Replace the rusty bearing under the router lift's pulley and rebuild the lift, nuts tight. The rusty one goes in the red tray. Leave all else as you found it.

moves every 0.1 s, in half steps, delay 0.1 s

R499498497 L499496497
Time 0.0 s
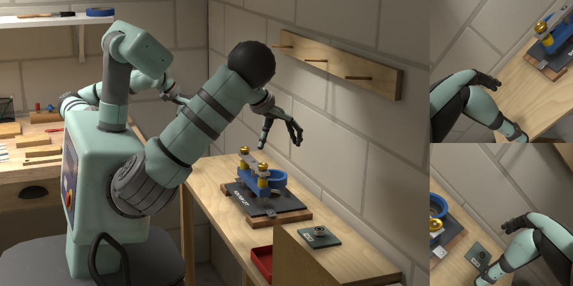C519 R540626606500600500594500534081t513490603i518589604m503590605e518558526 L479643693500600500406500465081t513510603i518411604m503411605e388625690

Le510514503
Le518536505
Le524552506
Le531556505
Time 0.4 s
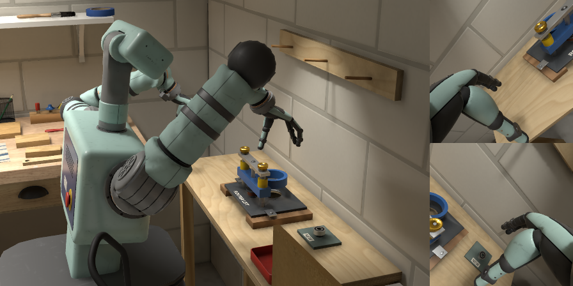C519 R540626606500600500594500534081t513490603i518589604m503590605e518558526 L479643693500600500406500465081t513510603i518411604m503411605e390629690

Le532554504
R501496494500502500500t500505501i500495501m500494500 L502494492500502500500t500495501i500505501m500506500e530536503
R505496491500506500500t500511501i500489501m500489500 L511492483500504500500t500489501i500511501m500511500e526508507
R515496485500512500500t500511501i500488501m500488500 L526486469500510500500t500489501i500512501m500512500
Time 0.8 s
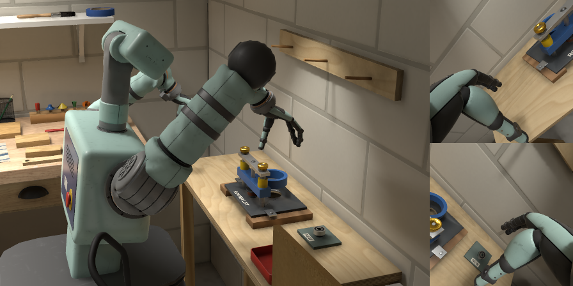C519 R541626606500600500594500534081t513491604i518588605m503589605e518558526 L479643693500600500406500466081t513509604i518412605m503411605e396640691

R527498478500518500500t500512500i500488500m500488500 L544480451500516500500t500488500i500512500m500512500
R539500473500524500500t500511500i500489500m500488500 L561474437500520500500t500489500i500511500m500512500
R547502468500528500500t500511500i500490500m500489500 L568472428501524498500t500489500i500510500m500511500e560432523
R547504468501530498500t501515499i500491499m500495499 L570472424501526498500t501485499i500509499m500505499e567434520
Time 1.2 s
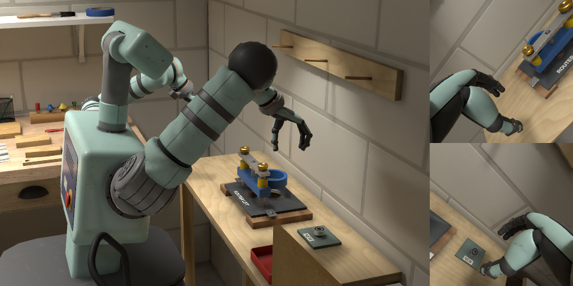C519 R547626602500600500598500521055t513505605i518572606m503573605e518558526 L489640684499600500403499476055t513495605i518428606m504427605e404630696

R540506472501528498500t500501500i500499500m500499500 L570472424498526499500t500499500i500501500m500501500e572432514
R530510478500522500500t500505500i500495500m500497500e506506506 L569472426496526498500t500495500i500505500m500503500e586454510
R517512484500516500500t499498500i500501500m500498500e505506512 L570472429497526496500t499502500i500499500m500502500e605494507
R507510490498512499500e505506512 L572474425499526497500e623518500
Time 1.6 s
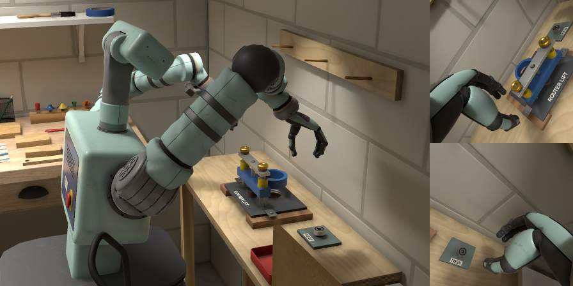C519 R556629596499600500600501499039t513514605i518565605m503567605e519559526 L507634666499600500400499498039t513486605i518435605m504433605e420616699

R503504495t500498500 L573476423499526497500t500502500e629520488
R500498496501500498500 L575476420499526497500e623516478
L573478419499526497500e616516470
R497496496 L572480421499526497500e610512460
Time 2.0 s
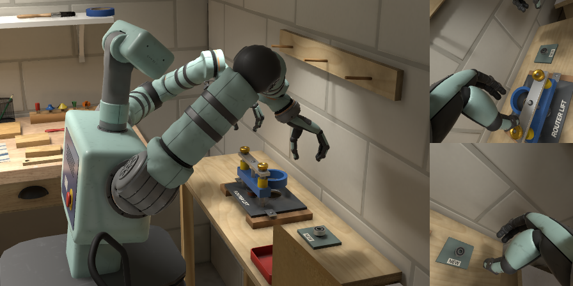C519 R557630595500600500600500495041t513513604i518566605m504566605e520560527 L523629650499600500402499517041t513487604i518434605m504434605e447619697

L571484423501526498500e605512452
L569490426499524497500
L565500430498522499500
L549508447499518497500
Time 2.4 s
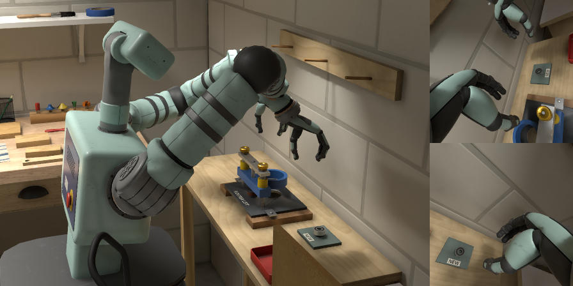C519 R557630595500600500600500496041t513513605i518566605m504566605e520560527 L539627634499600500406499535041t513487605i518434605m504434605e470620687

L527514467499512497500
L511512483499506497500
hold
L498500499500502500500
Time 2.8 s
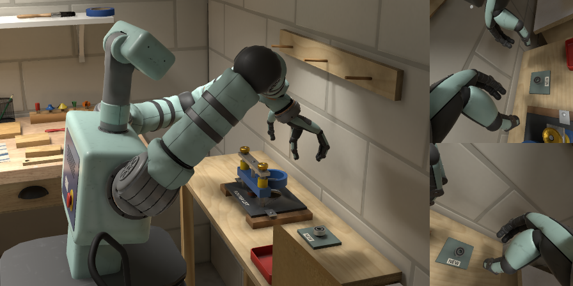C519 R557630595500600500600500496041t513513605i518566605m504566605e520560527 L545630628500600500410500543041t513487605i518434605m504434605e478623681

hold
hold
hold
hold
R497494496 L497494496
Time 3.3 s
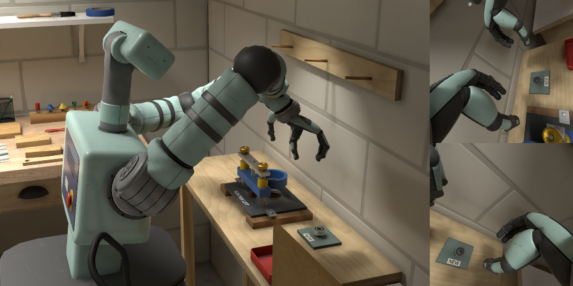C519 R557630595500600500600500496041t513513605i518566605m504566605e520560527 L545630628500600500410500544041t513487605i518434605m504434605e478623681

hold
L497496496
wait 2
B500501500
B498508499
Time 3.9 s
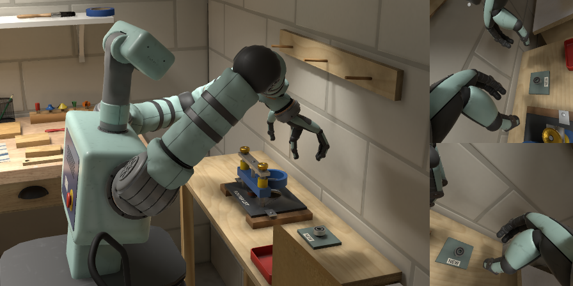C519 R557630595500600500600500496041t513513605i518566605m504566605e520560526 L545630627500600500410500543041t513487605i518434605m504434605e478623681

B495520498
B492533496
B490544495
R489494512 B488552495
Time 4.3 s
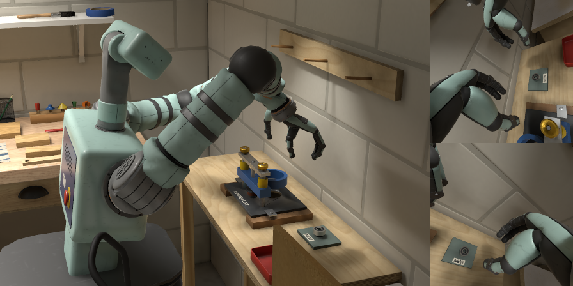C519 R554630600500600501600500495041t513513605i518566605m504566605e515560533 L542630632500600501410499544041t513487605i518434605m504434605e474623688

B487556494
B487555494
B488551495
L502496492 B490543496
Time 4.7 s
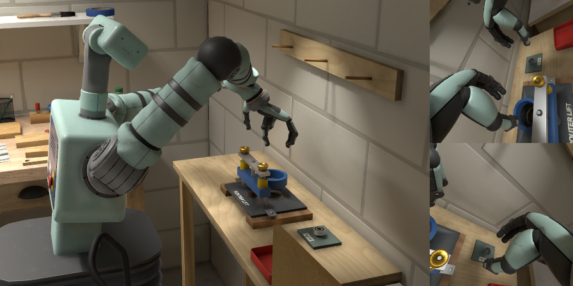C519 R539630621501600500600499493041t513513605i518566605m504566605e501560552 L528630653500600500411500546041t513487605i518434605m504434605e463623708

B492532496
B495518498
hold
hold
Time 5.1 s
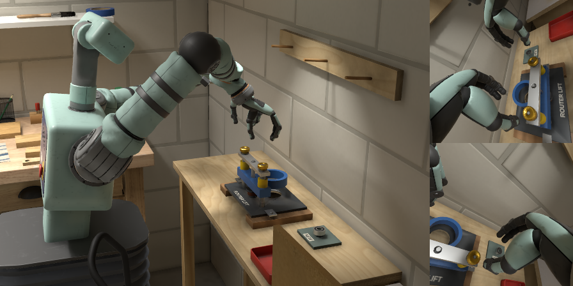C519 R531630632501600499600499492041t513513605i518566605m504566605e492560563 L520630665500600499412500547041t513487605i518434605m504434605e456623719

hold
hold
hold
hold
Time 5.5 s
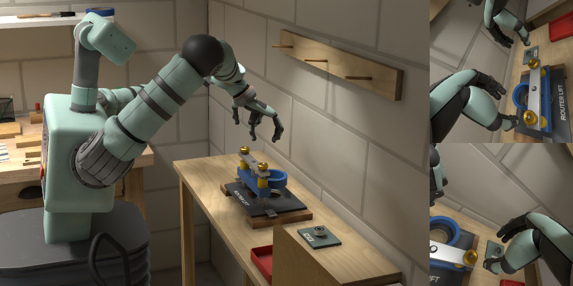C519 R533630630500600500600500492041t513513605i518566605m504566605e492560564 L522630663500600500412500547041t513487605i518434605m504434605e456623720

hold
hold
hold
hold
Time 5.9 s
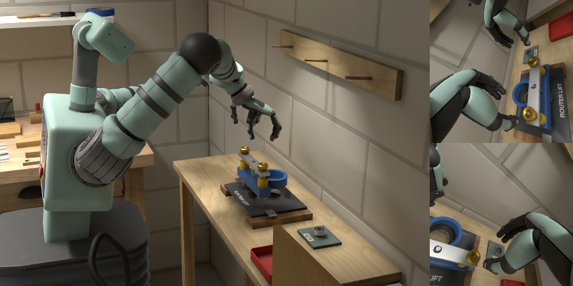C519 R532630631500600500600500492041t513513605i518566605m504566605e492560564 L521630664500600500411500547041t513487605i518434605m504434605e456623720

R498508499 L498508499
R498522499 L498522499
R498542499 L498542499
R501554498 L499554497
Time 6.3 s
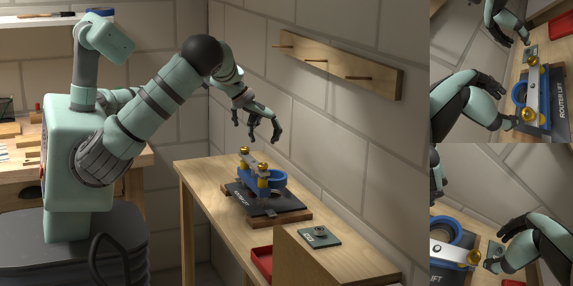C519 R532633631500600500600500492041t513513605i518566605m504566605e493561564 L521632664500600500411500547041t513487605i518434605m504434605e455625720

R501546498 L499548497
R499530497 L499530497
R497514496 L497512496
hold
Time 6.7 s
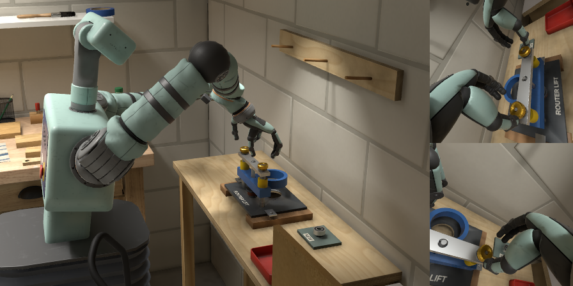C519 R533643631500600500600500492041t513513605i518566605m504566605e496565567 L521643664500600500412500547041t513487605i518434605m504434605e454632720

hold
hold
R498510499t500503500i500497500m500498500 L498510499t500497500i500503500m500502500
R498522499t500505500i500495500m500496500 L496522500t500495500i500505500m500504500
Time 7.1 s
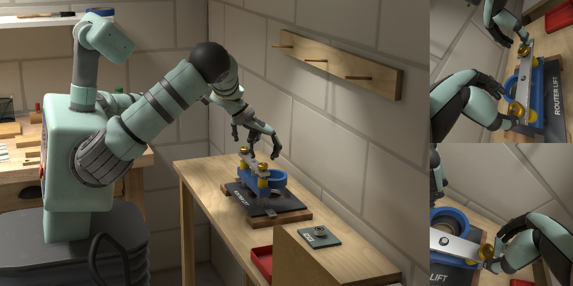C519 R532643631500600500600500492041t513513605i518566605m504566605e496565567 L521643664500600500412500547041t513487605i518434605m504434605e453632720

R498524499t500505500m500496500 L496522500t500495500m500504500
R496520498t500505500i500495500m500496500 L497518501t500495500i500505500m500504500
R496512498t500504500i500496500m500496500 L496512498t500496500i500504500m500504500
R497506496t500504500i500496500m500496500 L497506496t500496500i500504500m500504500e501514494
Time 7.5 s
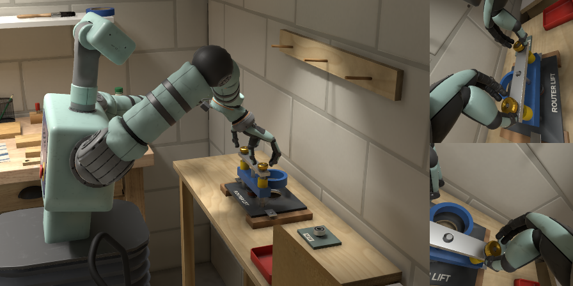C519 R532649631500600500600500492032t513517605i518561605m504562605e498567569 L521649664500600500412500547032t513483605i518439605m504438605e452636721

R499502497t500504500i500496500m500496500 Lt500496500i500504500m500504500
Rt500504500i500496500m500496500 Lt500496500i500499500m500504500
Rt500505500i500501500m500496500 Lt500495500i500499500m500499500
Rt500501500i500499500m500501500 Lt499500500i500501500m500499500
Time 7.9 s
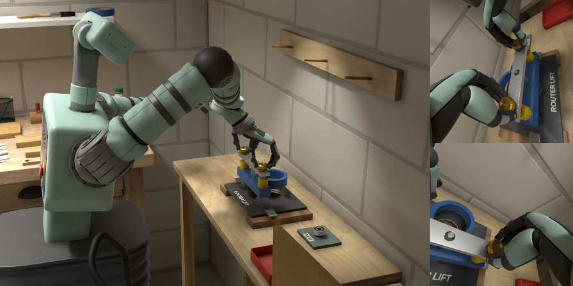C519 R532650631500600500600500492023t513521605i518557605m504557605e498568569 L521650664500600500411500547024t513478605i518442605m504442605e452638720

Rt501512497i500493498m500498499 Lt500490497i500508498m500504499
Rt502521493i499486496m500494498 Lt502480493i499515496m500509498
Rt502521493m500492498 Lt502479492m500509497
Rt502521493i499486496m500492498 Lt502481493
Rt501521492m500492497
R497498496500494500500t501522492i500485495 L498498499500494500500i500513496
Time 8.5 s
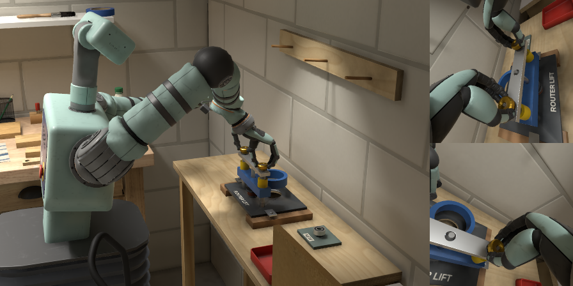C519 R532650631500600500600500492020t513523604i517556605m503556605e498568569 L521650664500600500412500547020t513476604i517444605m503443605e452638720

R497498496500466500500m501492497 L498498499500468500500
R497496496500438500500t501524491i499484495m501491497 L501496498502440501500t501480493i500514496m501508497
R497496496502426501500t502527489i499483494m501490496 L501496498502428501500t502478492i499516495m501510497e519468494
R497498496502422501500t502528488i499482493 L498498499500428500500t502475489i499517494
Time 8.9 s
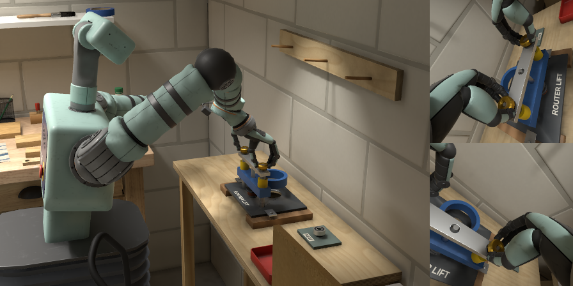C519 R532650631500600500599500510020t513524604i518555605m503556605e500568563 L521650664500600500405500531020t513475604i518444605m503442605e453634720

R499498497500422500500 L498498499500428500500t502476491i498516495
R498498499500422500500 L498496499500426500500t502475490i498517494
R498496499500422500500 L497498501500428500500t502474489m500511496
R499496497500426500500 L499498502500432500500t502476490i499516494m500510496
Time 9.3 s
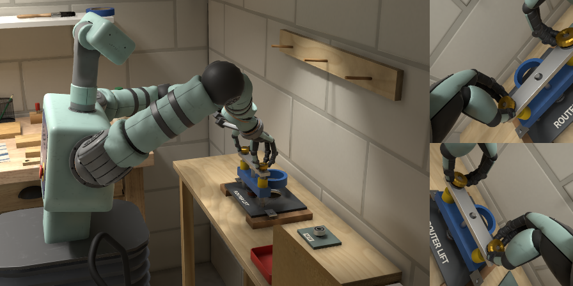C519 R532650631500600500572500569019t514524604i519555605m503556605e504573549 L521650664500600500405500469020t513475604i518444605m504443605e458624717

R498496499502454501500 L497496501500458500500t502474489i499518493m500511496
L496496503500486500500
hold
Lt502473489
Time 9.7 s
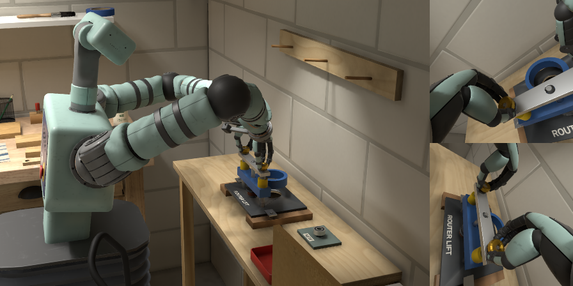C519 R532650631500600500544500590019t514524604i519555605m503556605e506578543 L521650664500600500420500440019t514476604i517444605m504443605e463615713

Rt501521492i498486495m500492497 Lt501479493i500513496m500507498
Rt500507498i499495499m500497499 Lt500493498i500505499m500502499
Rt500499500i500501500m500501500 L496496500t500501500i500499500m500499500
R498494499t500499500 L496496500i500499500m500498500
R498494499500504500500t500499500i500502500m500502500 L496496500499506502500t499501500i500498500m500498500
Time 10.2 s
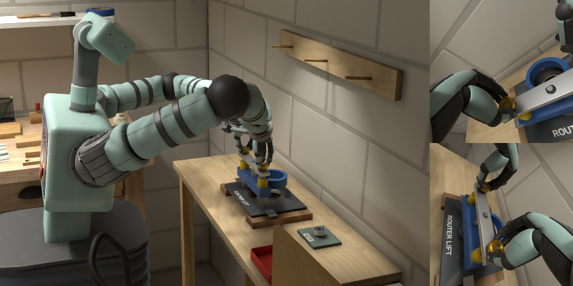C519 R532650631500600500544500590021t514523604i519556605m503557605e506578543 L521650664500600500420500440021t515477604i517444605m503443605e463615713

R497496501500524500500t500499500i500502500m500502500 L496496498499538502500t499502500i500498500m500498500e485550517
R497498501498546499500t500494500i500506500m500506500 L496498498500572500500t499507500i500495500m500495500
R496498503498554499500t499490500i499510500m500509500 L495498502498586499500t499510500i500491500m500492500
R496496498501552498500t499492500i499508500m500506500 L492498498498582499500t499508500i500493500
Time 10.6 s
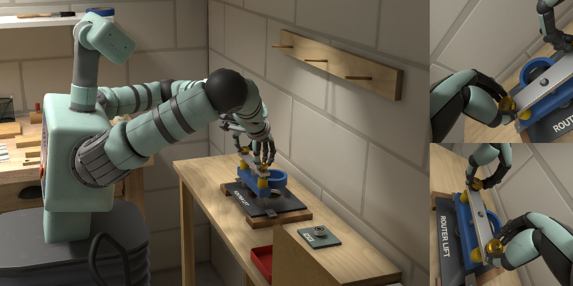C519 R532650631499600500559500580027t514520605i519559605m503560605e504574546 L521650663499600501406499465028t514480604i517440605m503440605e459623716

R495498473501534498500i499504500 L477498471499550497500i500497500m500497500
R490500457i499500500 L463500453
R465498494 L469498500e482508514
R446498542 L488496561e457514532
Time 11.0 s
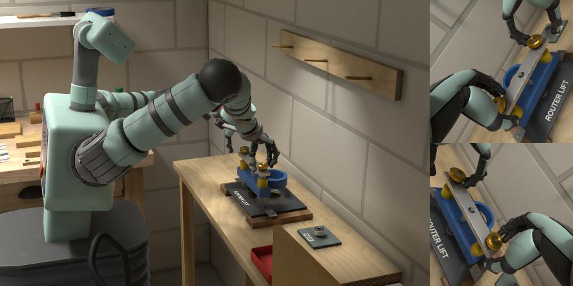C519 R531650627500600500578499563043t513512605i519570606m503566605e502571546 L517650659501600500400501504043t513488604i517434605m503430606e455631719

R479498565i500490500 L532496567502500501500i501500500m499508499e487514509
R529496559i500492500m502491499 L564498534m498512499
R563496504i500498500 L553498466i500503500m500503500
R567498446i500501500m500499500 L521498417500498500500i500501500m500499500
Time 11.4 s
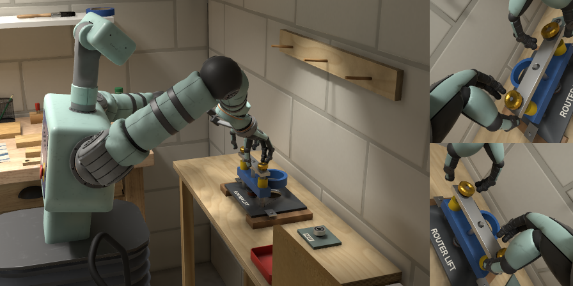C519 R530650637501600500578500563041t513512605i518565605m503567605e503571556 L523650668500600500400500505041t513488604i518433605m504435605e454633720

R514498427t499501500 L467496428t502496500
R461500438t491508500 L429496472t503493500
R428498502t496505500 L440496540t501497500e450506547
R427494558t499502500 L474496588t500499500e445516544
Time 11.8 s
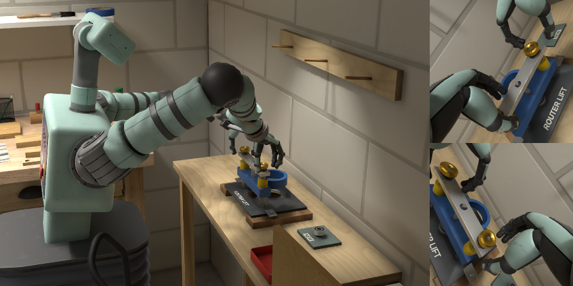C519 R535650627500600500578500563043t514510605i518566605m503566605e503572546 L520650656500600500400500504042t512489604i518434605m504434605e457631718

R476496575 L531498573
R529498559i501491500 L565500532m498510499
R563496500t500499500i500498500 L553498461i499503500m499503500
R564498442 L520496414
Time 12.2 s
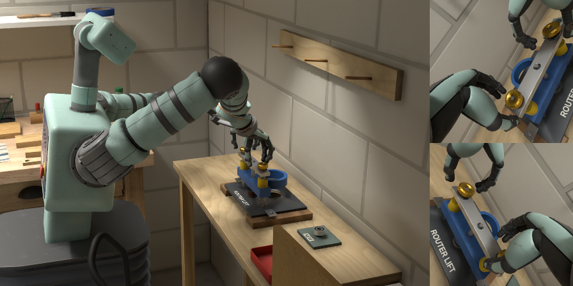C519 R530650638500600499578500563041t512513605i518566605m503567605e503572556 L523650668500600499400500504041t513487604i518433605m504433605e454633720

R513498424e497498447 L467494426t504497500
R463498439t491507500e485482459 L429496472t506493500
R428498502t496504500 L439498541t502498500
R427496558t499502500 L474498588e444516546
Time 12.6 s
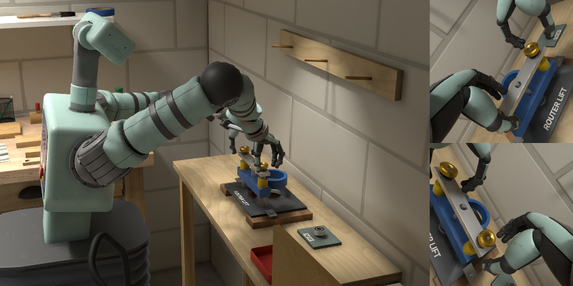C519 R534650625500600501578499563042t514511605i517566605m503566605e502571546 L518649656500600501400500504041t512488604i518434605m503434605e457631717

R476498575 L531498573
R529498559i502490500 L566500533m498511498
R562494501i501498500 L553496464m500503499
R563496444 L520496414
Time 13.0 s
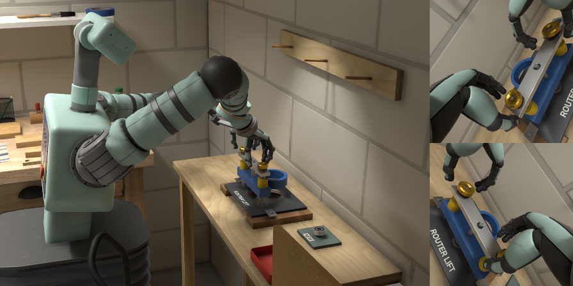C519 R530650637500600499578500563041t513513605i518566605m503567605e503571556 L523650668500600499400500504041t513487604i518434606m503434605e454633720

R513498424 L466496425
R463500439t491506500 L430496470t504493500
R428498502t496504499 L440498540t501498500e451506545
R427496558t499501500 L474498588e445518544
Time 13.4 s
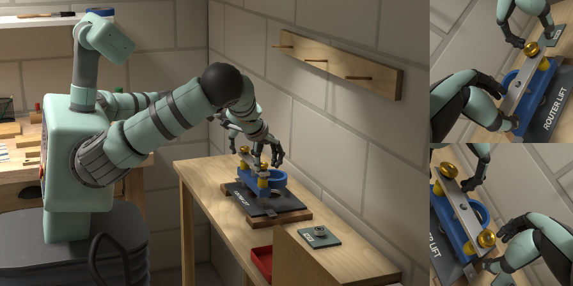C519 R534650625500600501578499563042t514511605i518566605m503566605e503572546 L518649656500600501400500504041t513488604i518434605m504434605e457631717

R476498575i501492500 L531498573
R529496559i500491500 L566498533m497510499
R562496501i500498500 L553496464m499503500
R564498442 L520496414
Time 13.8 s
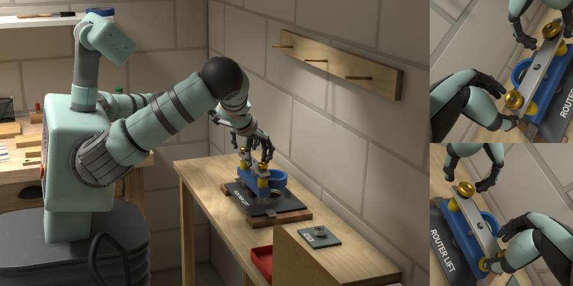C519 R530650638500600499578500563041t513512605i518566606m503567605e503572556 L523650668500600499400500504041t513487604i518434606m504433605e454634720

R515498425i500501500 L467496426
R463498439 L430496470t505493500e479498521
R428498502t496504499 L440498540t501498500e450506547
R426496559 L474498588e443512548
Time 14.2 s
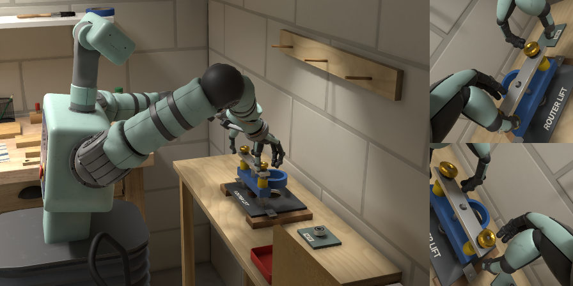C519 R534650625500600501578499563042t514511605i518566606m503566605e503572545 L518649656500600500400500504041t513488604i518434605m503434605e457632717

R476498575t500501500 L531498573e484514510
R529498559i501491500 L566498533m498510499e530510470
R563496500i500498499 L553496464m499503500e556502450
R564496442 L519496416e552496450
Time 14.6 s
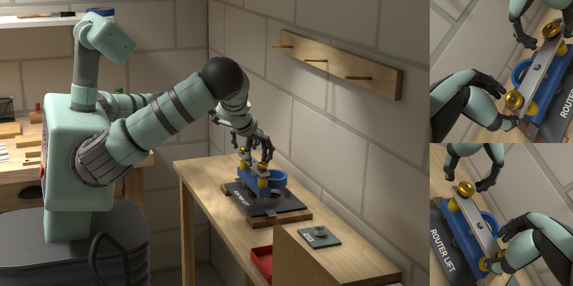C519 R530650637500600499578500563041t513513605i518566606m503567605e503572556 L523649668500600499400500504042t513488604i518434606m504433605e454634720

R514498427t499500500i500501500 L466494425
R462498441 L430496470t506493500
R428498502t496504499 L440500540t502497500
R427496558t499501500 L474496588t500499500
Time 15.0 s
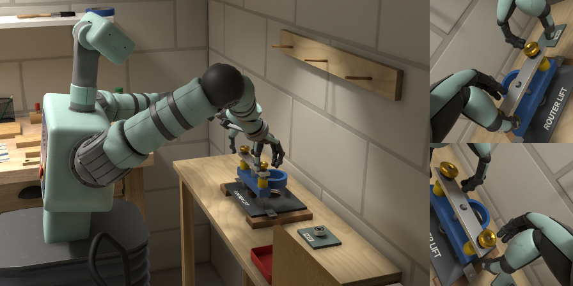C519 R535650627500600501578500563043t515511605i518566605m503566605e503572545 L520649656500600500400500504042t512489604i518434605m503434605e457632717

R476496575i501492500 L531498573
R529496559i501491500 L566498533m498510498e531516468
R562496501i500497500 L553496464m500503499e557508448
R566498448i501500500e510516462 L526496417e554498449
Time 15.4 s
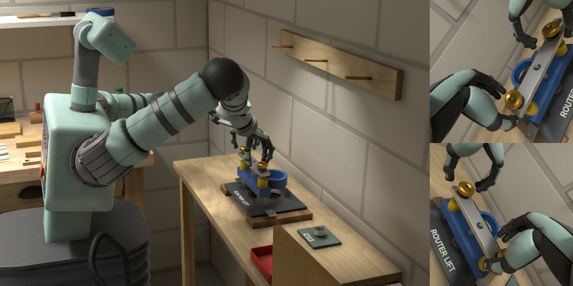C519 R530649637500600499578500563042t513512605i517566605m503567605e503572555 L523649668500600499400500504041t513487604i518434606m503434605e454634720

R529498445 L494496439
R495498466t491507500i500501500 L477496488t505492501
R476498495t495506499 L475500519t502497500
R474496507t498502499 L479496525t501499500
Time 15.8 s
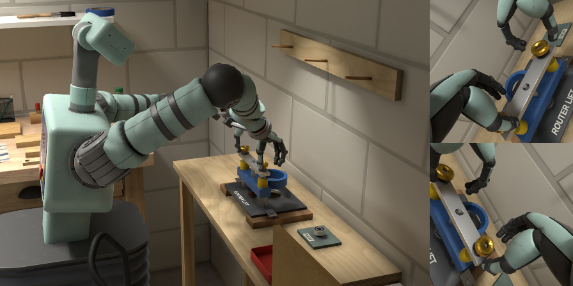C519 R537650628500600501578500563043t514511605i518566605m503566605e504573549 L523649658500600501400500504041t512488604i518434605m503434605e458633715

R483496507t500501500 L485496517
hold
hold
hold
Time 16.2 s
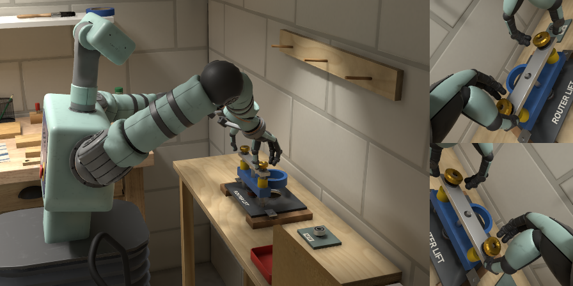C519 R534649630500600500578500563041t513513605i518566605m503566605e503572549 L521649662500600500400500504040t513487605i518434605m503434605e456633718

hold
hold
R495496502 L496496503
L496496503
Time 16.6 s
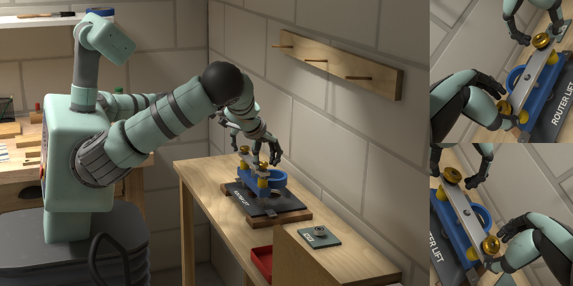C519 R534649629500600500578500563041t513513605i518566605m503566605e503572549 L521649662500600500400500504040t513487604i518434605m503434605e456633718

hold
R498498499
hold
hold
R490496479 L478498478
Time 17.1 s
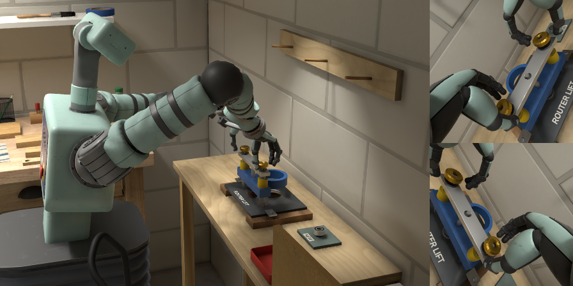C519 R534649630500600500578500563041t513513605i518566605m503566605e503572549 L521649662500600500400500504040t513487604i518434605m503434605e456633718

R480496468 L460498464
R456496503 L467496513
R440498549i500498500 L489496568e454516535
R481498566i501491500 L535498569
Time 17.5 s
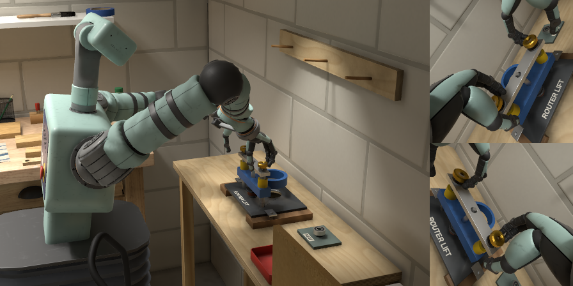C519 R529649628501600501578499562047t513513605i517574605m502571606e502571547 L516649661500600500400500504045t513487604i518434606m506426606e454632720

R532496558i501492500m502491499 L565498535m498510499
R564498502i500498500 L553498468m499503500
R567498446 L520498419
R514498427t499500500i500501500 L467496426m500499500
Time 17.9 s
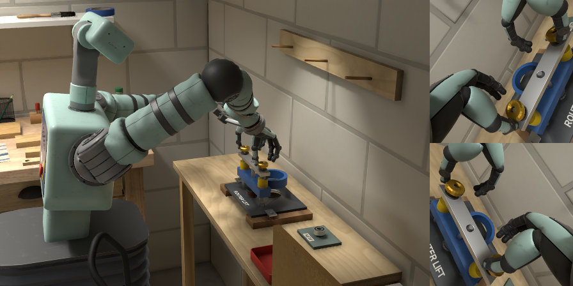C519 R535649636500600499578500563042t519511605i518565605m503566605e504573554 L525649664500600500400500504047t506494604i518434605m503435605e457634717

R462498437t491505500 L431496468t506492500e480498522
R431498499t495504499 L441496538t502498500e451508545
R430496557 L475496586t500499500e444512546
R475496577i501493500 L531498573e484514510
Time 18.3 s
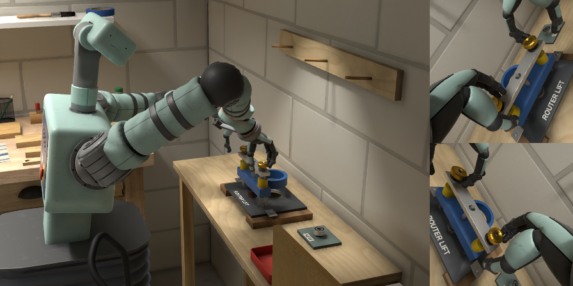C519 R529649627501600501578499562047t513512604i516575605m502569606e502571547 L516649661500600500400500504044t513487604i518434605m506427606e454633720

R528498561i501492500 L565498532m498509499e530512470
R563496500i500498500 L554496462
R565496441 L520498414m500501500
R515496425t499500500 L466496425
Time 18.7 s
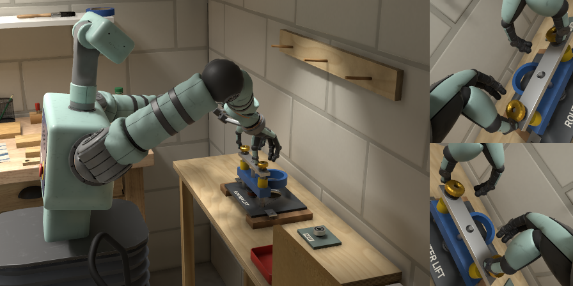C519 R535649636500600499578500563043t519511604i518565605m504566605e504573554 L526649664499600500400500504047t506494604i518434605m503434605e457634716

R463498439t491506501 L430496470t507492501
R428498502t496504500 L443496539t502498500
R429496558 L477496587e447516545
R476498575t499500500 L531498573
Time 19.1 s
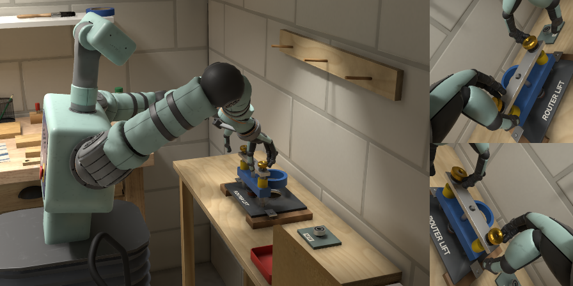C519 R530649626500600501578499562045t513512605i516573605m504566605e503571546 L516649659500600500400500504041t513487605i518434605m504433605e454632720

R530496557i501492500 L565500532m498509499
R563494498i500498500 L554496462m499503500
R564498442e509514460 L520496414m500501500
R514498427i500501500 L466496425m500499500
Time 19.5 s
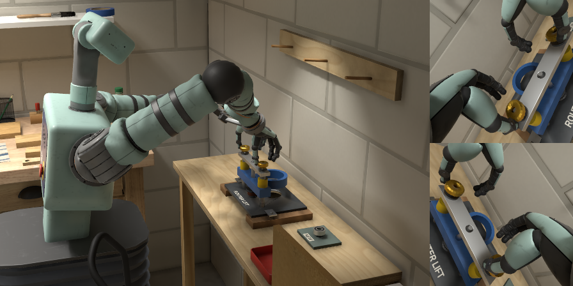C519 R534649637500600499578500563041t513512605i518565605m503566605e504574554 L526649666500600499400500504044t509490604i518434606m503434605e457634717

R461498443t493509500 L429496472t506492500m500499500
R427498504t498504500 L439496541t501497500e451506545
R427496558 L475496586t500499500e447518543
R477496573t501500500i501492500 L532498571m499502500
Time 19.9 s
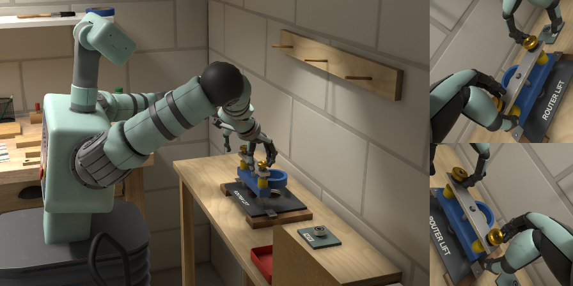C519 R529649628501600501578499562048t512512605i517575605m502571606e502571547 L516649661500600500400500504045t513487604i518434605m506426606e454633719

R533498554i500493500 L567500531m498511499
R566496497i500498500 L554496462m500503500
R566498443 L520496414
R511498428i500501500 L467496426
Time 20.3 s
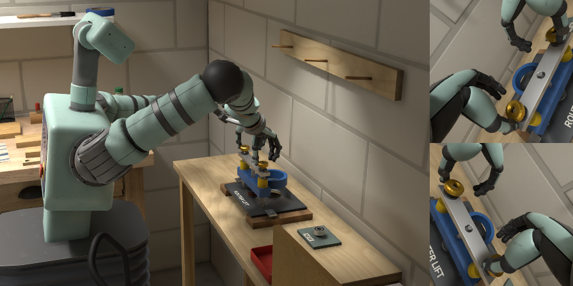C519 R535649635500600499578500563045t519508605i517565606m504566605e504573554 L526649664499600500400499504047t506494604i518434605m504434605e457634716

R460498442t492509500 L429496472t506492501e479498521
R428498502 L439498541t502497500e451508545
R429496558t499502500 L475498586e447514545
R477498573i501492500 L531498573e487514509
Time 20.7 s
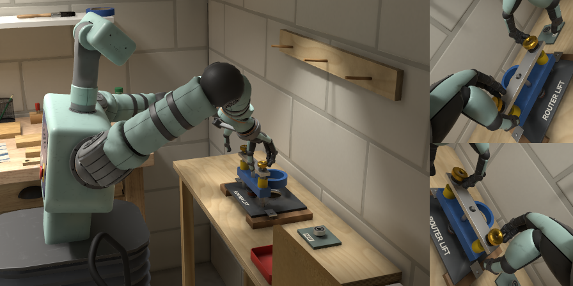C519 R529649628501600501578499562048t512512605i517575605m502571606e502571546 L516649661500600500400500504044t513487605i518434605m506427606e454633719

R533498556i501493500 L567498531t500501500m497510499e530510470
R565496499i500498500 L555496460m499503499e554500449
R564498442 L520498414e549494451
R513498424i500501500 L466496425t503496500m500499500e517494484
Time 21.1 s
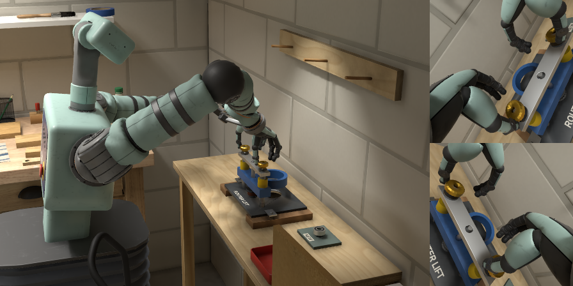C519 R535649636500600499578500563044t519509605i518565606m504566605e504573554 L526649664499600499400499504048t509495604i518434605m503435605e457635716

R462498441t492508499 L429496472t503493500m500499500e479494525
R428498505 L441498542t501497500e451504549
R426496559t500501500 L476496589t500499500e444512546
R477498573i501492500 L531498573e484514510
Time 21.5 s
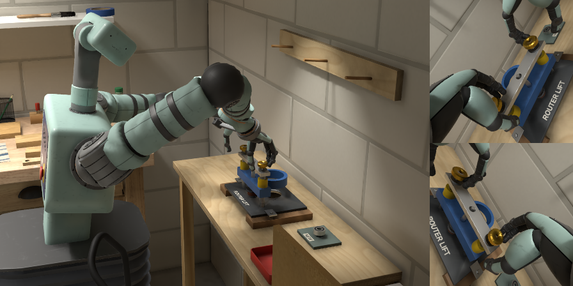C519 R529649628501600501578499562047t512513604i517574606m502570606e503572546 L516649661500600500400500504045t513487604i518434606m505426606e455634719

R532498553 L565498527m499509499e530510470
R565496494 L554496458m500503500e554502449
R569496445i500500499 L526496415m500501500e550496449
R529498445i500501500 L494496439
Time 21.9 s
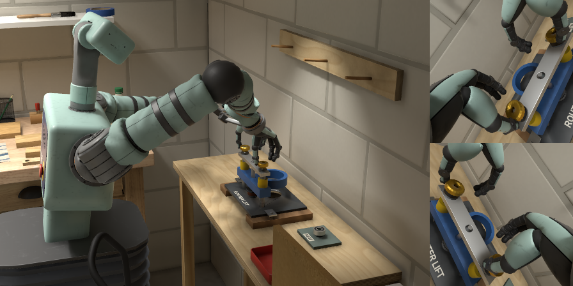C519 R535649635500600499578500563045t519508605i518566606m504566605e504573554 L526649663499600500400499504048t508495604i518434605m503434605e457635716

R492500471t491509500i500501500 L475498492t503492500
R472500497t497505499 L472500524t501498500
R473496509t499502500 L480498528
Rt501500500 L488496516
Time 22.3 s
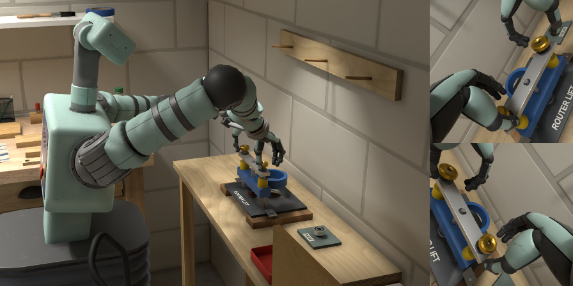C519 R535649629500600500578500563041t512513604i518566605m504566605e504573548 L522649661500600500400500504041t513487604i518434605m503434605e457635716

R494496499 L495496502
hold
hold
hold
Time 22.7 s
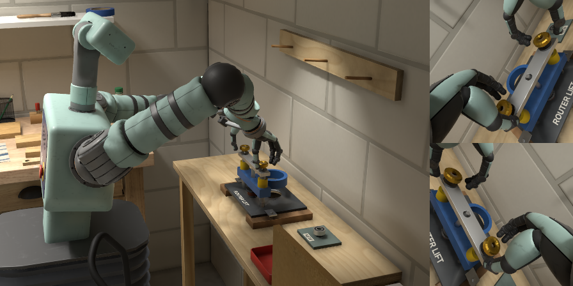C519 R534649630500600500578500563041t513513605i518566605m504566605e504573548 L521649662500600500400500504041t513488604i518434605m503434605e456635717

hold
R490496506t500505500i500495500m500495500 L496496507t500495500i500505500m500505500
R487496509 L495496511
R490498506t500505500i500495500m500495500 L496498509i500505500
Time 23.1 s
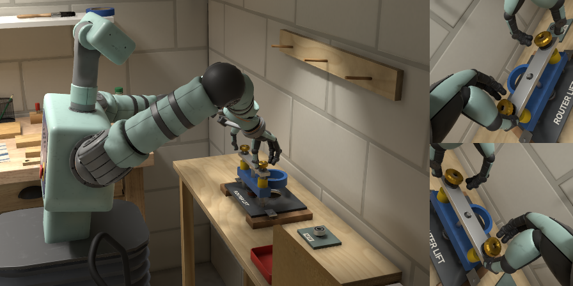C519 R533649631500600500578500563037t513514605i518564605m504564605e504573549 L521649663500600500400500504037t513486604i518436606m503436605e456635717

R492498503t500505500i500495500m500495500 L497498505t500496500i500506500m500505500
Rt500504500i500495500m500495500 Lt500496500i500506500m500505500
R498496499t500505500i500495500m500495500 Lt500496500i500506500
Rt500505500i500495500m500495500 Lt500496500i500502500m500505500
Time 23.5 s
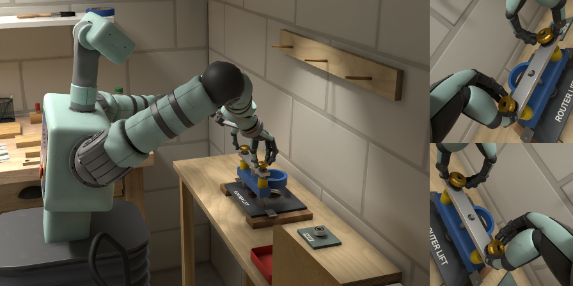C519 R532649631500600500578500563027t513519605i518559605m504558605e504572550 L521649664500600500400500504027t513482605i518442606m503442605e455635718

Rt499500500i500495500m500499500 Lt500495500m500505500
Rt500502500i500499500 Lt500501500i500500499m500502500
R498498499500498500500t500508498i500496499m500498499 L498496499500498500500t500494498i500507498
R496498498500484500500t501515496i500493497m500495498 L498496499500484500500t501488497i499511497m500503498
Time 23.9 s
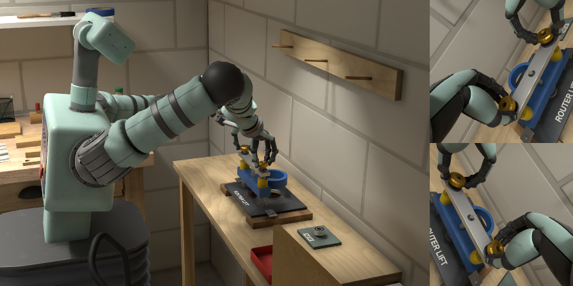C519 R532649631500600500578500563023t513520605i518556606m504557606e504572550 L521649664500600500400500504024t513480605i518443605m503445606e455635718

R496496498500470500500t501518495i499490497m500494498 L496496498500470500500
R499496497500466500500 L496496498500466500500
R499494497500464500500i499490497m500493498 L496494498501464498500
R498490499500466500500 L496488498501466498500t501488497
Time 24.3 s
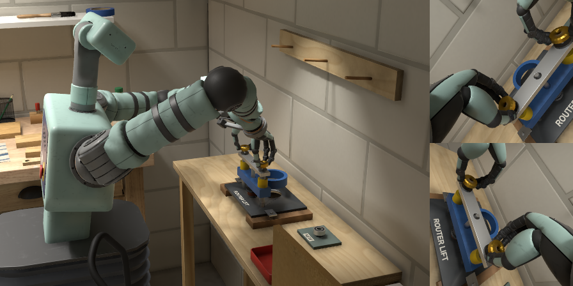C519 R532649631500600500562500578020t513522605i517555605m503556605e505574547 L521649664500600500402500482021t513478604i517444605m503445605e457631718

R498484499502470501500 L498482499500472500500t501487497i500511497m501504499
R498478499502482501500 L498476499499482502500t501486496i500512497e514476489
R497474496500496500500 L494472499t501485496e507484495
R494470490500510500500 L482478509500494500500m500504498
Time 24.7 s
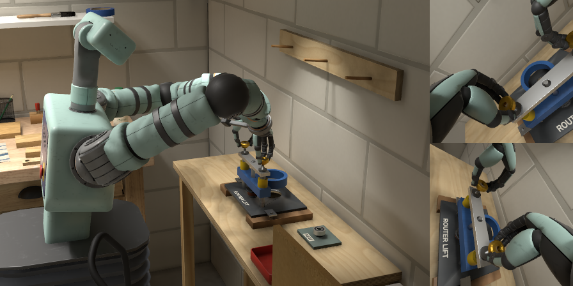C519 R532645631500600500547500588020t513522605i517555605m503556605e506577543 L521646664500600500407499464021t513478604i518445605m504445605e460624716

R491470482500522500500 L467490522501490498500t501484495i499512496
R487488471500526500500e480474490 L449518531502486501500
R485508463500528500500 L438544539502480501500
R485522457498532499500 L437560542500478500500
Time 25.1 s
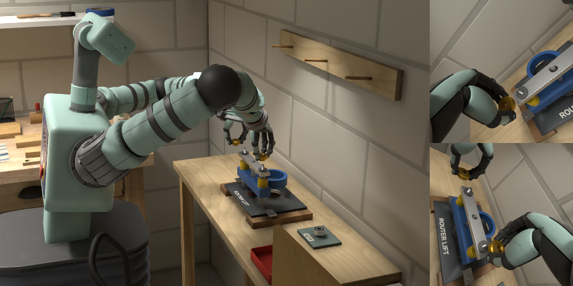C519 R531642626500600501561500580020t513522605i517555605m503556605e502572540 L513647670500600500410500456021t512478604i518445605m503445604e455621720

R486530455498536499500 L438570541499478502500
R485536457500536500500 L438576539499476502500e453534528
R485540459500536500500 L442578536500476500500e453540523
R486542462499536502500 L446580533502476501500e457540519
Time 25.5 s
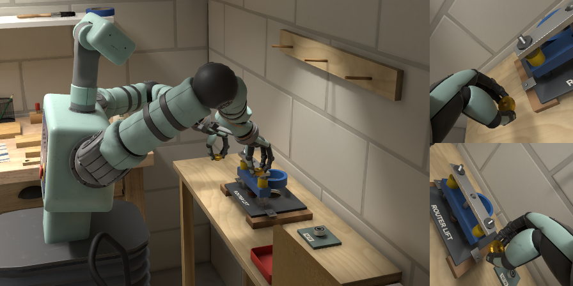C519 R528649618500600501577500563020t513522605i517555605m503556605e500570537 L501662678500600500418500442021t512478604i518445605m503445604e444626729

R486542464500536500500 L451578532501478503500
R488544465498536499500 L464570523501480503500
R488544465500534500500 L478558514500486500500
R490546466500534500500 L488540505500492500500
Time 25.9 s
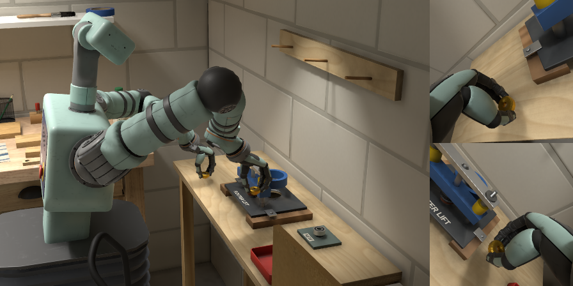C519 R525660609500600500593500536020t513522605i517555605m503556605e502573538 L490681685500600500430500428021t512478604i518445605m503445604e435634732

R489548468499536502500 L496522500t503484496m500504499
R489548472499536502500 L499508497
R490548475498536499500
R491550478498536499500 L498496499
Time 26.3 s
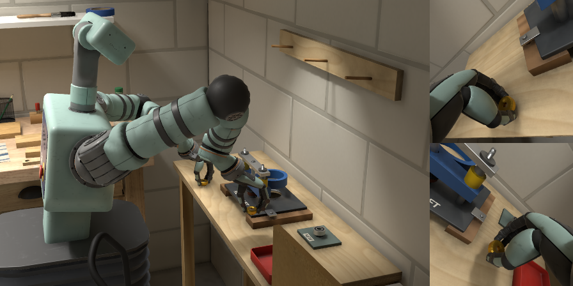C519 R523672602500600500600500509020t513522605i517555605m503556605e506578543 L490686685499600500432500427021t513479604i518445605m503446605e434638731

R493550483500534500500
R495542488500528500500
R497534492500520500500
R498524495500512500500
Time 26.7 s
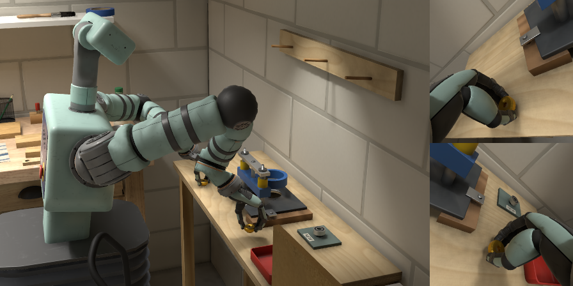C519 R522682599500600500599500486020t513522605i517555605m503556605e511586550 L490686686499600500432500427021t513479604i518445605m503446605e434638731

R497516496
R496508498
hold
hold
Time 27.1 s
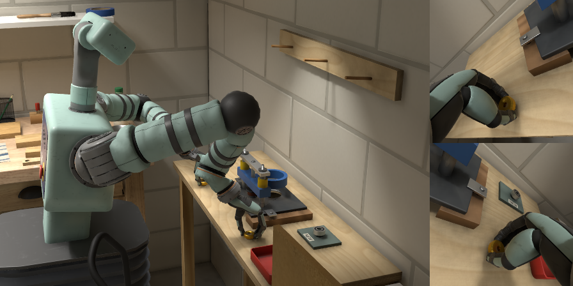C519 R522686599500600500598500482020t513522605i517555605m503556605e512589553 L490686685500600500432500427021t513479604i518445605m503446605e434638731

R498496499
hold
hold
R499496497
L499496497
hold
Rt500517495m501493497
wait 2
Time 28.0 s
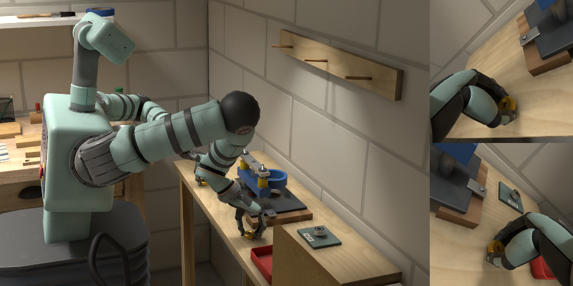C519 R522686599500600500598500482020t513522605i517555605m503556605e512589553 L490686685499600500432500427021t513479604i518445605m503446605e434638731

R501498498t500509498i500495499m500496499 L499498497t501492498i500506498m500502499
R501500498t501500500i500500501m499500500 L499500497t500499500i500501500m500501500
R498500499t500499500i500501500m500501500 Lt500501500i500499500m500499500
Rt500498500i500502500m500502500 Lt500501500i500498500m500498500
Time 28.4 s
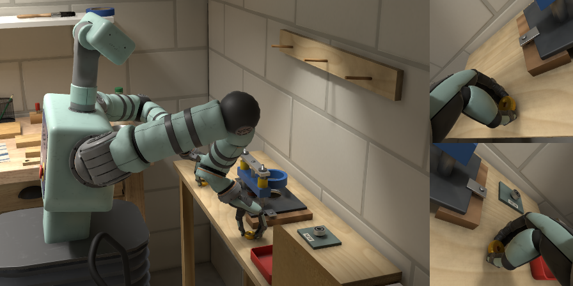C519 R523686599500600500598500482022t513522605i518555606m503556605e512589553 L490686685500600500432500427022t513479604i518444605m503445605e434638731

Rt500498500i500502499m500502500 Lt500502500i500498500m500497500
R498496499t500498500i500503500m500503500 L498494499t500502500i500497500m500497500
R498488499t500493500i500508500m500508500 L496484498t500508500i500491500m500491500
R499476497501502498500t500488500i500513500m500513500 L497470496t500508500i500490500m500490500
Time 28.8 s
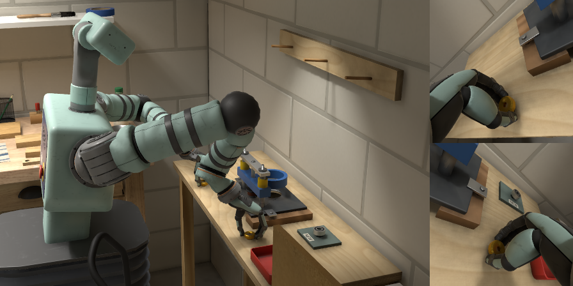C519 R522686599500600500598500482026t513519605i518557605m503558605e512589553 L490686685499600500432500427026t513481605i518442606m503443605e434638731

R500464491506506496500t500488500i500513500m500512500 L500446496500506500500t500506500
R503456486513512495500 L504424493500512500500i500497500
R507454477518518495500 L512410484500516500500
R512456470519520494500 L522406473500518500500
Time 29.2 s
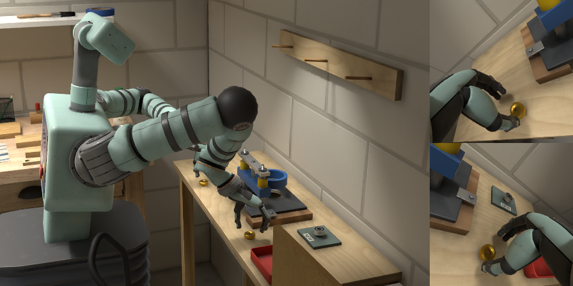C519 R523679598502600505597499477051t513508605i518571605m503571605e510585548 L490675685500600500429500430043t513489605i518433606m503433605e435630732

R513462469519520494500 L532410462500518500500e543458481
R512468470518518495500 L540416455500520500500e548468475
R512480477513514495500 L550426449500520500500e558472464
R506492483509510495500 L553436442500518500500e564478456
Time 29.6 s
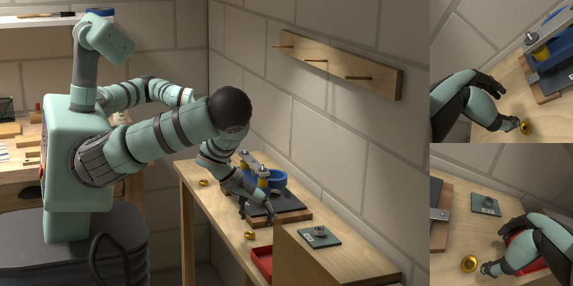C519 R526672592507598517593500464054t513506605i518572605m503572605e507582535 L496658679500600500420500440044t513489605i518433606m503433605e443620729

L558448437501518498500e565490450
L562458433501518498500e567500442
L565470432498518499500
R498498499 L566482430499520497500
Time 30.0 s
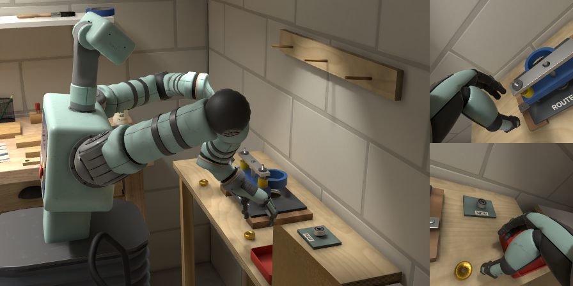C519 R527670590510597522591500459054t513506605i518572605m503572605e506583532 L511644663499600501412499453044t513489605i518433606m503433605e458616718

L559500435499518497500
L550516444499514497500e536548444
L530524466499510497500
L512524486499508497500
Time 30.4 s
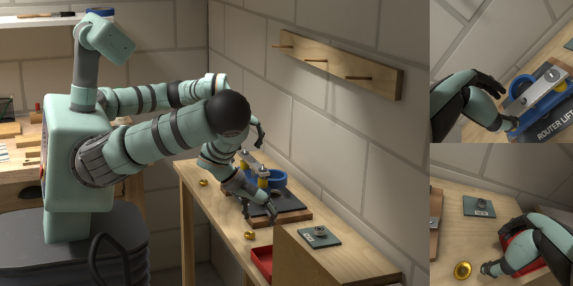C519 R528671590510597522591500459054t513506605i518572605m503572605e506583532 L523643651499600500407499464044t513489605i518433606m503433605e469621704

L501514498
hold
L497498501
hold
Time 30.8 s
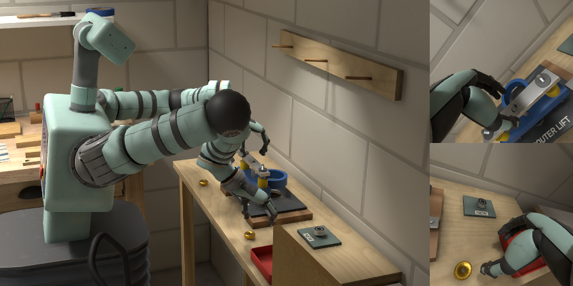C519 R527671590510597522591500459054t513506605i518572605m503572605e506583532 L527647647500600500405500469044t513489605i518433606m503433605e470626702

L498500499t500496500i500503500m500502500
L497510501t500494500i500505500m500505500
L498520504i500505500
L498522504t500495500i500506500m500505500
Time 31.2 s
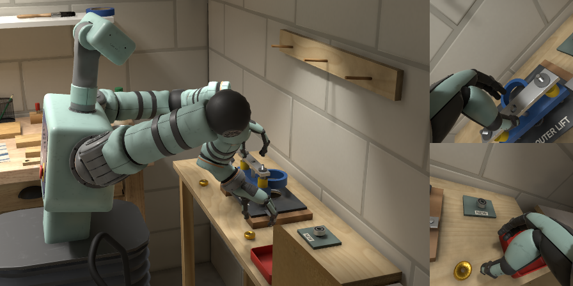C519 R527671590510597522591500459054t513506605i518572605m503572605e506583532 L527649647500600500405500469039t513486605i518435606m503434605e469627703

L497520501t500496500i500506500m500505501
L496514500t500496500i500506500
L497506501t500496500i500506500m500505500
L497500501t500495500i500501500m500506500
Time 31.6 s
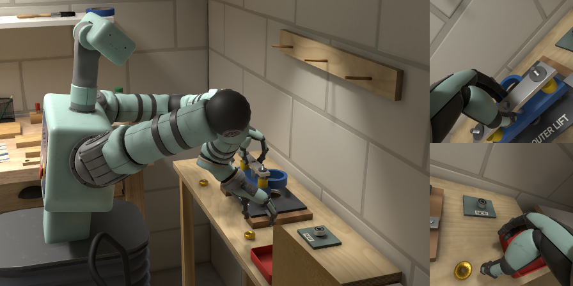C519 R527671590510597522591500459054t513506605i518572605m503572605e506583532 L527654647500600500405500469028t513481605i518441606m503440606e469630703

Lt500500499m500506500
Lt500496499i500505499m500502499
Lt501490498i499510498m501503498
Lt501483496i499514496m501505497
Lt501483495m501506497
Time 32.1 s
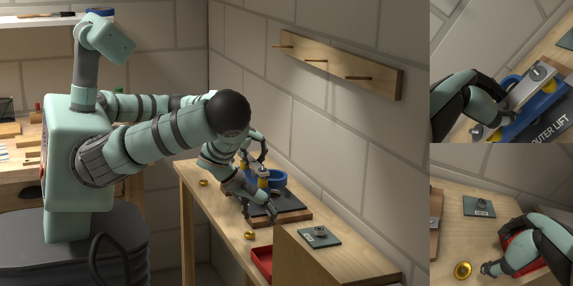C519 R528671590510597522591500459054t513506605i518572605m503572605e506583532 L527654648500600500405500469024t513480604i518443606m503443606e469631703

Lt501483495i499513496
Lm500506498
L496488500
L496478500
L496468500
L496464500
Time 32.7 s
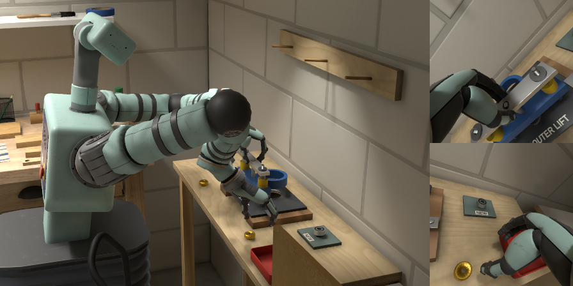C519 R528671590510597522591500459054t513506605i518572605m503572605e506583532 L527652648500600500405500469023t513479604i517444606m503443605e469629703

L496462498
L496460503e504480496
L490456515e497480505
L483454530e488476521
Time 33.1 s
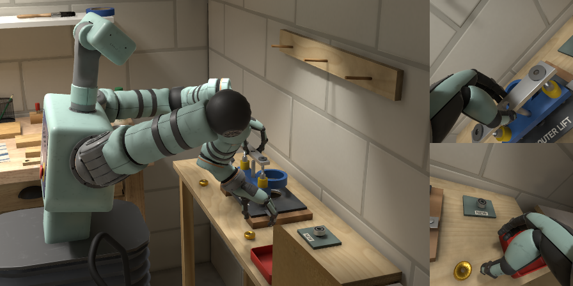C519 R527671590510597522591500459054t513506605i518572605m503572605e506583532 L527645648500600500405500469023t513479604i517444606m503443605e470624703

L473460554e473482540
R497496501500502500500 L465472574e459494556
L461488583e449508562
R497496501500500500500 L458500584e443518561
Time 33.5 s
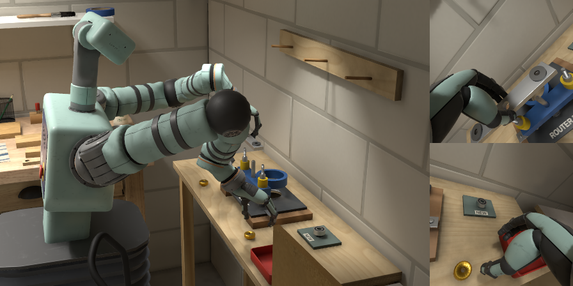C519 R527671590510597522591500458054t513506605i518572605m503572605e506583532 L522637659500600500405500469023t513479604i517444606m503443605e463620712

L458512584e436528558
L460522581e432534551
L461530579e430540546
L463538575e430544539
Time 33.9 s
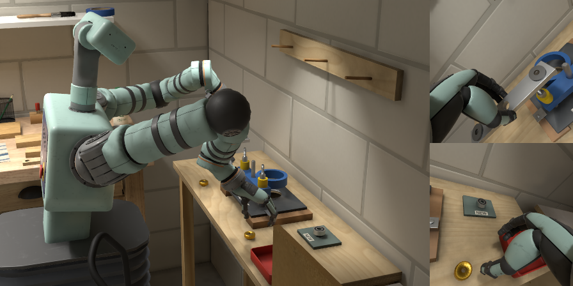C519 R527670590510597522591500458054t513506605i518572605m503572605e506583532 L514639675501600500405500469023t513479604i517444606m503443605e449625725

L465548570e426548533
L467554566e429550523
L471562559
L475570550
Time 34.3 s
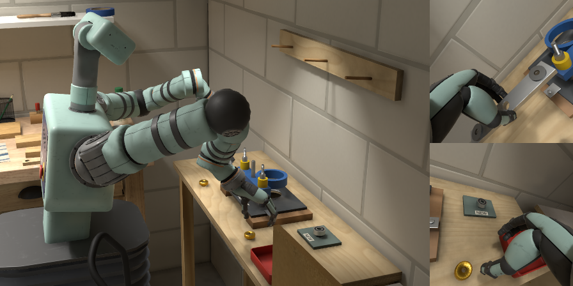C519 R527670590510597522591500458054t513506605i518572605m503572605e506583532 L506651693500600499405500469023t513479604i517444606m503443605e432636733

L478576540
L481580533
L487580522e460554487
L491576513e470552483
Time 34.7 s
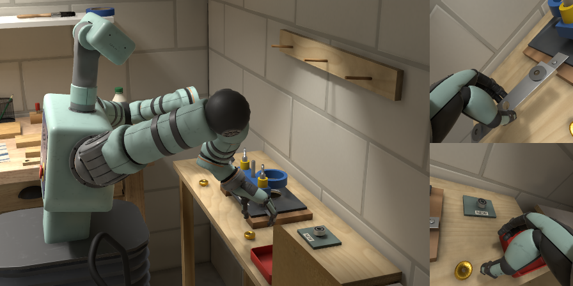C519 R527670590510597522591500458054t513506605i518572605m503572605e506583532 L501669704500600500405500469023t513479604i517444606m503443605e418647734

L494562508e481538484
L495546502e488528488
L496528498
L499516497
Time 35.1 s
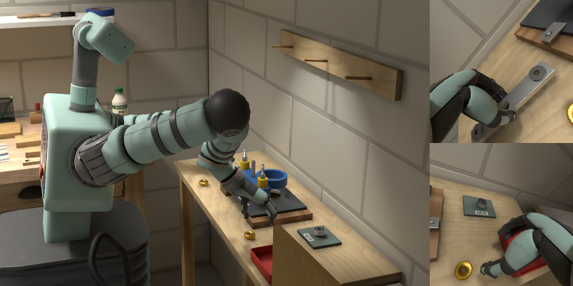C519 R527670590510597522591500458054t513506605i518572605m503572605e506583532 L500683706500600500405500469023t513479604i517444606m503443605e412656731

L499504497
L498498499
L498496499
hold
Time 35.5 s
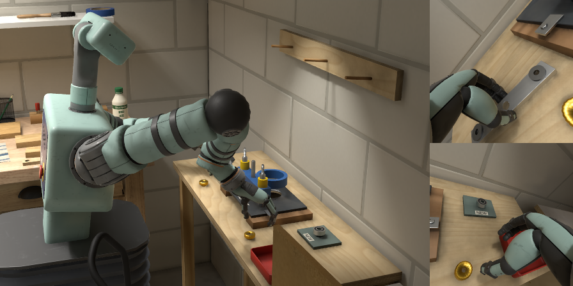C519 R527670590510597522591500458054t513506605i518572605m503572605e506583532 L500687706500600500405500469023t513479604i517444606m503443605e411657730

Lt501488497i500510497m500504499
L498498499t500496499i500503499m500501499
Lt500501500i500499500m500499500
Lt500501500i500498500
Lt500502500i500498500m500498500
Lt500502500i500498500m500497500
L499496497t500505500i500493500m500494500
L499484497t500510500i500486499m500490500
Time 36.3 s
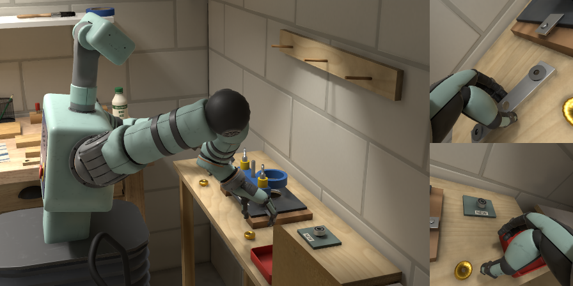C519 R527671590510597522591500458054t513506605i518572605m503572605e506583532 L500687706500600500405500469028t512482604i517441606m503441605e411657730

L500468496t500513500i500485499m500487500
L508446479t500510500i500490500
L516430459i500496500
L525426441
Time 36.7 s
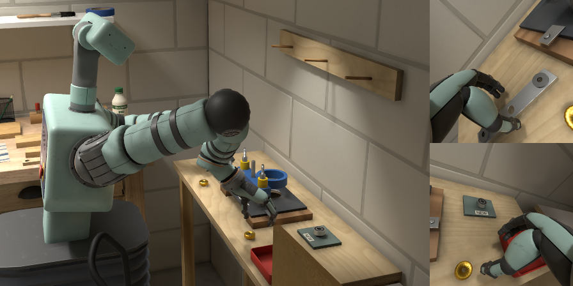C519 R527670590510597522591500458054t513506605i518572605m503572605e506583532 L501680704500600500405500469053t512493605i517426605m503428605e414654731

L532430427i500501500
L537434420
L537438416
L538442414e597466457
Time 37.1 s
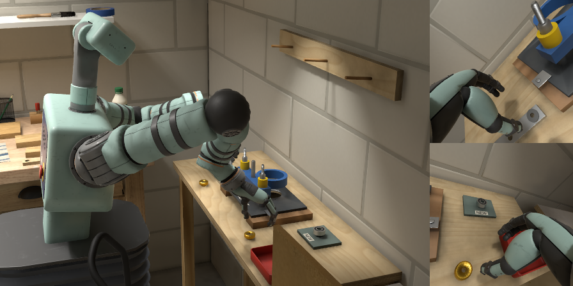C519 R527671590510597522591500458054t513506605i518572605m503572605e506583532 L508665689500600500405500468057t512495604i517426605m503426605e433647729

L539446412500500500500e594464450
L538450409e587458445
L538454409e579460439
L540460410e573464433
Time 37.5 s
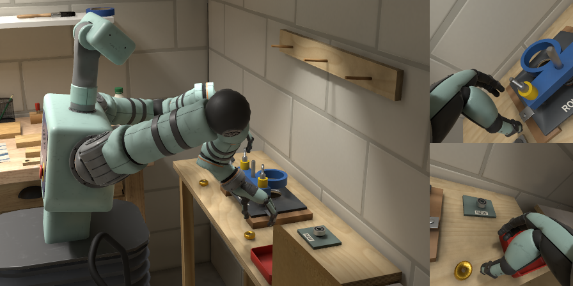C519 R527671590510597522591500458054t513506605i518572605m503572605e506583532 L517654670499600501405500468057t512496604i517426605m503426605e454638718

L539470412e563472431
L531488428e545490440
L520510450e525512454
L508540475
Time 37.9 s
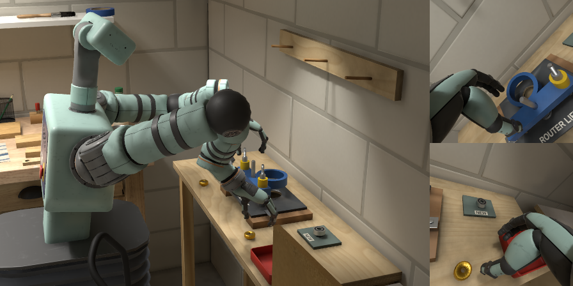C519 R528671590510597522591500458054t513506605i518572605m503572605e506583532 L526648651499600501405500468057t512496604i517426605m503426605e468631704

L499558493
L496552500
L497534501
L497516501
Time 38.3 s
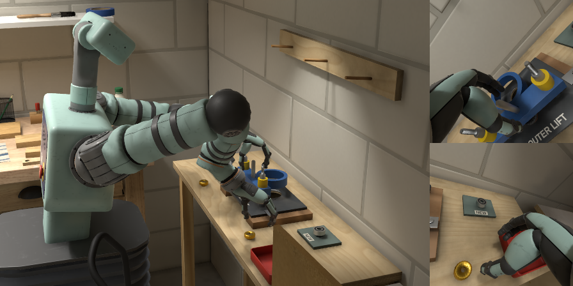C519 R527671590510597522591500458054t513506605i518572605m503572605e506583532 L527659647500600500405500468057t512496604i517426605m503426605e468639700

hold
hold
hold
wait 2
L496496503
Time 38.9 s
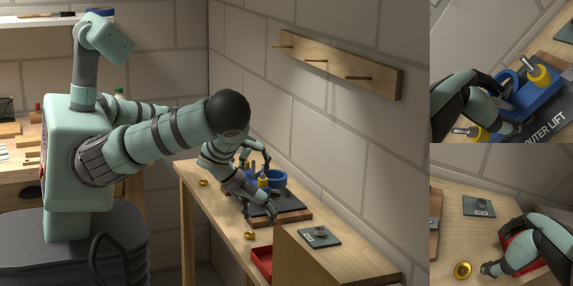C519 R527671590510597522591500458054t513506605i518572605m503572605e506583532 L527661647500600500405500468057t512496604i517426605m503426605e467640701

hold
hold
hold
L497510501t500495500i500505500m500505500
L499524502
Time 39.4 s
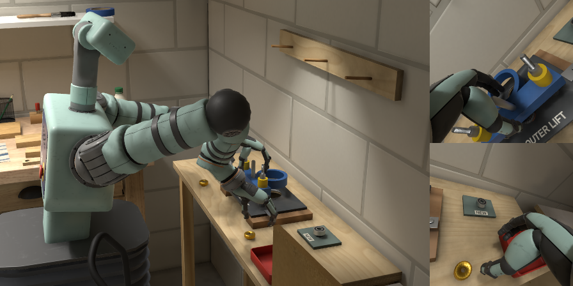C519 R527671590510597522591500458054t513506605i518572605m503572605e506583532 L527661648500600500405500468057t512496604i517426605m503426605e467640701

L497526501t500495500i500505500m500505500
L497520501t500495500i500505500m500505500
L498512499t500495500i500505500m500505500
L498506499i500505500m500505500
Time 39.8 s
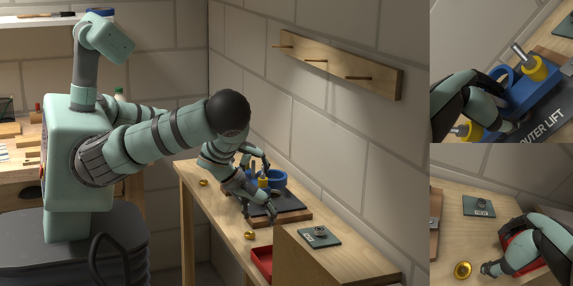C519 R527671590510597522591500458054t513506605i518572605m503572605e506583532 L527667648500600500405500468046t513490604i517432605m503432605e466644701

Lt500496500i500505500m500501500
L496498500t500496500i500505500m500499500
Lt500496500i501500500
Lt500494499i500505499m500503499
Lt502481496i500514497m500509498
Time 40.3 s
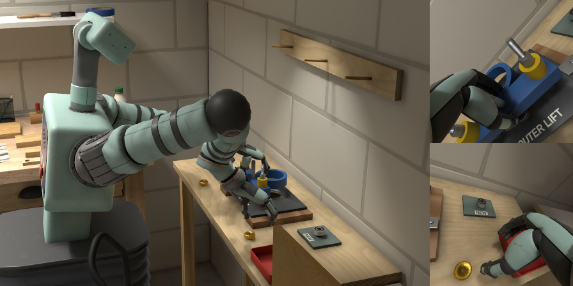C519 R527671590510597522591500458054t513506605i518572605m503572605e506583532 L527668648500600500405500468038t513485605i518436606m503434605e465645701

Lt503469489i499524493m500513496
Lt504465487i499526492m500514496
Lt504465486i500526491m500514496
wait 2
Lt503465486
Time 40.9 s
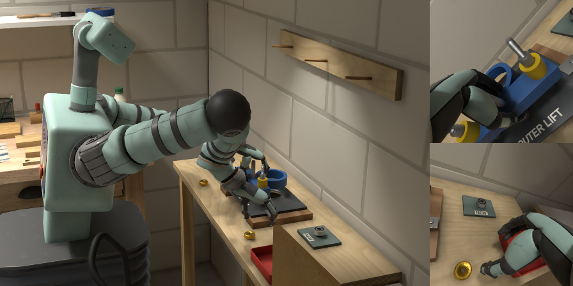C519 R527671590510597522591500458054t513506605i518572605m503572605e506583532 L527668648500600500405500468034t513483604i519438605m503436605e465645701

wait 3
L496492498501500498500
L496486498503500495500
L496478498
L496468498
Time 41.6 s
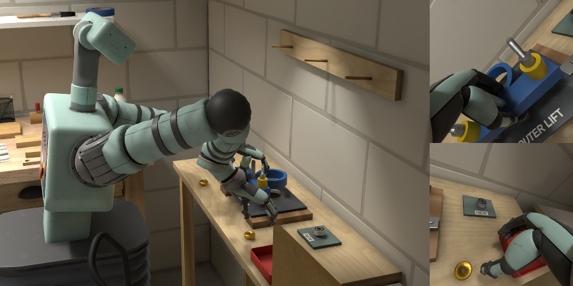C519 R528671590510597522591500458054t513506605i518572605m503572605e506583532 L527668648501600501405502468034t513483604i519438605m504436605e465645701

L496452498
L496434500
L496426498
R495498502 L498428499e513464497
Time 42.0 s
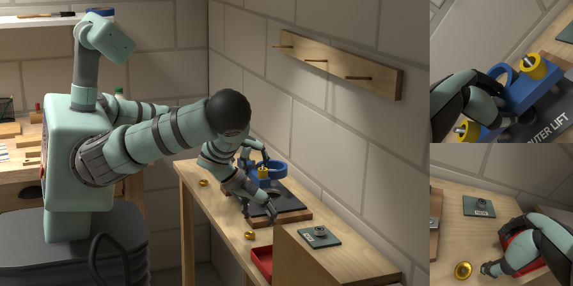C519 R528671590510597522591500458054t513506605i518572605m503572605e506583532 L527659648502600501405502468034t513483604i519438605m504436605e467639701

R489496513501502498500 L497430501
R484494528501506498500 L496430503
R472492553503510499500 L495428515
R462490577504514497500 L490434533
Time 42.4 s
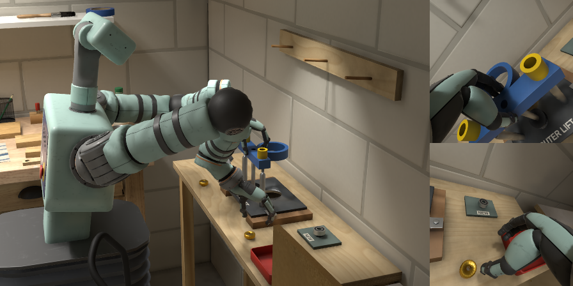C519 R526670593511597523590500456054t513506605i518572605m503572605e507582536 L527645648502600501405502468034t513483604i519438605m504436605e470629701

R460488594504518497500 L483452561
R463488602504518497500 L481470584e463510553
R472488607504518496500 L480488595e455532556
R483488607506518496500 L477504596500500500500
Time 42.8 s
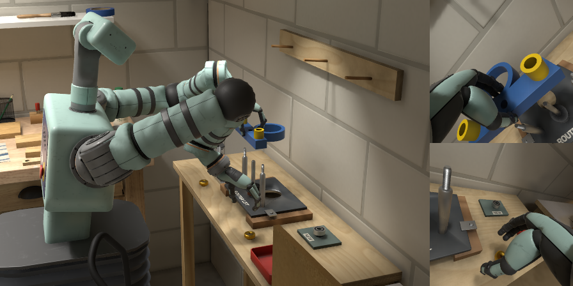C519 R518669612516596523584499445054t513506605i518572605m503572605e509583560 L525635660502600501405502468034t513483604i520439605m504436605e465624709

R498490604506518496500 L479516592
R514492598506518496500 L481522589
R531494582505514498500 L480532586e443558534
R542494563504510497500 L480538581t505464485m500514496
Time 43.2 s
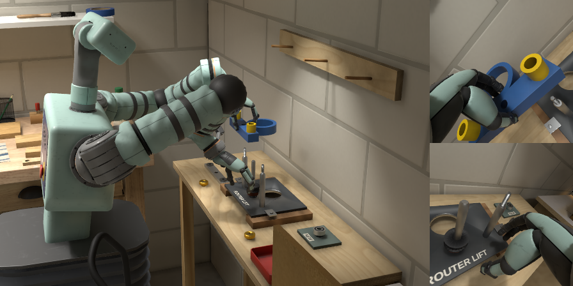C519 R518667636522595524575499433054t513506605i518572605m503572605e505587582 L521639682502600500405502468034t513483604i520438605m504436605e452632721

R540496542504506497500 L482546576
R527496522 L484552573
R514496507 L484560568
L484566559
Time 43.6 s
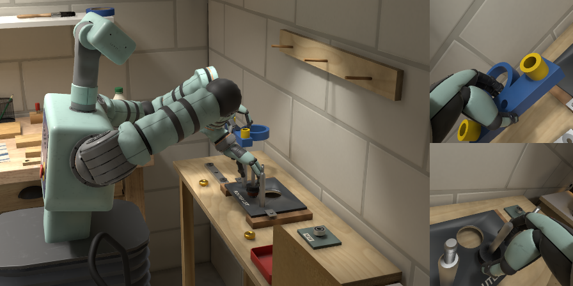C519 R525667647524594524571500429054t513506605i518572605m503572605e503591589 L518649699502600500405502469034t513483604i520438605m504436605e439644727

L487572549e452558494
L489576539e459556489
L493572523
L495562511
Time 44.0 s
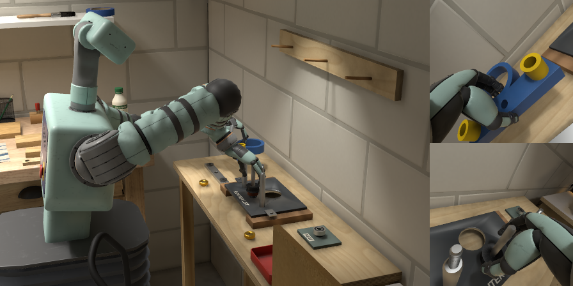C519 R527667648524594524571500430054t513506605i518572605m503572605e503591589 L515666712502600501405502468034t514483604i520438605m504436605e428656726

L496542503
L498520499
L499504497
hold
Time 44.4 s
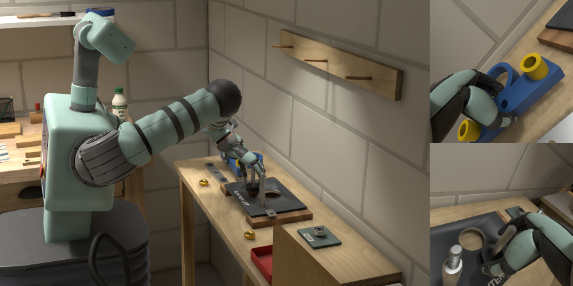C519 R527667648524594524571500430054t513506605i518572605m503572605e503591589 L514680715502600501405502468034t514483604i520438605m504436605e423661725

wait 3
L498490495
R497496496 L499490493
hold
R498496495
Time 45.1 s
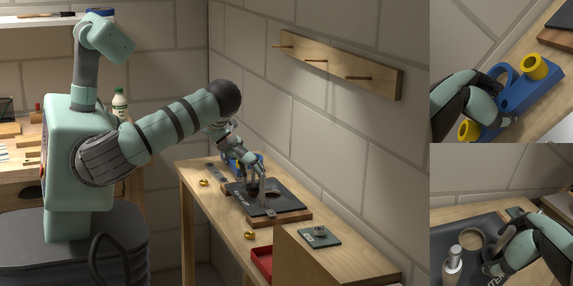C519 R527667648524594524571500430054t513506605i518572605m503572605e503591589 L514680715502600501405502468034t514483604i520438605m504436605e424662725

hold
hold
R497510496t500503500i500496500m501496500
R497522496t500504500i500495500m501495500
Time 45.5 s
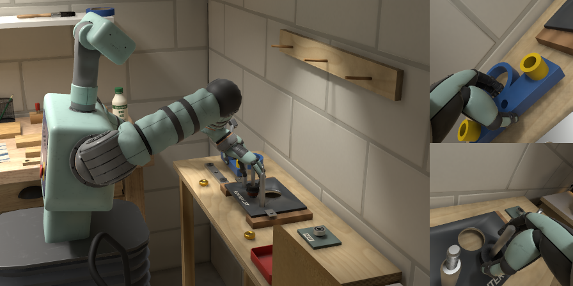C519 R527667648524594524571500430054t513506605i518572605m503572605e503591589 L514680715502600501405502468034t514483604i520438605m504436605e424662725

R499524497m500495500
R499520497t500504500i500495500m500495500
R497514496t500504500i500495500m500495500
R497506496i500495500m500495500
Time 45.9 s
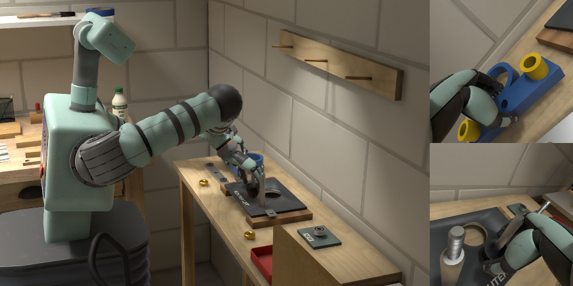C519 R527672648524594524571500430045t513510605i518567605m503567606e504595590 L514680715502600501405502468034t514483604i520438605m504436605e424662725

Rt500504500i500495500m500495500
Rt500504500i500495500m500494500
Rt500504500i500499500m500499500 L497492496
Ri500498499m500498499 Lt505464486i497526491m500514496
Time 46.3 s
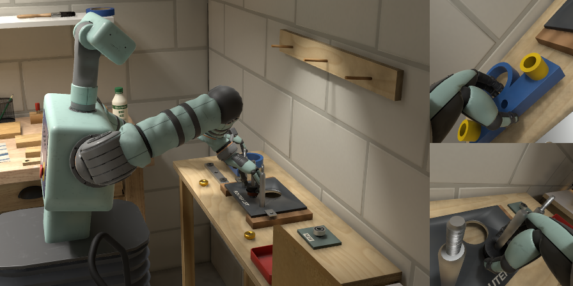C519 R527674647524594524571500430036t513513605i518562606m503562606e504595590 L514680715502600501405502468034t514483604i520438605m504436605e424662725

Rt500510498i500494498m500496498
Rt501516497i500489498m500493498
Rt501518496i500487498m500493498
R497494496t501511498i499491499m500495499
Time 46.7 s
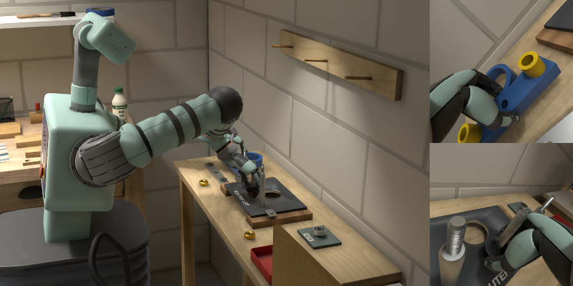C519 R527674648524594524571500430034t513515605i518562605m503562605e504596590 L514680715502600501405502468033t516484605i516439605m504438605e424662725

R497482496
R496466498i499492498
R496446498 Lt501464485i501525491m500511496
R497426496t501512498i500491498m501494498
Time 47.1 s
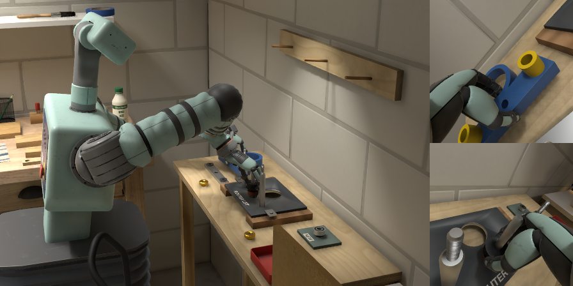C519 R527671648524594524571500430033t513516605i517561606m503562605e504593590 L514680715502600501405502468033t517484605i516439605m504438605e424662725

R497416496t501514497i500490498m501493498
R497416496t501515497i500489498
R496426496t500511498i500492498m500495499 Lt500464485m500512496
R490440488t500512497i499490498m500494498
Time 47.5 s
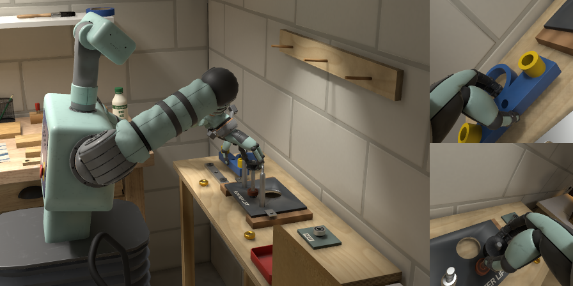C519 R527654647524594524571500430033t513516604i518561605m504562605e501582586 L514680715502600501405502468033t516484605i517439605m504437605e423662725

R478468471t501515497i499489498m500493498e503484477
R465498454t501512498i499492499m500495499e511494470
R456532440t501513498 L500492496501500498500
R453558437t501515497i500491498m500495499
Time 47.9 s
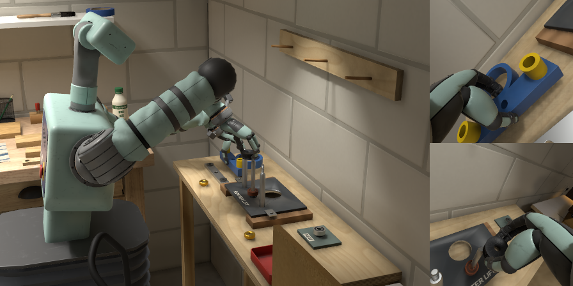C519 R522647642524594525571500430033t513515604i518561605m504561605e500577580 L514680715502600501405502468033t513484604i517439605m505437605e424662725

R456576440t501516497i500490497m500494498
R460586449t502517496i500489497
R469592460
R477594471
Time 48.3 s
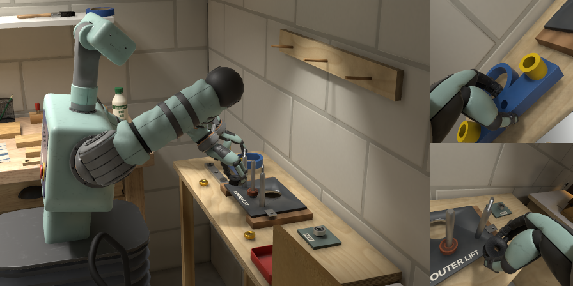C519 R513663630525594525571500430033t513515604i518560605m503561605e505583578 L514680715502600501405502468033t513483604i517439605m505437605e424662725

R485584481t501515497i499491498
R492566489t501516497i499490498
R495542493t501517496
R496524494t501515497i499491498
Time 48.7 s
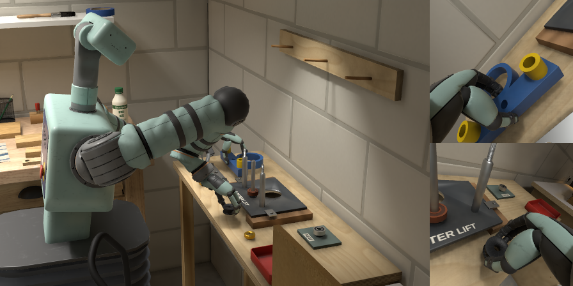C519 R510682626524594524571500430033t513515604i518560605m503561605e508595583 L515680715502600501405502468033t513483604i517439605m505437605e424662725

R497510496t501512498i499493498m500496499
hold
hold
R499498497t500506499i500496499m500498499
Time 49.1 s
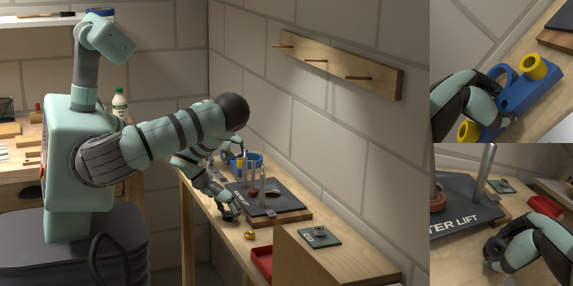C519 R509686626524594524571500430033t513515604i517561605m503561605e508598584 L514680715502600501405502468033t513483604i517439605m505437605e424662725

R499500497t500501500i500500501m500499500
Rt500499500i500501500m500501500
Rt500499500i500502500m500502500
Rt500499500i500502500m500503501
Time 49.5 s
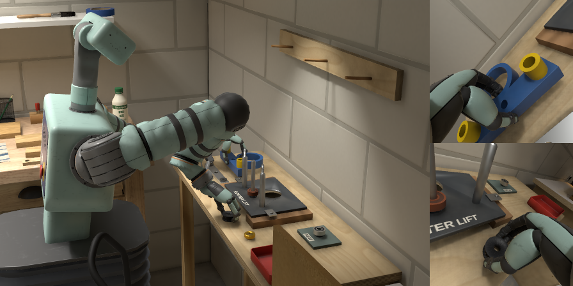C519 R509686626524594524571500430036t513513604i517562605m503561605e508598584 L514680715502600501405502468033t513483604i517439605m505437605e424662725

R499496497t500498500i500503500m500504501
R499484497t500492500i500508500m500512501
R501472498t500493500i500508500m500513500e501486489
R509456513t500496500m500507500e499478488
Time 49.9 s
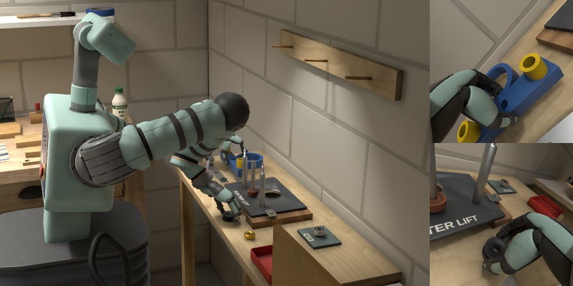C519 R510685626524594524571500430043t513510604i517566605m503566605e508597584 L514680715502600501405502468033t513483604i517439605m505437605e424662725

R520444532m500501500
R537446552t500501500
R550452567
R552466566
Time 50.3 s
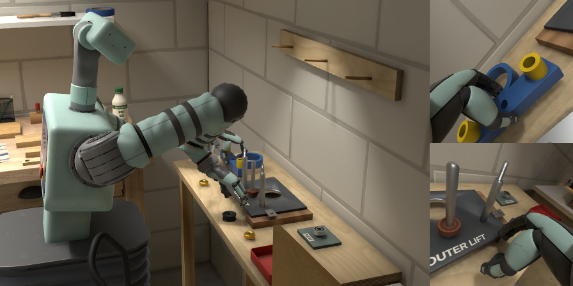C519 R515675633524594524571500430053t513506604i517571605m503572605e506592583 L514680714502600501405502468033t513483604i517439605m505437605e423662724

R548480557
R536490540
R522494522
R509496509
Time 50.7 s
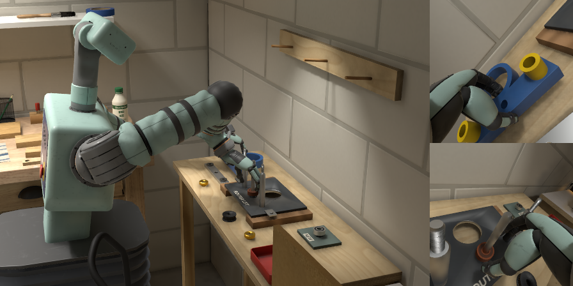C519 R525670646524594524571500429052t513507604i517571605m503572605e504593589 L515680715502600501405502468033t513483604i517439605m505437605e424662724

hold
R499496497
hold
R499500497t500503500i500497500m500497500
R497510496t500505500i500495500m500495500
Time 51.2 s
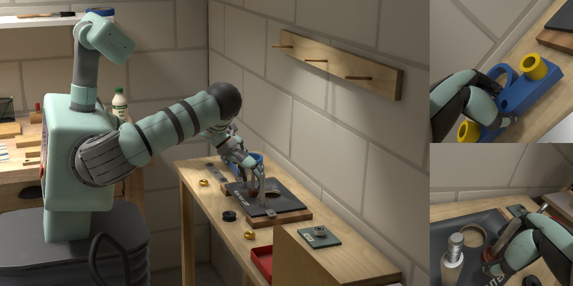C519 R527670648524594524571500430052t513507604i517571605m503572605e504593590 L514680715502600501405502468033t513483604i517439605m505437605e424662724

R497520496t500505500m500495500
R497524496t500505500i500495500m500495500
R497520496t500504500i500495500m500495500
R497514496t500504500i500495500m500495500
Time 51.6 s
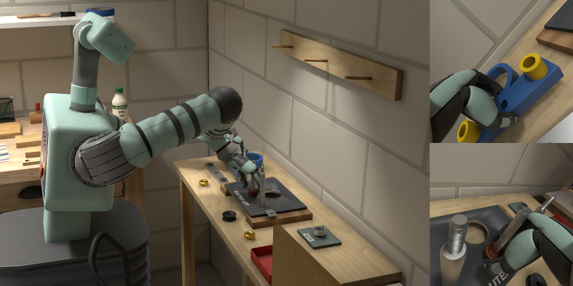C519 R527675648524594524571500430042t513512604i517566605m503567605e504596591 L514680715502600501405502468033t513483604i517439605m505437605e424662724

R497508496t500504500i500495500m500495500
Rt500504500i500495500m500495500
Rt500504500i500495500m500495500
Rt500504500i501500500m500495500
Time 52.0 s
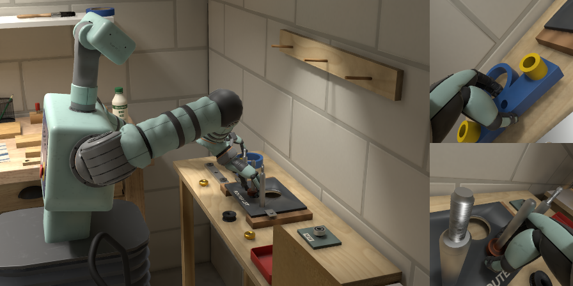C519 R527677648524594524571500430032t513516605i517561605m503561605e504598591 L514680715502600501405502468033t513483604i517439605m505437605e423662724

R499496497t499504500i500501500m500499500
Rt499504500i500501500
Rt500502499i500497499m500497499
Rt501508498i500492498m500494498
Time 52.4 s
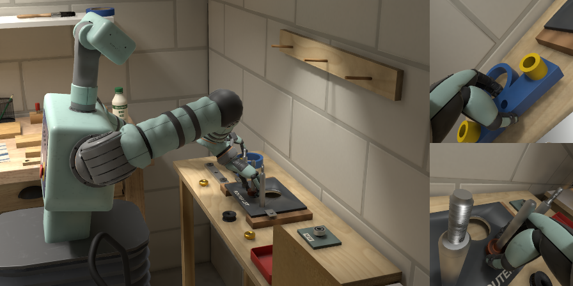C519 R527677648524594524571500430028t513519605i518560605m503559606e504598591 L515680715502600501405502468033t513483604i517439605m505437605e423662724

Rt501515496i500488497m501492497
Rt501517495i499488497m501492497
R497494496t501511498i499494499m501495499
R497484496
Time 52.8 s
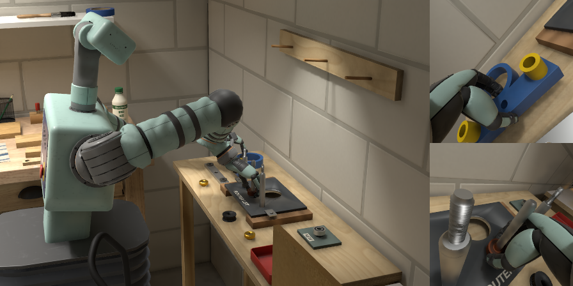C519 R527677648524594524571500430024t513521604i518557605m503558605e504598591 L515680715502600501405502468033t513483604i517439605m505437605e423662724

R497468496
R497448496m500494498
R497430496e496464485
R497422496t500512497i500492498
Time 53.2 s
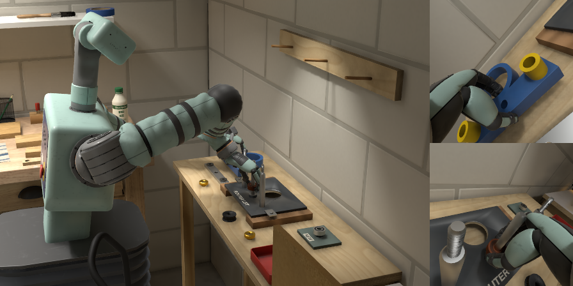C519 R527671648524594524571500430024t514521604i517558605m504558606e504593590 L514680715502600501405502468033t513483604i517439605m505437605e423662725

R497422496t500514496i500491498m500493498
R497420496t500516495i500490497
R498420495
R499432479
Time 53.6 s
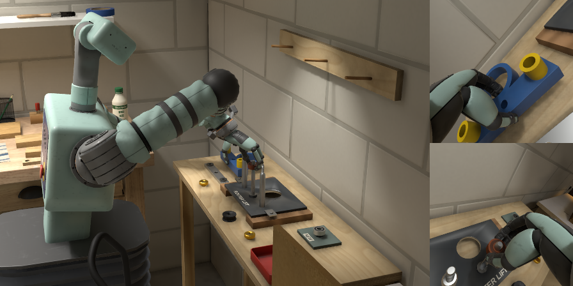C519 R527654648524594524571500430023t514521604i518557605m503557606e501583586 L515680715502600501405502468033t513483604i517439605m505437605e424662725

R502446459m501493497
R509468433
R511488410
R512504399
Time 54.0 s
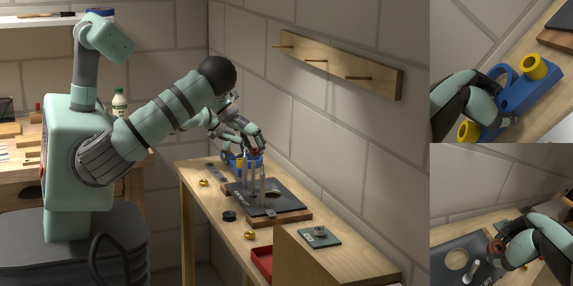C519 R528643639524594525571500430023t514521604i518557605m503557605e501575576 L514680715502600501405502468033t513483604i517439605m505437605e424662724

R513514397
R512520399e517512415
R511526401
R511530401
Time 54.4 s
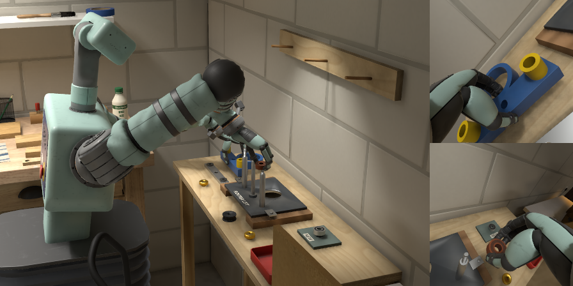C519 R531646617524594525571500430023t514521604i518557605m503557605e504574556 L514680715502600501405502468033t513483604i517439605m505437605e423662725

R511530401
R510534402
R510536402
R511538405
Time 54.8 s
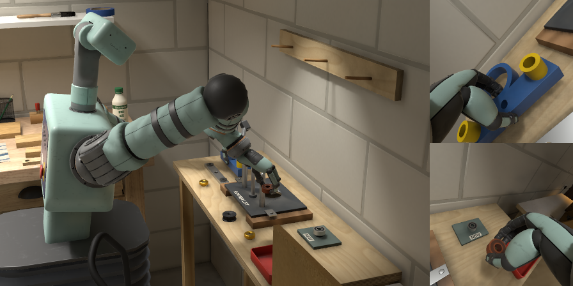C519 R534654596524594525571500430023t514521604i518557605m503557605e505577537 L514680715502600501405502468033t513483604i517439605m505437605e423662725

R510542407
R509546409
R508548412
R508550421
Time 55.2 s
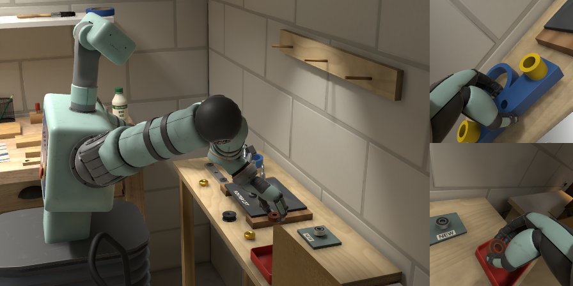C519 R537664575524594525571500430023t514521604i518557605m503557605e501584519 L515680714502600501405502468033t513483604i517439605m505437605e423662725

R508550435
R502538459
R499524479
R499512493
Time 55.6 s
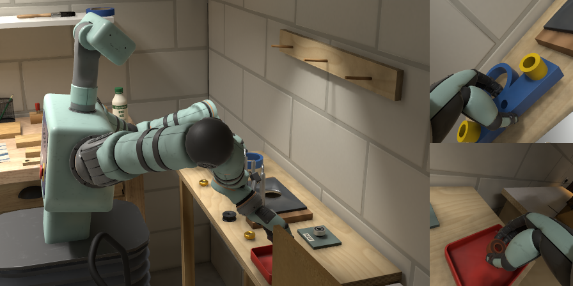C519 R538675561524594525571500430023t514521604i518557605m503557605e497591509 L515680714502600501405502468033t513483604i517439605m505437605e423662725

hold
hold
hold
hold
hold
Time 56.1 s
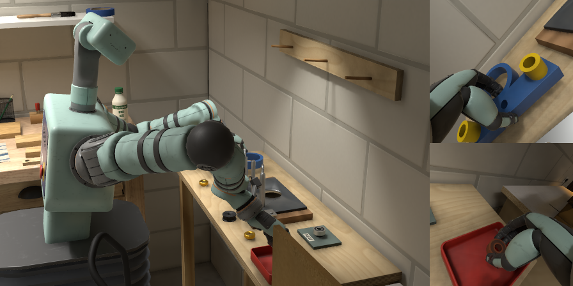C519 R539677561524594524571500430023t514521604i518556605m503557605e498592509 L515680714502600501405502468033t513483604i517439605m505437605e424662725

hold
R497496501
hold
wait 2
R498504499
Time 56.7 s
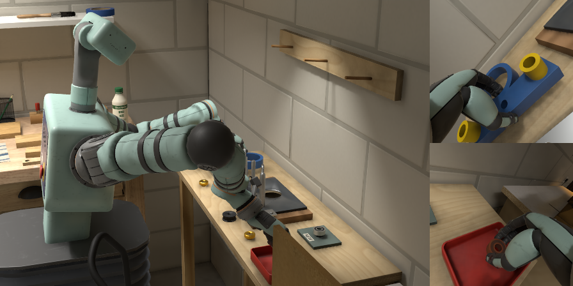C519 R539677561524594524571500430023t514521604i518557605m503557605e498592509 L515680714502600501405502468033t513483604i517439605m505437605e424662725

R498514499499500502500
R498520499496500503500
R500522500
R500522500497500501500 Li500524492m499513496
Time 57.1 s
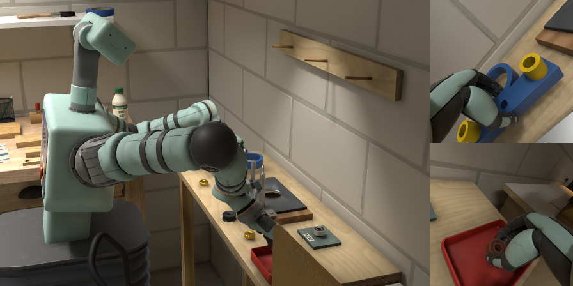C519 R539680561523595523571500430023t514521604i518557605m503557605e500593511 L515680714502600501405502468033t513483604i517439605m505437605e424662725

R498518499
R496512498499500502500e510502512
R498506499e508498515
Re505500507
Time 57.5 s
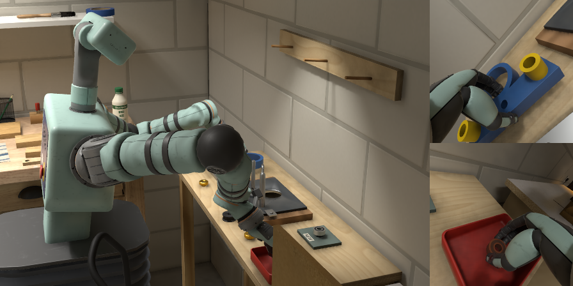C519 R539685561522595522571500430023t514521604i518557605m503557605e502595514 L515680714502600501405502468033t513483604i518439605m504437606e423662724

hold
R497498496500500500500i499492498
hold
Rt500512497i499494499m500495499
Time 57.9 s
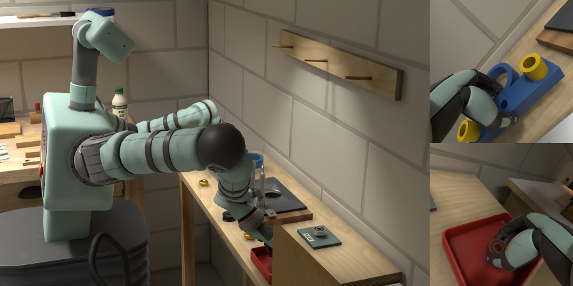C519 R539685561522595521571500430023t514521604i518556605m504557605e503595514 L514680714502600501405502468033t513483604i518439605m504436606e423661724

R498500499t500504499i500498499m500498499
R498502499t500499500i501500500m500501500
Rt500499500i500501500e505498509
Rt500499500i500502500m500503501
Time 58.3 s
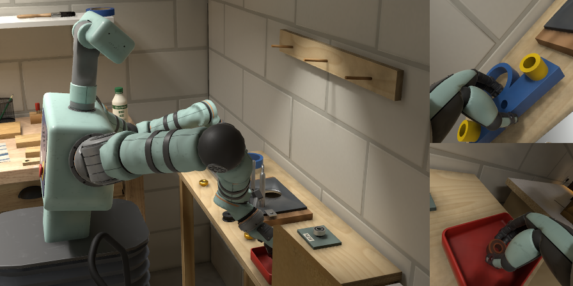C519 R539686561522595521571499430025t514520604i518557605m504557604e503595514 L514680714502600501405502468033t513483604i518439605m504436606e423661724

Rt500499500i500503500m500504501
R499498497t500495500i500506500m500508501
R499488497t499489500i500511501m500515502
R498472499t499490500m500516501
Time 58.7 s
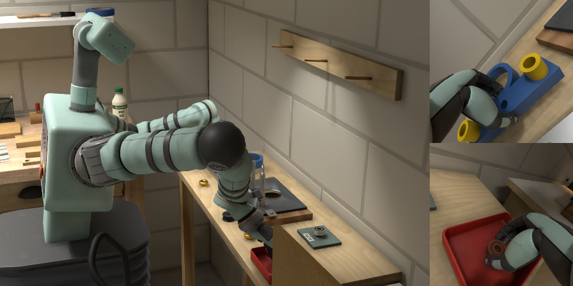C519 R539686561522595521571499430030t514517604i518560605m504559604e503594515 L514680715502600501405502468033t513483604i518439605m504436606e424662725

R501452503t499494500m500508500
R507440512m500501500
R525446535501500498500m500497500
R543458557
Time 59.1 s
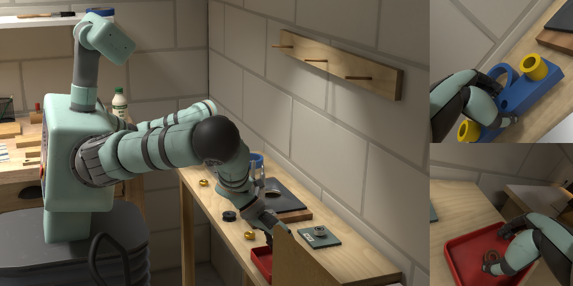C519 R540677562522595522571500430050t513508604i518569606m504573605e500590513 L515680714502600501405502468033t513483604i518439605m504436606e423662725

R556470572501500498500
R560480581503500499500
R560490581504500497500
R559498578
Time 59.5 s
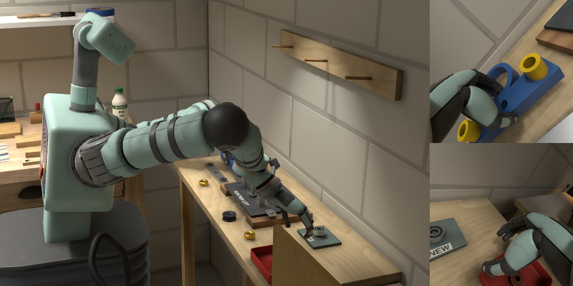C519 R552670578522595522571500430049t512508604i518570606m504570605e506588526 L515680714502600501405502468033t513483604i518439605m504436606e424662724

R556508572
R548518561504500497500
R531522540
R514520518
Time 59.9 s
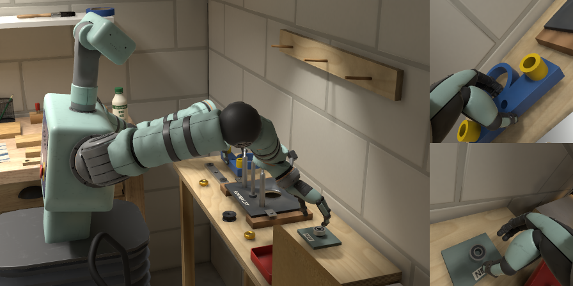C519 R565672595523594523571500429049t512508604i518570606m504570605e513593542 L514680715502600501405502468033t513483604i518439605m504436606e423662725

R503512504
R499502497
hold
Lt504464485m499514495
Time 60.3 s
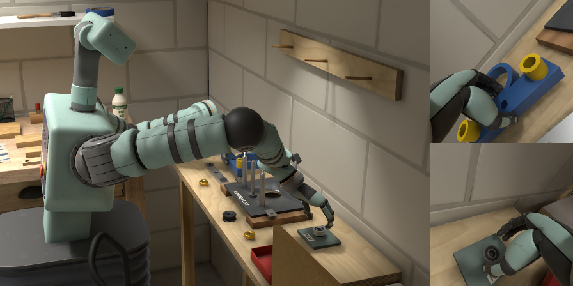C519 R567676598524594524571500429049t512508604i518570606m504570605e514596545 L515680715502600501405502468033t513483604i518439605m504436606e423662725

hold
hold
R499510497t500505500i499496500m500495500
R499522497
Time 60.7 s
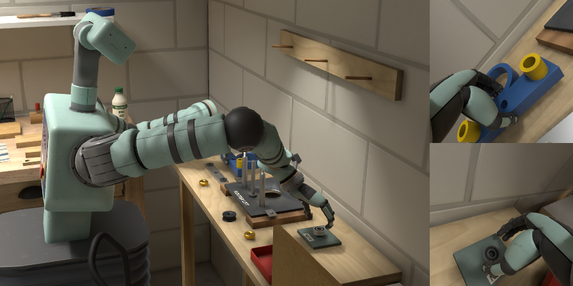C519 R567676597524594524571500430049t512508604i518570606m504570605e514596545 L514680715502600501405502468033t513484604i518439605m504437605e423662725

R499522497t500505500i500496500m500495500
R499518497t500504500i500494500m500495500
R496514498t500504500i500494500m500495500
R496506498t500504500i500494500m500495500
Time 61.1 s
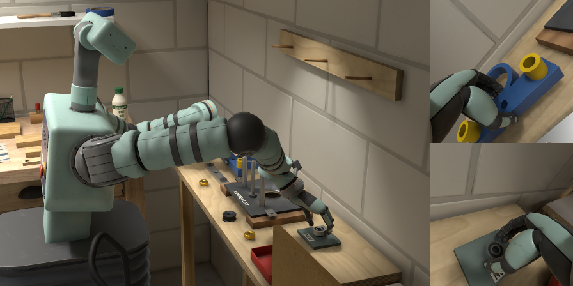C519 R568681597524594524571500430039t513513604i518565606m504565605e515599546 L515680715502600501405502468033t513484604i518439605m503437605e423662725

Rt500504500i500493500m500495500
Rt500504500i500493500m500495500
Rt500504500i500493500m500495500
Rt500499500i500498499m500495500
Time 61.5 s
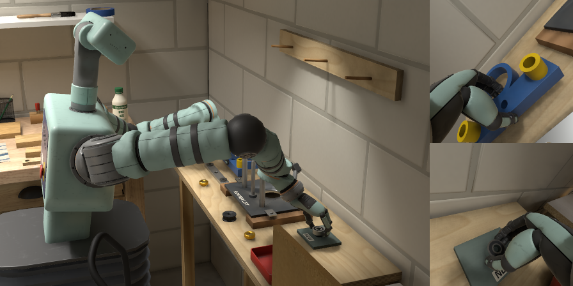C519 R568682597524594524571500430028t513517605i518558606m504558605e515600547 L514680715502600501405502468033t513484604i518439605m503437605e423662725

Rt500501500i500497499m500499500
Rt501508499i500492498m500499499
Rt501516496i499489497m500497498
Rt502521495i499486496m500495498
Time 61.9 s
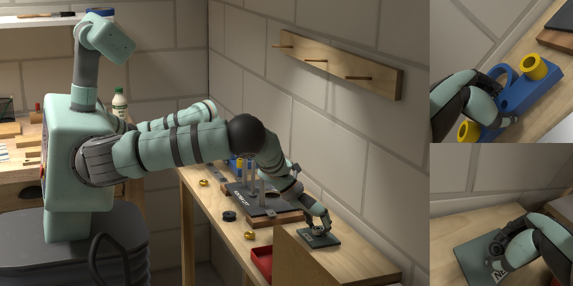C519 R568682597524594524571500430027t513517605i518555606m504556605e515600546 L515680715502600501405502468033t513484604i518439605m503437605e423662725

R499484497t501519495i499488496
R496468500m500494498
R486448511
R475434523
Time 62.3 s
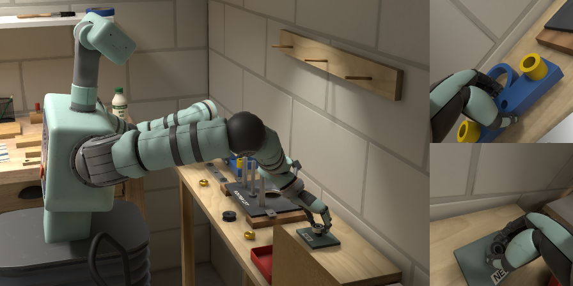C519 R568680598524594524571500430023t513520604i518554605m503556605e515598546 L515680715502600501405502468033t513484604i518439605m503437605e423662725

R463428540
R453428555
R447430563
R443434566
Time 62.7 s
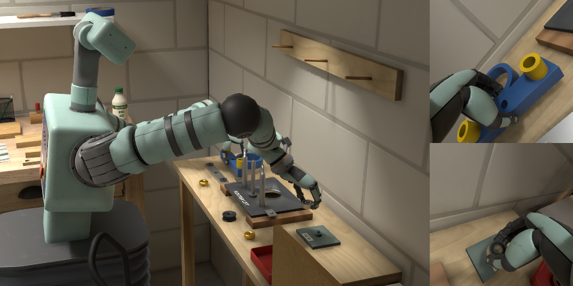C519 R560665607524594524571500430023t512520604i518553605m503556605e512589550 L514680714502600501405502468033t513484604i518439605m503437605e423662725

R440440566500498500500
R439444568
R439448568
R438452572
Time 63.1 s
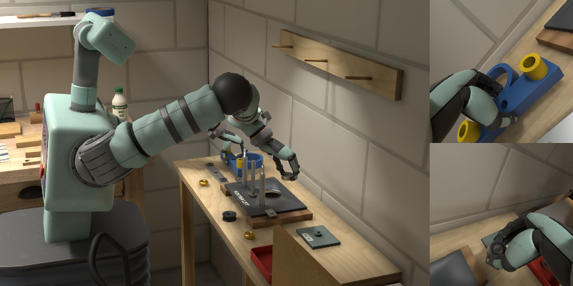C519 R547651622524594524571500430023t512520604i518553605m503556605e508580561 L514680715502600501405502468033t513484604i518439605m503437605e423662725

R437460574
R435470573
R441490565
R455508551
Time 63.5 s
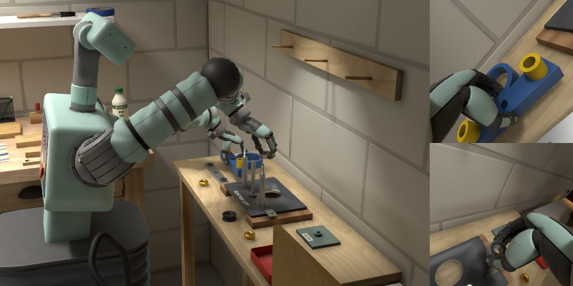C519 R533643639524594524571500430023t512520604i518553605m503556605e501575576 L514680715502600501405502468033t513484604i518439605m503437605e423662725

R472520529
R488522510
R496514500
hold
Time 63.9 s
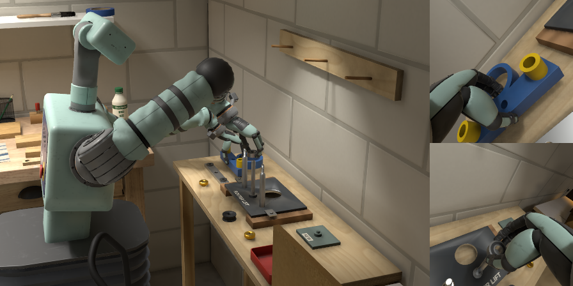C519 R527647647524594524571500430023t512520604i518553605m503556605e499578585 L514680715502600501405502468033t513484604i518439605m503437605e424662724

hold
hold
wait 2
R498496495
hold
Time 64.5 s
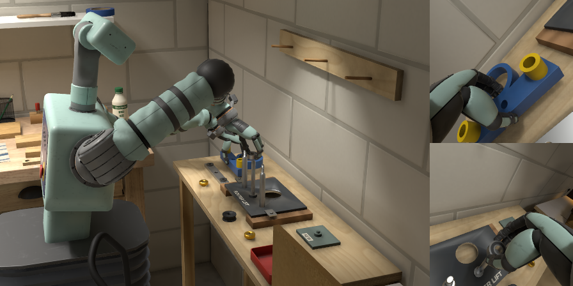C519 R527648648524594524571500430023t512520604i518553605m503556605e499578585 L514680715502600501405502468033t513484604i518439605m503437605e423662724

R498496495
hold
hold
R501500498
R504504500
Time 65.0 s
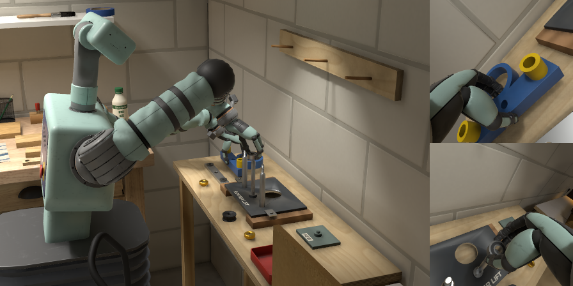C519 R527648647524594524571500430023t512520604i518553605m503556605e499578585 L514680715502600501405502468033t513484604i518439605m503437605e424662724

R503508499
R499510497
R497508496
R496506498
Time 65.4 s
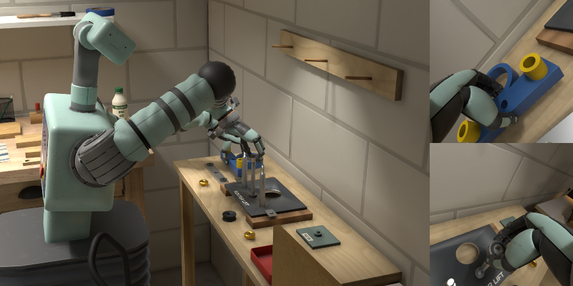C519 R528651648524594524571500430023t512520604i518553605m503556605e500580586 L515680715502600501405502468033t513484604i518439605m503437605e424662724

R496502498
hold
hold
R497508496
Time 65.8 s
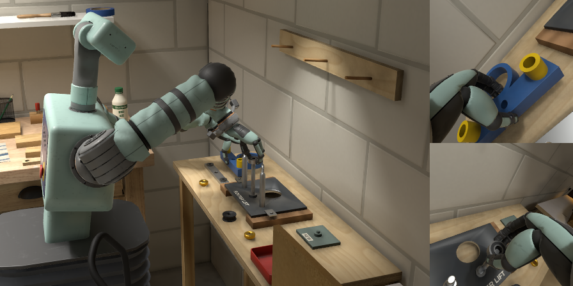C519 R528652648524594524571500430023t512520604i518553605m503556605e500581586 L514680715502600501405502468033t513484604i518439605m503437605e424662724

R497520496
R497538496
R500554496
R500564496
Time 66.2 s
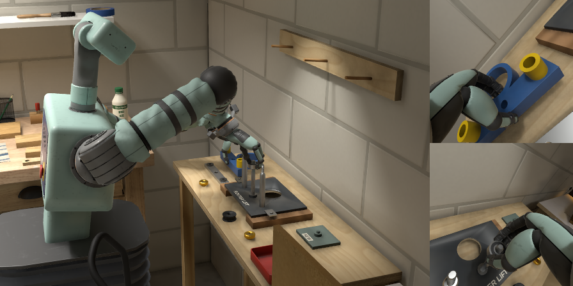C519 R528657648524594524571500430023t512520604i518553605m503556605e501584587 L514680715502600501405502468033t513484604i518439605m503437605e424662724

R497564496
R497556496
R497544496
R497528496
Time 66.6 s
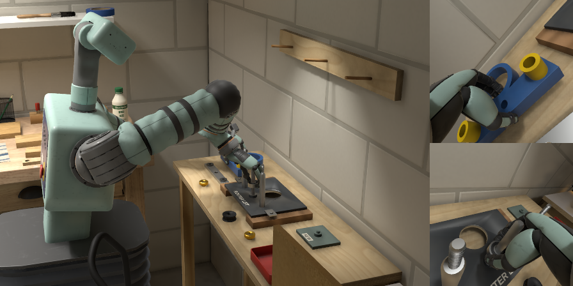C519 R528672648524594524571500430022t512520604i518553605m503556605e503593591 L515680715502600501405502468033t513484604i518439605m503437605e424662724

R497516496
R497506496
hold
hold
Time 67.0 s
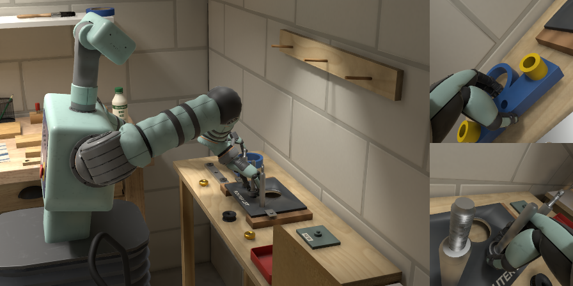C519 R528677648524594524571500430022t512520604i518553605m503556605e504596592 L514680715502600501405502468033t513484604i518439605m503437605e424662725

R499498497t501509498i500494499m500496499
Rt499500500i500499500m500499500
R497498496t500499500i500501500m500501500
Rt500499500i500502500m500502500
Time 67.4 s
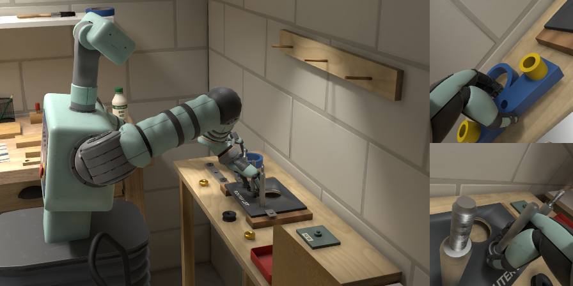C519 R528677648524594524571500430024t512519604i518554606m503556605e504596592 L514680715502600501405502468033t513484604i518439605m503437605e424662724

Rt500499500i500502500m500503500
R499496497t500498500i500503500m500503500
R499488497t500491500i500511500m500508500
R497478496t500487500i500516500m500513500
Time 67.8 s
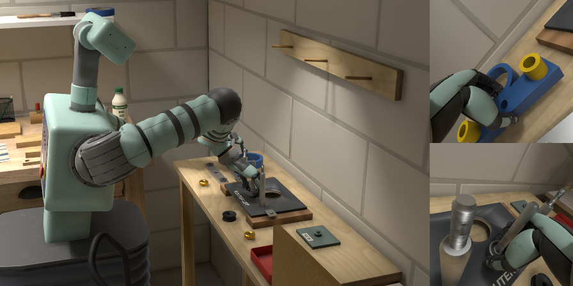C519 R528677648524594524571500430028t512517604i518556606m503559605e504597592 L514680715502600501405502468033t513484604i518439605m503437605e424662724

R495472493t501490500
R490468488t501495500i500508499
R479474479
R472482471
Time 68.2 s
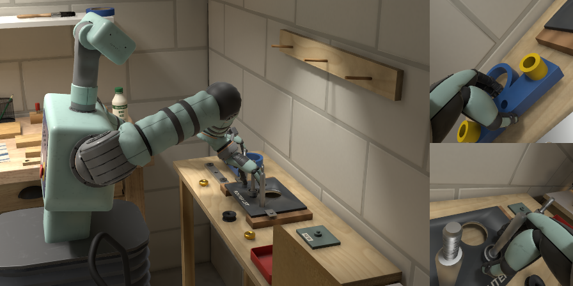C519 R527672647524594525571500430053t513506605i518571606m503571605e503592590 L514680715502600501405502468033t513484604i518439605m503437605e424662724

R473490469m500502500
R474496467m500503500
R464504455m500501500
R451514442e513504478
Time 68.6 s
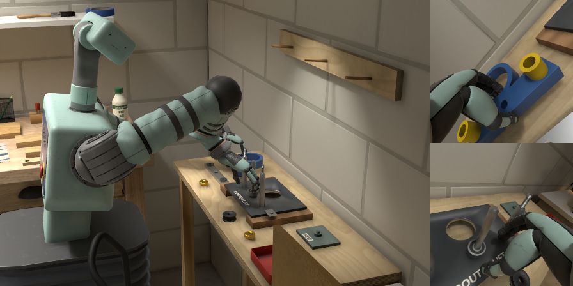C519 R522670642524594525572500430054t513506605i518573605m503572605e504588587 L514680715502600501405502468033t513484604i518439605m503437605e424662724

R449524437e513514482
R453532441
R467530459
R484522479
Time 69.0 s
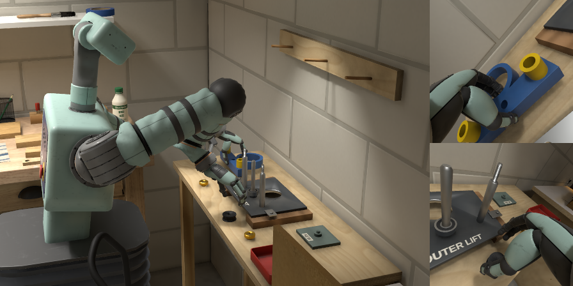C519 R511676628524594525572500430054t513506605i518573605m503573605e506590583 L514680714502600501405502468033t513484604i518439605m503437605e424662724

R494512490
hold
R497498496
hold
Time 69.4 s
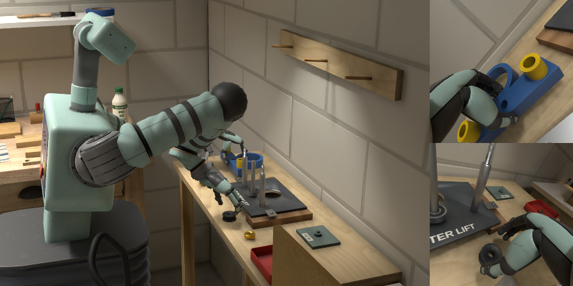C519 R509679626524594524571500430054t513506605i518573605m503573605e507592583 L514680715502600501405502468033t513484604i518439605m503437605e424662725

R497498496t500503500i500496500m500497500
R499510497t500505500i500494500m500495500
R501522498m500495500
R499522497t500504500i500495500m500495500
R498518499t500504500i500495500m500495500
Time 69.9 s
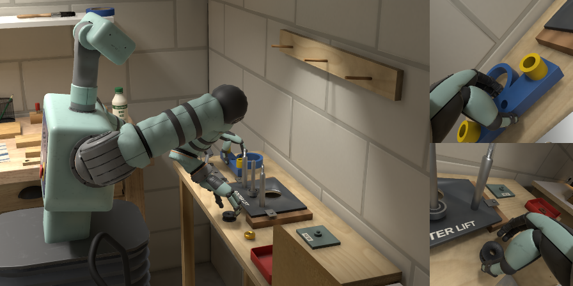C519 R509682626524594524571500430046t513509605i518568605m503569605e507594584 L514680715502600501405502468033t513484604i518439605m503437605e424662725

R498512499t500504500i500495500m500495500
R497506496t499504500i500495500m500495500
Rt499504500i500495500m500495500
Rt500501500i500498500m500495500
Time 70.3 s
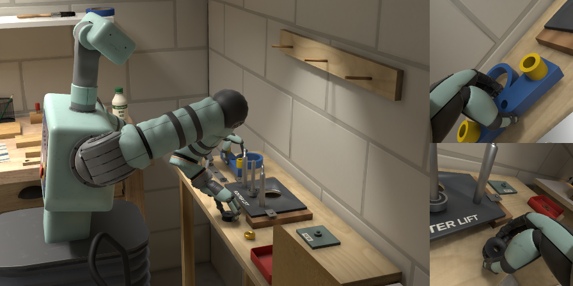C519 R509686626524594524571500430037t513513605i518562605m503563605e507597585 L514680715502600501405502468033t513484604i518439605m503437605e424662725

Rt500503500m500499500
R499498497t501510498i499495499m500498499
Rt501518496i499491498m500496498
Rt501519496i499489498m500495498
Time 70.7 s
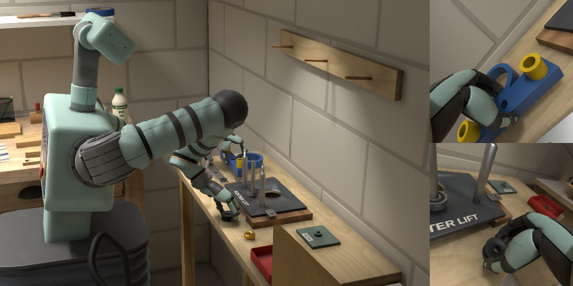C519 R509686626524594524571500430035t513514605i518561605m503561606e507597585 L514680715502600501405502468033t513484604i518439605m503437605e424662725

Rt501518496i500488497m500493498
R499494497m501492498
R499484497
R498470499
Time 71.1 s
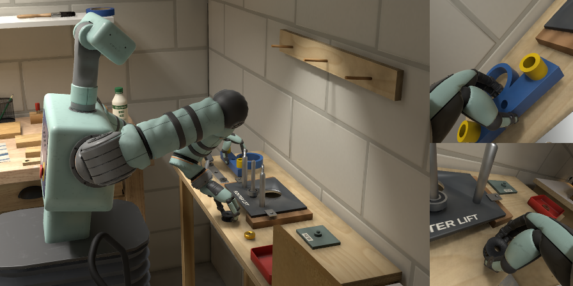C519 R509686626524594524571500430032t513516604i518560605m503561605e507597585 L514680715502600501405502468033t513484604i518439605m503437605e424662725

R503448504
R509426509
R517412520
R526408528
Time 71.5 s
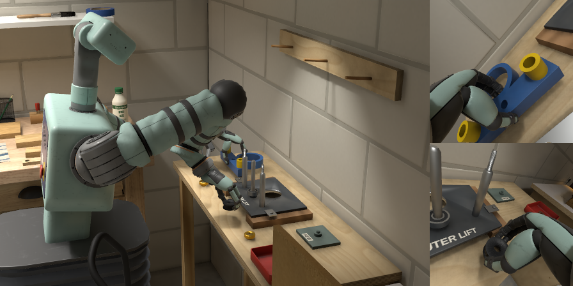C519 R510675628524594524571500430032t513515604i518560605m504561605e506588582 L514680715502600501405502468033t513484604i518439605m503437605e424662725

R531410536
R533414541
R538420545
R540428546
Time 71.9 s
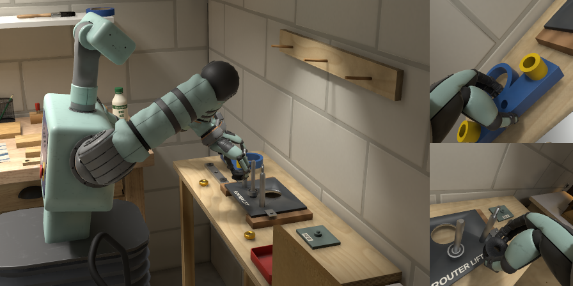C519 R517656636524594524571500430032t513515604i518560605m504561605e501577580 L514680715502600501405502468033t513484604i518439605m503437605e424662724

R537450543
R531474533
R519498520
R507512508
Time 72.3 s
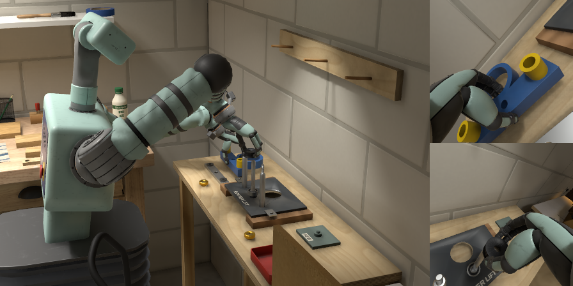C519 R526645646523594524571500430032t513515604i518560605m504561605e498575584 L514680715502600501405502468033t513484604i518439605m503437605e424662725

R502510501
hold
hold
hold
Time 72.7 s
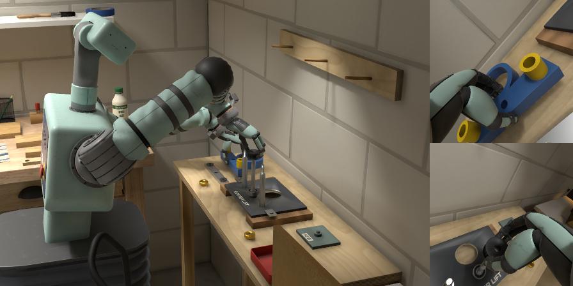C519 R527647647524594524571500430032t513515604i518560605m504561605e498577585 L515680715502600501405502468033t513484604i518439605m503437605e424662725

R497502496
R499506497
R499508497
R497510496
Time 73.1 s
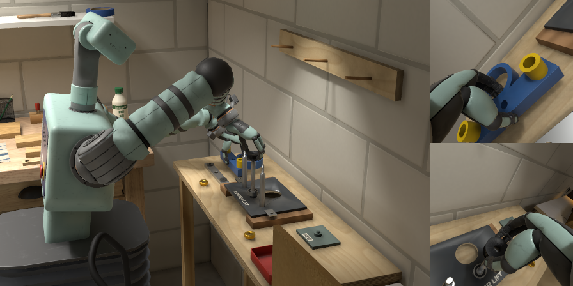C519 R527649648524594524571500430032t513515604i518560605m504561605e498578586 L514680715502600501405502468033t513484604i518439605m503437605e424662725

R497510496
R497508496
hold
hold
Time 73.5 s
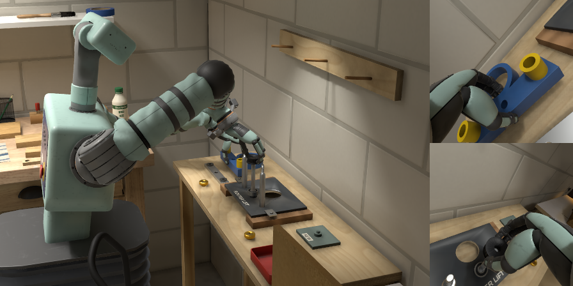C519 R527651648524594524571500430032t513515604i518560605m504561605e499579586 L514680715502600501405502468033t513484604i518439605m503437605e424662725

hold
R498506495
R498518495e510520503
R499534497e513532511
R499548497e512536512
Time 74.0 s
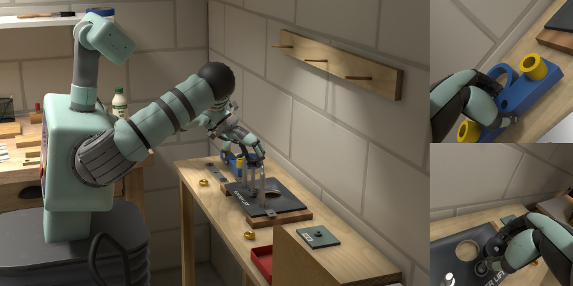C519 R527654647524594524571500430032t513515604i518560605m504561605e500581586 L514680715502600501405502468033t513484604i518439605m503437605e424662725

R497556496e512542517
R497560496e513546515
R497546496
R497538496
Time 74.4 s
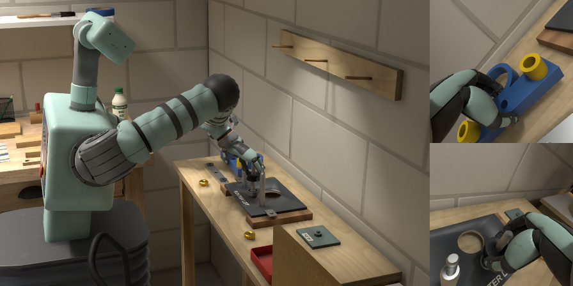C519 R527666648524594524571500430032t513515604i518560605m504561605e502589589 L515680715502600501405503468033t513484604i518439605m503437605e423661724

R499522497
R497514496
R497504496
R497498496
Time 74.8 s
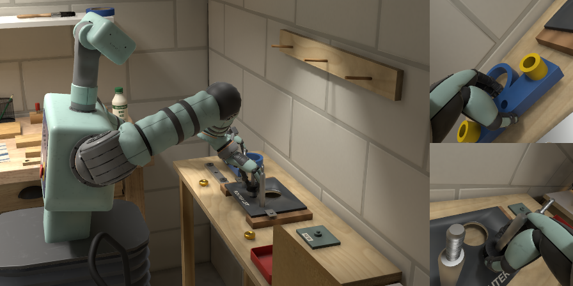C519 R527673647524594524571500430032t513515604i518560605m504561605e503594591 L515680715502600501405502468033t513484604i518439605m503437605e423662724

hold
hold
R499498497t501514498i499492499m500495499
R499500497t500505500i500497500m500498500 L497490496
Rt500499500i500501500m500501500 L497482496
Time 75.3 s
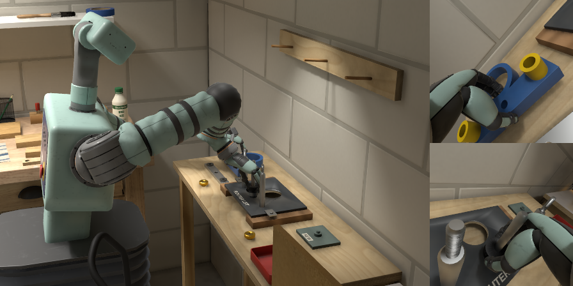C519 R527674647524594524571500430033t513515604i518560605m504561605e503594591 L514680715502600501405502468033t513484604i518439605m503437605e423662724

Rt500499500i500501500m500501500 L500472496
Rt500498500i500502500m500502500 L500452491t503464486m501514495
R497496496t500498500i500502500m500503500 L500434487
R497488496t500495500i500507500m500507500 L503418475
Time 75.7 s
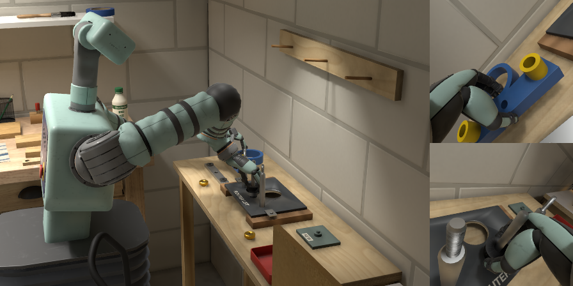C519 R527674648524594524571500430037t513513605i518562605m504563605e503594591 L515675714502600501405502468033t513484604i518439605m504437605e425659725

R497478496t500494500i500509500m500508500 L506410461
R495470493 L506410447
R490468488i499504500 L508416439500500500500
R480474477t500499500 L511422432
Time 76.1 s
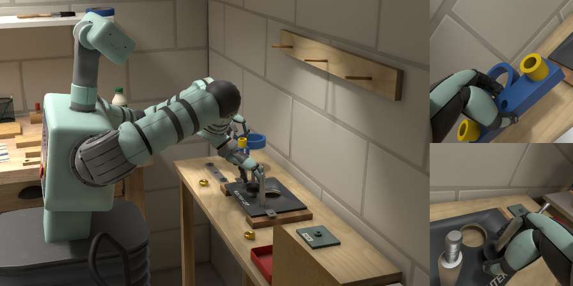C519 R527670647524594524572500430050t513508605i518570605m504570605e503591590 L516658706502600501405502468033t513484604i518439605m505437605e434649727

R473482469m500501500 L513430424e563456480
R475490470500498500500 L514438418
R478494471497496501500 L514444413
R477496460491488505500 L515450411
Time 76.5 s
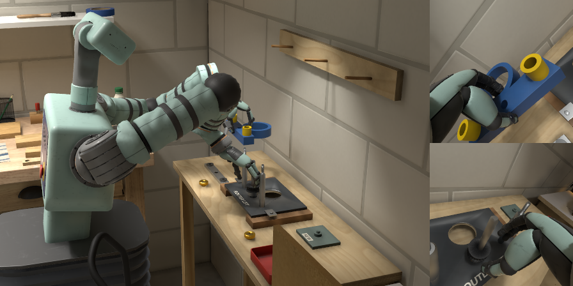C519 R522667642524594525572500431052t513507605i518571605m504571605e503587586 L519644690502600501405502468033t513484604i519439605m505437605e447638724

R473500442488480507500 L515458411e559458458
R478502427488474507500 L515466407e558464451
R489504419485470508500 L515474402t505464486e553466446
R500508415482470509500 L515486402e549476442
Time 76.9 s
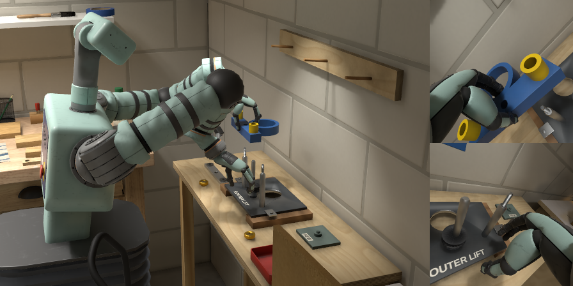C519 R518667633518596521580498439052t513507605i517571605m504572605e505582578 L523636674502600501405502468033t513484604i519439605m505436605e460627715

R507510414483472507500 L514500409e545488440
R512516417485472508500 L511518427498498499500e534508450
R517520421484472510500 L508528448
R516526432483472507500 L503526472
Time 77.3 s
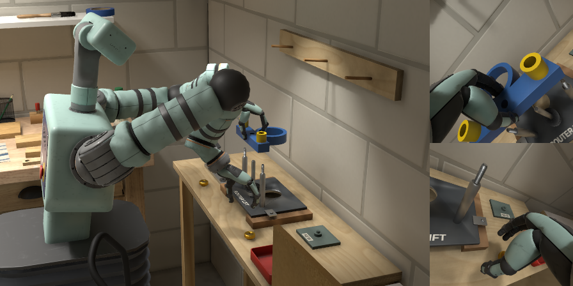C519 R519671611507599511593498462052t513507605i517571605m504572605e507579562 L527637651502600501405502467033t514484604i519439605m505437605e470624703

R514532444486476506500 L495518491
R508528466489482504500 L494506499
R504520484494488504500
R499510493
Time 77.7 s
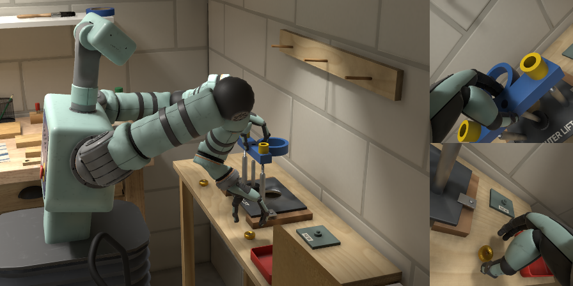C519 R522678599501600502598500480052t513507605i517571605m504572605e509581552 L528643648502600501406502467033t514484604i519439605m505437605e471627700

R498502499498500499500
hold
hold
hold
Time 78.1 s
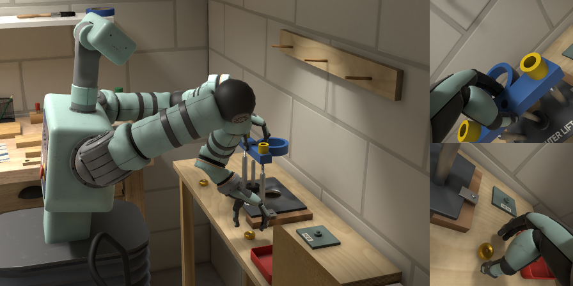C519 R522680598500600500598500482052t513507605i517571605m504572605e509582552 L527643648502600500406502467033t514484604i519439605m505437605e471627700

hold
R497496501 L496494500
R496496503 L495494502
hold
R497496501
hold
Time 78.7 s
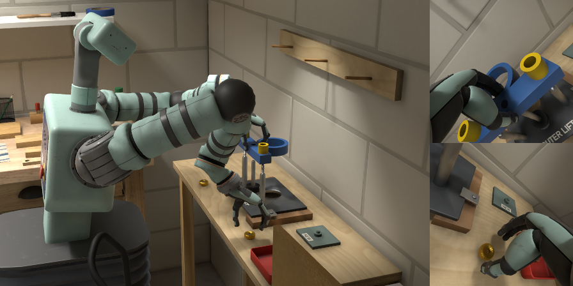C519 R522679598500600500598500482052t513507605i517571605m504572605e509582552 L527643648502600500406502467033t514484604i519439605m505437605e470627701

hold
L497500501502500501500
L497508501
L497512501
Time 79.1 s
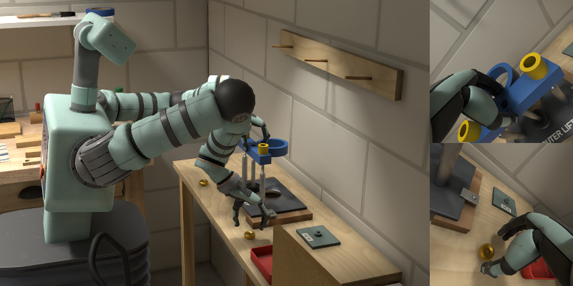C519 R522679598500600500598500482052t513507605i517571605m504572605e509582552 L527644648501600501406501467033t514484604i519439605m505437605e470627701

L497514501
L496514500
L496512498
L496510498
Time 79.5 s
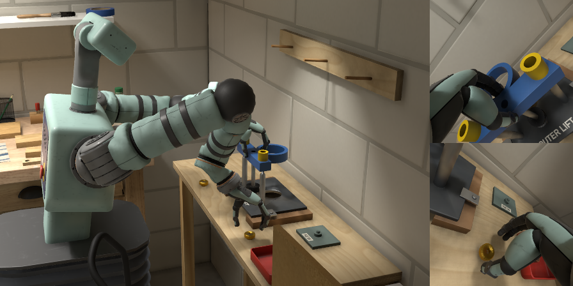C519 R522679599500600500598500482052t513507605i517571605m504572605e509582552 L527649648501600501406501467033t514484604i519439605m505437605e470631701

L496508500
L497506501
L498504499e498520495
L496502498e498518495
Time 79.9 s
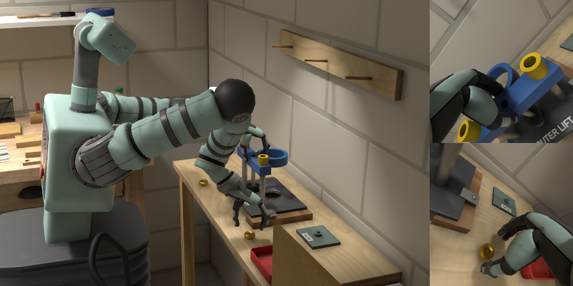C519 R522679599500600500598500482052t513507605i517571605m504572605e509582552 L527652648501600501406501467033t514484604i519439605m505437605e469633701

L496500498e498510499
Le498504499
hold
hold
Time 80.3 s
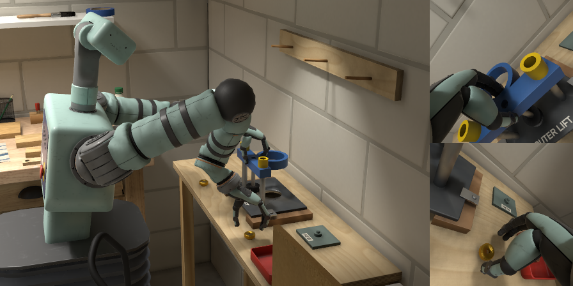C519 R522679599500600500598500482052t513507605i517571605m504572605e509582552 L527653648501600501406501467033t514484604i519439605m505437605e469636700

hold
L497502501
L496510500
L496518500
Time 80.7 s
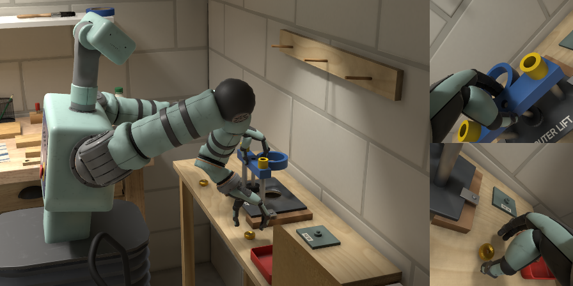C519 R522679598500600500598500482052t513507605i517571605m504572605e509582552 L527654648501600501406501467033t514484604i519439605m505437605e469636700

L496524498
L496526498
L496528500
L496526500
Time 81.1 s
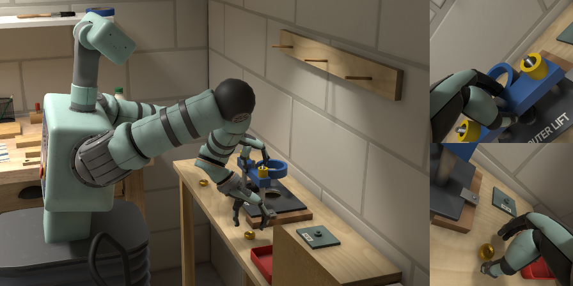C519 R522679599500600500598500482052t513507605i517571605m504572605e509582552 L527661648501600501406501467033t514484604i519439605m505437605e467641700

L496522498
L496516498
L496510498
L496502498
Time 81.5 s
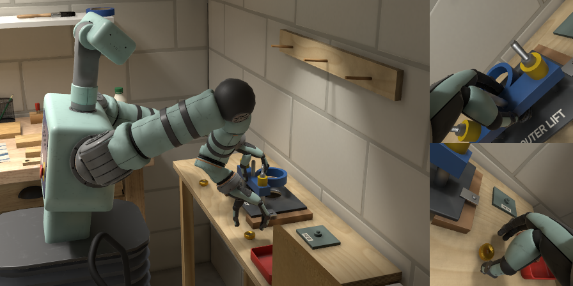C519 R522679599500600500598500482052t513507605i517571605m504572605e509582552 L527667648501600501406501467033t514484604i519439605m505437605e465645700

hold
hold
L497498501t503472491i498519495m499511497
Lt501490498i499507499m500504499
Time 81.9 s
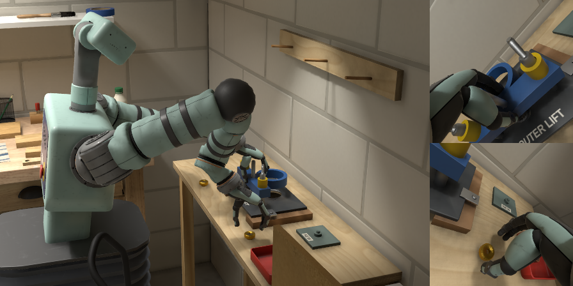C519 R522679599500600500598500482052t513507605i517571605m504572605e509582552 L527668648501600501405502467033t514484604i519439605m505437605e465646700

L496498500t500501500i500499500m500499500
Li501499500m500499500
Lt500502500i501498500m500498500
Lt500502500i501498500m500498500
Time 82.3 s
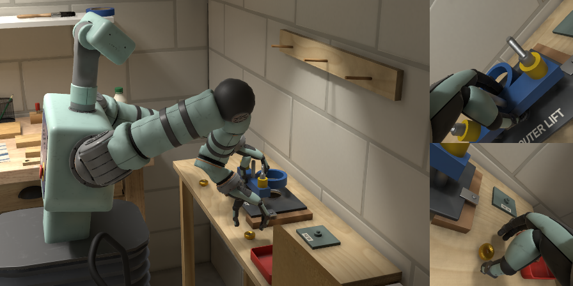C519 R522679598500600500598500482052t513507605i517571605m504572605e509582552 L527668648501600501405502467038t514486605i518436606m505435606e465646700

Lt500506500i500495500m500495500
L498494499t499508500i500492500m499492500
L498484499t499505500i499494500m499494500
L498470499i499498500m499498500
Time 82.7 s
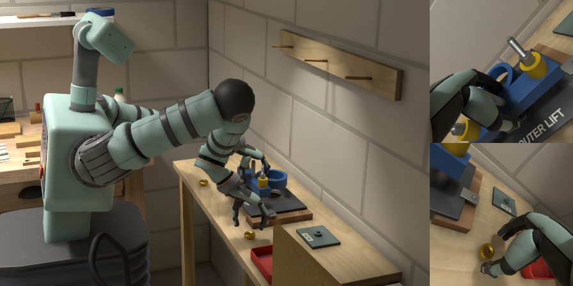C519 R522679598500600500598500482052t513507605i517571605m504572605e509582552 L527668648501600501406502467050t513492605i519430606m505428606e465646700

L497450501t499500500m499502500
L497434501t500499500
L497426501t500499500
L494430504
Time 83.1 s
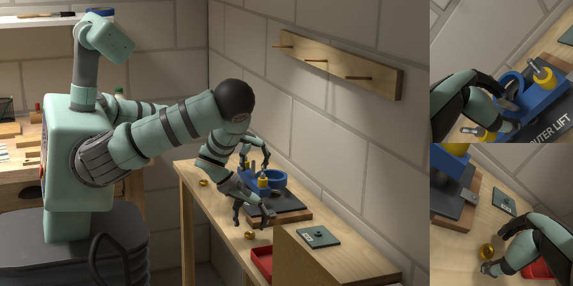C519 R522679598500600500598500482052t513507605i517571605m504572605e509582552 L527657648501600501406502467051t513492605i518429606m504429606e467640701

L487452522
L477474542e480498535
L466496564e462518550
L460514581e445528562
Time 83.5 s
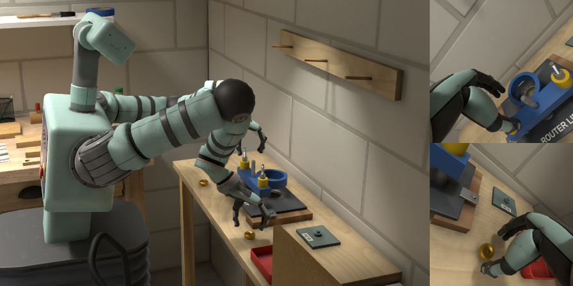C519 R522679598500600500598500482052t513507605i517571605m504572605e509582552 L525648653502600501406502467050t513492605i518429606m504429606e467633705

L457524586499502502500e434536561
L456530585e428542556
L457534583e424542550
L460538581e421540543
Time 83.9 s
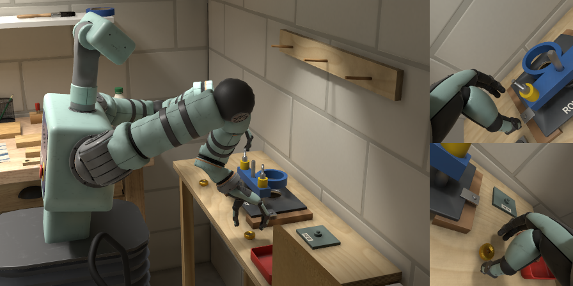C519 R522679599500600500598500482052t513507605i517571605m504572605e509582552 L515655674501600500405501468050t513492605i518429606m504429606e452640719

L461542579e417538537
L461544579e414538529
L462550577501500503500e415536523
L463552571e416532516
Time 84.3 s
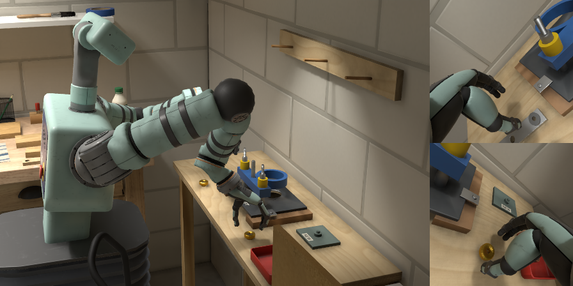C519 R522679599500600500598500482052t513507605i517571605m504572605e509582552 L506665692501600500405501468050t513492605i518429606m504429606e433649728

L467554562
L475554550
L483542530
L491526513
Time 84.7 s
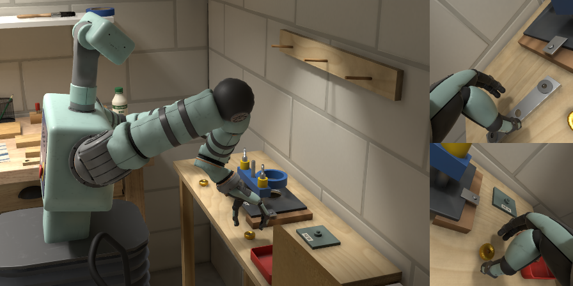C519 R522679599500600500598500482052t513507605i517571605m504572605e509582552 L500677706500600500405500469050t513492605i518429606m504429606e415655730

L496512503500500500500
hold
hold
hold
hold
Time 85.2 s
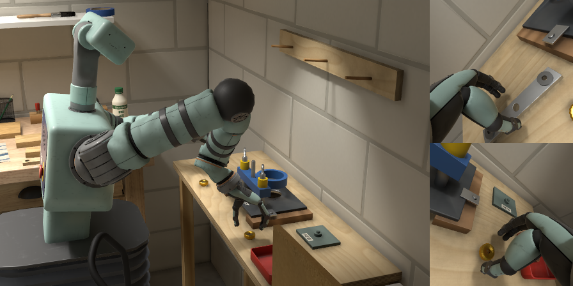C519 R522679599500600500598500482052t513507605i517571605m504572605e509582552 L499680707500600500405500468050t513492605i518429606m504429606e412657730

hold
L502496496
hold
L500498496
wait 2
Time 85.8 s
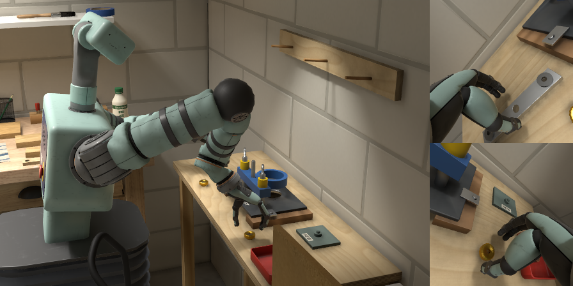C519 R522679599500600500598500482052t513507605i517571605m504572605e509582552 L500680706500600500405500468050t513492605i518429606m504429606e413657730

L496508498t500498500i500501500m500503500
L496520498500498500500t500495500i500504500m500505500
L496522498m500505500
L496518498t500495500i500504500m500506500
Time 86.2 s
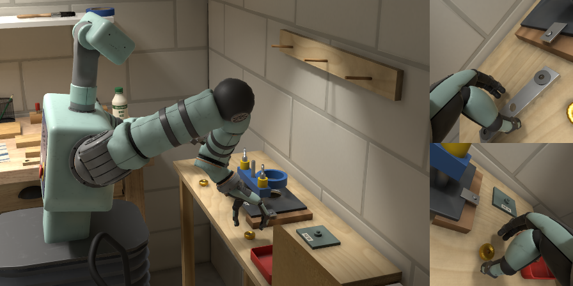C519 R522679599500600500598500482052t513507605i517571605m504572605e509582552 L499683706500600500405500468047t513490605i518431606m504431606e412659729

L499512497t500496500i500505500m500506500
L499506497t500496500i500505500m500506500
Lt500496500i500506500m500506500
L498498499t500496500i500506500m500506500
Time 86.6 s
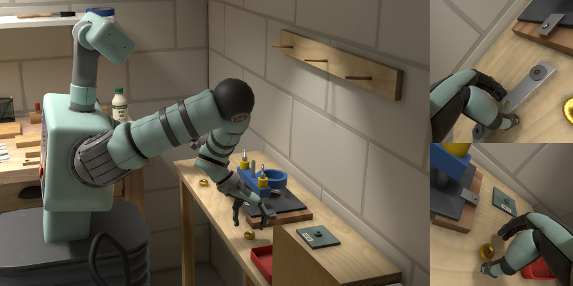C519 R522679599500600500598500482052t513507605i517571605m504572605e509582552 L499687706500600500405500468035t513485605i518436606m504438606e411660728

Lt500496500i500507500m500506500
Lt500496500i500507500m500500499
Lt499495500i500507500
Lt500497499i500503499m500503499
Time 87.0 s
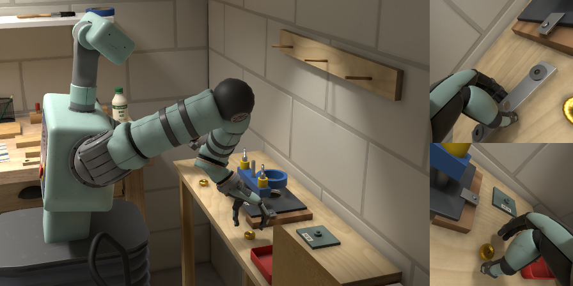C519 R522679599500600500598500482052t513507605i517571605m504572605e509582552 L499687706500600500405500468026t513482605i518443606m504443606e411660728

Lt500491498i500507498m500506499
Lt501485496i500511496m500508499
Lt501483495i500512496m500506498
L499496497t501482495m500507498
L499488497
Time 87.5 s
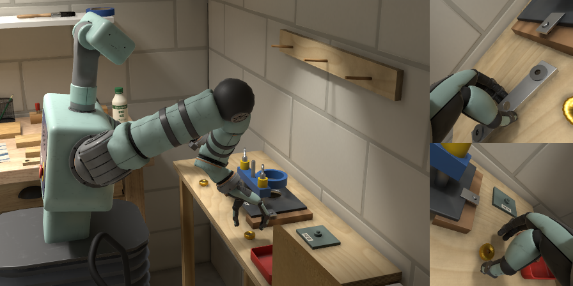C519 R522679599500600500598500482052t513507605i517571605m504572605e509582552 L499687706500600500405500468023t513481604i518445605m504445605e411660728

L499476497t501483496m500506498
L497460496
L498446495
L502432492
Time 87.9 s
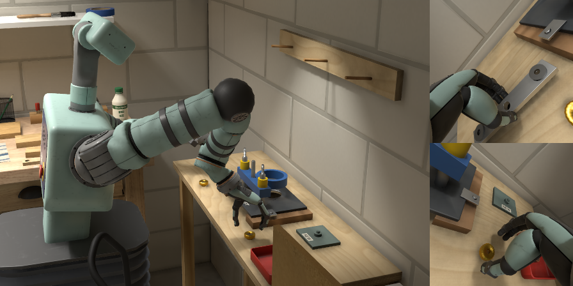C519 R522679599500600500598500482052t513507605i517571605m504572605e509582552 L499682706500600500405500468023t513481604i518445605m504445605e412658729

L505422485e538466510
L509420478
L511422472
L514426467
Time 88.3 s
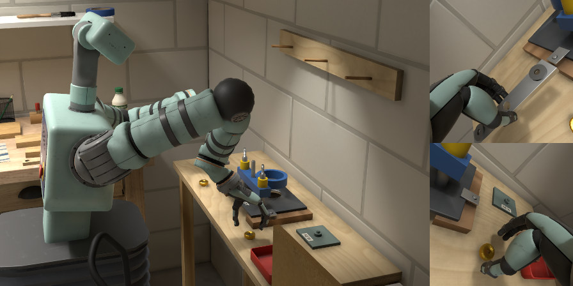C519 R522679599500600500598500482052t513507605i517571605m504572605e509582552 L501667703500600500405500468023t513481605i518445605m504445605e419650732

L518430460
L519434452t502482496i499511497
L522440446
L524446443e567462477
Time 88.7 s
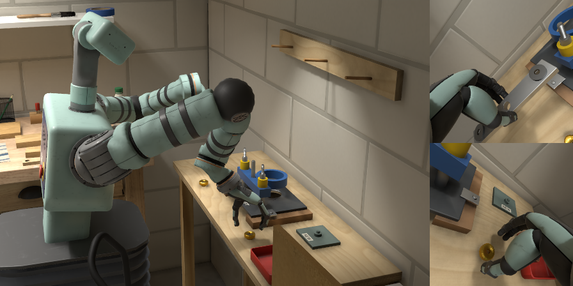C519 R522679599500600500598500482052t513507605i517571605m504572605e509582552 L505652695500600500405500468023t513481605i518445605m504445605e432638732

L526450439e568466471
L528456434
L529462432
L529470432
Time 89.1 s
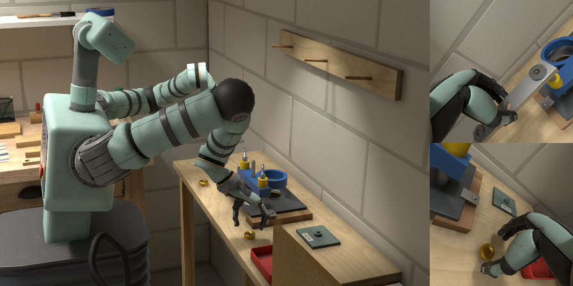C519 R522679599500600500598500482052t513507605i517571605m504572605e509582552 L511642681500600500405500467023t513480605i518445606m504445605e446629727

L530476430e560480451
L531482428e558488446
L530490426
L530498426498502499500
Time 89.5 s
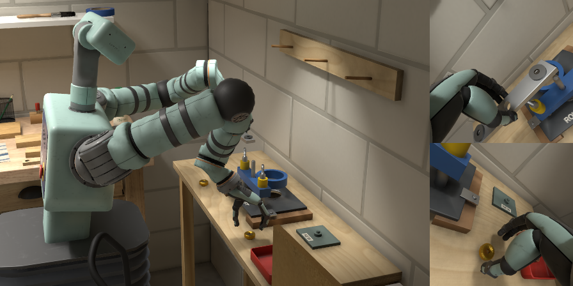C519 R522679599500600500598500482052t513507605i517571605m504572605e509582552 L518637666499600500405500467023t513480605i518445606m504445605e459622716

L530508430
L524520443e534522450
L517528457
L508528475
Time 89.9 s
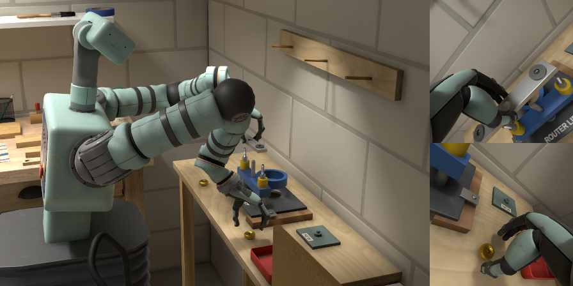C519 R522679598500600500598500482052t513507605i517571605m504572605e509582552 L525640651499600500405499468023t513480605i518445606m504445605e469622704

L501520489
hold
L497498501
hold
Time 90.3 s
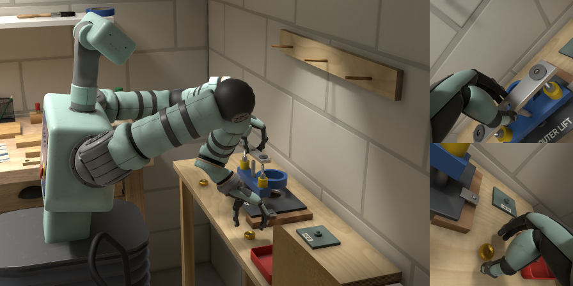C519 R522679598500600500598500482052t513507605i517571605m504572605e509582552 L527645647500600500405499468023t513480605i518445606m504445605e470626702

hold
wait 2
L496496500
L495496502
hold
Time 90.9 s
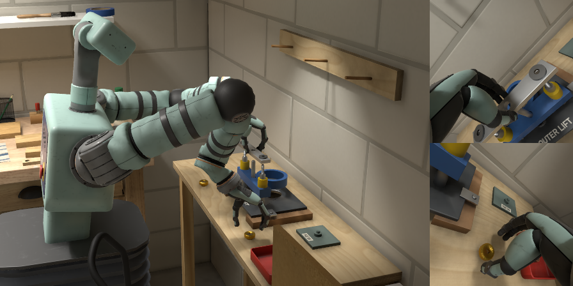C519 R522679598500600500598500482052t513507605i517571605m504572605e509582552 L527645648500600499405500468023t513480605i518445606m504445605e470626702

L497496501t502483495m500507497
hold
hold
L498498499504500502500
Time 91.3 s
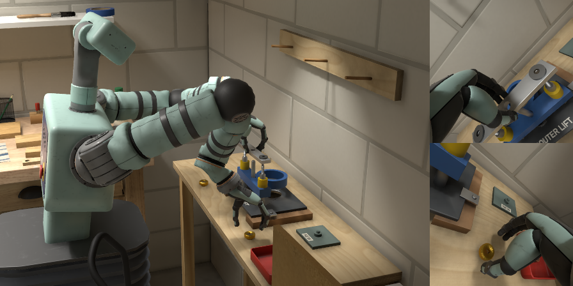C519 R522679598500600500598500482052t513507605i517571605m504572605e509582552 L527645648500600499405500468023t514481605i518445606m503445605e470626702

L500502500504502504500
L500504500503502504500
L498506499
L498506499
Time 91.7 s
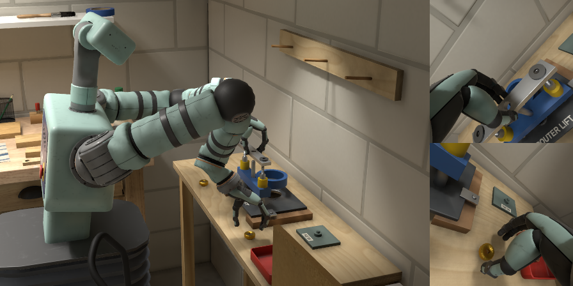C519 R522679598500600500598500482052t513507605i517571605m504572605e509582552 L527646648497600502405498469023t514481605i518445606m503445605e470626701

L496504500
L496500500
hold
hold
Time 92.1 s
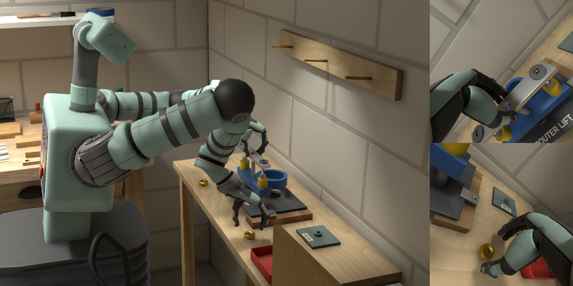C519 R522679598500600500598500482052t513507605i517571605m504572605e509582552 L527648648497600502405498469023t514481605i518445606m503445605e470627701

L498496499
hold
L498496499501502498500
L498496499501504498500
L498496499500504500500
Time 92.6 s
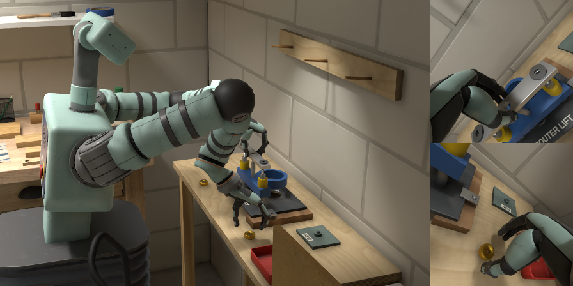C519 R522679598500600500598500482052t513507605i517571605m504572605e509582552 L527648648498600502405499470023t514481605i518445606m503445605e470627701

hold
Lt500483495
L498494499
hold
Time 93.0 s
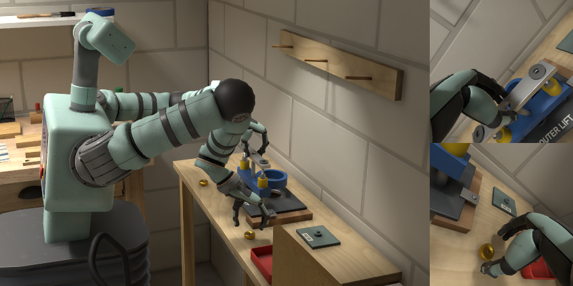C519 R522679598500600500598500482052t513507605i517571605m504572605e509582552 L528648648498600502404498472023t514481605i518445606m503445605e470628701

hold
L494498499
L491502500
L493506501
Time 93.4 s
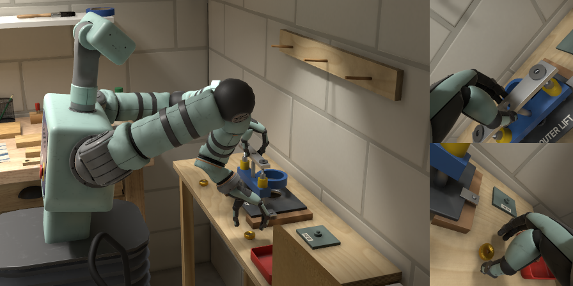C519 R522679598500600500598500482052t513507605i517571605m504572605e509582552 L527648648498600502404499471023t513481604i518445606m503445605e470628701

L496510500500502500500
L496514498
L495514497
L496512498e497522496
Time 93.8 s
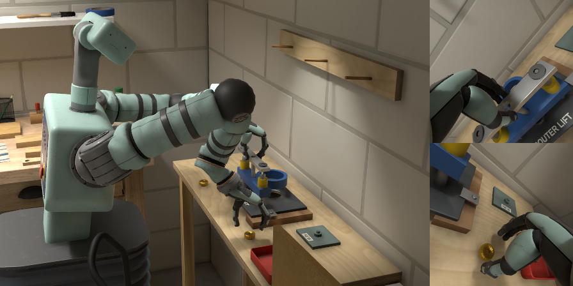C519 R522679599500600500598500482052t513507605i517571605m504572605e509582552 L527651648498600502404499472023t514480604i518445606m503445605e469630702

L496512500
hold
hold
L496496498
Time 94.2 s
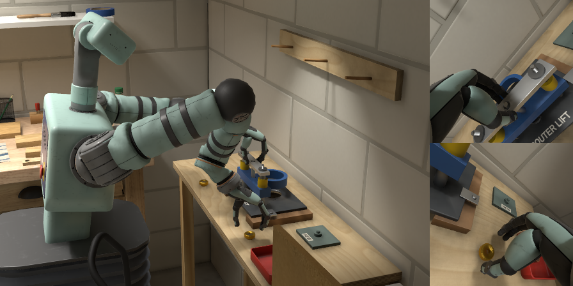C519 R522679598500600500598500482052t513507605i517571605m504572605e509582552 L527654648498600502404499472023t514480604i518445606m503445605e469633702

hold
Rt500502500i500498500m500497500 Lt500487497i499509497m501506498
Rt500505500i500496500m500495500 L496498500t500496499i500503499m500502499
Ri500495500m500495500 Lt500501500i500499500m500499500
Rt500501500i501500500m500499500 L496498498t500501500i500499500
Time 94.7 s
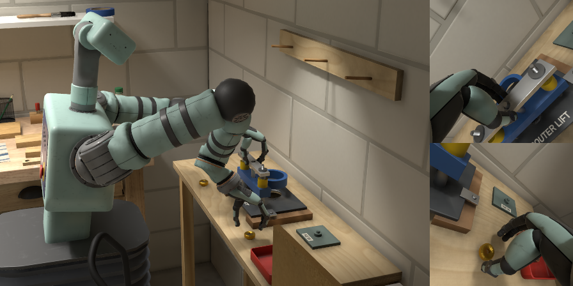C519 R522679598500600500598500482047t513509605i517569605m504568605e509582552 L527654648498600502404499472024t514481604i518444606m504444605e469633701

Rt500505500i500497500m500498500 Lt500502500i500498500m500498500
Rt500501500i500499500m500499500 Lt500502500i500498500m500498500
Rt500504500i500496500m500498500 L497494501t500505500i500493500m500493500
Rt499500500i500499500m500499500 L497484501t500506500i500491500m500491500
L496468500t499504500i500493499m500493500
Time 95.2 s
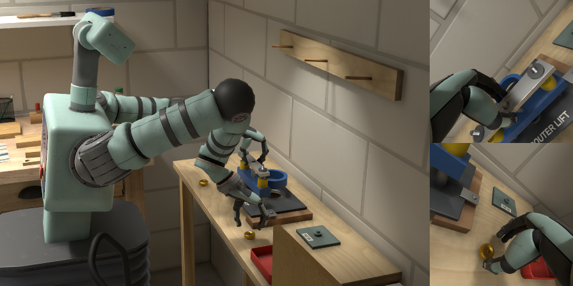C519 R522679598500600500598500482041t513513605i518566606m504566605e509582552 L527654648498600502404498472031t513484604i518440606m504441605e469633701

Rt500499500i500501500 L495446502500496500500
L488434510500492500500
L469448527500488500500
L450470547500484500500
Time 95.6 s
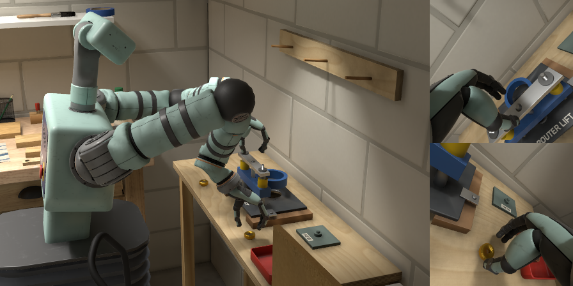C519 R522679598500600500598500482041t513513605i518566606m504566605e509582552 L526644649498600502405499469041t513488604i518434605m503434605e470624703

L436496562500480500500e456480561
L429518572500478500500e445496566
L429536572500478500500e439504566
L431550568500478500500e437514560
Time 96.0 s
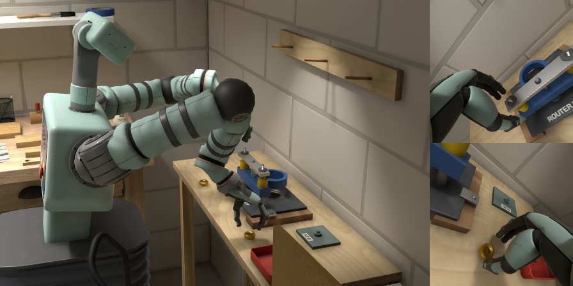C519 R522679598500600500598500482041t513512605i518566606m504566605e509582552 L513643662499600501410500456042t513488604i518433605m503434605e460618715

L433558563500478500500e436522553
L438564558500478500500e438528543
L444572555499476502500e439536537
L450580547499478502500e444544528
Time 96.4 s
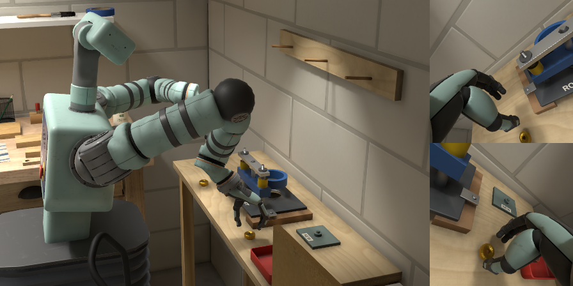C519 R522679599500600500598500482041t513512605i518566606m504566605e509582552 L499656676500600501419500442042t513488604i518433605m503434605e446622728

L460580536500480500500e455548518
L470578525500480500500e469550509
L484558514500486500500
L494536504500492500500
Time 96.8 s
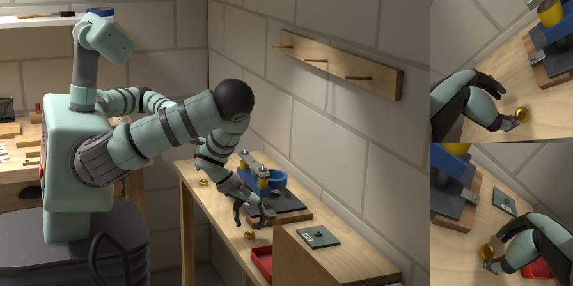C519 R522679599500600500598500482041t513512605i518566606m504566605e509582552 L490674685500600500429500429042t513488604i518433605m503434605e435632732

L496516498
hold
hold
hold
hold
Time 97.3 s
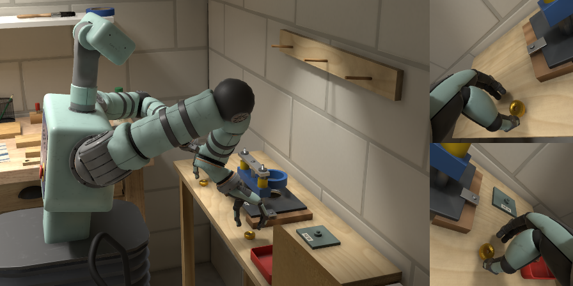C519 R522679599500600500598500482041t513512605i518566606m504566605e509582552 L489679686500600500432499427042t513488604i518433605m503434605e434635732

R499498497 L499496497
hold
R499498497 L499496497
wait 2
R498510499t500503500i500497500m500497500 L499510497t500496500i500502500m500503500
R498522499t500505500i500495500m500495500 L498524495t500494500i500505500m500505500
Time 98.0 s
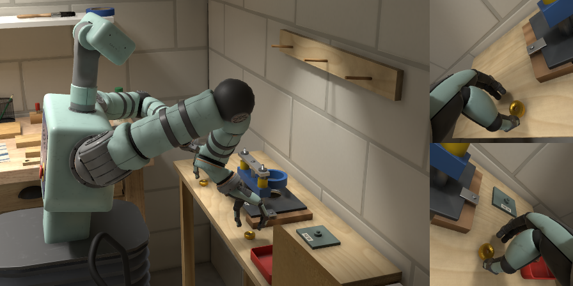C519 R522680598500600500598500482041t513512605i518566606m504566605e509582552 L490679685500600500432499427042t513488604i518433605m503434605e434635732

R498524499i500495500m500495500 L497524496m500505500
R500520500t500505500i500494500m500495500 L499518497t500495500i500504500m500505500
R498514499t500505500i500494500m500495500 L499514497t500496500i500504500m500505500
R499508497t500505500i500494500m500495500 L498508499t500496500i500504500m500505500
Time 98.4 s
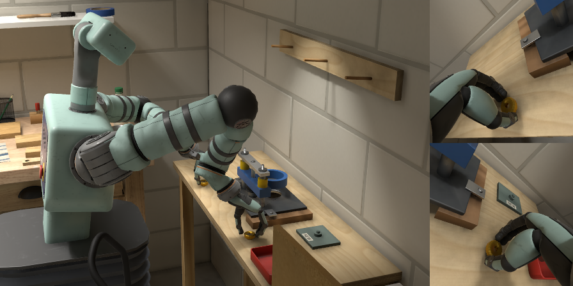C519 R522685599500600499598500482029t513518605i518559606m504560605e511586554 L490685685499600500432499427030t513482604i518438605m504440605e434639731

Rt500505500i500494500m500495500 Lt500496500i500504500m500505500
Rt500501500i500494500m500495500 Lt500496500i500504500m500505500
Rt500503499i500497499m500499499 Lt500501500i500504500m500501500
Rt500510498i500494498m500498499 Lt500499499i500499500m500501499
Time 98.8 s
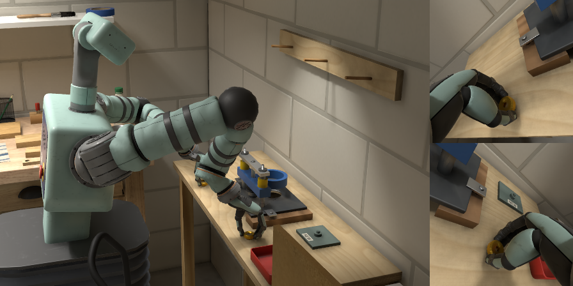C519 R522686598500600500598500482023t513520605i518555606m504555606e511587555 L490686685500600500432499427024t513479605i518442605m503444606e434640731

Rt501518495i499492497m500497498 Lt500492498i500502499m500503498
R498496499t502519495i499490497m500495498 L497496496t501485496i499506498m500505498
R496486498500498500500i499489497m500494498 L497484496t501482495i499510497m500506498
R498472499500496500500 L502466496t501484496
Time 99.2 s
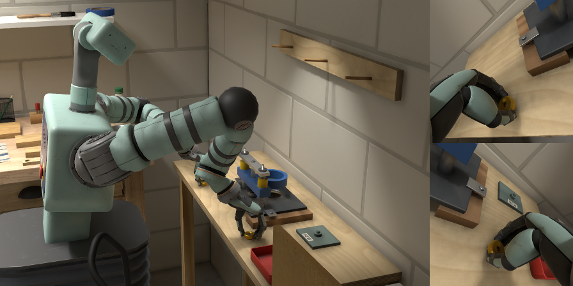C519 R522686599500600500598500483021t513522604i518554605m503556605e511587555 L490686685499600499432499427021t513478604i518443605m503444605e434640731

R499458502501486498500i500488496 L514442489501504498500t501485496
R499450506500472500500 L526422479500508500500
R503446513500466500500 L539412470502508501500
R505444516502464501500 L549412464502508501500
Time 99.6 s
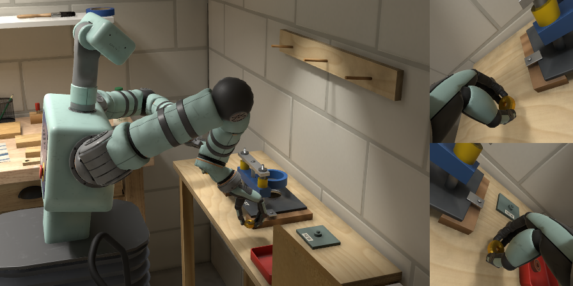C519 R522677600500600500600500498020t513522605i519554605m503555605e509581550 L494672682500600500429500429021t513477604i517443605m503444605e439633731

R507444521502464501500 L555414460500510500500e556458468
R507444526500464500500 L559416458498510499500e553454464
R506446528500462500500 L561420459498510499500e553446460
R507448530500462500500 L562426457501510498500
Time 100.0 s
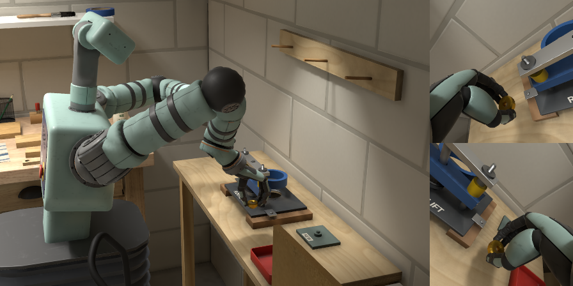C519 R524666605500600500598500522020t513522605i519553605m503555605e504574543 L505656675499600500425499434021t513477604i517443605m503444605e451620724

R508448533500464500500 L559440458501508498500
R508450533500464500500 L554456464499506497500
R509452536502464501500 L537484476499506497500
R510452538503464499500 L518506487
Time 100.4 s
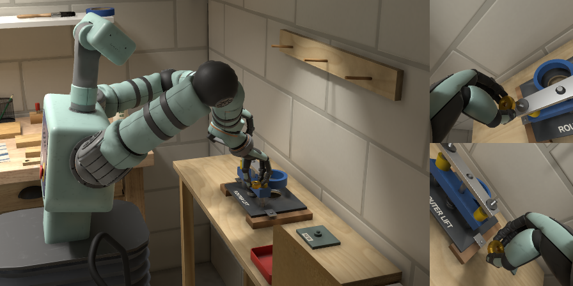C519 R527654613500600499585501552020t513522605i519553605m503555605e500570539 L520643665499600500421500439021t513477604i517443605m503444605e462612714

R509454540501462498500 L504508496
R510456543500462500500
R510460543500464500500
R510468543500466500500
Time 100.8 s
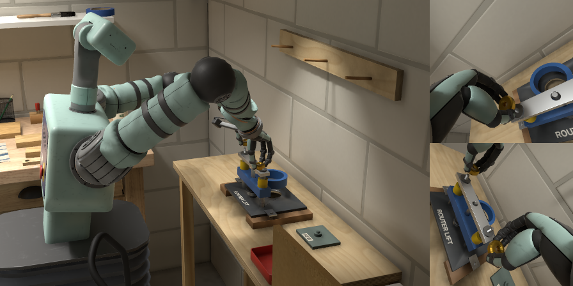C519 R529646621500600500569500572020t513522605i519553605m503555605e499568539 L522644664500600500420500440021t513477604i517443605m503444605e463614712

R511484541500468500500
R511498537501470498500
R505508522501478498500 Lt500486496
R500514509502486501500
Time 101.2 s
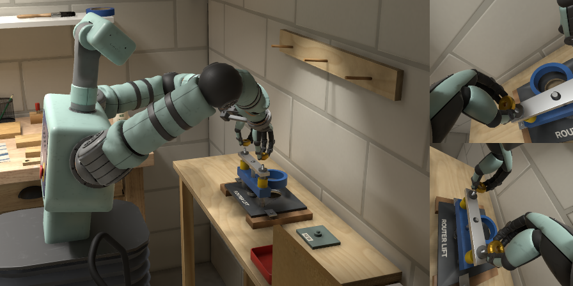C519 R532643631500600500548500588020t513522605i519553605m503555605e502572543 L522645664500600500420500440021t513477604i517443605m503444605e463615712

R497508501502492501500 L496496498
hold
R496498498
hold
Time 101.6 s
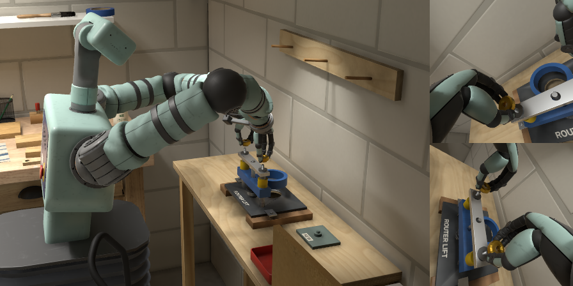C519 R532644631500600500543500590020t513522605i519553605m503555605e504575544 L522644664500600500420500440021t513477604i517443605m503444605e463614712

hold
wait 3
L496496500
hold
hold
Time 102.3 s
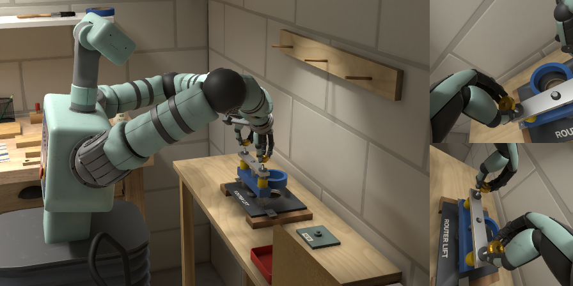C519 R532645631500600500543500590020t513522605i519553605m503555605e504575544 L522644664500600500420500440021t513477604i517443605m503444605e463615712

hold
R496500498 L496500498
R494502499 L496502498
R494504499 L496504500
R496506498 L496506500
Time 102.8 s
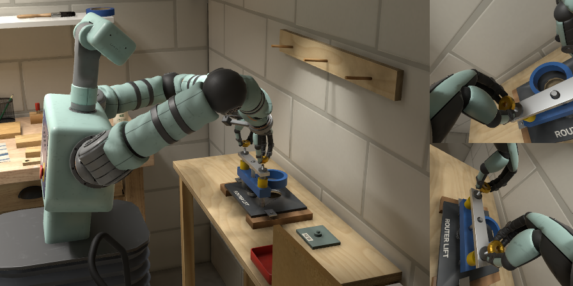C519 R532645631500600500543500590020t513522605i519553605m503555605e504575544 L521645664500600500420500440021t513477604i517443605m503444605e463615712

R496506498 L498506499
R496504500 L498506499
R497502501
hold
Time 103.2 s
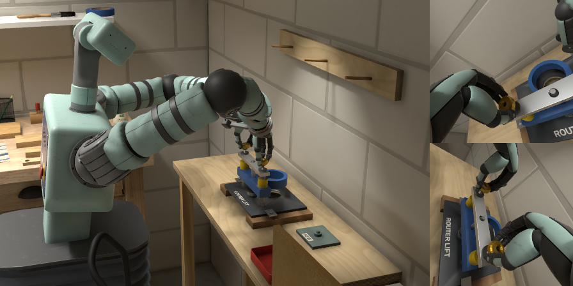C519 R532647631500600500543500590020t513522605i519553605m503555605e505575544 L521647664500600500420500440021t513477604i517443605m503444605e463616712

hold
R496496498
hold
R498500499t503518495i498489496 L496500498e502514496
R498504499 L496504498
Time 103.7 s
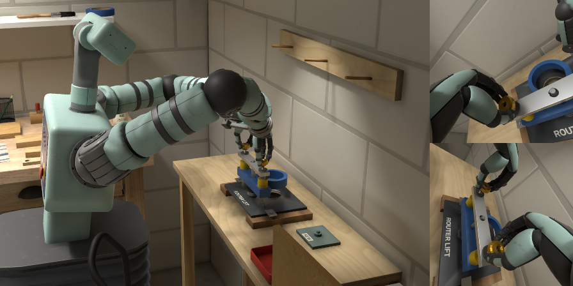C519 R532647631500600500543500590020t513522605i519553605m503555605e505575544 L521647664500600500420500440021t513477604i517443605m503444605e463616712

R496506498 L498504499
R496506500500506500500 L498504499500506500500
R497502501498538499500 L496500498500538500500
R498498499498570499500 L496498498500572500500
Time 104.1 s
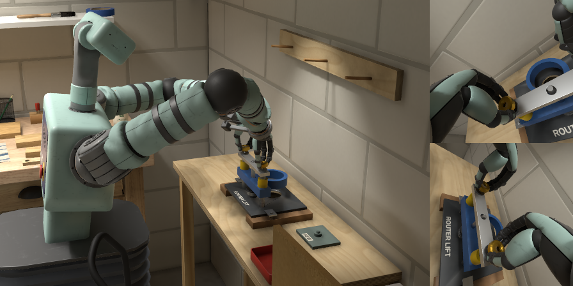C519 R532649631499600500549500587020t514522605i517554605m503555605e505575545 L521649664500600500416500445021t512477604i517443605m503444605e463619712

R496498500500588500500 L496498500500588500500
R498498499500596500500 L496498500500594500500e466584514
R498498499501598498500 L496498498500598500500
R496496498499596497500 L496498498498596499500
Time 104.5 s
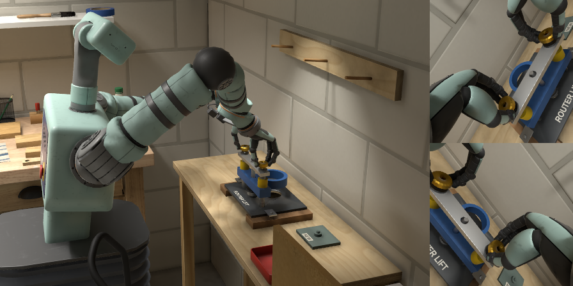C519 R532649632499600500593501538020t513522605i517554605m503555605e499566557 L521649664499600500400499509021t512477604i517443605m503445605e456636717

R496496498498564499500t501516495m501493498 L496498498499564497500
R496498498500524500500 L498498499499524497500
L497496496500504500500
hold
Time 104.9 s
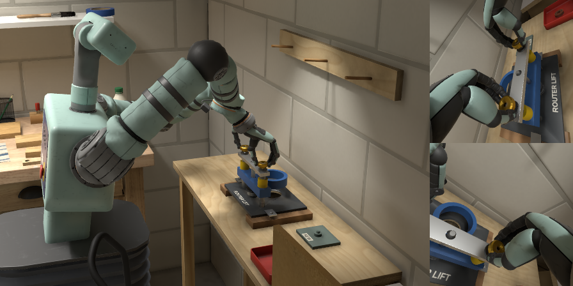C519 R532649632500600500600500501020t513523604i517555605m504556606e495564569 L521649664501600500411501546021t513477604i517443605m503445605e453642717

Rt502514496i500490497m500494498 Lt500487496i500508498
Rt501506499i500496499m500497499 Lt500495499i500503500m500502500
R495496497t500499500i500501500m500501500 Lt500501500i500499500m500499500
Rt500499500m500501500 Lt500501500i500499500m500499500
R496496498500498500500t500498500i500501500m500501500 L498496499500498500500t500502500i500498500m500498500
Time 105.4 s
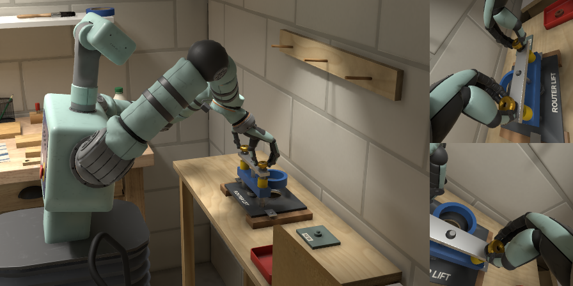C519 R532649632500600500600500501023t513522605i518557606m504558606e495564569 L521649664500600500411500546023t513479604i517442605m503444606e453642717

R496496498500470500500t500498500i500501500m500502500 L498496499500480500500t500502500i500498500m500498500
R496496498500434500500t500495500i499504500m500504500e517506448 L499496497500458500500t500505500i500496500m500495500e505490498
R497498496500416500500t500492500i500510499m500509499 L498496495502446501500t500508500i500492500m500492500
R496498496500416500500 L497496496502446501500i500494500
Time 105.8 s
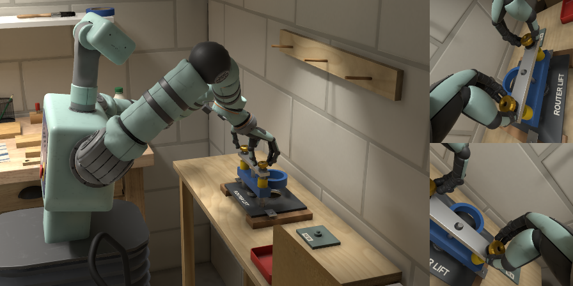C519 R532649632500600500594500533029t512518605i517559606m504561606e497564563 L521649664500600500403500526030t513482604i518439605m503440606e454640718

R471498504500442500500i501505500m500504500 L487498513500464500500i500497500m501495500
R443498512m500501500 L470498530500486500500
R467496486500496500500 L465498494e493502505
R519496444m500497499 L476496437e532496471
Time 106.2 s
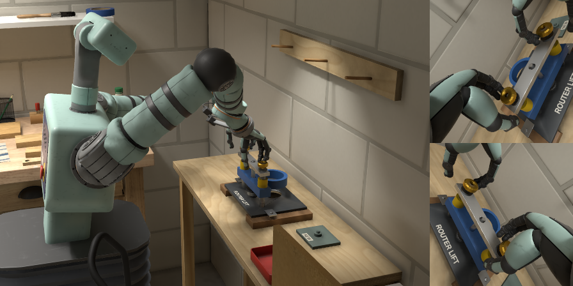C519 R525649633500600500577500563042t512513605i518566606m504569606e499566555 L518649667500600500400500503043t513487604i518429605m504434606e452636721

R559498458m499495499 L517496430i501509500
R575500501m498489499 L556496459i501511500m502510499
R534498548m499496500 L556496521i500503500
R476498580m499500500 L528498579i500500501m500502499
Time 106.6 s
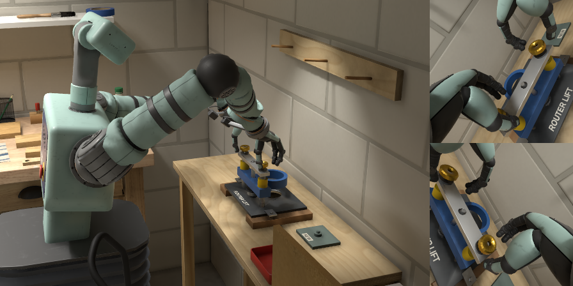C519 R537649630500600500577500563041t512513605i518567606m504565605e501568551 L524649658499600501400499504041t513488604i518435605m504434606e459635714

R436498549e487486540 L477500573499500497500i500499500
R423496493t505507500m500501500e478472491 L435500537t491493500i500499500m500499500
R465498440t502503500e488482447 L440498468
R524498411 L469496413t499498500
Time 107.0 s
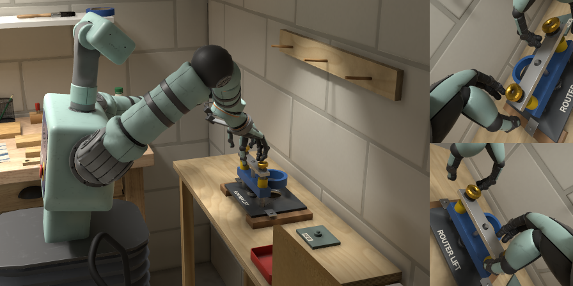C519 R524649635501600499577500563042t513512604i518566606m503566605e498566558 L517649669501600500400501503042t513488604i518434605m504434605e452636721

R563498449 L518496418e547498454
R575500502m497490499 L556496454i501512500m502507499e540514455
R531496554 L554494522i500504500
R473498582500500500500m500499500 L525496579i500501500
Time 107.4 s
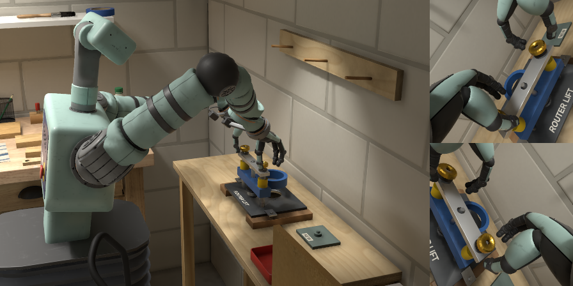C519 R536649628500600500577500563042t513513605i518567606m504567605e500568551 L523649658500600501400500503042t512487604i518434605m503433605e459635714

R433496550 L474498574i500499500
R423496493 L434500539t491495500
R465498440 L440500468t495495500
R523498413e498498432 L470496412t499499500e534492472
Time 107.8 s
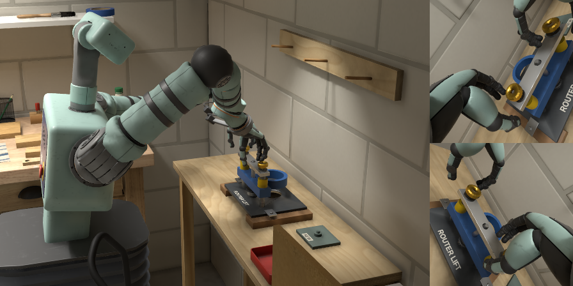C519 R524649635500600500577500563041t513512605i518566606m504566605e498565558 L517649669501600500400501503042t513488604i517434605m503434605e451636721

R563500449 L519496416
R577500502m498490499 L556496454i502512500
R531496554m499496499 L553494524i501504500m501505500
R472496584 L524498581i500501500m500501500
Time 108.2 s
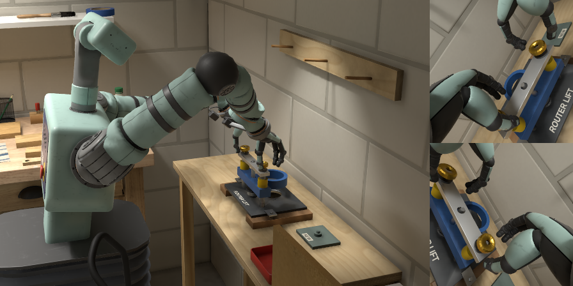C519 R537649630499600501577500563041t513513605i518567606m504566605e500567552 L525649658499600501400499504041t513488604i518434605m503433605e459635714

R433496550t502501500m499500500 L475498573i500499500
R423496493t505507500 L435500537t491494500e458506535
R465500440 L440500468t495495500e492500507
R524498411t500501500 L468496411e533490474
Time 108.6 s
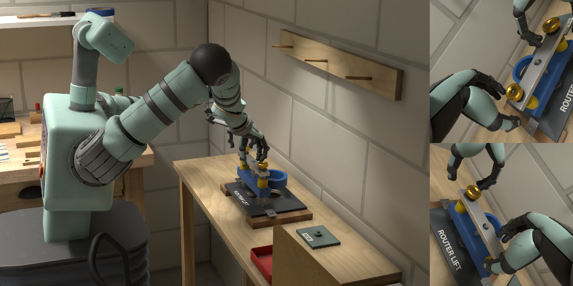C519 R524649635500600500577500563042t513512604i518566606m503566605e498565559 L518649669500600500400500503042t514489605i518434605m503434605e452637721

R563498449 L518496415t499499500
R577500502m498490499 L556496454i501512500
R532496552m500496499 L553494524i500504500m502505500
R472496584m500499500e498504581 L525496579i500501500
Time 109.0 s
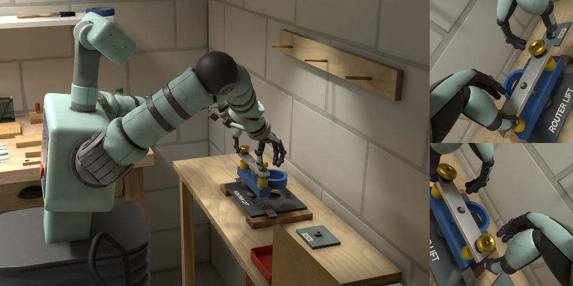C519 R536649628499600501577500564042t513513604i518567606m503567605e500567552 L523649658500600501400500503042t512487605i518433605m503433605e459635714

R432498551e482484545 L475498573
R421498492t506508500 L434500539t491495500i500499500m500499500
R467498441t502503500 L440500468t495495499
R525498414 L470496412t499499500m500499500e534492472
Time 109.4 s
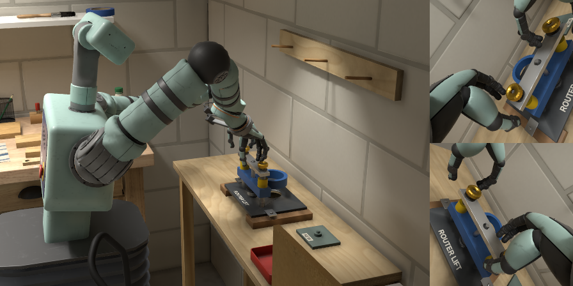C519 R524649635500600500577500564041t513512604i518566606m503566605e497564559 L517650669501600500400501503042t513488605i517434605m504434605e452636721

R563498449e524528456 L519496416
R575500502m498490499e534540512 L556496454i502512500m502508499
R532496552m499496499 L553494524i501503500
R472496584m500499500 L524498581
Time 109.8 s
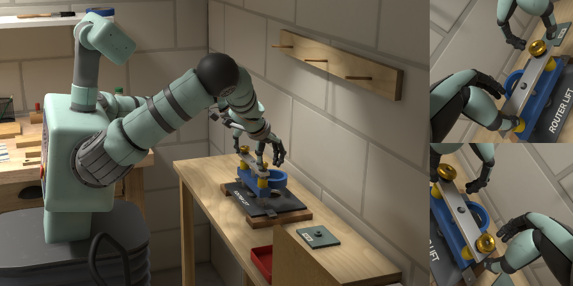C519 R537650629499600501577500563041t513513604i518567606m504566605e500568552 L525649658499600501400499504041t513488605i518434605m504433605e459635714

R432496551t501501500 L474500574
R421498492t505508500 L435500537t491494500
R465500440t502503500 L440498468t494495499
R526498412t501501500 L468496411t498498500m500499500
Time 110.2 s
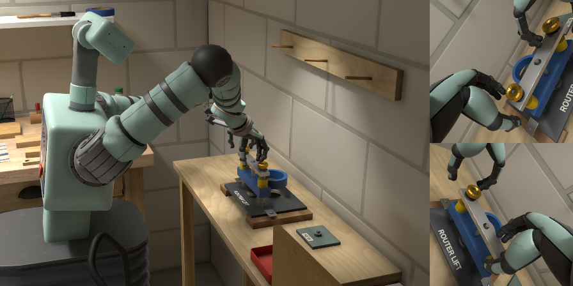C519 R524649635500600500577500563041t512512604i518566606m504566605e498565558 L518650669501600500400501503042t514488605i518434605m504434605e451637721

R563498449 L518496415i501505500e549500455
R574500503 L556496454t501500500i501512500m502507499
R530496553 L553494524i500503500m501505499
R474496583e498502581 L524496581m500502500
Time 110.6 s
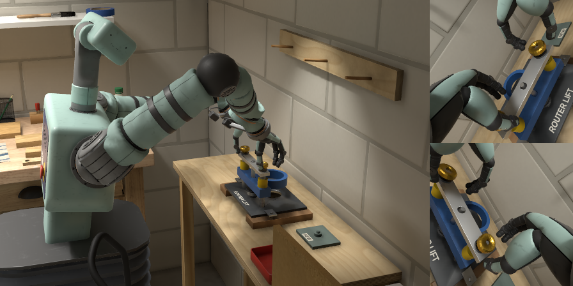C519 R537650630499600501577500563041t513513604i518567606m504566606e500568552 L525649658499600501400499504041t512487605i518435605m504433605e459635714

R457496555 L493500568i500499500
R471496506 L474500530t491496500
R491500473 L478500496t492493500
R500500464t500501500 L486498479t497498500
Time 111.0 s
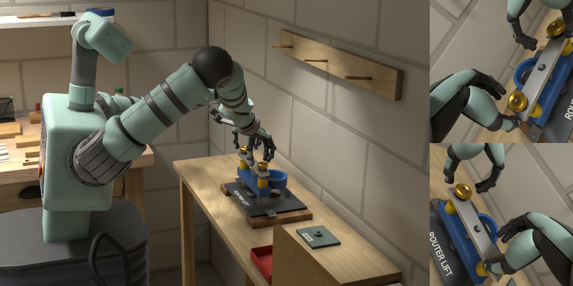C519 R530650637500600500577500563042t513512604i518566606m504566606e499567560 L523650669500600500400500504042t514489605i518434605m504434605e454637718

R500498473 L492496480t499499500
L494494490m500499500
hold
hold
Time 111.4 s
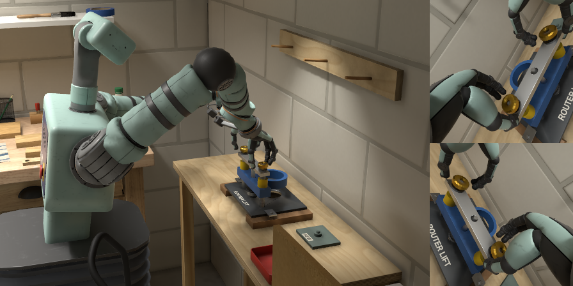C519 R531650632500600500577500563041t513513604i518566606m504566606e499566556 L522650666500600501400500504041t512487605i518434605m504434605e454636719

hold
hold
hold
R500496496 L498496495
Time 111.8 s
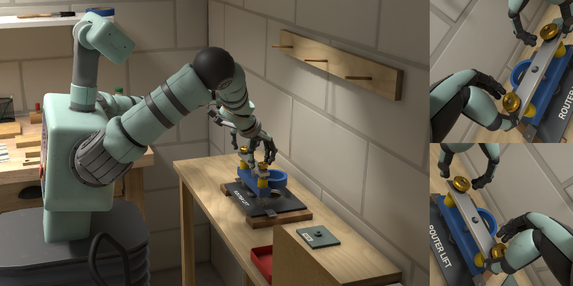C519 R531650633500600500577500563041t513513604i518566606m504566606e499566556 L521650666500600500400500504041t512487605i518434605m504434605e454636719

hold
hold
R467498504 L481498511
R445498502 L465498512
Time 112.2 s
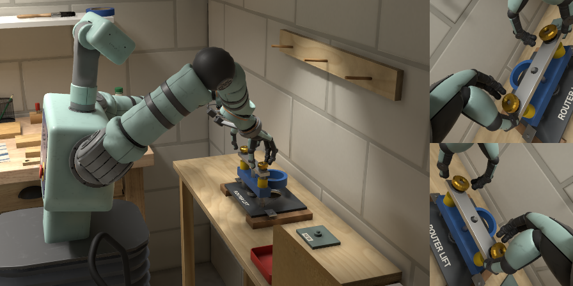C519 R530650633500600500577500563041t513513604i518566606m504566606e499566556 L521650666500600500400500504041t512487605i518434605m504433605e454636718

R481498466 L464496469e504500496
R533496438 L482496424e539496466
R569500465 L527496433i501511500
R570500512m498490498 L561496472i501509500m502511499
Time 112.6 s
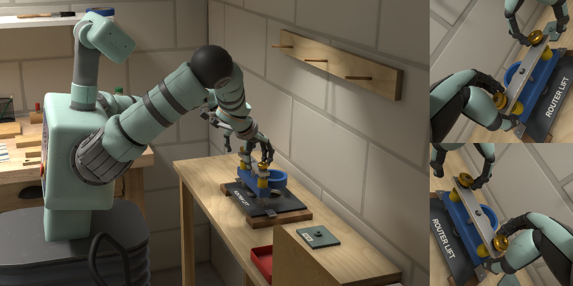C519 R530650628500600500577500564045t513513604i519570606m505571606e498565551 L517650660500600500400500503046t512487605i517431605m503427606e455635718

R523496558m499497499 L552496535i500502500m500505500
R466498577 L519498583m500501500
R430496539m500501500 L467498566i500498500
R426496483t506508500e478472487 L433498527t491494500e462506532
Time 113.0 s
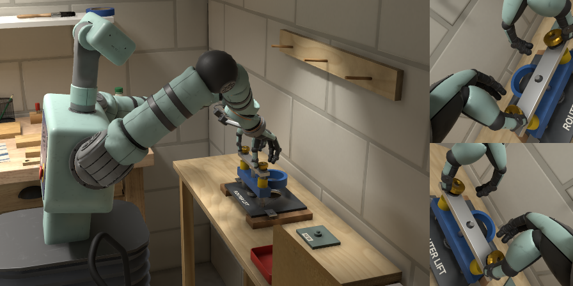C519 R531650637500600500577500563044t510509604i518566606m503565605e500568560 L525650666500600501400500503046t520494605i518435605m503434605e456636716

R476498435t502502500 L444498459t495496500
R534498417 L477498411t499499500
R570500459 L527498422i501509500
R570500512m498491499 L561496468i501509500m502509499
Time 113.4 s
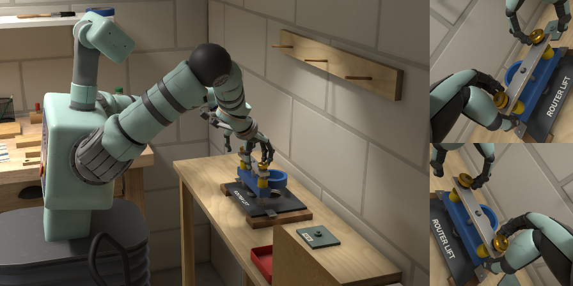C519 R531650628500600500577500564045t513513604i519570606m505571605e497564551 L518650660500600500400500503046t512488605i518430605m502427606e455635718

R518496563m499497500 L550494538i500502500
R463496580m500499500 L516498584m500501500e470520525
R429496541 L465498567e460516536
R427498482t505508500 L431498526t491494500
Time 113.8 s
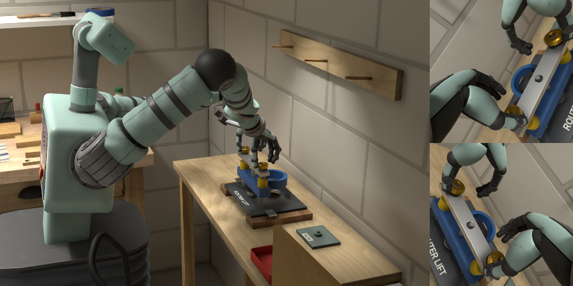C519 R531650637500600500577500563045t511509604i518566606m504566605e499567561 L525650666500600501400500503047t520494605i518434605m503434605e456637716

R477498433t501503500e489482446 L446498456t495496499
R534498417t500501500e508506430 L480496410t498498500
R568500458m499500500e528532467 L527496424
R570500512m498491499 L558496469i501509500
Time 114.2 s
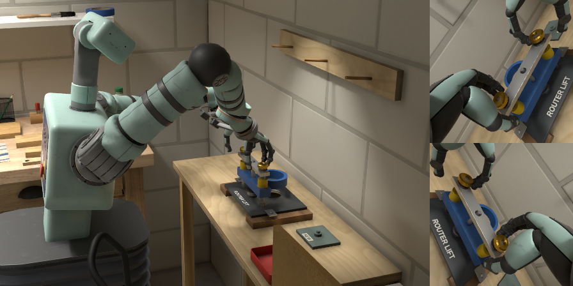C519 R528650629500600500577500564045t513513604i519568606m506574606e497564552 L517650663501600500400501503048t513487604i517427605m501426606e455635718

R520496563m499498500 L549496536i500502500
R464496582 L516498584
R427496540 L466498568t499500500i500499500
R427498482t506508500 L433498527t491494500e462506532
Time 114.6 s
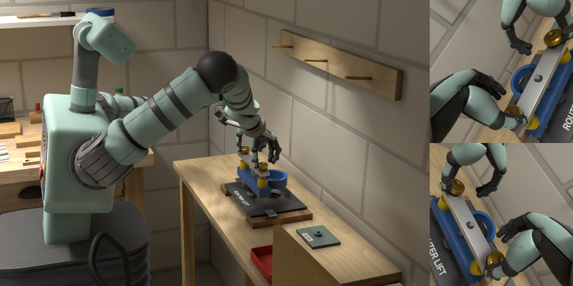C519 R531650637500600500577500563045t510509604i518566606m503566605e500568560 L525650666500600501400500503047t520494605i517435605m503434605e456636716

R477498433t502503500 L443498457t496496499
R534498417t500501500 L478496409
R570500459 L527498422t499500500i502508500
R570498512m498491499 L559496467i502510500
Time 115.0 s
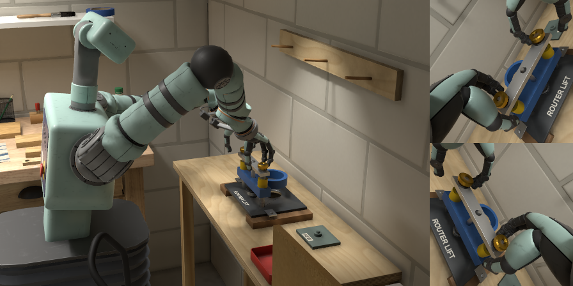C519 R531650628500600500577500564045t513513604i519570606m504570606e498565551 L518650660500600500400500503046t512487604i517430605m502428606e455635718

R518496563m500497499 L548494537i501503500
R462498582m500499500e493500577 L516498584i501500500e470520525
R427496540t504502500 L467498566i500499500e458514535
R427498482t507508501 L432498529t488496500e461502534
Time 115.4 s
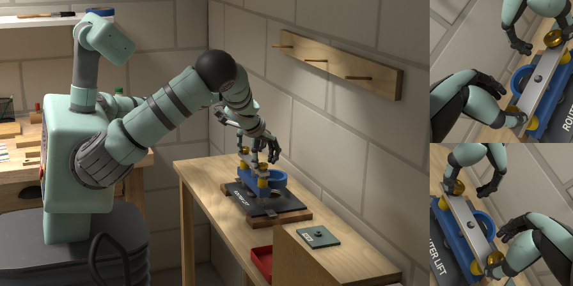C519 R531650637500600500577500563045t510509604i518566606m503566605e499567561 L525650666500600500400500504046t524493605i518435605m503434605e456637716

R476498435t502502500 L443498458t493496499
R534498418e512514426 L477498411t498498500
R570500459e528534467 L528496420i502507500
R573500510e530536526 L560494456t501500500i502512500m503503499
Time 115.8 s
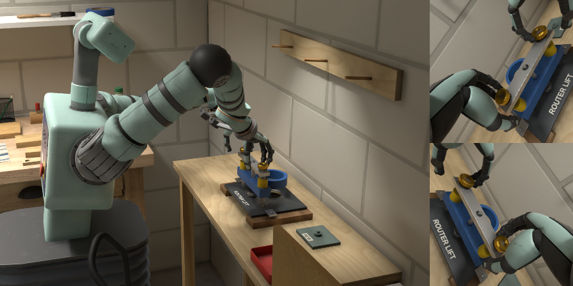C519 R530650629500600500577500564044t513513604i519569606m504570606e498565551 L518651662500600500400500502046t512487604i517429605m500428606e455635719

R522496555 L548492528i500503500m502503499
R461496579 L514498580m501501500
R425496543 L465498567t499500500
R425496485t506507501 L431498531
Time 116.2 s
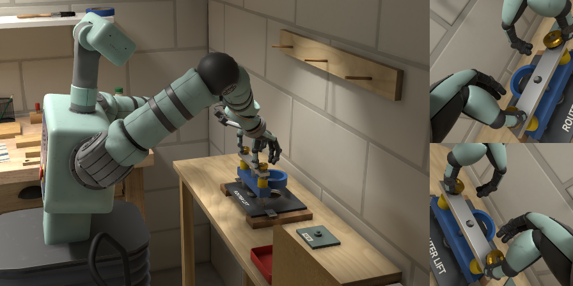C519 R532650636500600500577500563045t510509604i518566606m503566605e500568559 L525650665500600500400500504044t526491604i518435605m503434605e456636716

R475498437t502503500 L443500461t491497500
R534498417t500501500 L479498412t498499500e541494467
R570500459 L527496422e550504453
R572500511m498491499 L560494460i502511500e536510460
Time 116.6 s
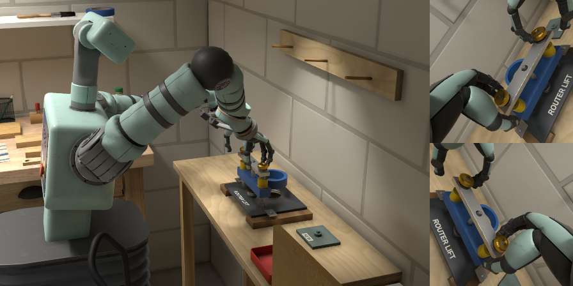C519 R530650629500600500577500564045t513513604i519569606m504571606e499566550 L518651661500600500400500503046t512487605i517429605m501428606e455635719

R520494559m500497500 L549492531i501503500e500514496
R463496580m500499500 L516496581e469516527
R427496540m500501500 L465498567i500499500
R425496485t507507501 L432500529t488498500
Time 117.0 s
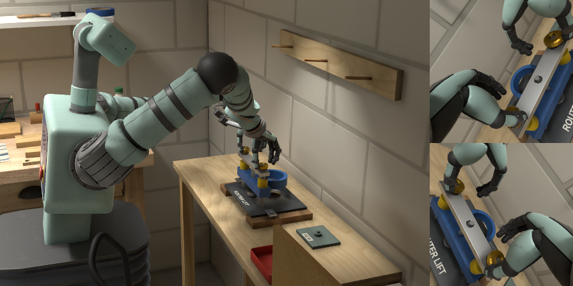C519 R532650636500600500577500563045t509509604i518566606m504565605e500568560 L525650666500600500400500504044t526491604i518435605m504434605e456637716

R475500437 L443500461t491497500
R534498418t501501500e501500436 L477496411t497499500
R570498459 L527496422t499500500i501509500
R575498511m497491499 L560494460i501512500m503506499
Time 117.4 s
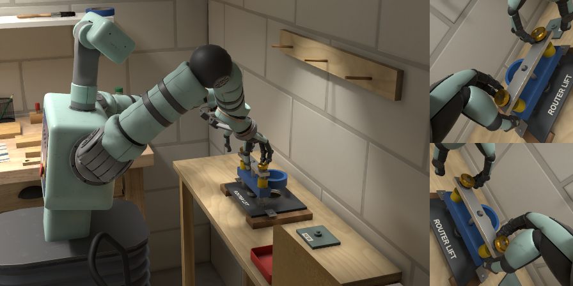C519 R530650629500600500577500564045t513513605i519569606m505571606e498565551 L517651661500600500400500503047t512488605i517429605m501427606e455635719

R521496557m499497500 L550492529i500503500m501504499e499518493
R467496580 L521496580m500501500
R456496548 L488498561i500499500
R470496501t510509501 L471500528t488497500i500499500
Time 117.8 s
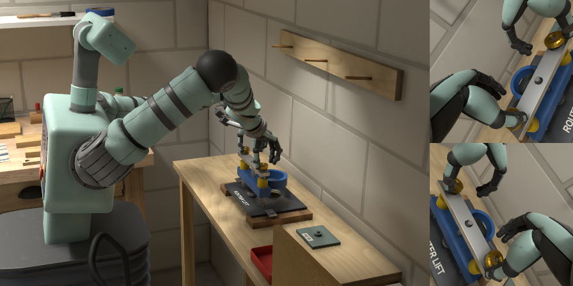C519 R534650635499600500577500563049t505505604i518566606m504566606e499567560 L527650664499600500400499504043t525490604i518435605m503434605e457636716

R492500476t503504500 L478500500t486493500
R502500470t500501500 L486498482t495497500
L493496483t499499500
R496496489 L495494488
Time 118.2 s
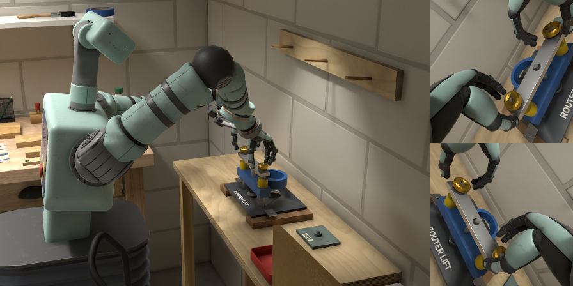C519 R531651634500600500577500563041t513513605i518566606m503566606e499566558 L522650667500600500400500504040t512487605i518434605m503434605e454636719

hold
hold
R499498502
hold
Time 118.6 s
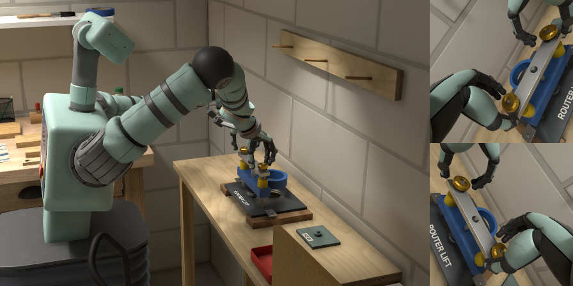C519 R531650633500600500577500563041t513513605i518566606m503566606e499566557 L521650666500600500400500504040t512487605i518434605m503434605e454636719

R501498494500492500500t500505500i500495500m500494500 L499498493500492500500t500495500i500505500m500505500
R504496487500478500500 L498496486500476500500
R504496487500458500500i500494500m500494500 L496496485500460500500t500495500i500505500m500505500
R502498492500436500500t500504500i500494500m500494500 L496496489500444500500t500495500i500505500m500505500
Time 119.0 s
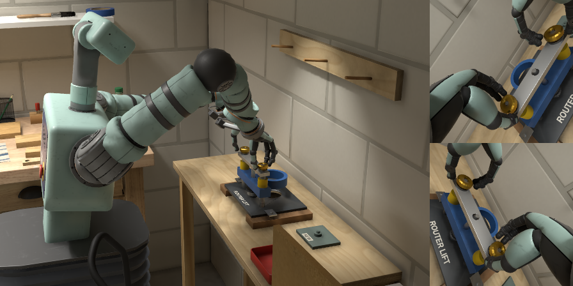C519 R532650632500600500569501572033t513517605i518562606m503561606e499567554 L521650665500600500400500491033t512484605i518438605m503438605e455634718

R500498496501444498500t500504500i500494500m500494500 L498496495500436500500t500496500i500505500m500505500
R501496498503472499500t500504500i500494500m500494500 L501496498500434500500t500495500i500505500m500505500
R498496499t500504500i500494500 L499496502500448500500t500495500i500505500m500505500e525456477
Rt500504499i500496499m500498499 L497494501501474498500t500499500i500501500m500501500
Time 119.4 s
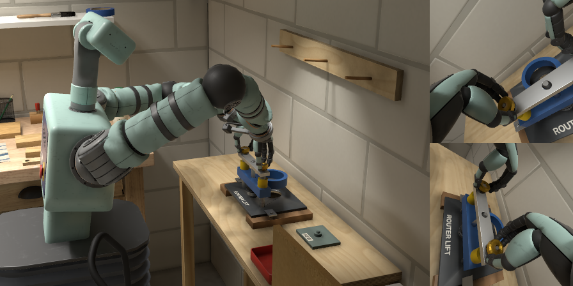C519 R533650631500600500543500590024t513520605i518556606m503555606e504573547 L522650664500600500415500447024t512480605i518443605m503443606e461622714

Rt500514497i499490497m500495498 L496496500t502490497i500505498m500502498
Rt502523492i499485494m500492496 Lt503480493i499511496m500505497
Rt502525491i499483494m501491496 Lt503474490i499516494m500508497
Rt502526491i499482494m501489496
Li500517495
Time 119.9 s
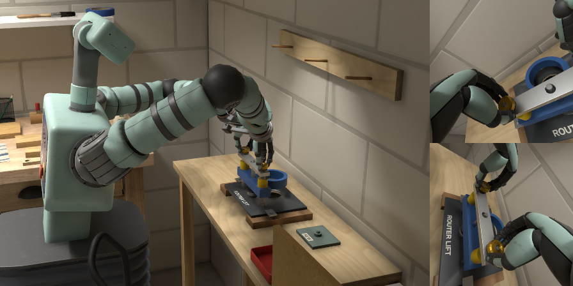C519 R532650631500600500543500590020t513522604i518554605m503555605e504573546 L521650664500600500419500441021t512478604i518444605m503445604e463620713

hold
Ri498483493
Li498516494
R496498498500516500500 L498496499499516502500
R496498498497546501500 L498496499499546502500
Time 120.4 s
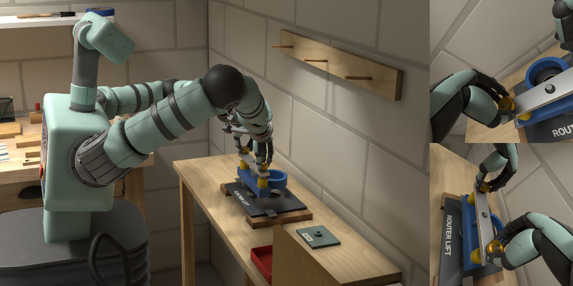C519 R532650631500600500543500590020t513522605i518554606m503554606e504573547 L521650664500600500419500441020t512477604i519445605m503445605e463620713

R496498498497566501500e476466548 L496496500500566500500
R498498499501572498500 L496496500499570497500
R501498498501572498500t508525491 L499496497500572500500
R500496496500572500500 L498496495500572500500t495478492i499518494e477552506
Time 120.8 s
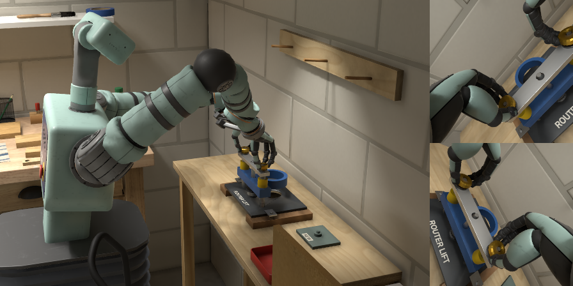C519 R532650632499600500572501569019t507522604i518553605m503555606e499566555 L521650664500600500403500475019t517476604i518444605m502446605e457632717

R501496494500572500500t513526491i499486495m500488495 L497496496500572500500
R501498494500572500500 L496496498500572500500t491479492
R499496493498558499500t515526491 L496496498501556498500
R498496495498528499500 L497496501501528498500t488482493i501516494m502509497
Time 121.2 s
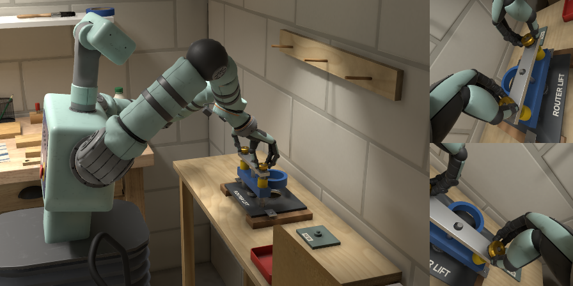C519 R532650632500600501598500522018t505523604i520552605m503556606e495563568 L521650664500600500404500528016t522473603i516445605m502446605e453641718

R496498500500508500500t515525490i497483493m501490496
Lt487482493
Lt487482492i499511495
Rt508513497i497490497m500496498 Lt493491497i499505498m500504498
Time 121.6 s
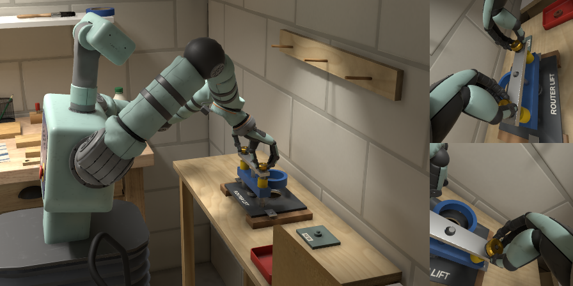C519 R532650631500600500600500502017t507524604i520554606m503553605e493563571 L521650663501600500411501546012t520472603i518449604m503446605e453642718

R498496504t499500500i500499500m499500500 L500494509t501500500i500499501m500501500
Rt500499500i500501500m500501500 Lt501501500i500498501m500499500
R496496503t500499500i500501500m500501500 Lt500502500i500498500m500499500
Rt501498500i500502500m500502500 Lt498502500i500499500m500498500
Rt501498500i500503500m500502500 Lt497502500i500499499m500497500
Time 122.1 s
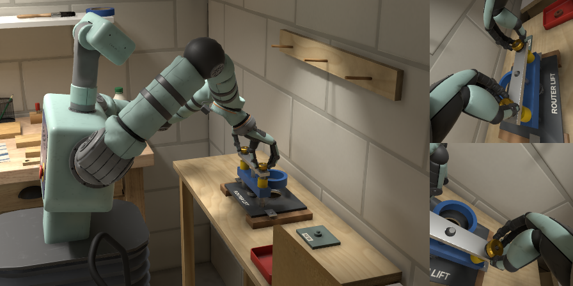C519 R532650631500600500600500502022t505521604i521556606m503555606e493563571 L521650664501600500411501546017t523474604i518445605m503444605e453642718

Rt504492500i499508499m500509499 L497496501t494510501i500492500m500492500
Rt505488500i498512499m501515499 Lt490518501i499483500m500487500
R498490499t505485501i498516500m501520499 L498490499t490525500i499477500m500483500
R498480499t503488500m500513500 L497478496t494515500i500486500m500488500e509492495
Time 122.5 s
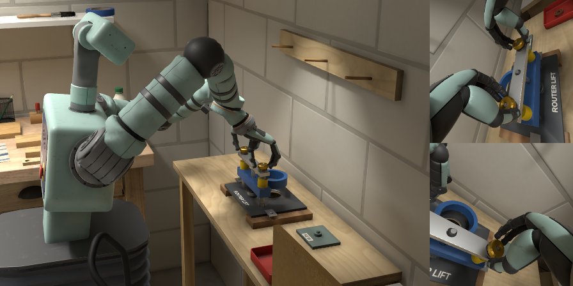C519 R532650631500600500600500502031t508517604i520561605m503560605e493563571 L521650664501600500411501546028t520480604i518441605m503439605e453642718

R496470494500496500500t502493500m500506500 L492468498502496501500t498507500i500495500e507482499
R494460486500490500500 L485460504502488501500e502470510
R489460477500482500500 L471458513500480500500t500499500e489466522
R485468463500474500500 L454466524499474502500t500499500
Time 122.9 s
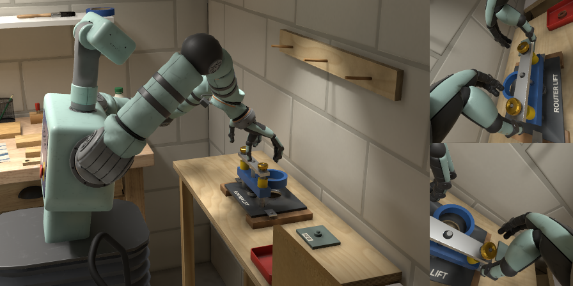C519 R532644631500600500600500506059t512504604i518575606m503576605e492560567 L520644665500600501409500542061t512498605i518424605m503425606e453637719

R479476452500470500500 L443472530500468500500
R476480446500468500500e509504411 L438478534500466500500
R476482444500468500500e513518402 L438478534499466502500
R476484444500468500500e508524403 L443474530501468503500
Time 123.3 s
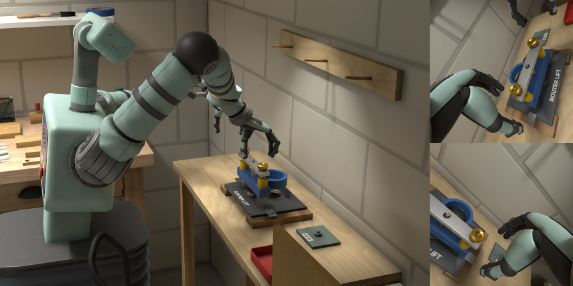C519 R528639621500600500596500528059t512503604i518575606m503576605e491558550 L508638672501600500402501520060t512497605i518424605m503425606e444629728

R477482446499468502500e497522411 L455474523501474503500
R481478453499470502500e490520421 L472474515500480500500
R485478463500476500500e492522436 L485480508500488500500
R489476477500482500500e495518455
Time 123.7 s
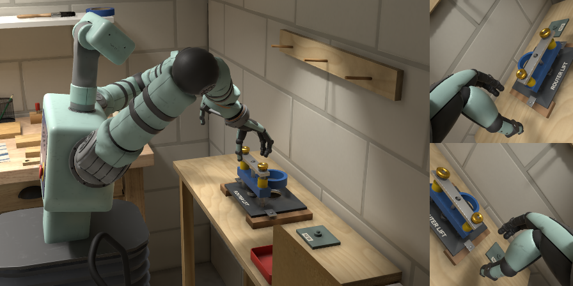C519 R523635610500600500586500550059t512503604i518575606m503576605e490562529 L499633677501600500400501500060t512497605i518424605m503425606e436619733

R495480488500488500500e498512477
hold
hold
hold
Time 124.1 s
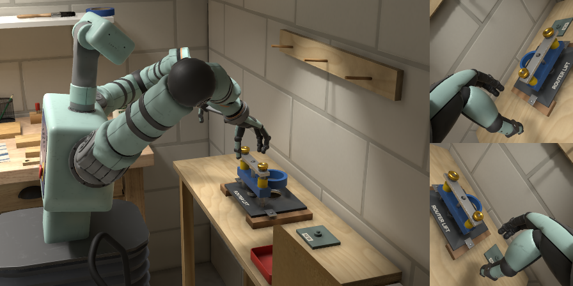C519 R522632606501600501581499559059t512503604i518575606m503576605e489565522 L498632677500600500400500498060t512497605i518424605m503425606e436618733

hold
hold
hold
R496498498499500502500 L498496499500498500500
hold
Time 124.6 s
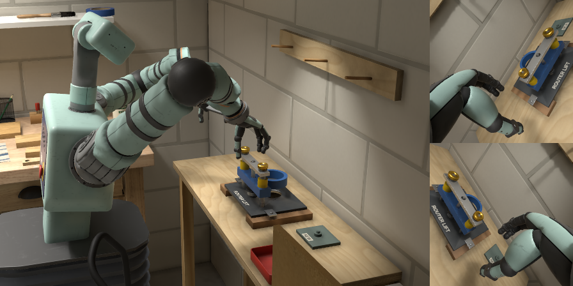C519 R522632606500600500581500558059t512503604i518575606m503576605e489565523 L498632677500600500400500498060t512497605i518424605m503425606e436618733

hold
R498496499
hold
hold
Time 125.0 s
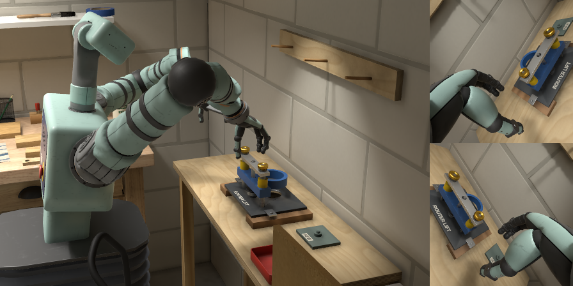C519 R522632607499600500581500558059t512503604i518575606m503576605e489565523 L498632678500600500400500497060t512497605i518424605m503425606e436617733

hold
hold
hold
hold
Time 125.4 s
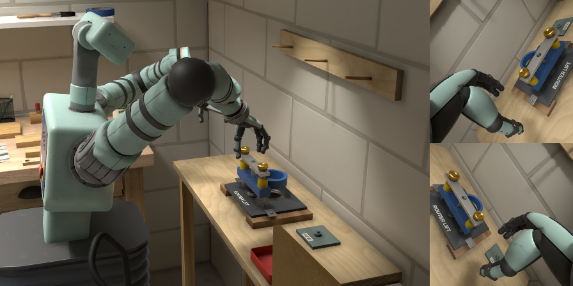C519 R522632607500600500581500558059t512503604i518575606m503576605e489565523 L498632678500600500400500497060t512497605i518424605m503425606e436617733

done
